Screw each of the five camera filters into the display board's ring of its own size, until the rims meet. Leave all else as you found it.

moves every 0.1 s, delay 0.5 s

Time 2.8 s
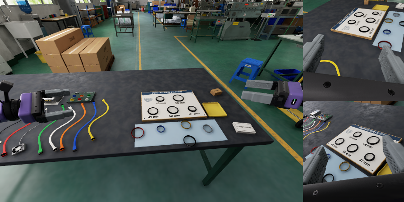C540 R583561341424523561563504577094e627599240 L421574337584521551546524414094e365562226

hold
R498501499500500498500
R494502498500500496500
R485504495499501491500
R476507491498501485500
R464512487497500478500
R455517483496500472500
R449522480495499468500
R447526479494498466500
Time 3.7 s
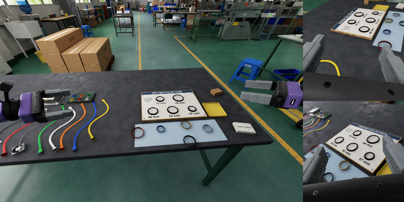C540 R581562341425525561563502577094e627599240 L421573337584521551546524414094e365562226

R447529478493496466500
R448532478492494466500
R448535477490493467500
R448538477489493468500
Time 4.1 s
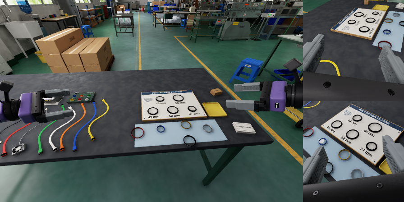C540 R568567336436548560562487577094e628594242 L421574337584521551546524414094e365562226

R453536478489493471500
R461532481490493476500
R471524486492494483500
R481517491495496489500
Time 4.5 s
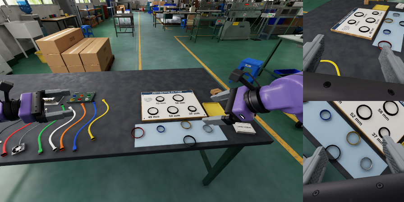C540 R548578328461576551548469582094e629579254 L421574337584521551546524414094e365562226

R490509495497498495500
R496504498499499498500
R499501499
hold
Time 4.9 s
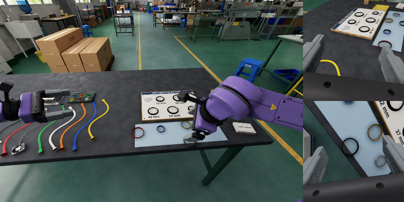C540 R531590320487592538529467590094e620558275 L421574337584521551546524414094e365562226

hold
R504503502497496499476
R509509504495492497500
R517519508490483493500
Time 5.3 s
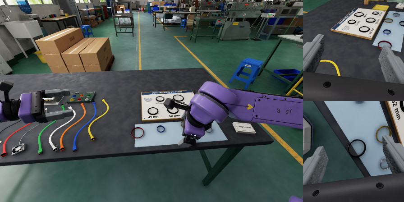C540 R527594318493594534524469592094e613552282 L421574337584521551546524414094e365562226

R524528511485476491500
R527535511482471490500
R525537510482471492500
R517531506486477494500
R509522502490484497500
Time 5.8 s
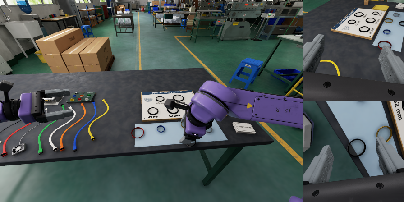C540 R529595319493595531520471594070e614553282 L421574337584521551546524414094e365562226

R503511500495492498500
hold
hold
R500500500500500500500
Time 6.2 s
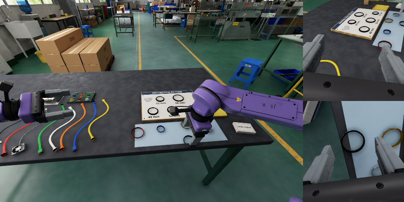C540 R538607323498600509485491598070e615557282 L421574337584521551546524414094e365562226

hold
R500501500500500500496
R500506500
R500512500
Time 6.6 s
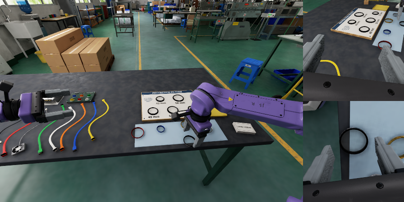C540 R540613323500600500470500596070e614557284 L421574337584521551546524414094e365562226

R500514500
R500513500
R500509500e502507501
R500507500
hold
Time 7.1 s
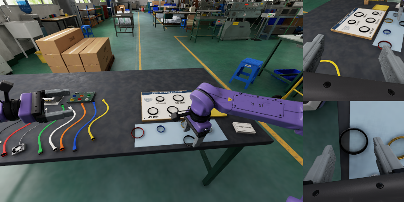C540 R540613323500600500470500596066e614557284 L421574337584521551546524414094e365562226

hold
hold
R500499499501500500484
hold
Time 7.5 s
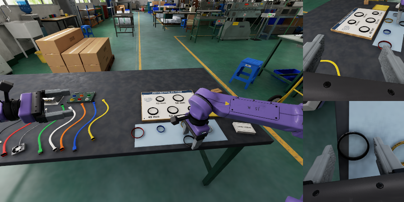C540 R540618323500600500471500596066e614559284 L421574337584521551546524414094e365562226

R500500500
hold
R500499500
R500495501503497501495
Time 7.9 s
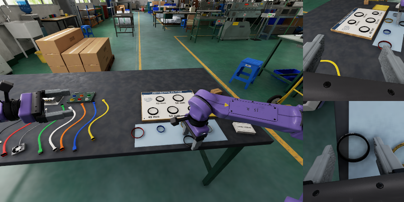C540 R540619324500600500471500596066e614560285 L421574337584521551546524414094e365562226

R499490505507494502500
R497482514513489502500
R493476526518485502500
R489475541520482501500
R485477554518481500500
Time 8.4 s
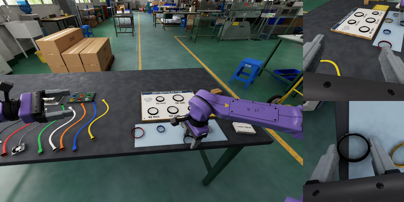C540 R540619323500600501470499596053e614560284 L421574337584521551546524414094e365562226

R484483562513480498500
R483489564506480496500
R483497563497481494500
R484503559490481493500
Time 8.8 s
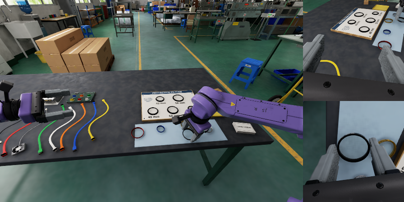C540 R538612330496598518457482588053e615559282 L421574337584521551546524414094e365562226

R487508550485481492500
R490512538483481493500
R494513522485485495500
R496512510488490497500
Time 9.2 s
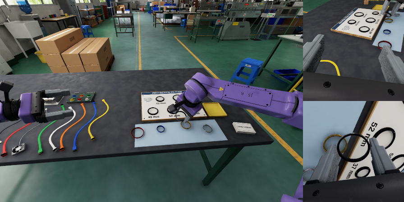C540 R532606352493596529435474572053e608555289 L421574337584521551546524414094e365562226

R499508503493495498500
hold
hold
hold
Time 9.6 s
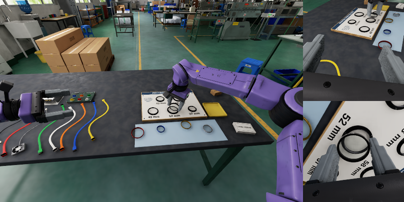C540 R528609369498600509418494557053e589551302 L421574337584521551546524414094e365562226

R501504500
R501507501
R501509501
R501508501
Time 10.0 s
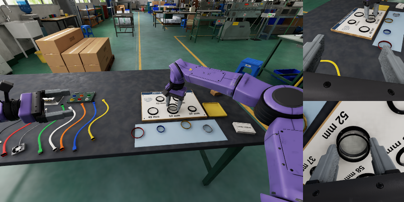C540 R527612371500600500415500552053e581552306 L421574337584521551546524414094e365562226

R500506500
R500504500500502500500
R500502500500511500500
R500502500500523500500
R500502500500540500500
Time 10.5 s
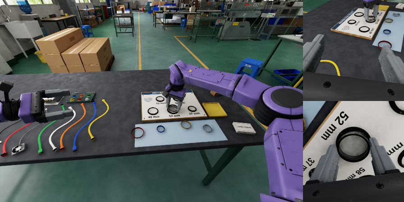C540 R528614371500600500415500552053e581553307 L421574337584521551546524414094e365562226

R501502500500553500500e503506501
R501502500500561500500
R501502500500563500500
R501502500500564500500
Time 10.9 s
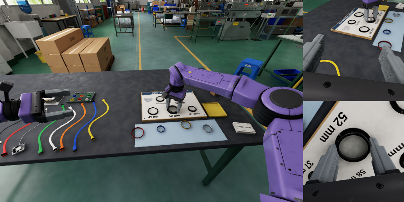C540 R528615371500600500417500556053e581554307 L421574337584521551546524414094e365562226

R500502500500564500500
R500502500500564500500
R500502500500564500500
R500502500500564500500
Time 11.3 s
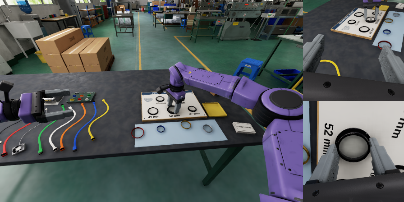C540 R528615371500600500463500593053e582555307 L421574337584521551546524414094e365562226

R500502500500564500500
R500502500500564500500
R500502500500564500500
R500502500500564500500
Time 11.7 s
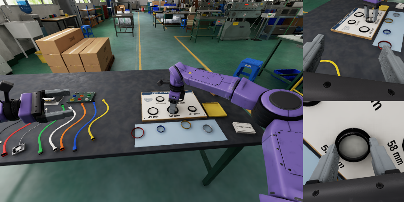C540 R528615371500600500542500591053e582556308 L421574337584521551546524414094e365562226

R500502500500564500500
R500502500500564500500
R500502500500564500500
R500502500500564500500e501508502
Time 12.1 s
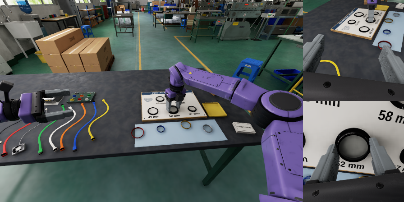C540 R528616371500600500595500532053e583557308 L421574337584521551546524414094e365562226

R500502500500564500500
R500502500500564500500
R500502500500560501500
R500502500500541501500
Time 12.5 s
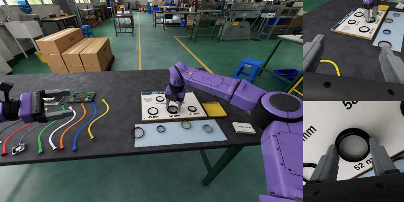C540 R528616371500600501588500453053e583559308 L421574337584521551546524414094e365562226

R500502500500520500500
hold
hold
hold
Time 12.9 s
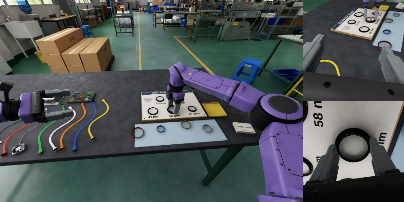C540 R528616371500600501526501403053e583561308 L421574337584521551546524414094e365562226

R500500500
hold
hold
hold
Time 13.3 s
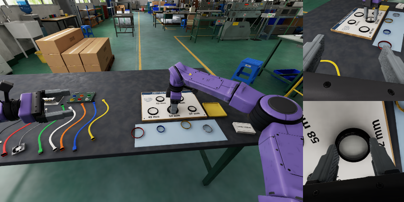C540 R528616371500600501490501401053e583562309 L421574337584521551546524414094e365562226

R500500500500500500511
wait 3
R500500500500492500500
R500499500500473500500
R501499500500454500500
R501499500500443500500
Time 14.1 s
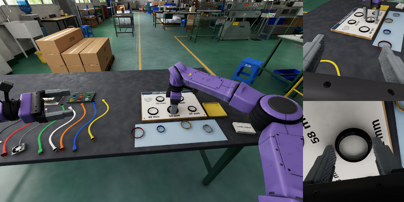C540 R528616371500600500490501401064e583561308 L421574337584521551546524414094e365562226

R501500500500440500500
R500500500500440500500
R500500500500441500500
R500500500499441500500
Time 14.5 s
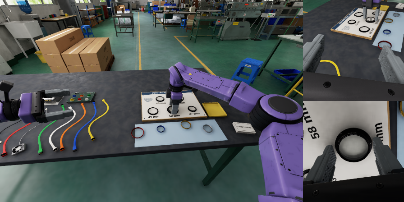C540 R527615371500600501510500401064e583561308 L421574337584521551546524414094e365562226

R500500500500440500500
R500500500500440500500
R500500500500440500500
R500500500500441500500
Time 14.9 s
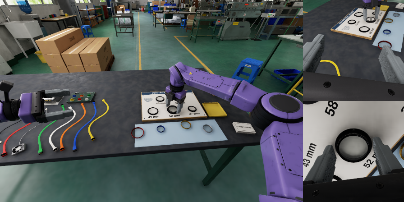C540 R528615371500600501576500435064e583559308 L421574337584521551546524414094e365562226

R500499500500441500500
R500499500500440500500
R500500500500440500500
R500500499500440500500
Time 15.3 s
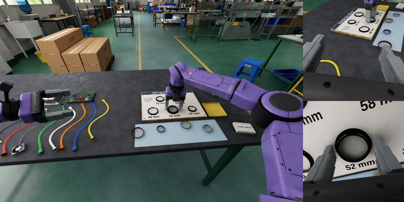C540 R528615371500600500600500506064e583558308 L421574337584521551546524414094e365562226

R500500500500440500500
R500500500500441500500
R500500500500441500500
R500500500500441500500
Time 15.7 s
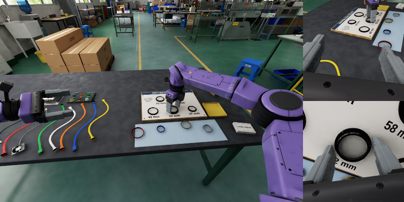C540 R528615371500600500568500574064e582556307 L421574337584521551546524414094e365562226

R500500500500440500500
R500500500500440500500
R500500500500448500500
R500499500500468500500
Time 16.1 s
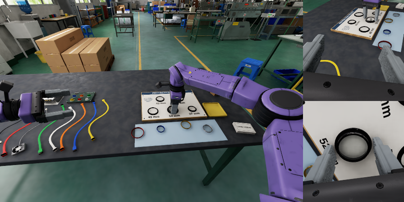C540 R528615371500600500498500600064e582555307 L421574337584521551546524414094e365562226

hold
hold
hold
R501500500500500500486
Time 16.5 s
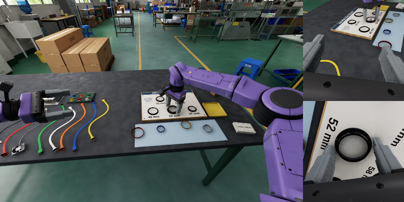C540 R528615371500600501429499570064e582554307 L421574337584521551546524414094e365562226

hold
R500500500
hold
R500500500500502500495
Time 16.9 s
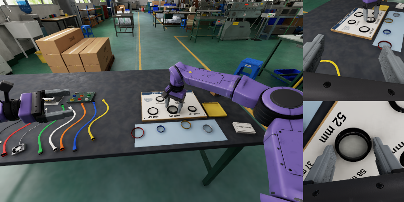C540 R528615371500600501417499556064e581554307 L421574337584521551546524414094e365562226

R500500500500518500500
R500501500500538500500
R500501500500553500500
R500501500500559500500e501506502
R500501500500560500500
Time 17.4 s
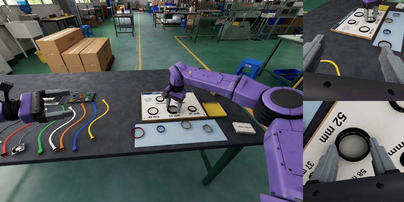C540 R528615371500600500417500555053e581554307 L421574337584521551546524414094e365562226

R500501500500560500500
R500501500500560500500
R500501500500561500500
R500501500500561500500
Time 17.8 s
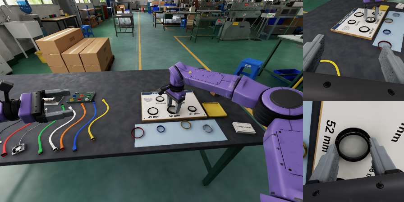C540 R528615371500600500453500588053e581554307 L421574337584521551546524414094e365562226

R500501500500560500500
R500501500500560500500
R500501500500560500500
R500501501500560500500
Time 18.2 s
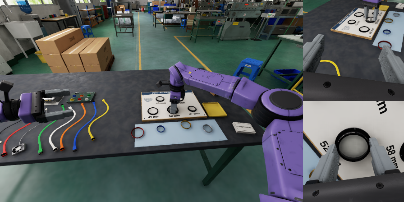C540 R528615371500600500528500596053e582556307 L421573337584521551546524414094e365562226

R501501501500560500500
R501501501500561500500
R501501501501561500500
R501501501501560499500
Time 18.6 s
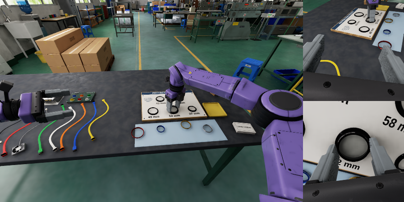C540 R528615371500600500587500549053e582557308 L421573337584521551546524414094e365562226

R501501501500560499500
R501501501500560500500
R501501501500561500500e502508501
R501501500500560500500
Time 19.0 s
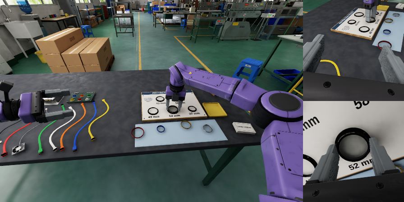C540 R528615371500600500596500473053e583558308 L421574337584521551546524414094e365562226

R501501500500559500500
R501501500500543500500
R501501500500522500500
hold
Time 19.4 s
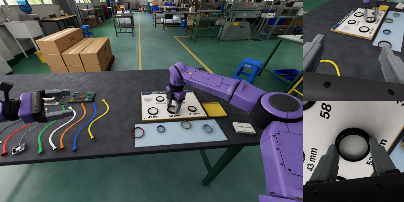C540 R528615371500600500550500414053e583559308 L421573337584521551546524414094e365562226

hold
hold
R501500500500500500511
hold
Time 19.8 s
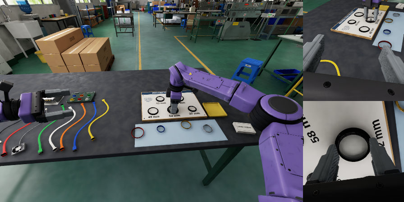C540 R528615371500600500488500401053e583561308 L421573337584521550546524414094e365562226

R501500500
hold
R500500500500492499500
R500500500500472500500
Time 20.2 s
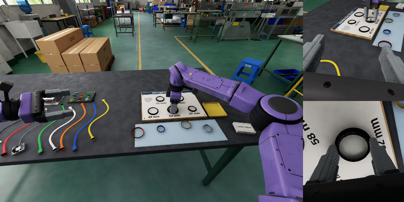C540 R528615371500600500485500401054e584561308 L421573337584521551546524414094e365562226

R500500500500453500500
R500500500500442500500
R500500500500440500500
R500499500500440500500
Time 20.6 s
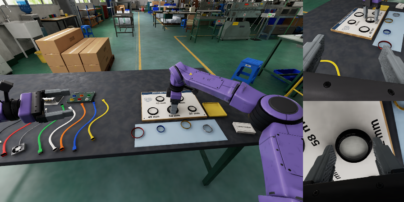C540 R528615371500600500485500401064e584561308 L421573337584521551546524414094e365562226

R500500500500440500500
R500500500500439500500
R500500500500439500500
R500499500500440500500
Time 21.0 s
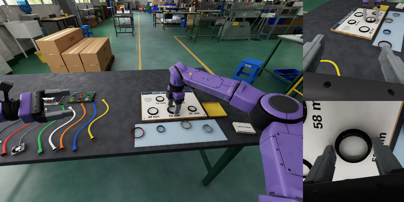C540 R528616371500600500543500410064e583560308 L421573337584521551546524414094e365562226

R500500500500440500500
R500500499500440500500
R500500500500440500500
R500499500500440500500
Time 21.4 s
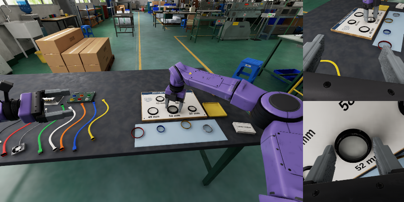C540 R528616371500600500594500465064e583558308 L421573337584521551546524414094e365562226

R500500500499440500500
R500500500499439500500
R500500500500439500500
R500500500500440500500
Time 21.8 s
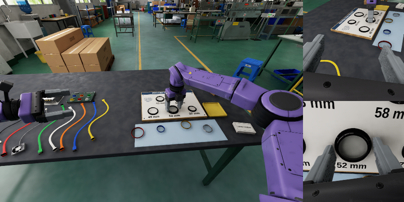C540 R528616371500600500591500541064e582557307 L421573337584521551546524414094e365562226

R500499500500440500500
R500500500500440500500
R500500500500440500500
R500500500499440500500
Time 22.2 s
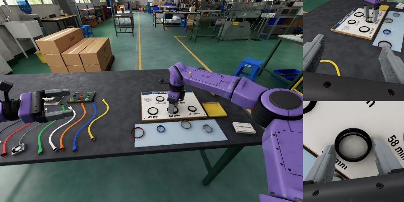C540 R528616371501600500536500593064e582556307 L421573337584521551546524414094e365562226

R500499500499448500500
R500500500499467500500
R500500499500486500500
hold
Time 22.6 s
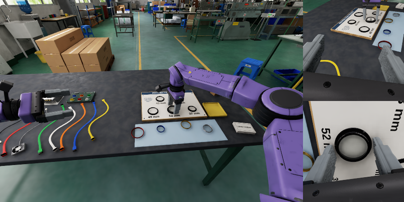C540 R528615371500600501461500592064e581554307 L421573337584521551546524414094e365562226

hold
hold
R501500500500501500486
hold
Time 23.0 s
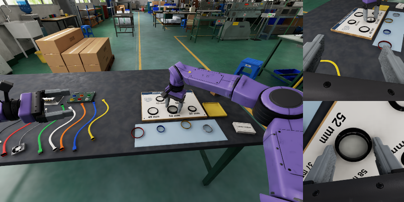C540 R528615371500600500417500556064e581554307 L421573337584521551546524414094e365562226

R500500500500500500500
hold
R501500500500508500500
R501500500500529500496
R501500500500549500500
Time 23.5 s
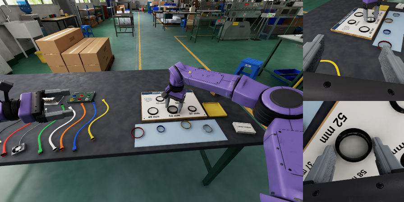C540 R528615371500600500417500555062e581554307 L421573337584521551546524414094e365562226

R501500500500560500500e502505501
R501500500500563500500
R501500500500563500500
R501500500500563500500
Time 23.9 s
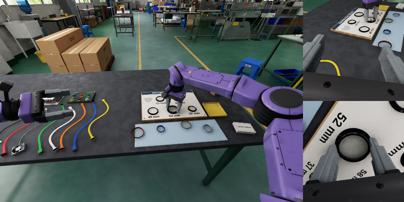C540 R528615371500600500418500557053e581554307 L421573337584521551546524414094e365562226

R501500500500563500500
R501500500500563500500
R501500500500563499500
R501500500500563499500
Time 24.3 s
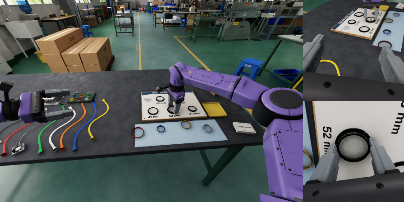C540 R528615371500600500473500596053e582555307 L421573337584521550546524414094e365562226

R501500501500563499500
R501500501501563500500
R501500501501563500500
R501500501500563499500
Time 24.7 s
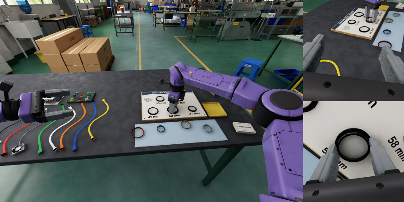C540 R528615371500600500552500586053e582556307 L421573337584521551546524414094e365562226

R501500500500563499500e501507502
R501500500500563499500
R501500500501562500500
R501500500500563500500
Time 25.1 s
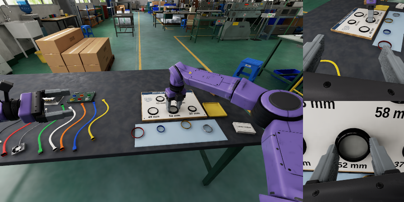C540 R528615371500600500598500522053e582557308 L421573337584521551546524414094e365562226

R501500501500563500500
R501500500500559500500
R501500500500550500500
R501500500500536500500
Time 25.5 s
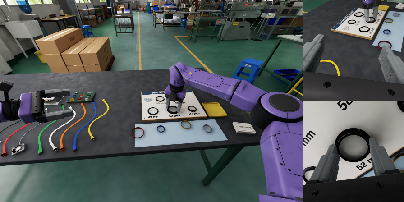C540 R528616371500600500583500444053e583559308 L421574337584521551546524414094e365562226

R500500500500520500505
hold
hold
hold
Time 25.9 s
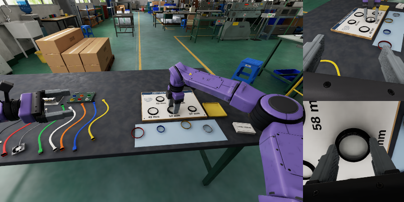C540 R528616371500600500518500402053e584561308 L421574337584521551546524414094e365562226

hold
hold
R500500501500501500514
hold
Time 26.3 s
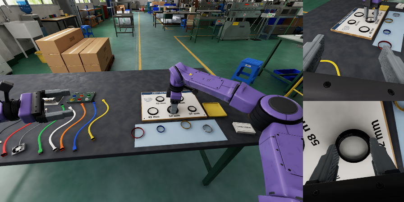C540 R528616371500600500486500401054e584562308 L421574337584521551546524414094e365562226

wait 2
R500498499501497500500
R500495500503490501500
R501489499507478501500
R504482495511461500500
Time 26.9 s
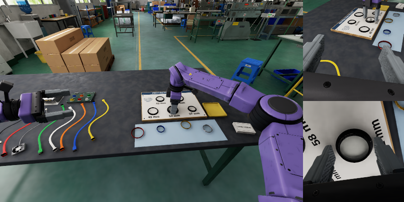C540 R528616371500600500485500401067e583561308 L421574337584521551546524414094e365562226

R509478486513447497500
R515479473512439494500
R520486462508438492500
R524496455502438491500
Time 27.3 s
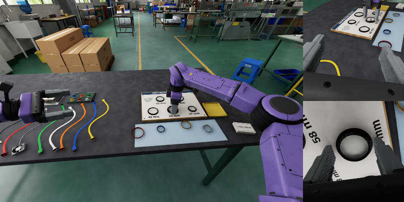C540 R528615371500600503493503400067e584561308 L421574337584521551546524414094e365562226

R524506455496438490500
R520513461491438490500
R514515471488443491500
R508514482488457494500
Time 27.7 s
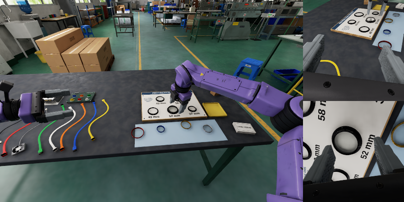C540 R532607365497598517557516419067e594558302 L421574337584521550546524414094e365562226

R504511491491473497500
R502506496495487499500
R501502499
hold
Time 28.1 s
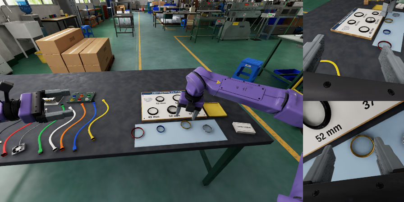C540 R539609350497599511599504484067e606557292 L421574337584521550545524414094e364562226

hold
R499506500500500499496
R499512500
R500515499
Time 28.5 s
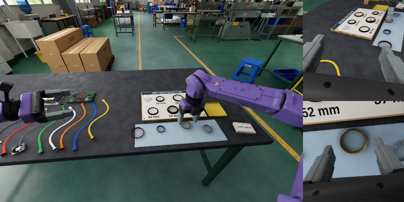C540 R541613346500600500598500517067e606556292 L421574337584521551546524414094e365562226

R500514500
R500510500
R500506500
R500503500
hold
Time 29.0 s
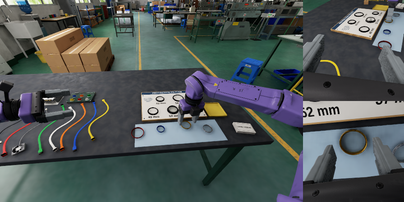C540 R541615346501600500598499518063e605557293 L421574337584521551546524414094e365562226

hold
hold
R500500500500500500484
hold
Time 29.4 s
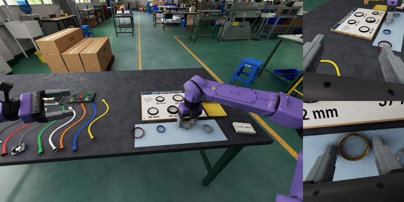C540 R541619346501600500598499518063e606558293 L421574337584521551546524414094e365562226

hold
hold
R500498500501496500500
R499494501504490500495
R496488504508476500500
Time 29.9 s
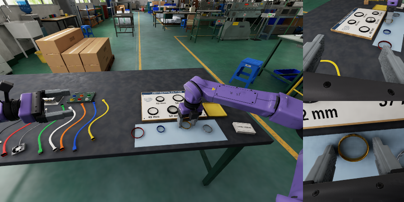C540 R541619346501600500598499518057e606558293 L421574337584521551546524414094e365562226

R490481508512460500500
R480477514516448498500e498494499
R469476520518443495500
R461480525517442493500
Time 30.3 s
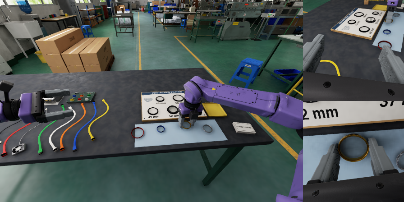C540 R541619346501600501598499520050e606558293 L421574337584521551546524414094e365562226

R456484527514442491500
R454490526509442490500
R454495525504443488500
R455499524498443486500
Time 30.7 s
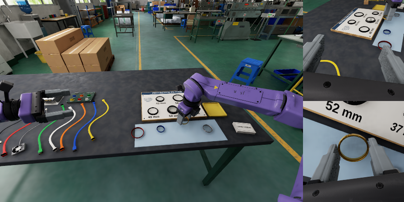C540 R536612350497599517575491566050e606556292 L421573337584521551546524414094e365562226

R455503523493442485500
R459508519490441485500
R467512514488441487500
R478513509488449490500
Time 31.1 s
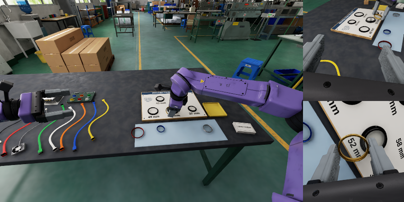C540 R520607359492596528509473596050e597552298 L421573337584521551546524414094e365562226

R488511504490462494500
R495508501494477497500
hold
R500502500
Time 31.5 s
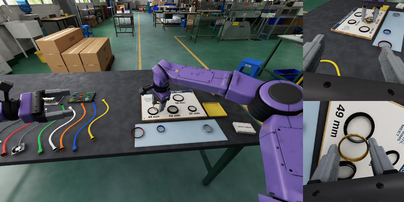C540 R504608367495599513437487576050e576549307 L421573337584521551546524414094e365562226

hold
hold
hold
R501503500500500499500
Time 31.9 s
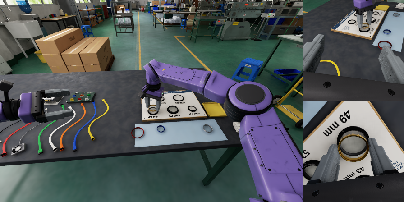C540 R500612369500600500409500542050e561552310 L421573337584521551546524414094e365562226

R501506500
R501508500
R500508500
R500506500
R500504500500502500500
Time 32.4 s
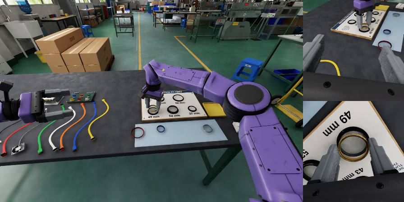C540 R500612369500600500409500541050e560552310 L421573337584521551546524414094e365562226

R501502500500511500500
R501502500500523500500
R501502500500540500500
R500502500500553500500
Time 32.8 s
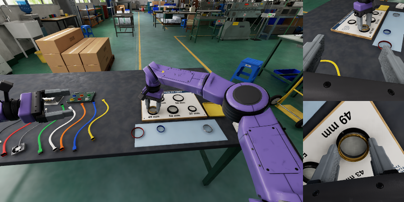C540 R500615369501600500409500541050e560553311 L421573337584521551546524414094e365562226

R500502500500561500500
R500502500500563500500
R500502500500564500500
R500502500500564499500
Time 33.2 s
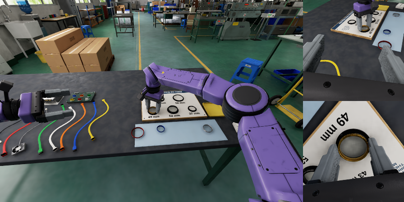C540 R500615369500600500415500552050e560554311 L421573337584521551546524414094e365562226

R500502500501564499500
R500502500501564499500
R500502500501564500500
R500502500501564500500
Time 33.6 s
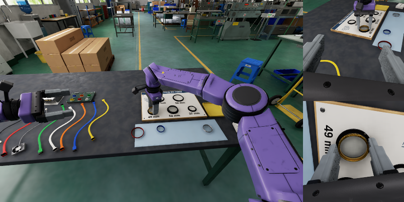C540 R500615369500600500470500595050e560554311 L421573337584521551546524414094e365562226

R501502500501564500500
R501502501500564500500
R501502501500564499500
R501502501500564499500
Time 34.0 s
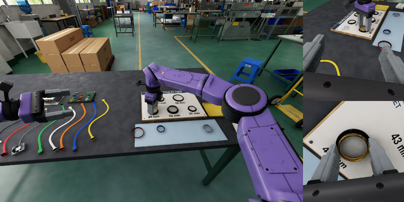C540 R500615369501600500549500587050e560554311 L421573337584521551546524414094e365562226

R501502501501564499500
R501502501501564499500
R501502501500564499500
R501502500500564500500
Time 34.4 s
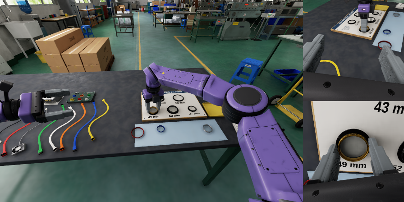C540 R500615369500600500597500524050e561555312 L421573337584521551546524414094e365562226

R501502500500564500500
R501502500500560500500
R501502500500541500500e502506502
R501502500500520500500
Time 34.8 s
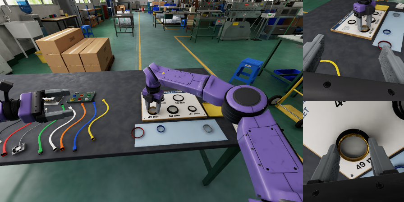C540 R500615369500600500584500446050e561556312 L421573337584521551546524414094e365562226

hold
hold
hold
R500500500
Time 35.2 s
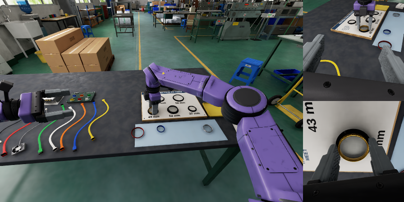C540 R500615369500600500520500402050e561556312 L421573337584521551546524414094e365562226

hold
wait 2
R500500500500500500511
hold
hold
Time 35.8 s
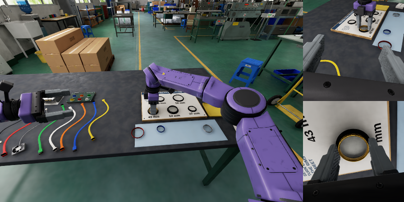C540 R500616369500600500502500400050e561558312 L421574337584521551546524414094e365562226

hold
R501500500500492500500
R501499500500472500500
R501499500500454500500
R500499500500443500500
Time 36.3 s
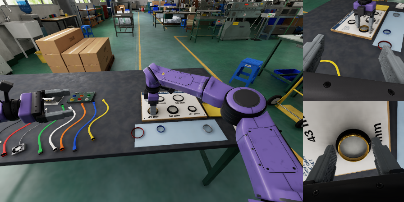C540 R500616369500600500502500400061e561558312 L421574337584521551546524414094e365562226

R500500500500441500500
R500500500500440500500
R500500500500440500500
R500499500500440500500
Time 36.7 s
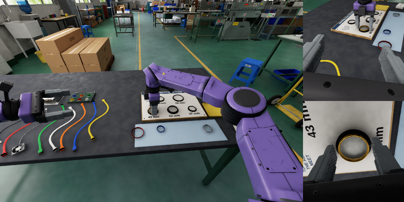C540 R500616369500600500523500403061e561557312 L421574337584521551546524414094e365562226

R500499500500440500500
R500499500499440500500
R500500500499440500500
R501500500500440500500
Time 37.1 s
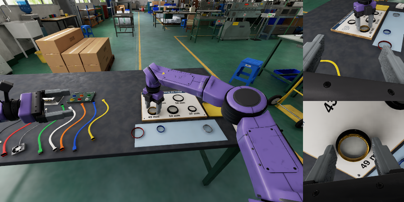C540 R500616369500600500584500445061e561557312 L421574337584521551546524414094e365562226

R500501500500440500500
R500500500500440500500
R500500500499440500500
R500500500499440500500
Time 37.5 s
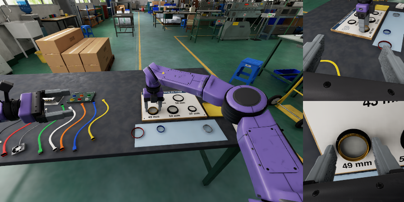C540 R500615369500600500598500519061e561556312 L421574337584521551546524414094e365562226

R500500500500440500500
R500500500500440500500
R500500500500440500500
R500500500499440500500
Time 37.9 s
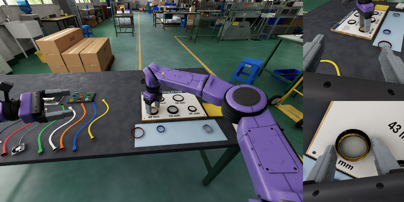C540 R500615369501600500557500582061e560555311 L421574337584521551546524414094e365562226

R500499500499440500500
R500499500499440500500
R500499500500448500500
R500500500500468500500
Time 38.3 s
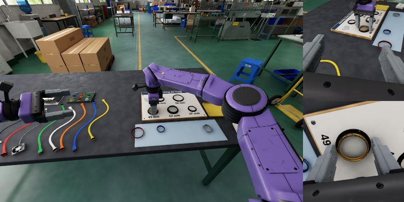C540 R500616369501600500483500599061e560555311 L421574337584521551546524414094e365562226

R501500500500487500500
hold
hold
hold
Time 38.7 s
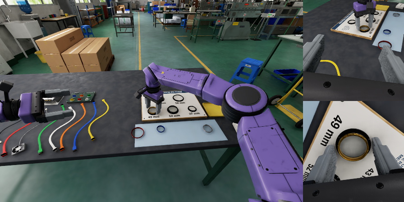C540 R500615369501600500419501559061e560554311 L421574337584521551546524414094e365562226

R500500499500500500486
hold
hold
hold
R500500500499508500495
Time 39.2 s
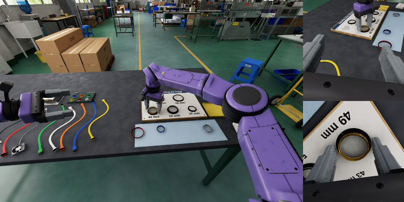C540 R500615369501600500410501543061e560554311 L421574337584521551546524414094e365562226

R500500499500528500500
R500500499500547501500
R500500499500557500500
R500500500500560500500
R500500500500560500500
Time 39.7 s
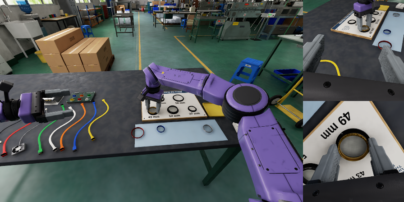C540 R500615369501600500409500542050e560554311 L421574337584521551546524414094e365562226

R500500500501560500500
R500500500501560500500
R500500500501560500500
R500500500501560500500
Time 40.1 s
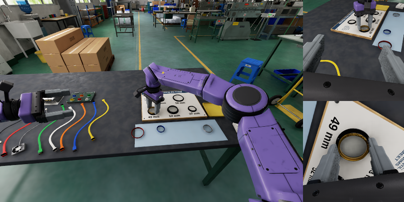C540 R500615369501600500440501580050e560554311 L421574337584521551546524414094e365562226

R500500500501561500500
R500500500501561499500
R500500501500560499500
R500500501500560499500
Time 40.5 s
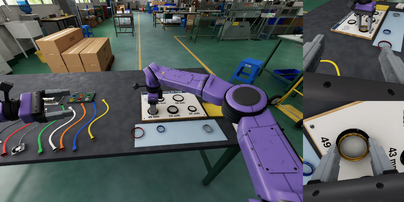C540 R500615369500600499513500599050e560555311 L421574337584521551546524414094e365562226

R500500501501560499500
R500500501501561499500
R500500501501561499500
R501500501500560499500
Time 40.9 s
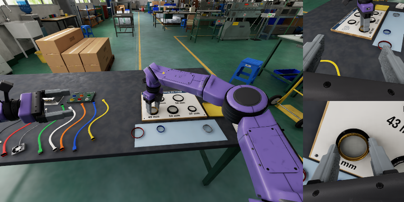C540 R500615369500600500579500561050e561555312 L421573337584521551546524414094e365562226

R501500501500560499500
R501500501500560499500
R501500501500561499500
R501500501500560499500
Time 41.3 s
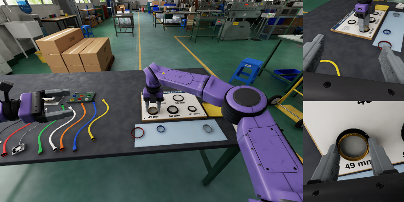C540 R500615369500600500599500488050e561556312 L421573337584521551546524414094e365562226

R501500500500552499500
R501500500500533500500
hold
hold
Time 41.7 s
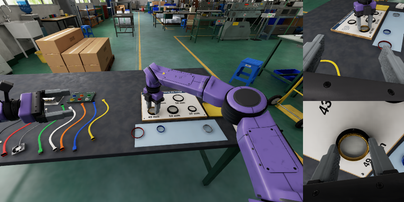C540 R500615369500600500563500422050e561557312 L421574337584521551546524414094e365562226

hold
R501500500500500499511
hold
R500500500500498500500
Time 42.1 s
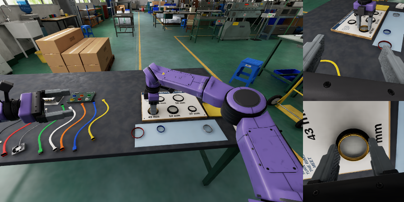C540 R500616369500600500503500400050e562557312 L421574337584521551546524414094e365562226

R500500500499482500500
R500500500499461500500
R500500500500446500500
R500500500500441501500
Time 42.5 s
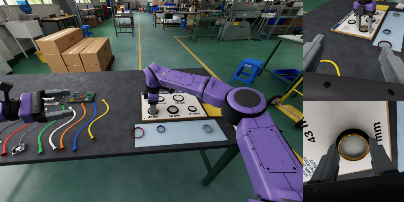C540 R500616369500600500500500400061e562558312 L421574337584521550546524414094e365562226

R500500499500440500500
R501499500500440500500
R500499500500439500500
R500499500500439500500
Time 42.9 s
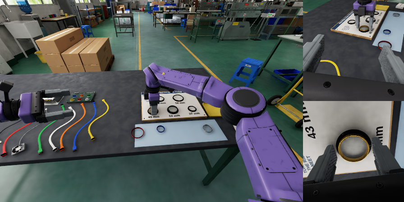C540 R500616369501600500521499402061e561557312 L421574337584521551546524414094e365562226

R500500500500440500500
R500500500500440500500
R500500500499440500500
R500500500499440500500
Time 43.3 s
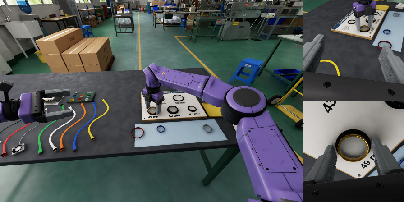C540 R500616369501600500583499444061e561556312 L421574337584521551546524414094e365562226

R500500500499440501500
R500500500500439501500
R500500500500439501500
R500500500500440500500
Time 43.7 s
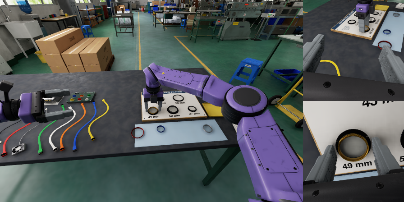C540 R500616369501600500598499518061e561556312 L421574337584521551546524414094e365562226

R500500500500440500500
R500500500500440500500
R500500500500439500500
R501499500500440500500
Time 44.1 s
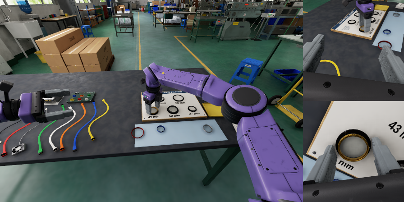C540 R500616369500600500557500582061e561555311 L421574337584521551546524414094e365562226

R500499499499440500500
R500500500499441500500
R500500500500457500500
R500500500500478500500
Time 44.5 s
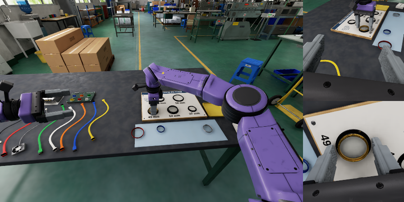C540 R500616369500600500483500599061e560555311 L421574337584521551546524414094e365562226

hold
hold
hold
R500500500500500500486
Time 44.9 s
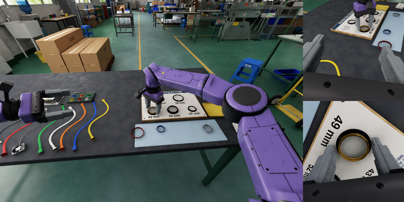C540 R500616369500600500419501559061e560554311 L421574337584521551546524414094e365562226

hold
hold
hold
R500500500500509500500
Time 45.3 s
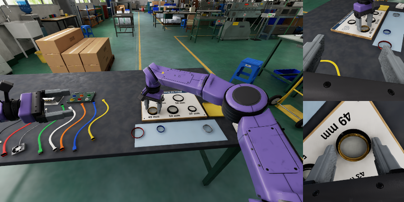C540 R500616369500600500409500542061e560554311 L421574337584521551546524414094e365562226

R500500500500529500495
R500500500500549500500
R500500500501560500500
R500500500501562500500
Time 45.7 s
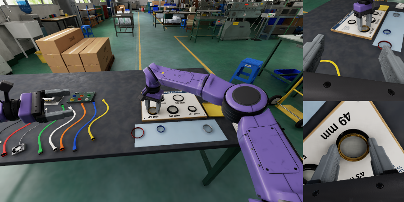C540 R500616369500600500409501542050e560554311 L421574337584521551546524414094e365562226

R500500500501563500500
R500500500500563500500
R500500500501563500500
R500500500501563500500
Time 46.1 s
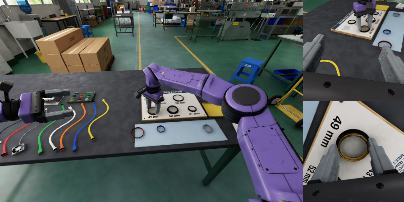C540 R500616369500600500434501575050e560554311 L421574337584521551546524414094e365562226

R500500500501563500500
R500500500501563500500
R500500500501563500500
R500500500500563499500
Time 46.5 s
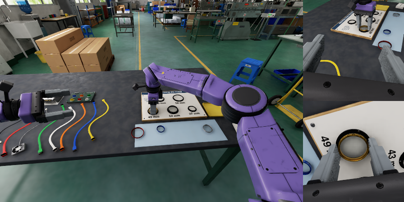C540 R500616369500600499509501600050e560555311 L421574337584521551546524414094e365562226

R500500500500563499500
R500500500500563499500
R500500500500563499500
R501500500500563499500
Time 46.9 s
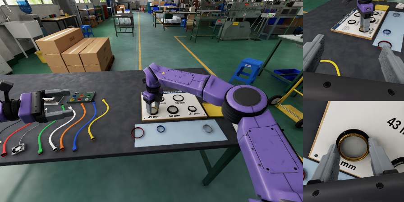C540 R500616369500600500578500562050e561555312 L421574337584521551546524414094e365562226

R501500500500563499500
R501500500500563499500
R501500500500563499500
R500500500500559500500
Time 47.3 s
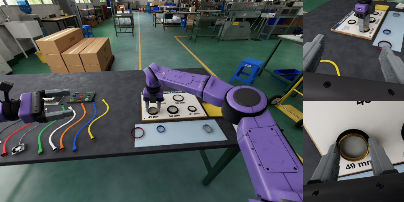C540 R500616369500600500599500486050e561556312 L421573337584521551546524414094e365562226

R500500500500550500500
R500500500500536500500
R500500500500520500500
hold
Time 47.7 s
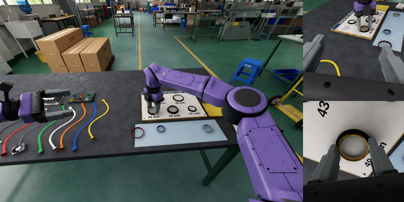C540 R500616369500600500558500419050e562557312 L421574337584521551546524414094e365562226

hold
hold
R501500500500501500512
hold
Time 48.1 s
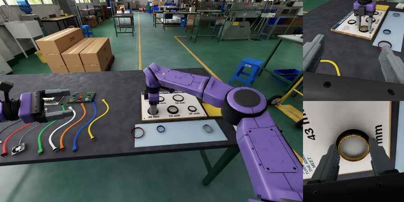C540 R500616369500600500505500400051e562558312 L421573337584521551546524414094e365562226

hold
hold
R500498500501497500500
R499494500503491501500
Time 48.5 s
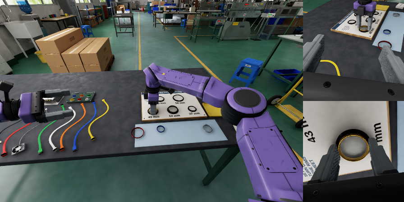C540 R500616369500600500501500400053e562558312 L421574337584521550546524414094e365562226

R500489498507481502500
R502482493511467503500
R506478483513455502500
R510479468513449499500
R513486456510447496500
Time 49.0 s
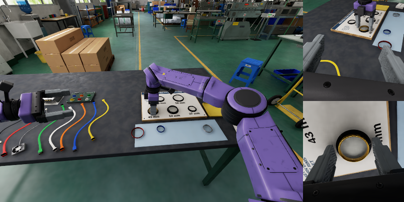C540 R500616369500600501501501400062e562558312 L421574337584521551546524414094e365562226

R515496448504447493500
R516505449498447490500
R514513456492448488500
R511515467489452489500
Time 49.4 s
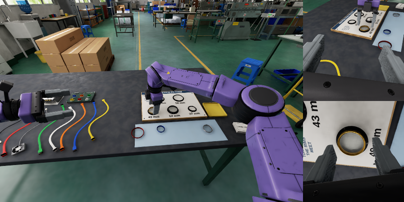C540 R501610366495599512537513408062e571554310 L421574337584521550546524414094e365562226

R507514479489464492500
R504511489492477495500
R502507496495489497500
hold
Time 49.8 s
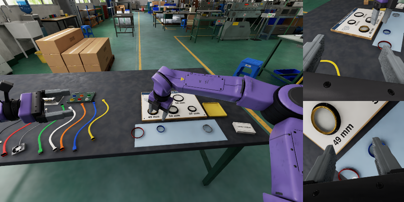C540 R506607349492598516587514454062e585550304 L421573337584521550545524414094e365562226

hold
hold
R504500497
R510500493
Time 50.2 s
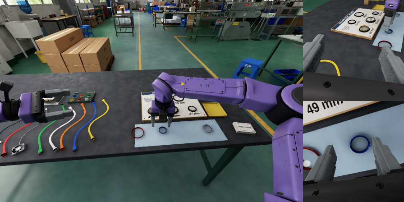C540 R509612340499600502600501501062e585550304 L421574337584521551546524414094e365562226

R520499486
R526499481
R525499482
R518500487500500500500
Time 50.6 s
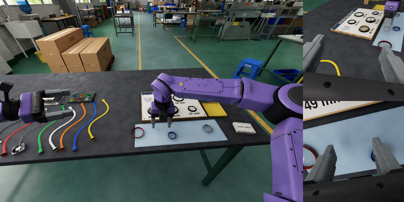C540 R509613340500600500600500504062e584550304 L421574337584521551546524414094e365562226

hold
R503500498
hold
hold
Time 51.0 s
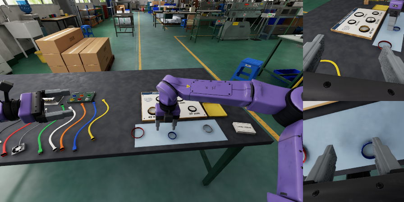C540 R515613335500600500600500504062e591550301 L421574337584521550546524414094e365562226

hold
R503501498494500496489
R504503495488500492500
R504505494489500493500
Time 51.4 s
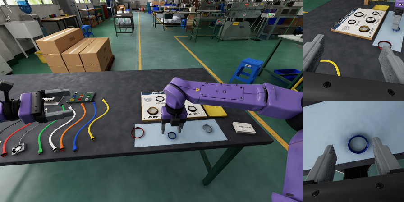C540 R519613332500600500600500504062e596550298 L421574337584521551546524414094e365562226

R503507496
R503508497
R503509498
R501510499
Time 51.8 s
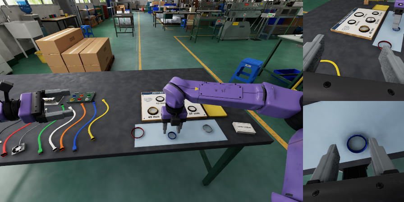C540 R520613332503600496600497504051e595550298 L421573337584521551546524414094e365562226

R500509500
R500507500
R500504500
hold
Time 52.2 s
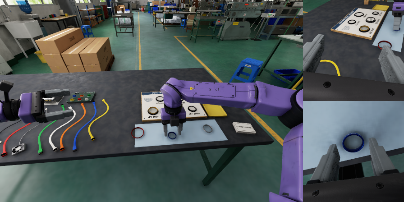C540 R521616330507599489600493504051e592550300 L421573337584521551546524414094e365562226

R500501500
hold
hold
hold
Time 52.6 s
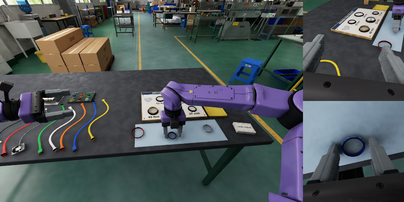C540 R521619330507599488600493504051e592551300 L421574337584521551546524414094e365562226

R500500502
R500500503
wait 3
R500500500500500500483
hold
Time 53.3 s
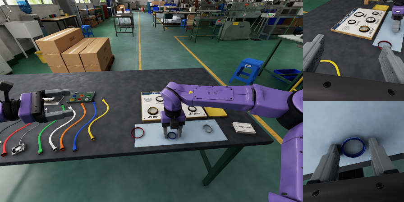C540 R521619330507599489600493504051e592551301 L421574337584521551546524414094e365562226

hold
hold
R500498500501496501500
R500494501503490502495
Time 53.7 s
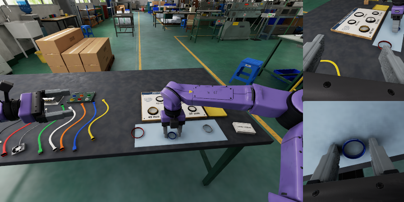C540 R521619331507599489600493504051e592551301 L421574337584521551546524414094e365562226

R503488506506477504500
R508481514510462506500
R516478524513451506500
R525477536516446503500
R531481543515445499500
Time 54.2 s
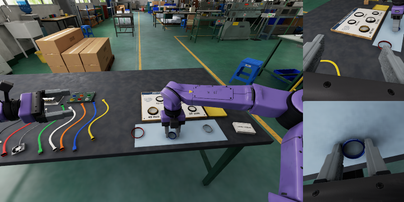C540 R521619331507599489600493506038e592551301 L421574337584521551546524414094e365562226

R535485547514445494500
R537490547509446491500
R538494546504446489500
R538498545499446489500
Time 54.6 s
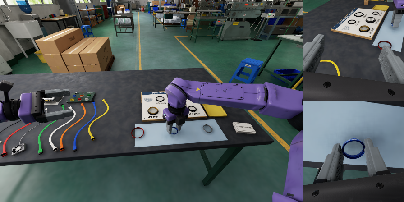C540 R524613336503600502589497546038e597549296 L421574337584521550546524414094e365562226

R538503543494446489500
R534507538490445491500
R528511531488445493500
R519512521489452496500
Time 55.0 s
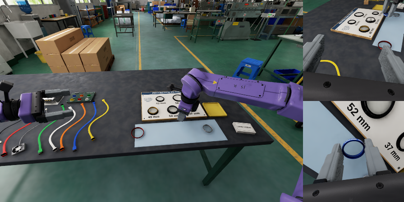C540 R536607352499598520538482591038e604549291 L421574337584521551546524414094e365562226

R511512511491464498500
R505508504495478499500
hold
hold
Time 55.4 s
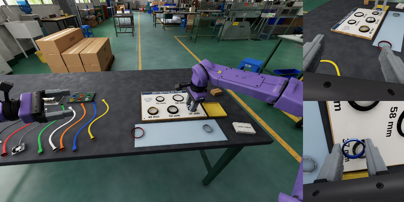C540 R550608368500599513469488594038e600549294 L421573337584521551546524414094e365562226

R500500500
hold
hold
R500501500502499498500
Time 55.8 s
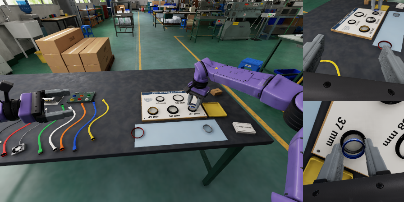C540 R555612373500600500427500568038e594550299 L421574337584521551546524414094e365562226

R500501500504499496500
R500502501505500495500
R500504501505500496500
R500506500504500497500
R501507500
R501506500
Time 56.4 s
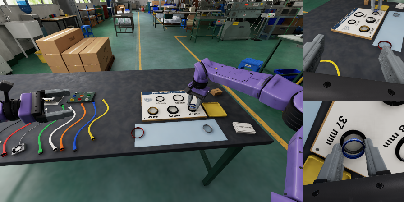C540 R555612373501600501425500566038e594550299 L421574337584521551546524414094e365562226

R500505500
R500504500
R500504500499500500500
R500504500497500502500
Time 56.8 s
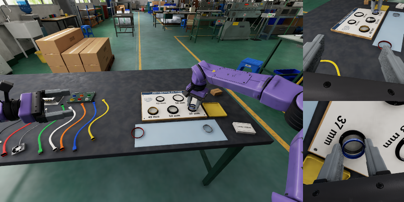C540 R556614374506600507425500566038e595550298 L421574337584521551546524414094e365562226

R500504500495500504500
R500504500494500505500
R500504501495502504500
R501504501496511503500
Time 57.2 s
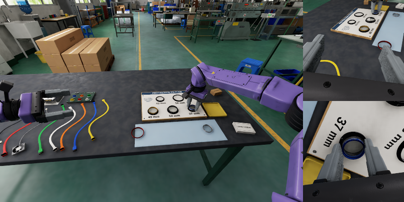C540 R556615374507599508425500566038e595550299 L421573337584521551546524414094e365562226

R501504501498523501500
R501504501499540500500
R501504501500554500500
R501504501500561500500
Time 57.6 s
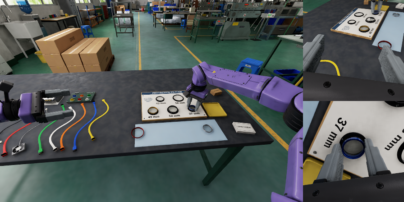C540 R555615374502600503425500566038e595551299 L421574337584521551546524414094e365562226

R501504501500563500500
R501504501499564500500
R501504501499564500500
R501504501499564500500
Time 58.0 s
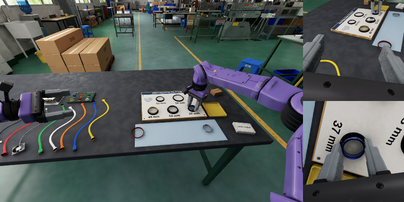C540 R556615374500600500445500583038e594552300 L421573337584521551546524414094e365562226

R501504501499564500500
R501504501500564500500
R501504501500564500500
R501504501500564500500
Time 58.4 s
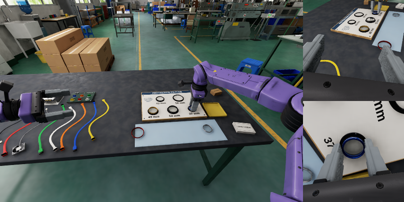C540 R556615374500600501520499598038e595552300 L421573337584521551546524414094e365562226

R501504501499564500500
R501504501499564500500e502506501
R501504501500564500500
R501504501500564500500
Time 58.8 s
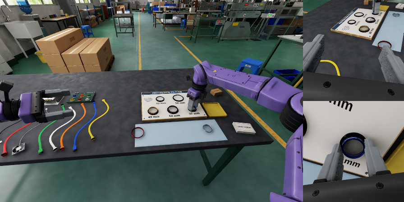C540 R556615374500600500585500552038e595552300 L421573337584521551546524414094e365562226

R501504500500564499500
R501504500500564500500
R500504501500564500500
R500504501499564500500
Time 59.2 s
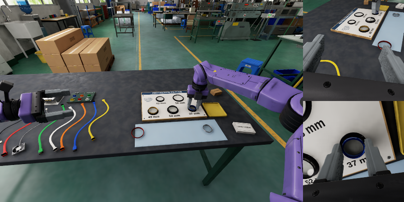C540 R556615374500600500597500474038e595553300 L421573337584521551546524414094e365562226

R500504501500560500500
R500504501500541500500
R501504501500520500500
hold
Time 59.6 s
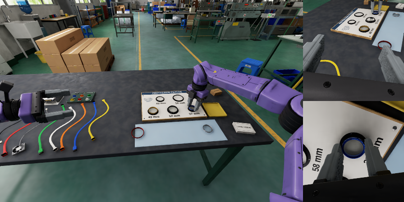C540 R556615374500600500547500412038e596554300 L421574337584521551546524414094e365562226

hold
hold
R500501501
hold
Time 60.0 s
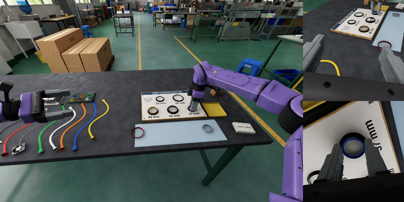C540 R556615374500600500477500403038e596555300 L421574337584521551546524414094e365562226

hold
hold
R500500500
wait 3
R500500500500500500511
hold
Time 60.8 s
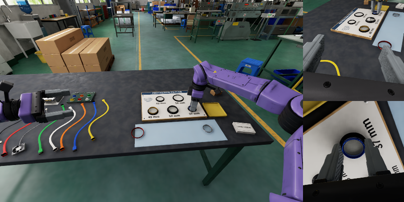C540 R556615374500600500472500404038e596555300 L421574337584521551546524414094e365562226

hold
hold
R500500500500495500500
R500501500500477500500
R500502501500457500500
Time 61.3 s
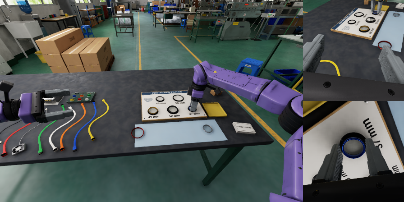C540 R556615374500600500472500404049e596555300 L421574337584521551546524414094e365562226

R500501501500444500500
R500500500500440500500
R500500500500440500500
R500500500500440500500
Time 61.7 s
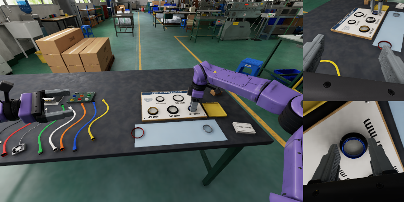C540 R556615374500600500476500403049e596555300 L421574337584521551546524414094e365562226

R500500500499440500500
R500499500499440500500
R500500500500440500500
R501500500500440501500
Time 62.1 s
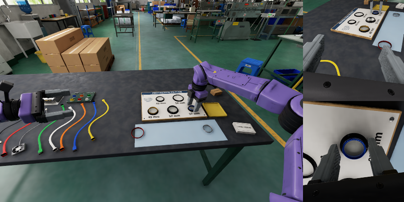C540 R556616374500600500544500410049e595554300 L421574337584521551546524414094e365562226

R501500500500440501500
R500500500500440500500
R500500500500440500500
R500500500500440500500
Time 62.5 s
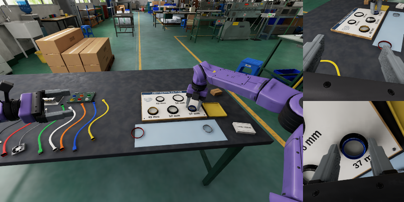C540 R555616374500600499594499467049e595554300 L421574337584521551546524414094e365562226

R500499500500440501500
R500500500500440500500
R500500500500440500500
R500500500500440500500
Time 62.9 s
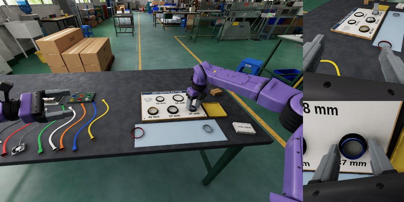C540 R556616374500600500591500542049e595553300 L421574337584521551546524414094e365562226

R500500500499440500500
R500500499499440500500
R500500499500440500500
R500500500500445501500
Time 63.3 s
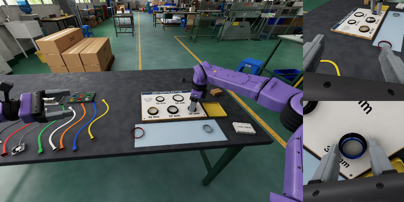C540 R556616374500600500536500593049e594552300 L421574337584521551546524414094e365562226

R500500500500464500500
R500500500500483500500
hold
hold
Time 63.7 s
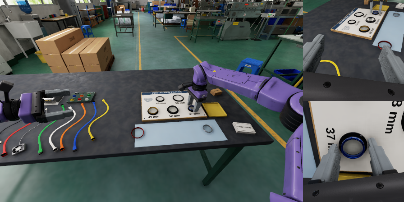C540 R556616374500600500460500592049e594552300 L421574337584521551546524414094e365562226

R500500500500501500485
hold
hold
R500500500500513500500
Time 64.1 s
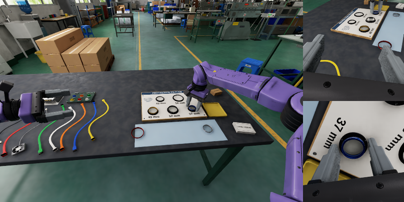C540 R556616374500600500426500567049e594552300 L421574337584521551546524414094e365562226

R500500500500534500494
R500499500500552500500
R500500500500559500500
R500500500500560500500
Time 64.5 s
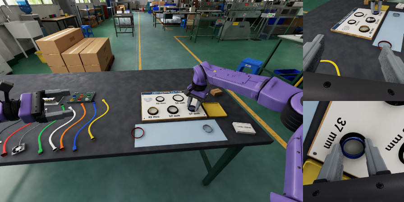C540 R556616374500600500426500568038e594552300 L421574337584521551546524414094e365562226

R500499500500560500500
R500499500500560500500
R500499501500560500500
R500499501500561500500
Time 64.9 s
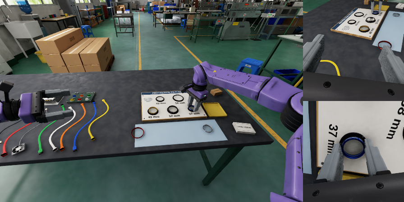C540 R556616374500600500463500593038e594552300 L421574337584521551546524414094e365562226

R500499501500561500500
R500499501500560500500
R500499501500560500500
R501499501500560500500
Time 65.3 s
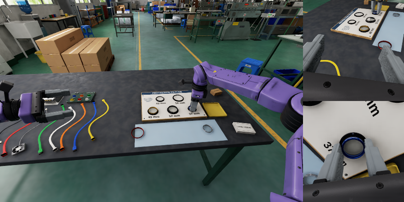C540 R556616373500600500539500592038e595552300 L421574337584521551546524414094e365562226

R501499501500561499500
R501499501501561499500
R501499501501560499500
R501499501501560499500
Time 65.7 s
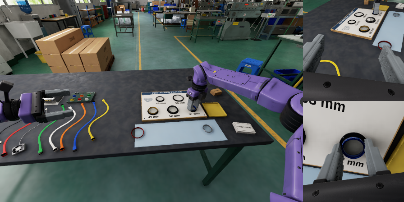C540 R556616373500600500592500539038e595553300 L421574337584521551546524414094e365562226

R501500501500560499500
R501500501500561499500
R501499501500561499500
R501499501500560500500
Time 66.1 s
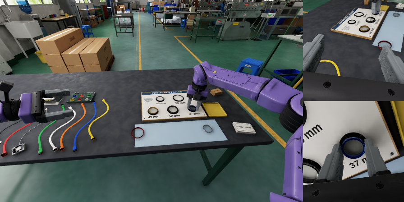C540 R556616373500600500593500462038e595553300 L421574337584521551546524414094e365562226

R501500501500560500500
R501500501500547500500
R501499501500526499500
hold
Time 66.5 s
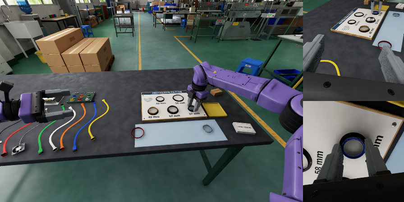C540 R555616374500600500540500408038e595554300 L421574337584521551546524414094e365562226

hold
R501499500500500500500
R501499500500500500511
hold
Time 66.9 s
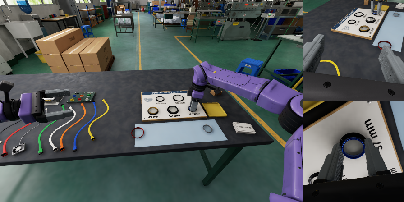C540 R555616374500600500474500404038e595554300 L421574337584521551546524414094e365562226

R501500500
R500500500500486500500
R500500500500465500500
R500500500500448500500
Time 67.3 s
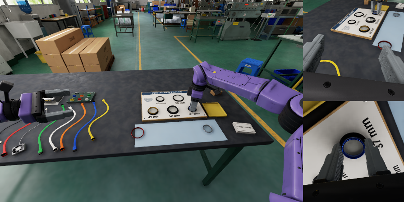C540 R555616374500600500470500405039e595554300 L421574337584521551546524414094e365562226

R500500500500441500500
R500500500500440500500
R500500500500440500500
R500500500500440500500
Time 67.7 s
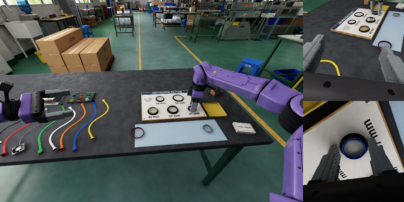C540 R556616374500600500480500402049e595554300 L421574337584521551546524414094e365562226

R500500500499440500500
R500500500499440500500
R500500500500439501500
R500499500500439501500
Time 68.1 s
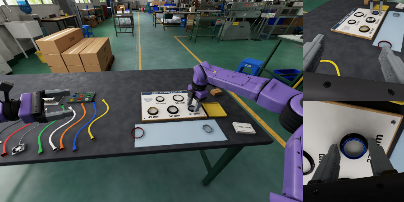C540 R556616374500600500551500414049e595554300 L421574337584521551546524414094e365562226

R501499500500440501500
R501499500500440500500
R500500500500440500500
R500500500500439500500
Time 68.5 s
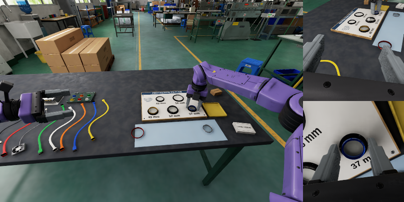C540 R556616374501600499597499474049e594553300 L421574337584521551546524414094e365562226

R500500500500439500500
R500500500500440500500
R499500499500440500500
R500500499499440501500
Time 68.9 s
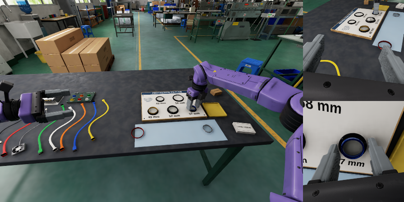C540 R556616374500600500587500550049e594552300 L421574337584521551546524414094e365562226

R500500500499440501500
R500500500500440500500
R500500500500440500500
R500500500500453500500
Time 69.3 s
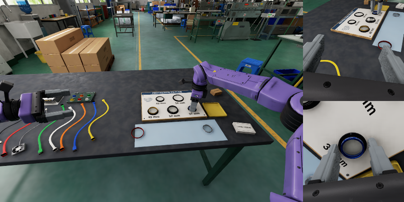C540 R556616374501600500527500596049e594552300 L421574337584521551546524414094e365562226

R500500500500474500500
R500500500500491500500
hold
hold
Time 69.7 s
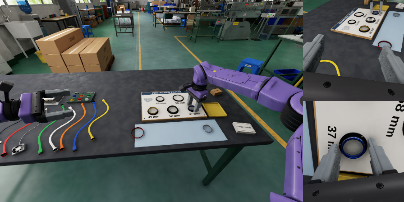C540 R556616374500600500452500588049e594552300 L421574337584521551546524414094e365562226

R500500500500500500485
hold
hold
hold
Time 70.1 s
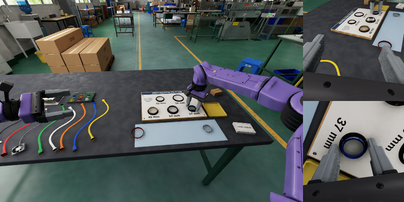C540 R556616374500600500426500567049e594551300 L421574337584521551546524414094e365562226

hold
R500500500500514500494
R500500500500536500500
R500500500500554500500
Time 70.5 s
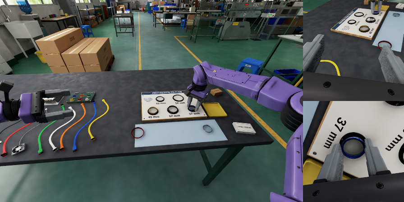C540 R556616374500600500426500567038e594551300 L421574337584521551546524414094e365562226

R500500500500561500500
R500500500500563500500
R500500500500563500500
R500500500500563500500
R500500500500563499500
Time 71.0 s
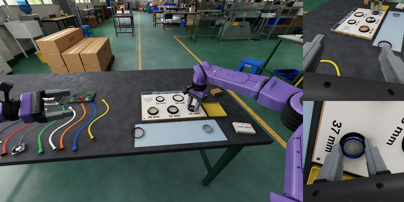C540 R556616374500600500447500585038e594551300 L421574337584521551546524414094e365562226

R500500501500563499500
R500500501500563499500
R500500501501563500500
R500500501501563500500e503505500
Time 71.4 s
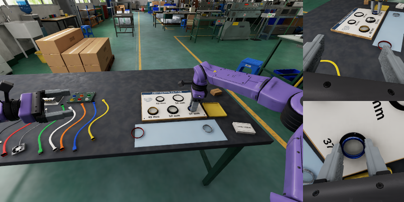C540 R556616374500600500525500597038e594552300 L421574337584521551546524414094e365562226

R500500501501563499500
R501500501500563499500
R501500501500563499500
R501500501500563499500
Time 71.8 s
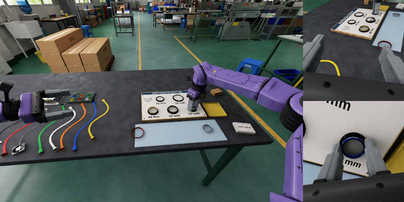C540 R556616373500600499587500549038e594552300 L421574337584521551546524414094e365562226

R501500501500563499500
R501500501500563499500
R501500501500563499500
R501500501500563499500
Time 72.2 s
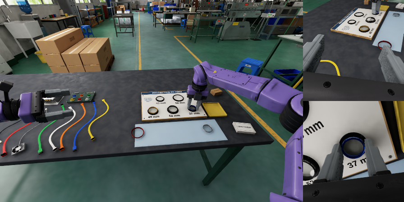C540 R555616373500600500596500471038e595553300 L421573337584521551546524414094e365562226

R501500501500557499500
R501500501500547500500
R501500500500531500500
R501500500500515500500
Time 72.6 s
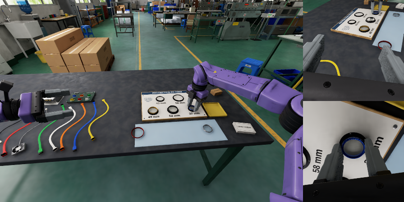C540 R555616373500600500545500411038e596554300 L421573337584521551546524414094e365562226

hold
hold
R501499500500502500500
R501499500500512500500
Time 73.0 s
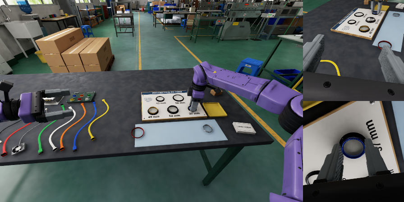C540 R555616374500600500478500402038e596555300 L421573337584521551546524414094e365562226

R501500500500525500500
R501500500500542500500
R501500500500554500500
R501500500500552500500
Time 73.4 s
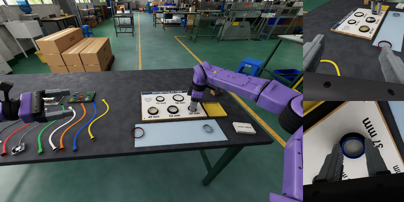C540 R555616374500600500470500404038e596555300 L421573337584521550546524414094e365562226

R501500500500542500500
R501500500500525499500
hold
hold
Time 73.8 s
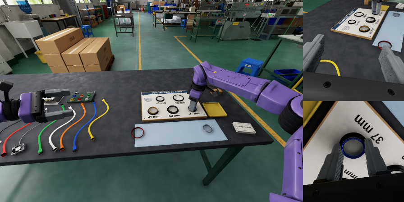C540 R555616374500600500438500422039e596555300 L421573337584521551546524414094e365562226

hold
R501500501500501500523
hold
hold
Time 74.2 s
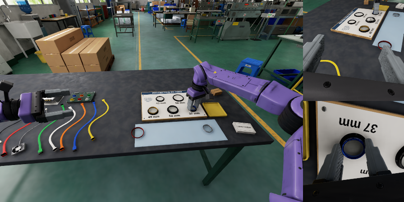C540 R556616373500600500409500458039e596556300 L421573337584521551546524414094e365562226

hold
R499499500500499500500
R499498499501494501500
R499496499501487502500
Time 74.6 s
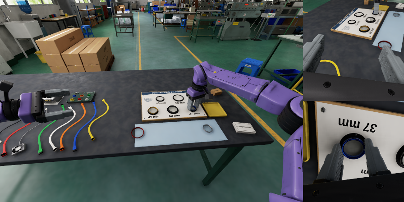C540 R556616374500600500409500459053e596556300 L421573337584521551546524414094e365562226

R500493499502474503500
R500490498503462504500
R501487495506455506500
R501486491508453508500
R503486488509453508500
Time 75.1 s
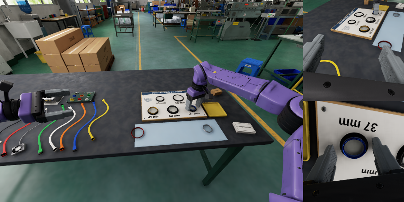C540 R556616374500600500410500457061e596556300 L421573337584521551546524414094e365562226

R504489486510453507500
R504491484512453506500
R504493483514454506500
R504493483515454506500
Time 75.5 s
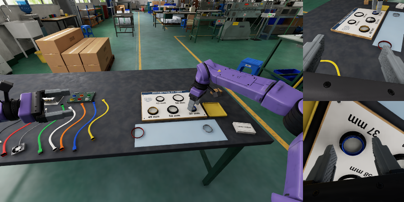C540 R556612373494600503435498424061e599555298 L421573337584521551546524414094e365562226

R505495483516455505500
R505497482518455504500
R505497482520456503500
R504498482521456502500
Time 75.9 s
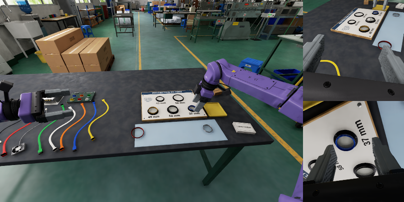C540 R557608368481598508490507401061e608557290 L421573337584521550546524414094e365562226

R504498482522457502500
R505500482523457502500
R505500482525458501500
R505501482527459500500
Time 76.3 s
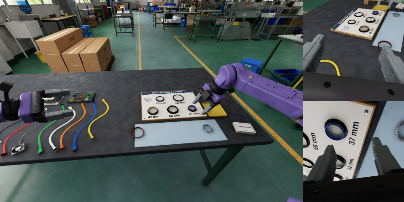C540 R558606361468594514545528415061e617562281 L421573337584521550546524414094e365562226

R505501482528460500500
R505503483529461499500
R505504483530462499500
R505506484532463498500
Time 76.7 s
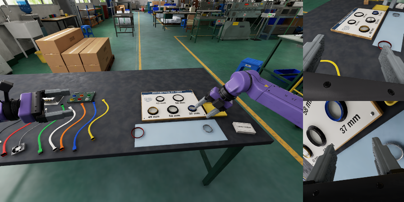C540 R560605355457588519580547462061e624568271 L421573337584521550546524414094e365562226

R504506484532464498500
R503507487533465496500e502515477
R502507491532467495500e501510482
R501507495526474495500
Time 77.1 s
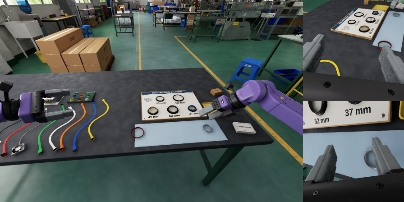C540 R562606348446580524584549524061e628576261 L421573337584521550546524414094e365562226

R500505498517483496500
R500503499509492498500
R500501500503497499500
hold
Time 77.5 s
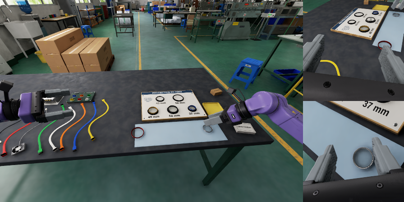C540 R563608343436571528561525575061e629584250 L421573337584521550546524414094e365562226

hold
R500500500500500500500
R500501500500500500496
R501506500
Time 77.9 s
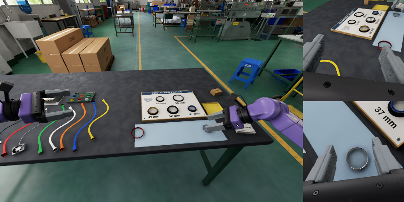C540 R564610341432568529540501592061e630586247 L421574337584521551546524414094e365562226

R501512500
R501515500
R501514500
R500511499
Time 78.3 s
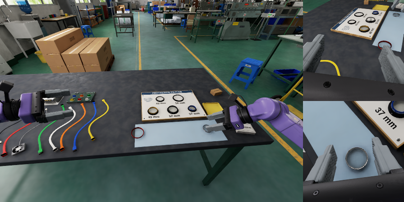C540 R564610341432568529540500592061e630586247 L421574337584521551546524414094e365562226

R500507500
R500503500
R500501500
hold
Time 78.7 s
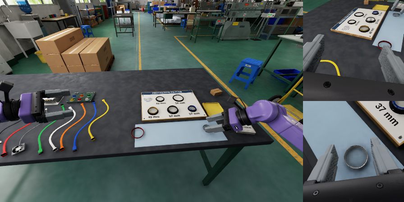C540 R564614341432568529540500592057e629586247 L421574337584521551546524414094e365562226

hold
R500500500500500500482
hold
hold
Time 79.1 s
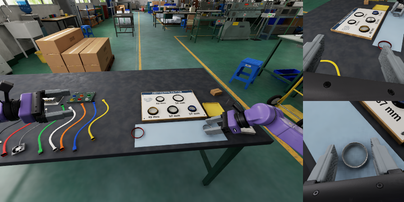C540 R564617341432568529540500592057e629586246 L421574337584521551546524414094e365562226

hold
R500497500
R499493501501499500493
R494487506501497499504
R487482513501495499500
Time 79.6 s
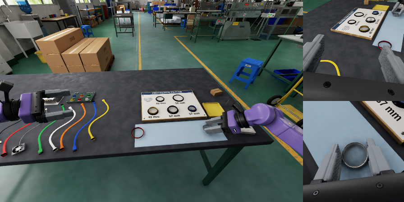C540 R564617341432568529540500592044e629586246 L421574337584521551546524414094e365562226

R477479524501493499500
R468479535500492499500
R461482543500491499500
R457486546499492499500
R456490548500492500500
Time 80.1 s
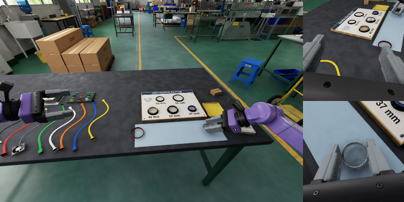C540 R563615342432568529538499592044e629586248 L421574337584521551546524414094e365562226

R456494548500492500500
R456496549500492501500
R455499549500492501500
R455501549500492501500
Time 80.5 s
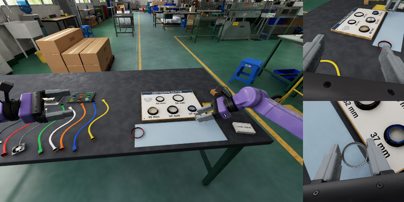C540 R553607353431569521528499596044e626573265 L421574337584521551546524414094e365562226

R455504548500492501500
R459507544500492501500
R465510537501493502500
R475512527502494501500
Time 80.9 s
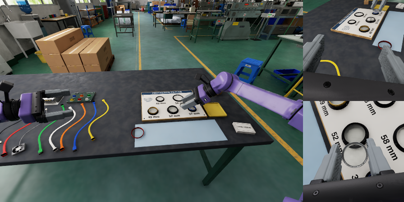C540 R537605371429569512517501598044e612562288 L421574337584521551546524414094e365562226

R485512516502496501500
R494509508
hold
R500502501501500500500
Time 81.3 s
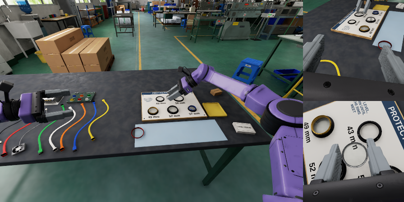C540 R520605388427569503506502600044e587563307 L421574337584521551546524414094e365562226

hold
R500500500
hold
hold
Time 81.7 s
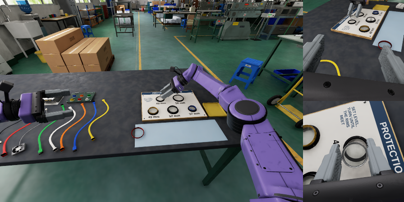C540 R513609396426568500500500600044e570569313 L421574337584521551546524414094e365562226

Re502508501
hold
Re502514502
Re501513502
Re501514502
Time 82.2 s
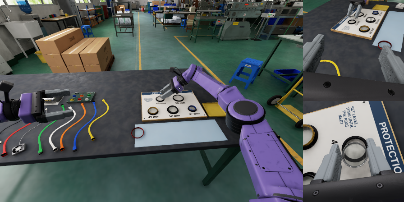C540 R513610396426568500500499600044e570570313 L421574337584521551546524414094e365562226

Re498511500
Re498512501
Re497511501
R497500500e494515501 Le500501500
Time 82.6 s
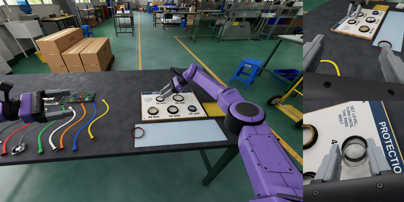C540 R513610396426568500500499600044e571572314 L421574337584521551546524414094e365562226

R492500500
R490503500
R489504500
R491505500
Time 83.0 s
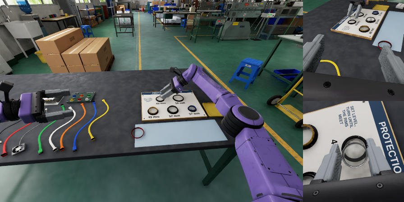C540 R513610396426568500500500600044e571576314 L421574337584521551546524414094e365562226

R495506500
R499506500
R500505500
R500504500
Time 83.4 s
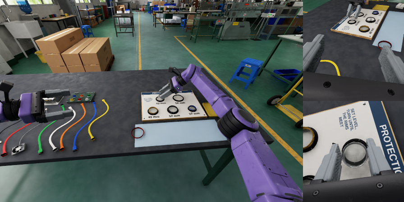C540 R511610396426568500500500600044e569580314 L421574337584521551546524414094e365563226

R500503500
R500503500499505500500
R501502501500513500500
R501503503500525500500
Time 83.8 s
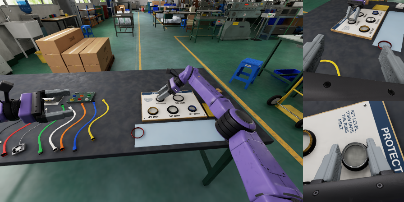C540 R509612396427568500500500600044e568581314 L421574337584521551546524414094e365563226

R502503503500536499500
R502503504500544499500
R503503504500548500500e536508483
R503503503500549501500e522502489
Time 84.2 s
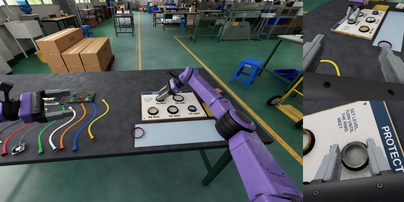C540 R509613396426568501501500600044e569582314 L421574337584521551546524414094e365563226

R503503503500549501500
R503503502499549501500
R504502502500549501500
R504502502500549501500e467490516
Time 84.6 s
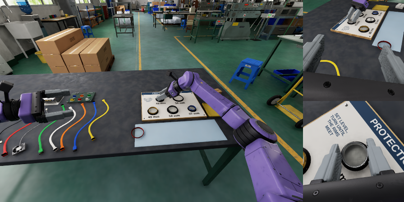C540 R509613397434568531541499591044e586588309 L421573337584521551546524414094e365563227

R504502501500549501500 L500500500
R504502501500550502500
R504502500500550501500
R504503500500550501500
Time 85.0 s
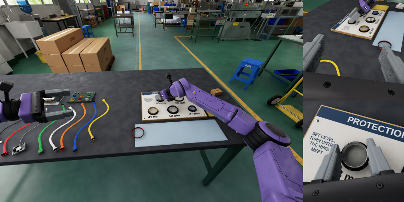C540 R510613398465568564587499549044e591586306 L421574337584521550545524414094e365563226

R504503499501549501500
R504502499501545501500 L501500501
R503502499501537501500
R502502499501527501500
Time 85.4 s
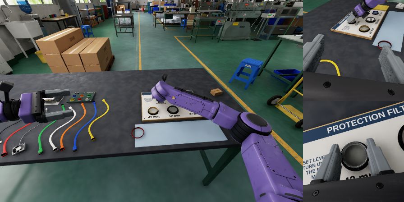C540 R512613398510568573599499488044e577581312 L421574337584521550546524414094e365563226

hold
R501502500
R501502500
R501502500500501501500
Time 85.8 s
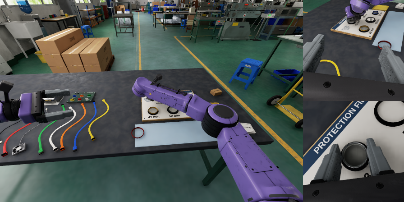C540 R513613398551567554573499432044e550575315 L421574337584521551546524414094e365563226

hold
hold
hold
R500500500500500500500
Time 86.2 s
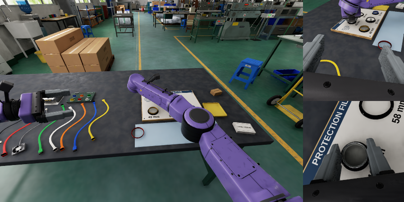C540 R513613397562567541556499417044e534576311 L421574337584521551546524414094e365563226

hold
hold
hold
R500500500500500500511
hold
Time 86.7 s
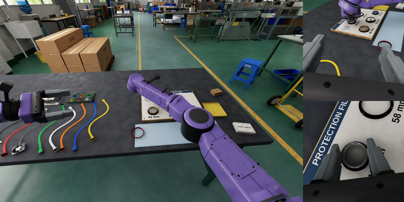C540 R513613397562567541555500417044e533576311 L421574337584521551546524414094e365563226

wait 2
R501500501500498500500
R501500501500490500500
R500499502500480501500
R500499502500468501500
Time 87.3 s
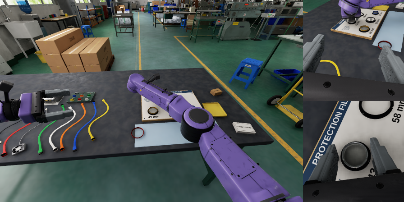C540 R513613397562567541555500417055e533575311 L421574337584521551546524414094e365563226

R499500502500459501500
R498500501500453500500
R496500500500451500500
R496499500500450500500
R496500500500450501500e558521483
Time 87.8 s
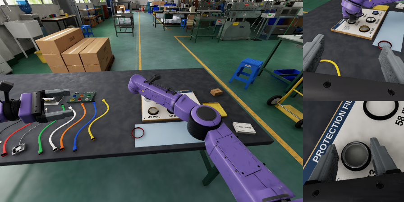C540 R513613398557567547564500424055e543575313 L421574337584521551546524414094e365563226

R496500500500450501500e549522481
R496500499500449501500
R496500499500449500500
R497499498500449501500
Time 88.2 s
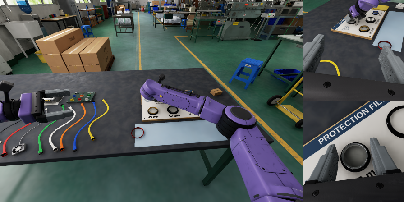C540 R512613398523567570595499469055e570578314 L421574337584521550546524414094e365563226

R497498499500450501500
R498498499500451502500e488505505
R497499498500452502500
R498500497500452502500
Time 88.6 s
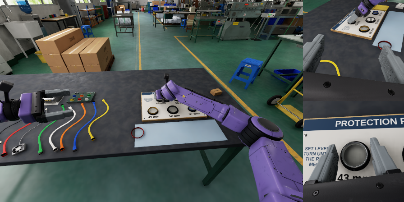C540 R510614398477568569595499532055e588585308 L421574337584521550546524414094e365563226

R498498496501458501500
R498498496501466501500
R499498497501480501500
R500499499500491500500
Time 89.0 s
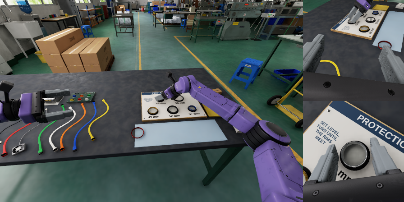C540 R509613397441569542558500582055e590586307 L421574337584521551546524414094e365563226

R501500500
hold
R500500500500500500500
R500500500
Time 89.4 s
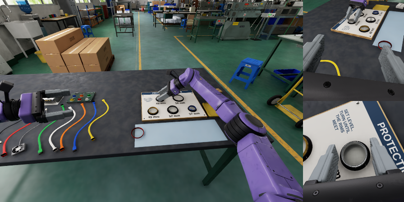C540 R509613396427568505508500600055e574582313 L421574337584521551546524414094e365563226

hold
R501500500500500500485
hold
hold
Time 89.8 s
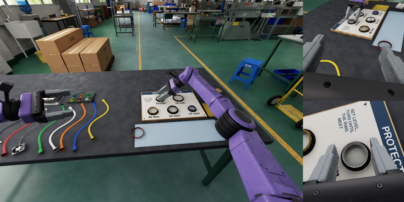C540 R509613396426568499500500600055e567580314 L421574337584521551546524414094e365563226

R500500500500500500493
R500500500500501500500
R500500501500507500504
R501501502501516500500
R501501503501529499500
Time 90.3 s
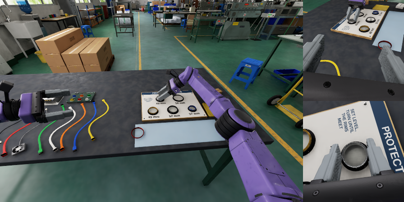C540 R509613396426567499499500600044e567580314 L421574337584521551546524414094e365563226

R502501504500539499500
R503501504500545499500e545512480
R503501504500547500500e532505484
R503501503501548500500
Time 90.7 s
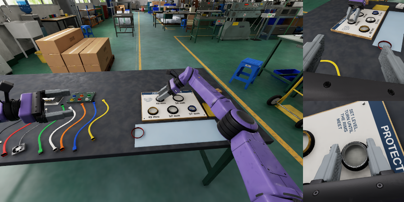C540 R509613396426568503505500600044e569581314 L421574337584521551546524414094e365563226

R503501503501548501500
R503501502501548501500
R504501502500549501500 L500500500
R504501502500549501500
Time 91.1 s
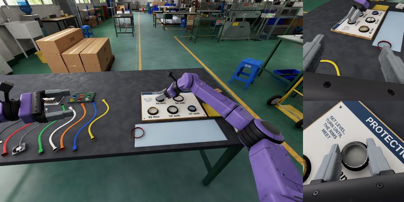C540 R509613398438569538552500585044e588586308 L421574337584521551546524414094e365563226

R504501501500549501500
R504501500501550501500
R505501500501550501500e437487514
R505501500501549501500
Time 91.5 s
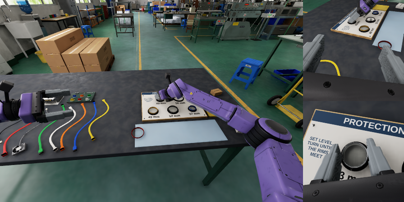C540 R510613398472568568592499539044e591584307 L421574337584521550545524414094e365562226

R504501499500548501500
R504501499501544501500
R503501499501536501500 L501500501
R502501499501524501500
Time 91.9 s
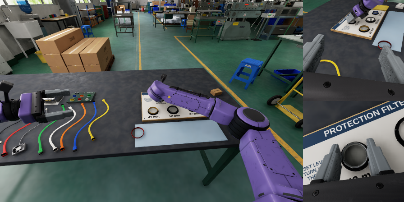C540 R512613398518567572597499476044e576577313 L421574337584521550546524414094e365563226

hold
hold
hold
R501500500
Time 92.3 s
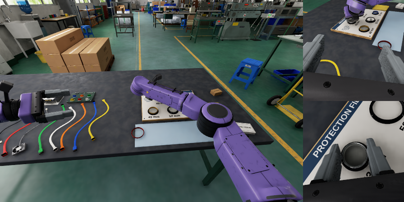C540 R513613398555567549567499426044e548574315 L421574337584521551546524414094e365563226

L501500500
R501500500500501500500
hold
hold
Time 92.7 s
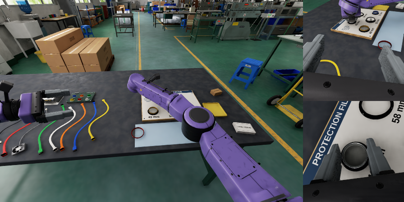C540 R513613397562567541555500417044e534575311 L421574337584521551546524414094e365563226

hold
R501500500500500500511
hold
hold
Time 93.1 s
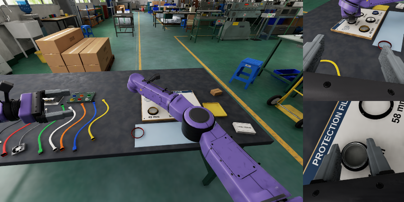C540 R513613397562567540555500416044e534575311 L421574337584521551546524414094e365563226

hold
R499500501500495500500
R499500501500486500500
R499500502500475500500
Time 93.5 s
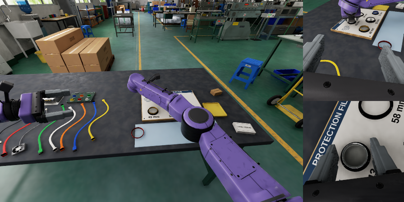C540 R513613397562567540555500416055e533575311 L421574337584521551546524414094e365563226

R500500502500464500500
R498500502500456501500
R497500501500452501500
R496499500500450501500
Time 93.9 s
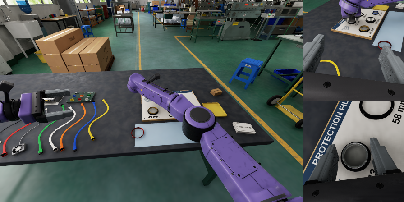C540 R513613397561567543558500418055e535575311 L421574337584521551546524414094e365563226

R496500500500450500500e564522485
R496500500500449500500
R496500499500449500500
R496500499500449501500
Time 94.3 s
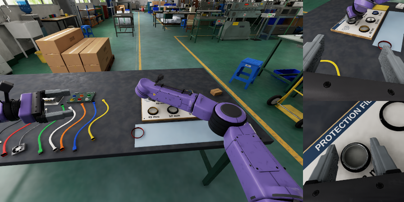C540 R512613398535567565588500453055e559574315 L421574337584521550546524414094e365563226

R496500498500449501500
R497499498500450501500e510510494
R498498499500451501500
R498499498500451501500
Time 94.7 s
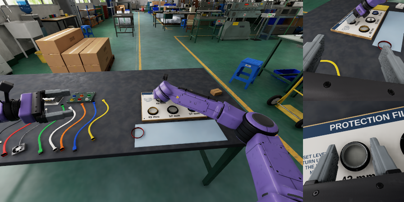C540 R511614398490568573599499515055e582581310 L421574337584521550546524414094e365563226

R497499498500451502500
R497499497500454502500
R498498496500462502500
R498498496501472501500
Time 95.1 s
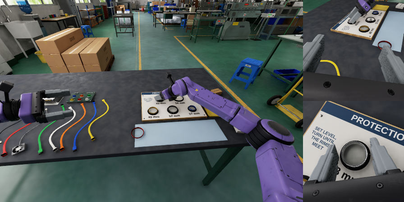C540 R510614397449569552571499570055e592585306 L421574337584521551546524414094e365563226

R500498498501484500500
R500499499
hold
R500501500500500500500
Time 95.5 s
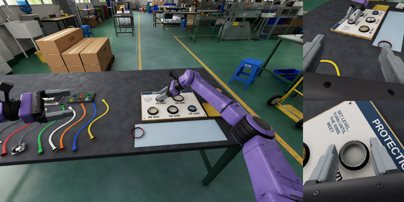C540 R509614397428568514519500598055e582584310 L421574337584521551546524414094e365563226

hold
R500500500
R500499500500500500485
hold
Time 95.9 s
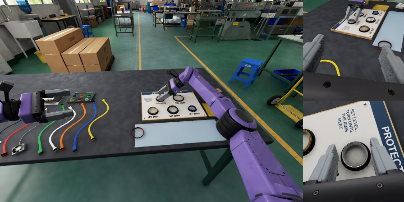C540 R509613396426568500499500600055e568580314 L421574337584521551546524414094e365563226

hold
hold
hold
hold
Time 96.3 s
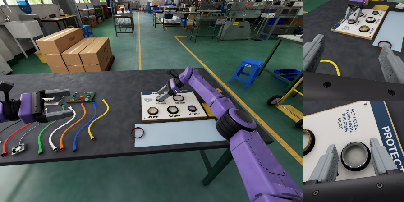C540 R509613396426567500499500600055e568580314 L421574337584521551546524414094e365563226

hold
hold
R501501500500503500493
R501501501500511500504
R501501502500521499500
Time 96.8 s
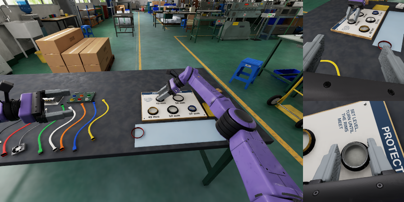C540 R509613396426567500499500600044e568580314 L421574337584521551546524414094e365563226

R501502503500533499500
R502501504500542499500
R503501504500546500500e540506482
R503502503500547500500e525504487
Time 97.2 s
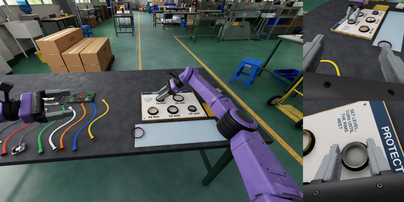C540 R509613396426567502502500600044e569580314 L421574337584521551546524414094e365563226

R503502503500547501500
R503502502500548501500 L500500501
R504501502500549501500
R504501502500549501500
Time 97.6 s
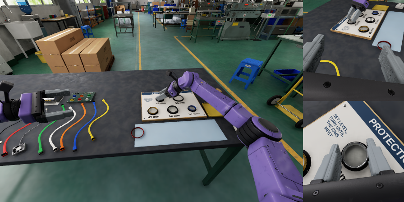C540 R509613397435568533544499590044e586585309 L421573337584521551546524414094e365563226

R504501501500549501500
R504501501500550501500e449486518
R504501500500550501500
R504501500501550501500
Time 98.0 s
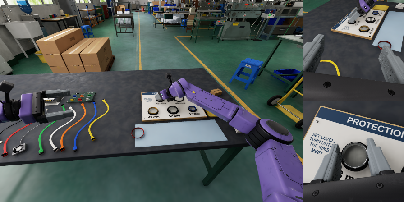C540 R510613398466568565588499548044e592584306 L421574337584521550545524414094e365563226

R504502499501549501500
R504502499501547501500
R503501499501540501500 L501500501
R502501499501531501500
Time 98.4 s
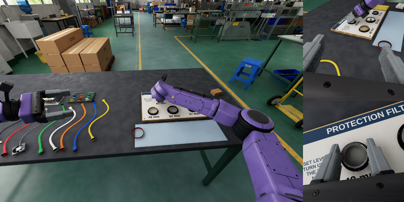C540 R512613398511568573599499486044e579578312 L421574337584521550546524414094e365562226

R502501499501519501500
hold
hold
hold
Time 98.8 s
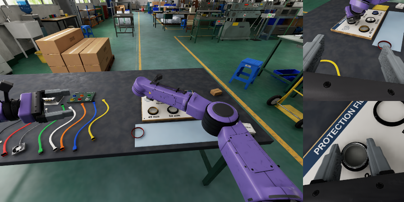C540 R513613398552567553572499431044e552573315 L421573337584521551546524414094e365563226

hold
R500501500500500500511
hold
hold
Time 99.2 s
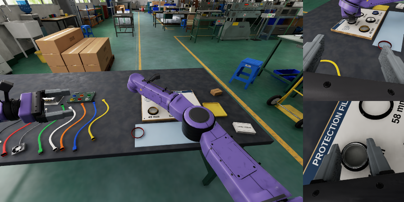C540 R513613397562567541555500417044e534574311 L421573337584521551546524414094e365562226

hold
R500499500500499500500
R500499501500492500500
R500500502500483500500
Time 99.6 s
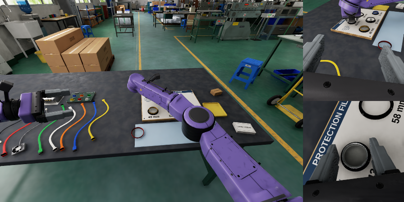C540 R513613397562567541555500417055e534574311 L421573337584521551546524414094e365562226

R500500502500470500500
R499501502499460501500
R498500501499454501500e580510501
R497500501500451501500
R496499501500450500500
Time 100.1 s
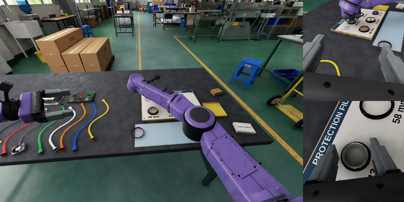C540 R513613397561567543558500418055e536574312 L421573337584521551546524414094e365563226

R496500500500450500500
R496500499500450500500
R496500499500449501500
R496500499500449501500e530516485
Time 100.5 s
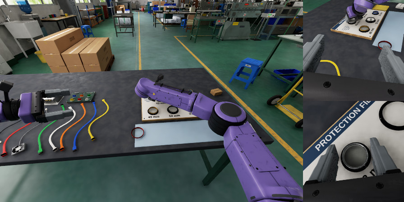C540 R512613398536568564588499452055e562574315 L421573337584521551546524414094e365562226

R497500499500449501500
R497499499500450501500
R498499499500451501500
R497499498500452501500
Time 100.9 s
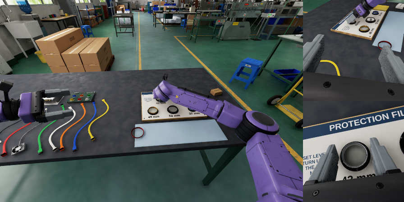C540 R511613398491568573599499513055e584580310 L421573337584521550546524414094e365562226

R498499497500452502500
R498498497500457502500
R498498497500464502500
R498498497501477501500
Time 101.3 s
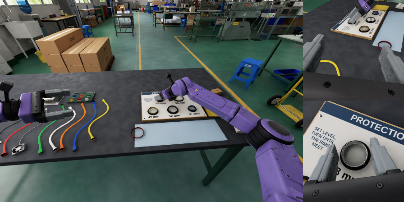C540 R510614398450569552572499570055e592585306 L421574337584521551546524414094e365563226

R499499498501489500500
R501500499
hold
hold
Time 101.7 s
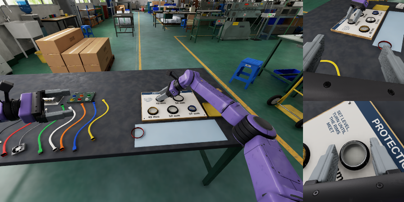C540 R509614397428568515520501598055e580583311 L421574337584521551546524414094e365563226

R500500500500500500485
R500500500
hold
hold
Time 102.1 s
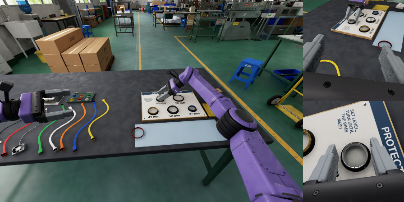C540 R509613396426567500500500600055e568580314 L421574337584521551546524414094e365563226

R500500500500500500493
R500501501500505500504
R500501502500514500500
R500501503500526499500
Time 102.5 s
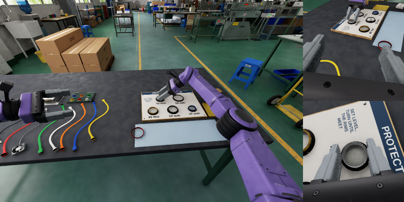C540 R509613396426568500500500600044e568580314 L421574337584521551546524414094e365563226

R501501504500537499500
R502501504500544500500e548510480
R503501504500547500500e535505483
R503502503500547500500e521495490
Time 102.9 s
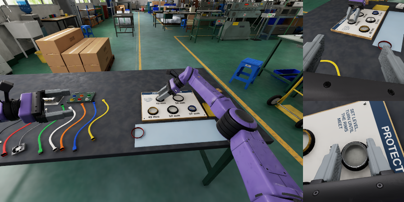C540 R509613396426568501501500600044e569580314 L421574337584521551546524414094e365563226

R503502503500548500500
R503502502501548501500
R503501502501549501500e479489511
R503501502501549501500 L500500500
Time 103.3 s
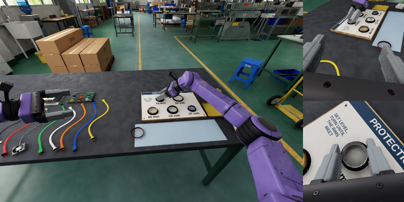C540 R509613397434568531543500591044e587585309 L421573337584521551546524414094e364563226

R504501501500550501500
R504501501500550501500
R504501500500550501500
R504502500500549501500
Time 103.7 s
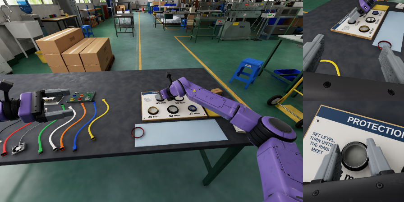C540 R510613398465568564587499549044e592581307 L421573337584521550546524414094e365562226

R504502499501548501500
R503501499501545501500
R503501499501537501500 L501500501
R502501499501527501500
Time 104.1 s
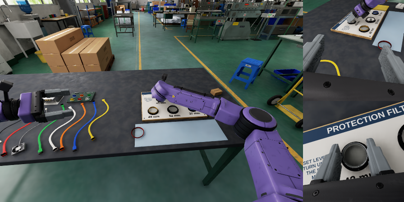C540 R512613398510567573599499487044e577575313 L421573337584521550546524414094e365562226

hold
R501501500
R501501500500501501500
hold
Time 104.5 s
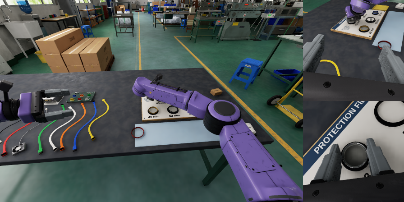C540 R513613398551567554573499432044e549571315 L421573337584521551546524414094e365563226

hold
hold
R501501500500500500511
hold
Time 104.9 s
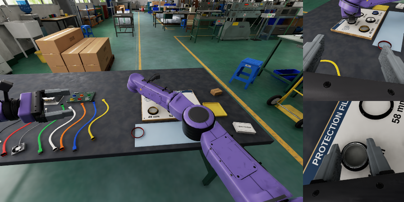C540 R513613397562567541556500417044e534573311 L421573337584521551546524414094e365562226

hold
hold
R499499501500497500500 L500500500
R499499501500489500500
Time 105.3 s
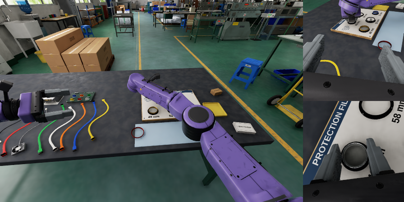C540 R513613397562567541555500417044e534573311 L421573337584521551546524414094e365563226

R499500502500478500500
R500500502500466500500e572499512
R499500502500457500500
R498499501500452501500
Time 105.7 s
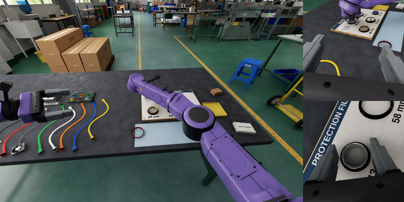C540 R513613397562567541555500417055e534573311 L421573337584521551546524414094e365563226

R496500500500451501500
R496500500499450501500
R496500500499450500500
R496500500500449500500
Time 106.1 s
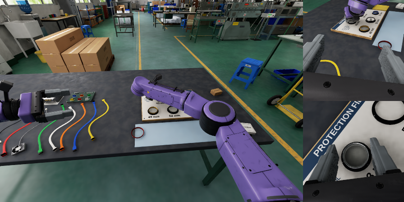C540 R513614398546567558578499438055e549572314 L421574337584521550546524414094e365563226

R496500499500449501500
R497500498500449501500
R497499498500450501500
R498499499500452501500
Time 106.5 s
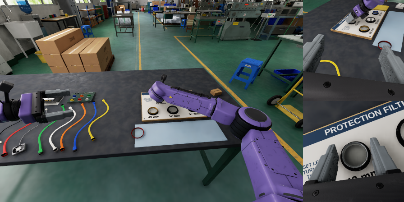C540 R511614398504568573600499495055e577577312 L421574337584521550546524414094e365563226

R498499499500453502500
R498499498500453502500
R498500497500453502500
R498498497500459501500
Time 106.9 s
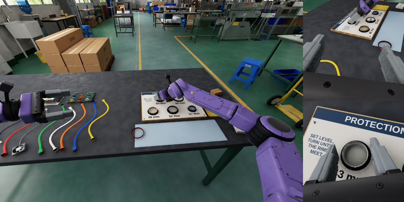C540 R510614398460569560583499556055e591582306 L421574337584521551546524414094e365563226

R498498497500467501500
R498498497501480501500
hold
R501500499
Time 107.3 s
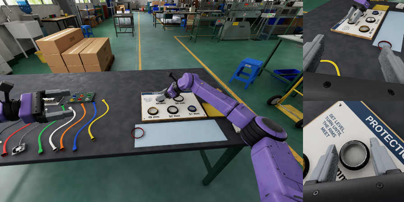C540 R509614397432569527537500593055e588583308 L421574337584521551546524414094e365563226

hold
hold
R500500500500500499485
R500500500
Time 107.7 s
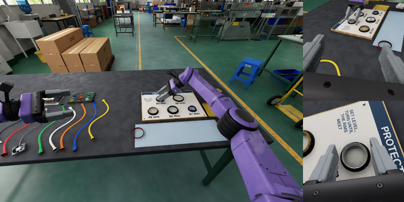C540 R509613396426567500500500600055e569580314 L421574337584521551546524414094e365563226

hold
hold
R500500500500501500493
R500501501500508500504
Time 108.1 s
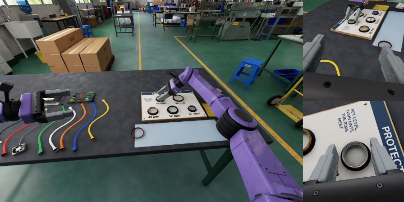C540 R509613396426567500499500600052e568579314 L421574337584521551546524414094e365563226

R500501502500518500500
R501501503500530499500
R502501504500539499500
R502501504500545500500
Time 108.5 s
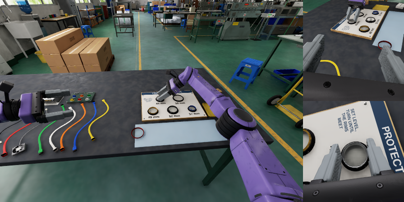C540 R509613396427568500499500600044e567579314 L421574337584521551546524414094e365563226

R503501503500546500500
R503501503500545500500e516493492
R503502502500545500500
R503501502501546501500
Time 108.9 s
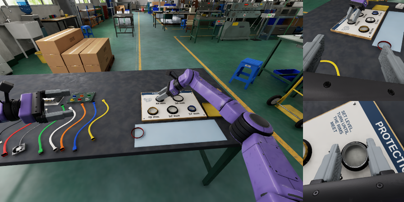C540 R508613397430568519526500597044e580582312 L421574337584521551546524414094e364563226

R503501502501548501500
R504501502501549501500
R504501501500550501500 L500500500
R504501500500550501500
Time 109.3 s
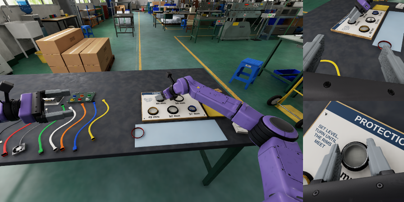C540 R510613398453569555575499566044e593580306 L421574337584521550546524414094e365562226

R504501500501550501500
R504501499501549501500
R504501499501548501500
R503501499501544501500
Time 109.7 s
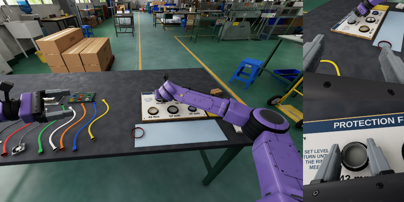C540 R511613398494568573599498510044e586575309 L421574337584521550545524414094e365562226

R502501499501537501500
R502501499501526501500
R500501498
L500500500
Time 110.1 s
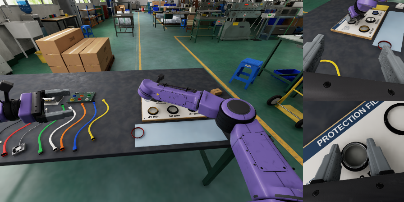C540 R512613398539567563586499449044e563569315 L421574337584521551546524414094e365563226

hold
hold
hold
R499501499500501501532
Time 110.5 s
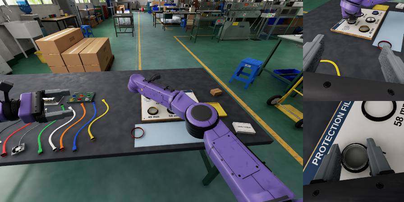C540 R513613398561567542557499418044e536572312 L421574337584521551546524414094e365563226

hold
hold
R500500500500501500500
R500498499498499500500
R500496499495494499500
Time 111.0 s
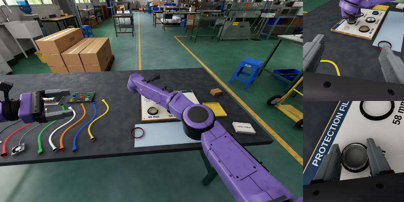C540 R513613398562567542556499417044e533572311 L421573337584521551546524414094e365563226

R498492497490486498500
R495488491482476497500
R490486483476468498500
R484486473474462501500e544481506
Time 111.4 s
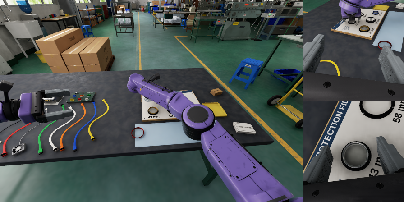C540 R513613397562567541556500417076e533572311 L421574337584521551546524414094e365563226

R480489465475459503500
R478491461478458506500
R478495459480457507500
R477496459482456507500
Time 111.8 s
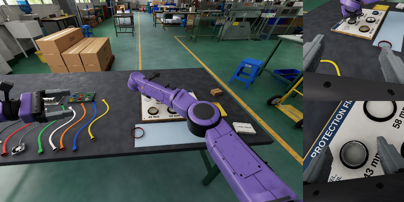C540 R512611396557571542568489427076e539569312 L421574337584521550546524414094e365562226

R476498458484456508500
R476500457486456509500
R477501456487456510500
R477502456489455510500
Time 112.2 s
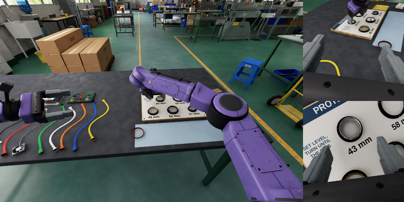C540 R505607385534585541594475476076e555563314 L421574337584521550546524414094e365563226

R477502456491455511500
R477504456492454512500e517522498
R478505456494454514500e515525498
R478506456497454516500e513528498
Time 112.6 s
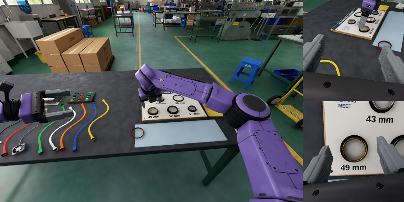C540 R497606369504594533593485534076e569564313 L421574337584521550546524414094e365563226

R480507459500455516500
R483508465504455515500
R488509474507461513500
R492509485506471510500
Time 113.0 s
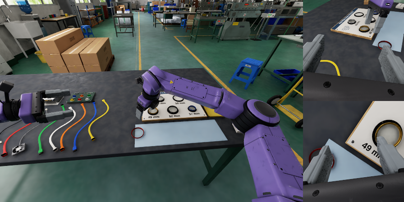C540 R488607353477596516560501580076e577570312 L421574337584521550546524414094e365563226

R496507492504483507500
R499503497501492503500
R500501499
hold
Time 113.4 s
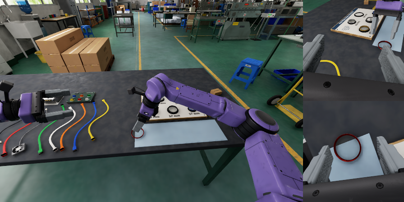C540 R481609338456590495504507600076e581578311 L421574337584521550546524414094e365563226

R500500500500500500500
R500500500
R500503500500500501496
R500509500
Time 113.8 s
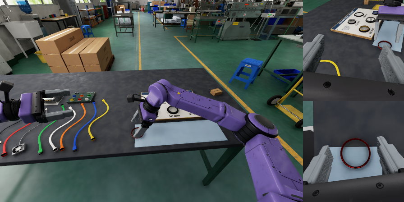C540 R479612334450586488476500597076e583582310 L421574337584521551546524414094e365563226

R500513500
R500514500
R500512500
R500509499
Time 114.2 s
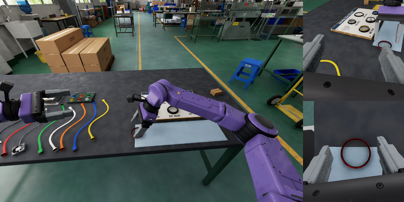C540 R479612334450586487476500597073e582582310 L421574337584521551546524414094e365563226

hold
R500502500
hold
hold
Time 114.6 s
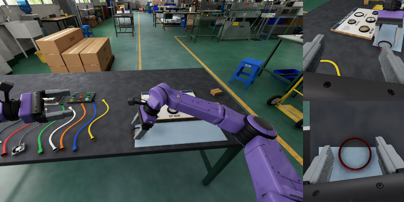C540 R479616334449585487476500597072e583584310 L421574337584521551546524414094e365563226

hold
R500500499500500500483
hold
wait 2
R501498501500500500495
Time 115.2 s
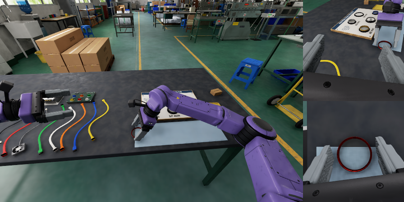C540 R479618334449585487476500597072e583585310 L421574337584521551546524414094e365563226

R502494502500501500500
R506488506500503500500
R513482513500505499500
R522479523500506499500
R533480535500507499500
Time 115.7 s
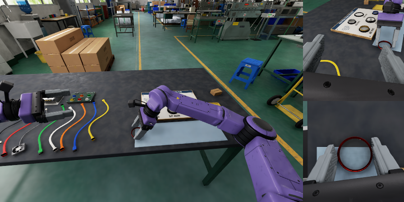C540 R479618334449585487476500597059e583585310 L421574337584521551546524414094e365563226

R541483543500508500500
R545486547500508500500e515494493
R546489547501508499500
R546492547501508499500
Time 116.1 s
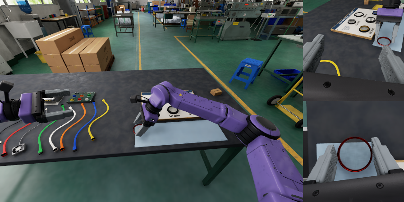C540 R482613337449586489480500598059e585583309 L421574337584521551546524414094e365563226

R546494548501508499500
R546497548501508500500
R546498548501508500500
R546500548501508500500
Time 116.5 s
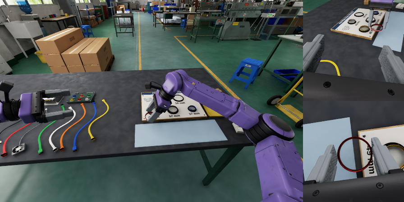C540 R497607353448585494489501599059e590580307 L421574337584521551546524414094e365563226

R546502548501508500500
R546504548501508500500
R542507545501508500500
R536509538501508500500
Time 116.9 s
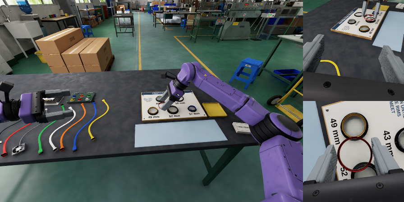C540 R514605370449586500499500600059e593577306 L421574337584521551546524414094e365563226

R526510528500507500500
R516510518500505500500
R508509509
hold
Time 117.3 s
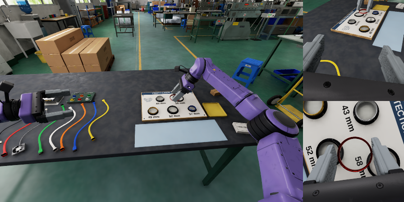C540 R531606388448585505509500600059e590575307 L421574337584521551546524414094e365563226

hold
R499500500
hold
hold
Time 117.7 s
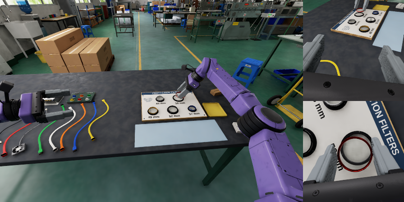C540 R540609398448585509517500599059e583574310 L421574337584521551546524414094e365563226

R496501501
R493502501
R491504501
R492505501
R495506501
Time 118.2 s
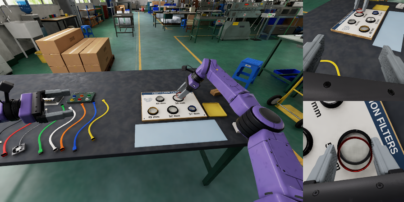C540 R541610398449585509517500598059e582574311 L421574337584521551546524414094e365563226

R498506501
R500506500
R500505500
R501504500
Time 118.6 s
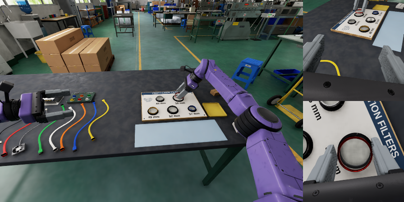C540 R538611398449585509517500599059e581575311 L421574337584521551546524414094e365563226

R500502500500502500500
R500502501500509500500
R501501502500519500500
R501502503500532500500e532512487
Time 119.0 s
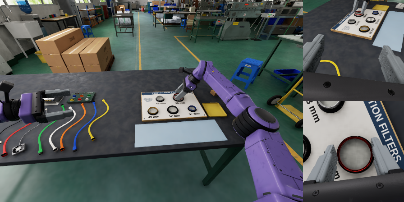C540 R537613399448585509517500599059e580576311 L421574337584521551546524414094e365563226

R502502503500542500500
R503502503500548500500
R503502503500549500500
R504502502500549500500e508501495
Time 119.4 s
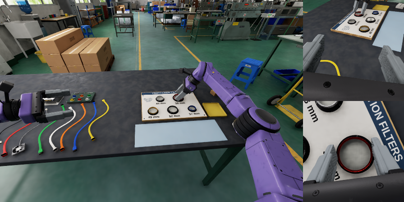C540 R537614399449585511521500598059e582576311 L421574337584521551546524414094e365563226

R504502502500549500500
R504502501500550500500
R504502500500550500500
R504502500500550500500
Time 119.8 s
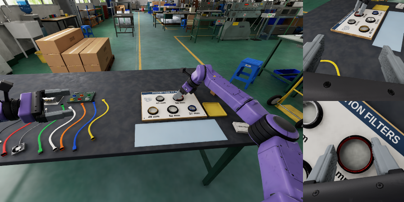C540 R538614400460585534564500577059e593579306 L421573337584521551546524414094e365562226

R504502499500550501500
R504502498500550501500
R504502498500550501500
R503502497500550501500
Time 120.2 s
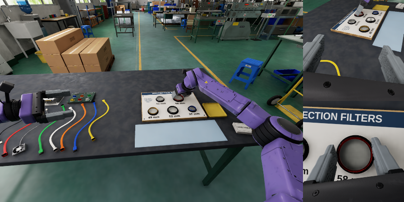C540 R539615401488585551597499524059e594579305 L421574337584521550545524414094e365563226

R503502497500549501500
R502502497500542500500
R501502497501532500500
R500501498501518500500
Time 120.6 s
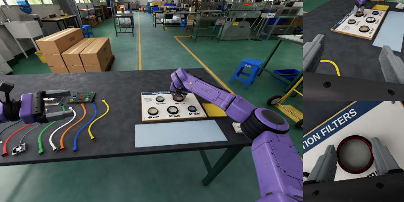C540 R541615401521585548592499461059e584575310 L421574337584521550546524414094e365563226

hold
R499502499500502501500
hold
hold
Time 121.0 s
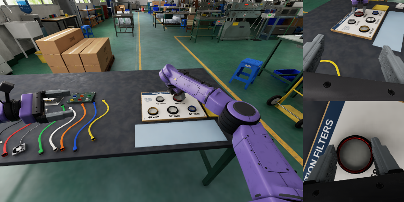C540 R542615400545585528553499415059e564571315 L421574337584521551546524414094e365563226

R500500500500500500500
hold
hold
hold
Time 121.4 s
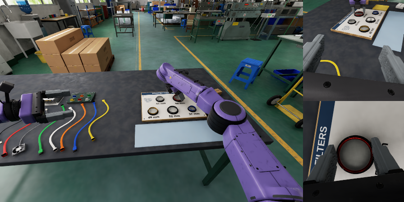C540 R542615399549585521539500408059e556571315 L421574337584521551546524414094e365563226

R500500500500500500511
hold
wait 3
R499499500500493501500
R499499501500484501500
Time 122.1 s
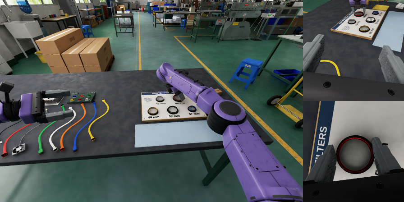C540 R542615399549585521539500408070e556571315 L421574337584521551546524414094e365563226

R499499502500470501500
R499500503500460500500
R498500503500453500500
R496500502499451500500
R496500501499450501500
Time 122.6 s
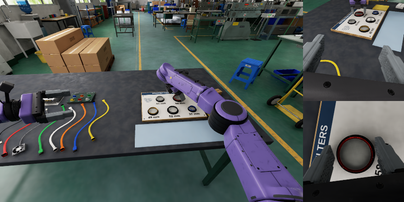C540 R542615399548585523544500410070e558571315 L421574337584521551546524414094e365563226

R496500501500450501500
R496500501500450501500
R496500500500450500500e526512486
R496500500500450500500e518512490
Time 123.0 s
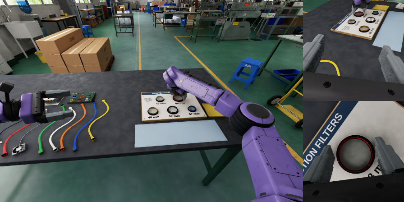C540 R541615401530585543582500443070e575572313 L421574337584521550546524414094e365563226

R496500499500450501500
R496500499500450501500
R497500498500450501500
R497500498500450501500
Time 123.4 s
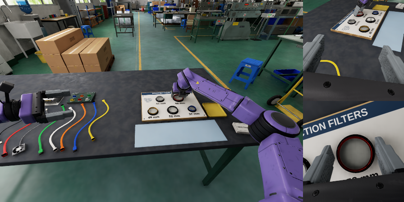C540 R540615401499585552600499503070e591576307 L421574337584521550546524414094e364563226

R497500497500450501500
R497499496500457501500
R498499497500466500500
R499499498500479500500
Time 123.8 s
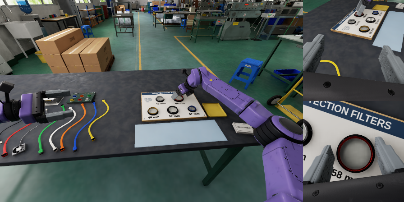C540 R538615400468586541578499562070e595579304 L421574337584521551546524414094e365563226

hold
hold
hold
hold
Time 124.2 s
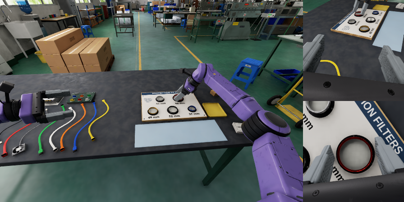C540 R537615399450585516530500595070e587577309 L421574337584521551546524414094e365563226

R500500500500500500485
hold
hold
hold
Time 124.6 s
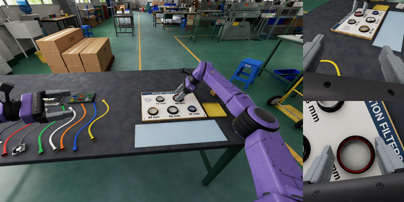C540 R537614399449585509518500598070e580575311 L421574337584521551546524414094e365563226

R500500500500501500495
R501500500500507500500
R501500501501516500500
R502501502500529500500
R503501503500541500500e535511484 Le500500499
R503501503500547500500
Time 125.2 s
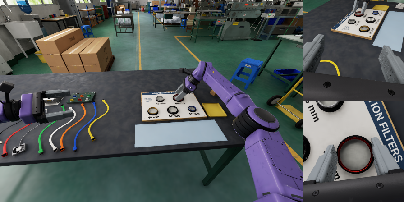C540 R537614399449585509518500598059e580575311 L421574337584521551546524414094e365563226

R504501503500549500500
R504501502500550500500
R504501502500550500500 L500500500
R504501501500550500500
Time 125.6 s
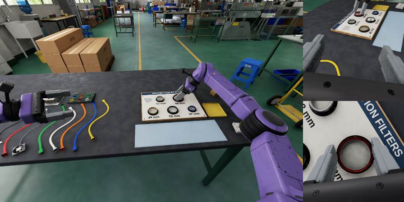C540 R537615399451585519536500593059e587577309 L421574337584521550546524414094e365563226

R504501500500550500500e484493509
R504501499500550500500e476494513
R504501499500550500500
R504501498500550500500
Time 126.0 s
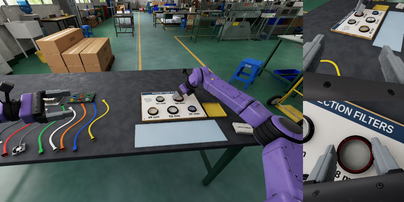C540 R538614401471585544583500556059e595578304 L421574337584521550546524414094e365562226

R504501497500550500500
R504501497500550501500
R503501496500550501500
R502501496501543500500
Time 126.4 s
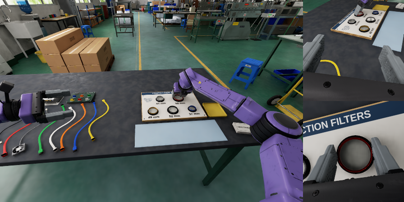C540 R540614401503585552600499495059e591576307 L421574337584521550546524414094e365563226

R501501497501534500500
R500501498501520500500
R500501498500510501500
hold
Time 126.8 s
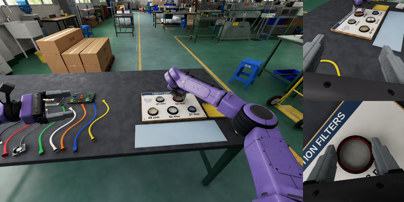C540 R542615400534585540577499436059e575572313 L421575337584521551546524414094e365563226

hold
hold
R500500500500500500500
hold
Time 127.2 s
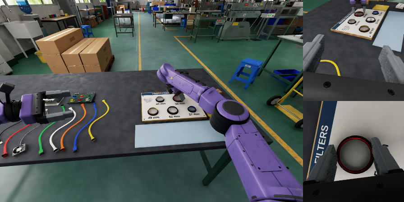C540 R543615399548585522541500409059e558571315 L421575337584521551546524414094e365563226

hold
hold
R500500500500500500511
hold
hold
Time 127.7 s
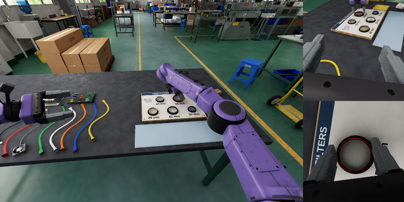C540 R543615399549585520539500408059e556571315 L421575337584521551546524414094e365563226

hold
R500500500500498500500
R499500500500490500500
R499500501500480500500
R499500502500467501500
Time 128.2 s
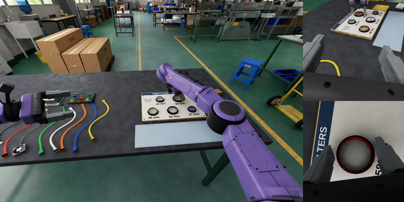C540 R543615399549585520539500408070e556571315 L421575337584521551546524414094e365563226

R498500503500457501500
R497500503500452501500
R496500502500450500500
R496500501500450500500
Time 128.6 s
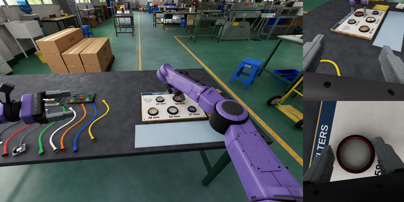C540 R542615399547585524546500411070e558571315 L421575337584521550546524414094e365563226

R496500501500450500500
R496499501500450501500
R496499500500450501500e525512487
R496500499500450501500e516511492
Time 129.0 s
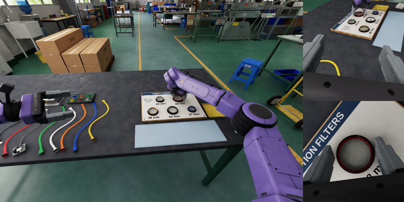C540 R541615401528585544585500447070e577572312 L421575337584521550546524414094e365563226

R496500499500450500500e509509494
R496500499500450501500e499505501
R497500498500450501500e490502507
R497500497500450501500
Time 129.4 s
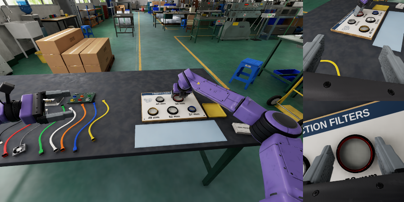C540 R540615401497585552600499508070e591575307 L421575337584521550546524414094e365563226

R498499497500452500500
R498499497500459500500
R498499497500469500500
R499500498500483500500
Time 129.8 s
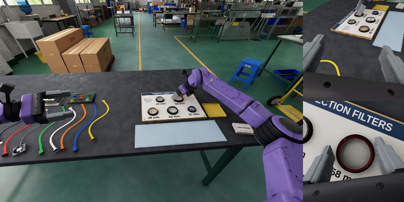C540 R538615400466586539575499566070e595579304 L421575337584521551546524414094e365563226

R500500499500493500500
hold
hold
hold
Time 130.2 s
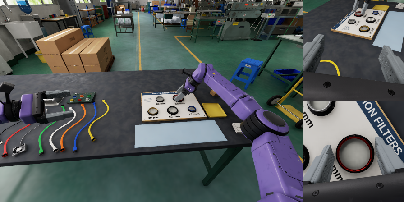C540 R538615399450586514528500596070e586577309 L421575337584521551546524414094e365563226

R500500500500500500485
hold
hold
hold
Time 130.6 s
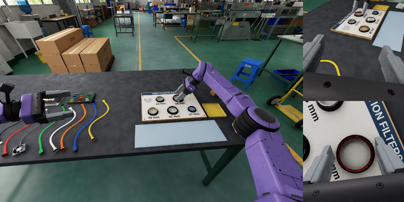C540 R537615399449585509518500598070e580576311 L421575337584521551546524414094e365563226

R500500500500502500495
R500499501500510500500
R500499502501520500500
R501500503501533500500
R502500503500542500500
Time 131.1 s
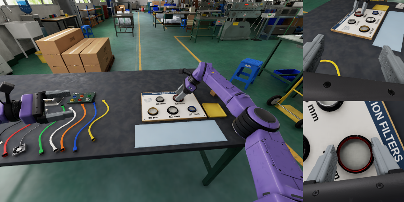C540 R537615399449585509518500598059e580576311 L421575337584521551546524414094e365563226

R503499503500548500500e527506485 Le500500500
R503499503500549500500
R504499502501550500500
R504499502501550500500
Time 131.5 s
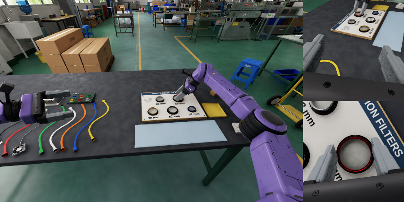C540 R537615399451585518534500594059e585577310 L421575337584521551546524414094e365563226

R504500501501550500500
R504500500500549500500
R504500500500549500500
R504500499500550500500
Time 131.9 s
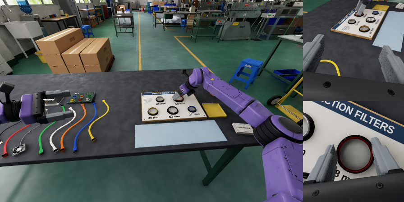C540 R538615400470586542581500558059e595579304 L420575337584521550546524414094e365563226

R504500498500550500500
R504500498500550500500e454494515
R503500497500550500500
R503500497501548500500
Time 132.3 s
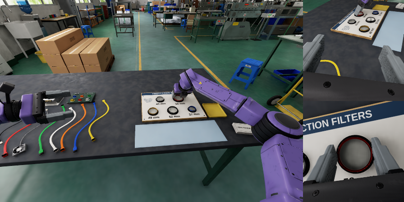C540 R540615401501585552600500498059e593576306 L421575337584521550546524414094e365563226

R502500497501540500500
R501499497501530500500
R500499498501517501500
hold
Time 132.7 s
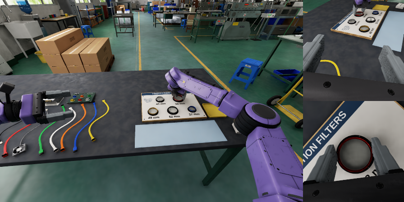C540 R542616400532585541579499439059e579572311 L421575337584521551546524414094e365563226

R500499499500502501500
hold
hold
hold
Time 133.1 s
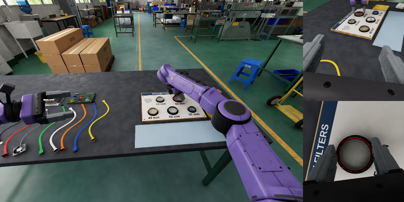C540 R542616399548585522542500409059e560571314 L421575337584521551546524414094e365563226

R499499499501500500511
hold
R500500500
hold
R500501501499498500500
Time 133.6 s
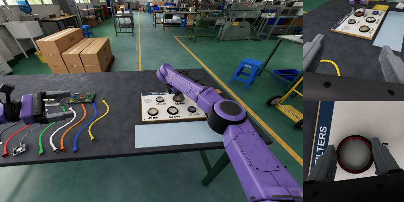C540 R542616399548585520539500408059e557571315 L421575337584521551546524414094e365563226

R500500501499490500500
R499499501500480500500
R500499502500467500500
R499500503500458500500
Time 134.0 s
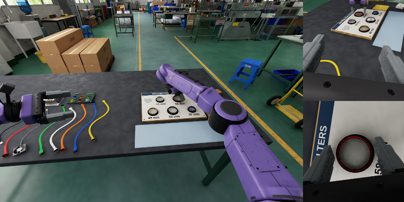C540 R542615399548585521539501408070e557571315 L421575337584521551546524414094e365563226

R497500503500452500500
R496500502500450501500
R496500501499450501500
R496500501499450500500
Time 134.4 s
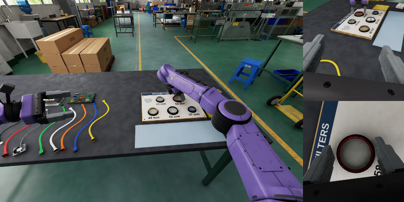C540 R542616400546585526549500413070e562571314 L421575337584521550546524414094e365563226

R496500501500450500500
R495500500500450501500e525513487
R496500499500450501500e518512490
R496500499500450501500e509509495
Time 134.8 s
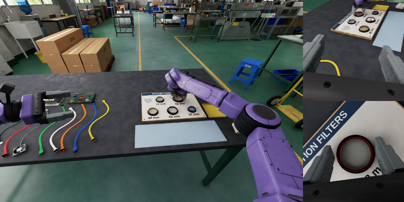C540 R541616401525585547589500454070e581573311 L421575337584521550546524414094e365563226

R497499499500450501500e500504500
R497500498500450501500
R497500497500450501500
R497500496500452500500
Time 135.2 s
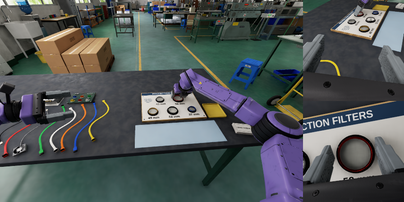C540 R539615401493585552599499516070e594576305 L421575337584521550546524414094e365563226

R498499497500459500500
R498499497500470500500
R499499498501483500500
hold
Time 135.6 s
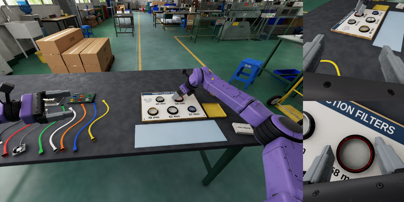C540 R538615400463586536570500572070e594578305 L421575337584521551546524414094e365563226

R501500500500498500500
hold
hold
L500500500
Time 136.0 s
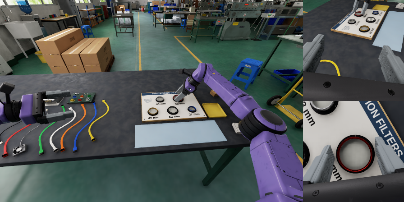C540 R537615399450585512524500597070e583576310 L421575337584521551546524414094e365563226

R500500500500500500485
hold
hold
hold
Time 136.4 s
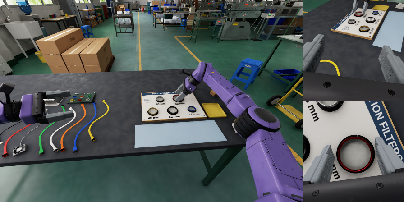C540 R537615399449585509518500598070e580575311 L421575337584521551546524414094e364563226

R500500500500502500495
R501500501500510500500
R501500501500520500500
R502500503500533500500
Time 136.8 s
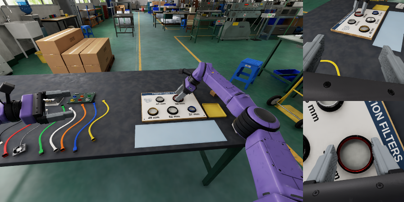C540 R537615399449585509517500598059e580575311 L421575337584521551546524414094e365563226

R502500503500543500500e534509484 Le500500499
R503500503500548500500
R503500503500549500500
R504500502500549500500
R504500501500550500500
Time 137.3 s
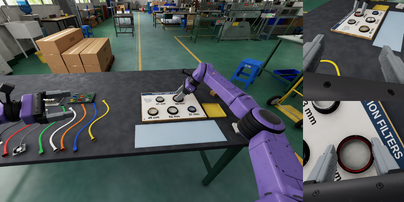C540 R537615399450585515529500596059e585576310 L421575337584521551546524414094e365563226

R504500501501550500500
R504500500501550500500
R504500499500549500500e474492513
R504500499500550501500e467493515
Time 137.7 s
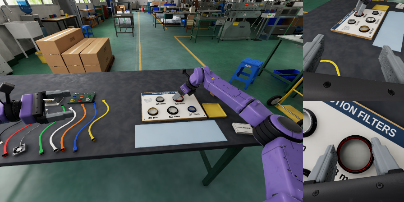C540 R538615400467585540577500564059e595578304 L421575337584521550546524414094e365563226

R504500498500550501500
R504500497500550501500
R503500497500550501500
R503500496500548500500
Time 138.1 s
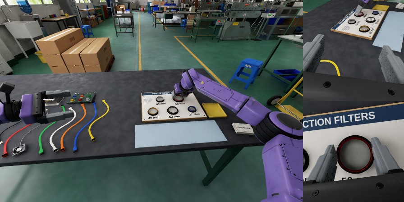C540 R540615401498585553600499506059e593575306 L421575337584521550546524414094e365563226

R502500496501540500500
R501500497501530500500
R500500498501517501500
hold
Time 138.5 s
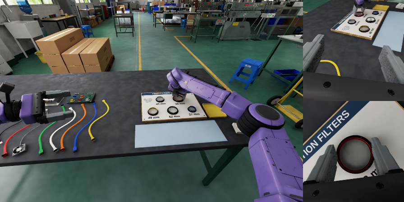C540 R542615400529585544584499445059e579571311 L421575337584521550546524414094e365563226

hold
R499500499500500501511
hold
hold
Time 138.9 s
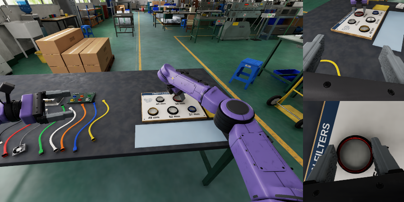C540 R543615399548585523545500411059e560570314 L421575337584521551546524414094e365563226

hold
hold
R500500501500495500500
R500500501500486500500
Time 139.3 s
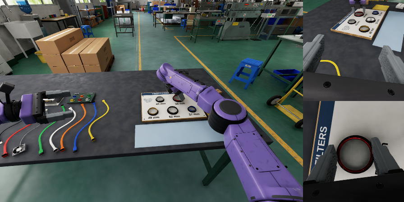C540 R542615399549585521539500408065e557570315 L421575337584521551546524414094e365563226

R500499502500473500500
R499499503500462500500
R498500503500454500500
R497500502500451500500
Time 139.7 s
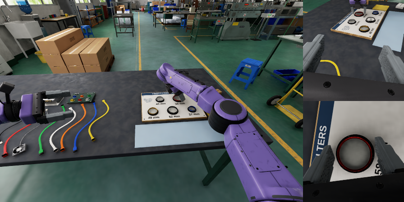C540 R542615399548585521539500408070e557570315 L421575337584521551546524414094e365563226

R496500502500450500500e547513486
R496500501500450500500
R496501501499450500500
R496501500499450501500
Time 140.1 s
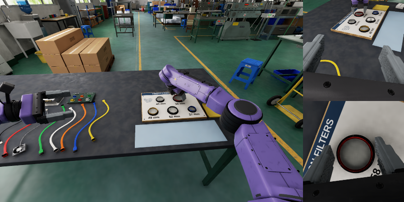C540 R542615400540585534564500423070e569570314 L421575337584521550546524414094e365563226

R496500500500450501500
R496500499500450501500
R496500499500450501500
R497500498500450501500
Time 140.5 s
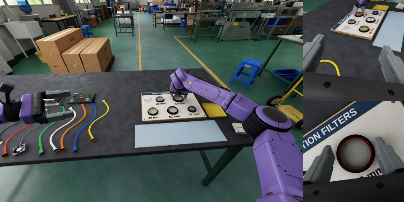C540 R540615401513585551597499476070e587573309 L421575337584521550546524414094e365563226

R497500497500450501500
R497500497500450500500
R497500497500455500500
R498500497500464500500
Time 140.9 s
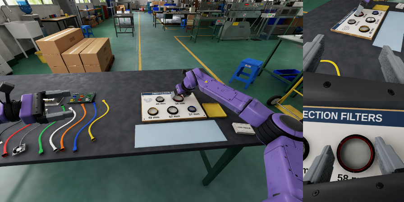C540 R539615400481585548592499539070e596576304 L421575337584521550546524414094e365563226

R499500498500477500500
R500499499500489500500
R500499499500496500500
hold
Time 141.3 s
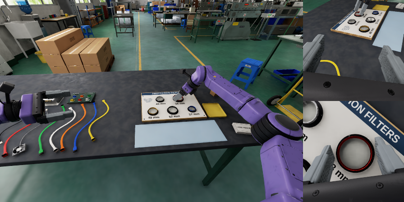C540 R538615400456586527551500586070e591577307 L421575337584521551546524414094e365563226

hold
R500500500500500500485
hold
hold
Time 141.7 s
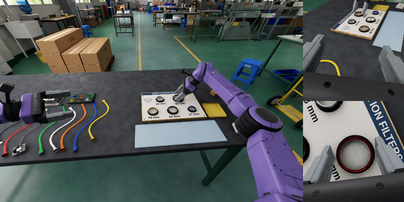C540 R537615399449585510518500598070e581575311 L421575337584521551546524414094e365563226

R500500500
hold
R500500500500506500494
R500500501500515500500
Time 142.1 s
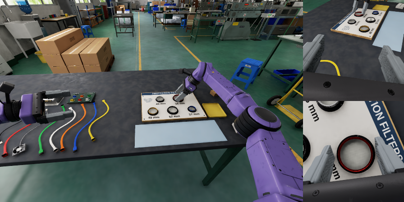C540 R537615399449585509517500598070e581575311 L421575337584521551546524414094e365563226

R501501502500527500500e532509488
R502501503500538500500
R503501503500546500500
R503501503500549500500
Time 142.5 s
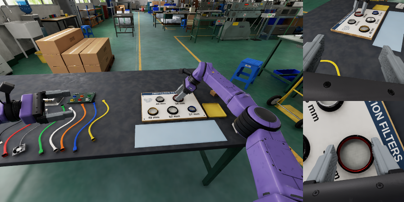C540 R537615399449585509517500598059e580575311 L421575337584521551546524414094e365563226

R503501503500549500500
R504501502500549500500e503498499
R504501502500549500500
R504501501500550500500
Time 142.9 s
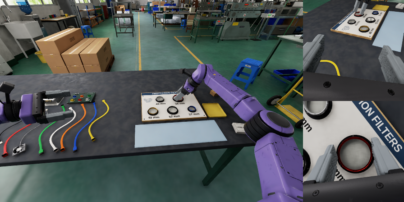C540 R537615400454585524546500589059e590577307 L421575337584521551546524414094e365563226

R504501500500550500500
R504501499501550500500
R504501499501550500500
R504501498500550501500
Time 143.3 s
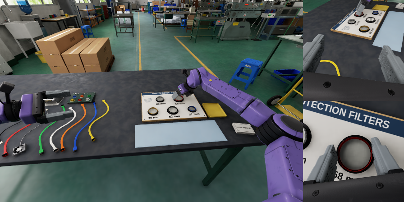C540 R539615401477585547590499544059e596576304 L421575337584521550546524414094e365563226

R504501498500550501500
R503501497500550501500
R502501497501545501500
R502501497501536501500
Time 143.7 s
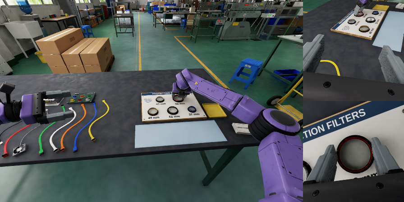C540 R540615401510585552598499482059e589573308 L421575337584521550546524414094e365563226

R501500498501523500500
R500500498500513500500
R500500499
hold
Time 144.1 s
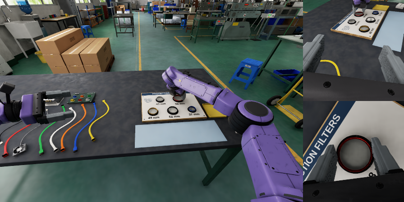C540 R542615400539585536568499427059e571570313 L421575337584521551546524414094e365563226

hold
R500500499500501500519
hold
hold
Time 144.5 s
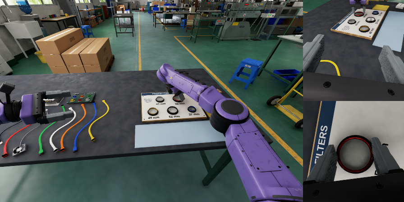C540 R542615399548585522540500409059e557570315 L421575337584521551546524414094e365563226

hold
hold
R500496500500500503500
R499489500501499506500
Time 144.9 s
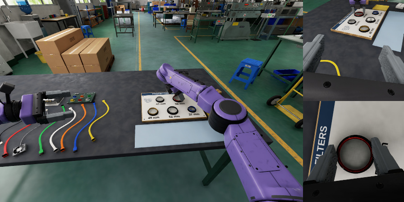C540 R542615399549585521539500408065e557570315 L421575337584521551546524414094e365563226

R498477496503497514500
R496464490505496522500
R496454482507495529500
R496450475507495532500e567500482
R497457474506495528500
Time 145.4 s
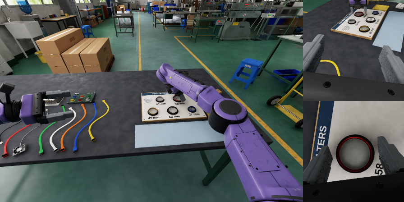C540 R542615399548585521539500408078e557570315 L421575337584521551546524414094e365563226

R499470479504497520500
R499484487502498511500
hold
hold
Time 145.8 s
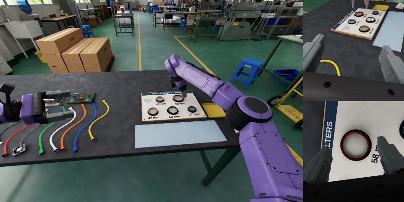C540 R541604396525593528541515410078e573565312 L421575337584521550546524414094e365563226

hold
hold
hold
hold
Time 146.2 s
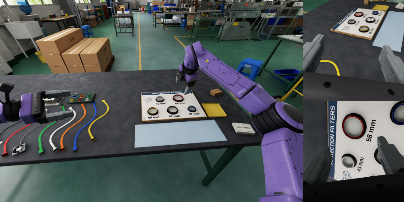C540 R540591388498594535539533414078e590567307 L421574337584521550545524414094e365563226

hold
hold
hold
hold
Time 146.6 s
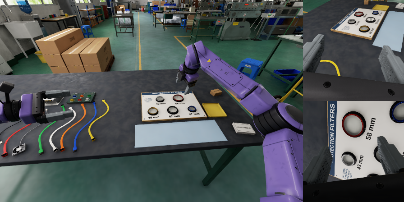C540 R540591388497594534539533414078e590567306 L421574337584521551546524414094e365563226

hold
hold
hold
hold
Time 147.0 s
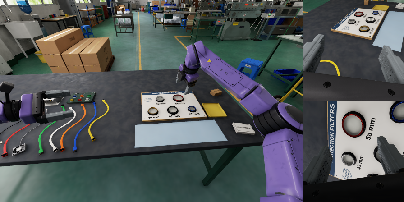C540 R540591388497594534539533414078e590567306 L421574337584521551546524414094e365563226

done
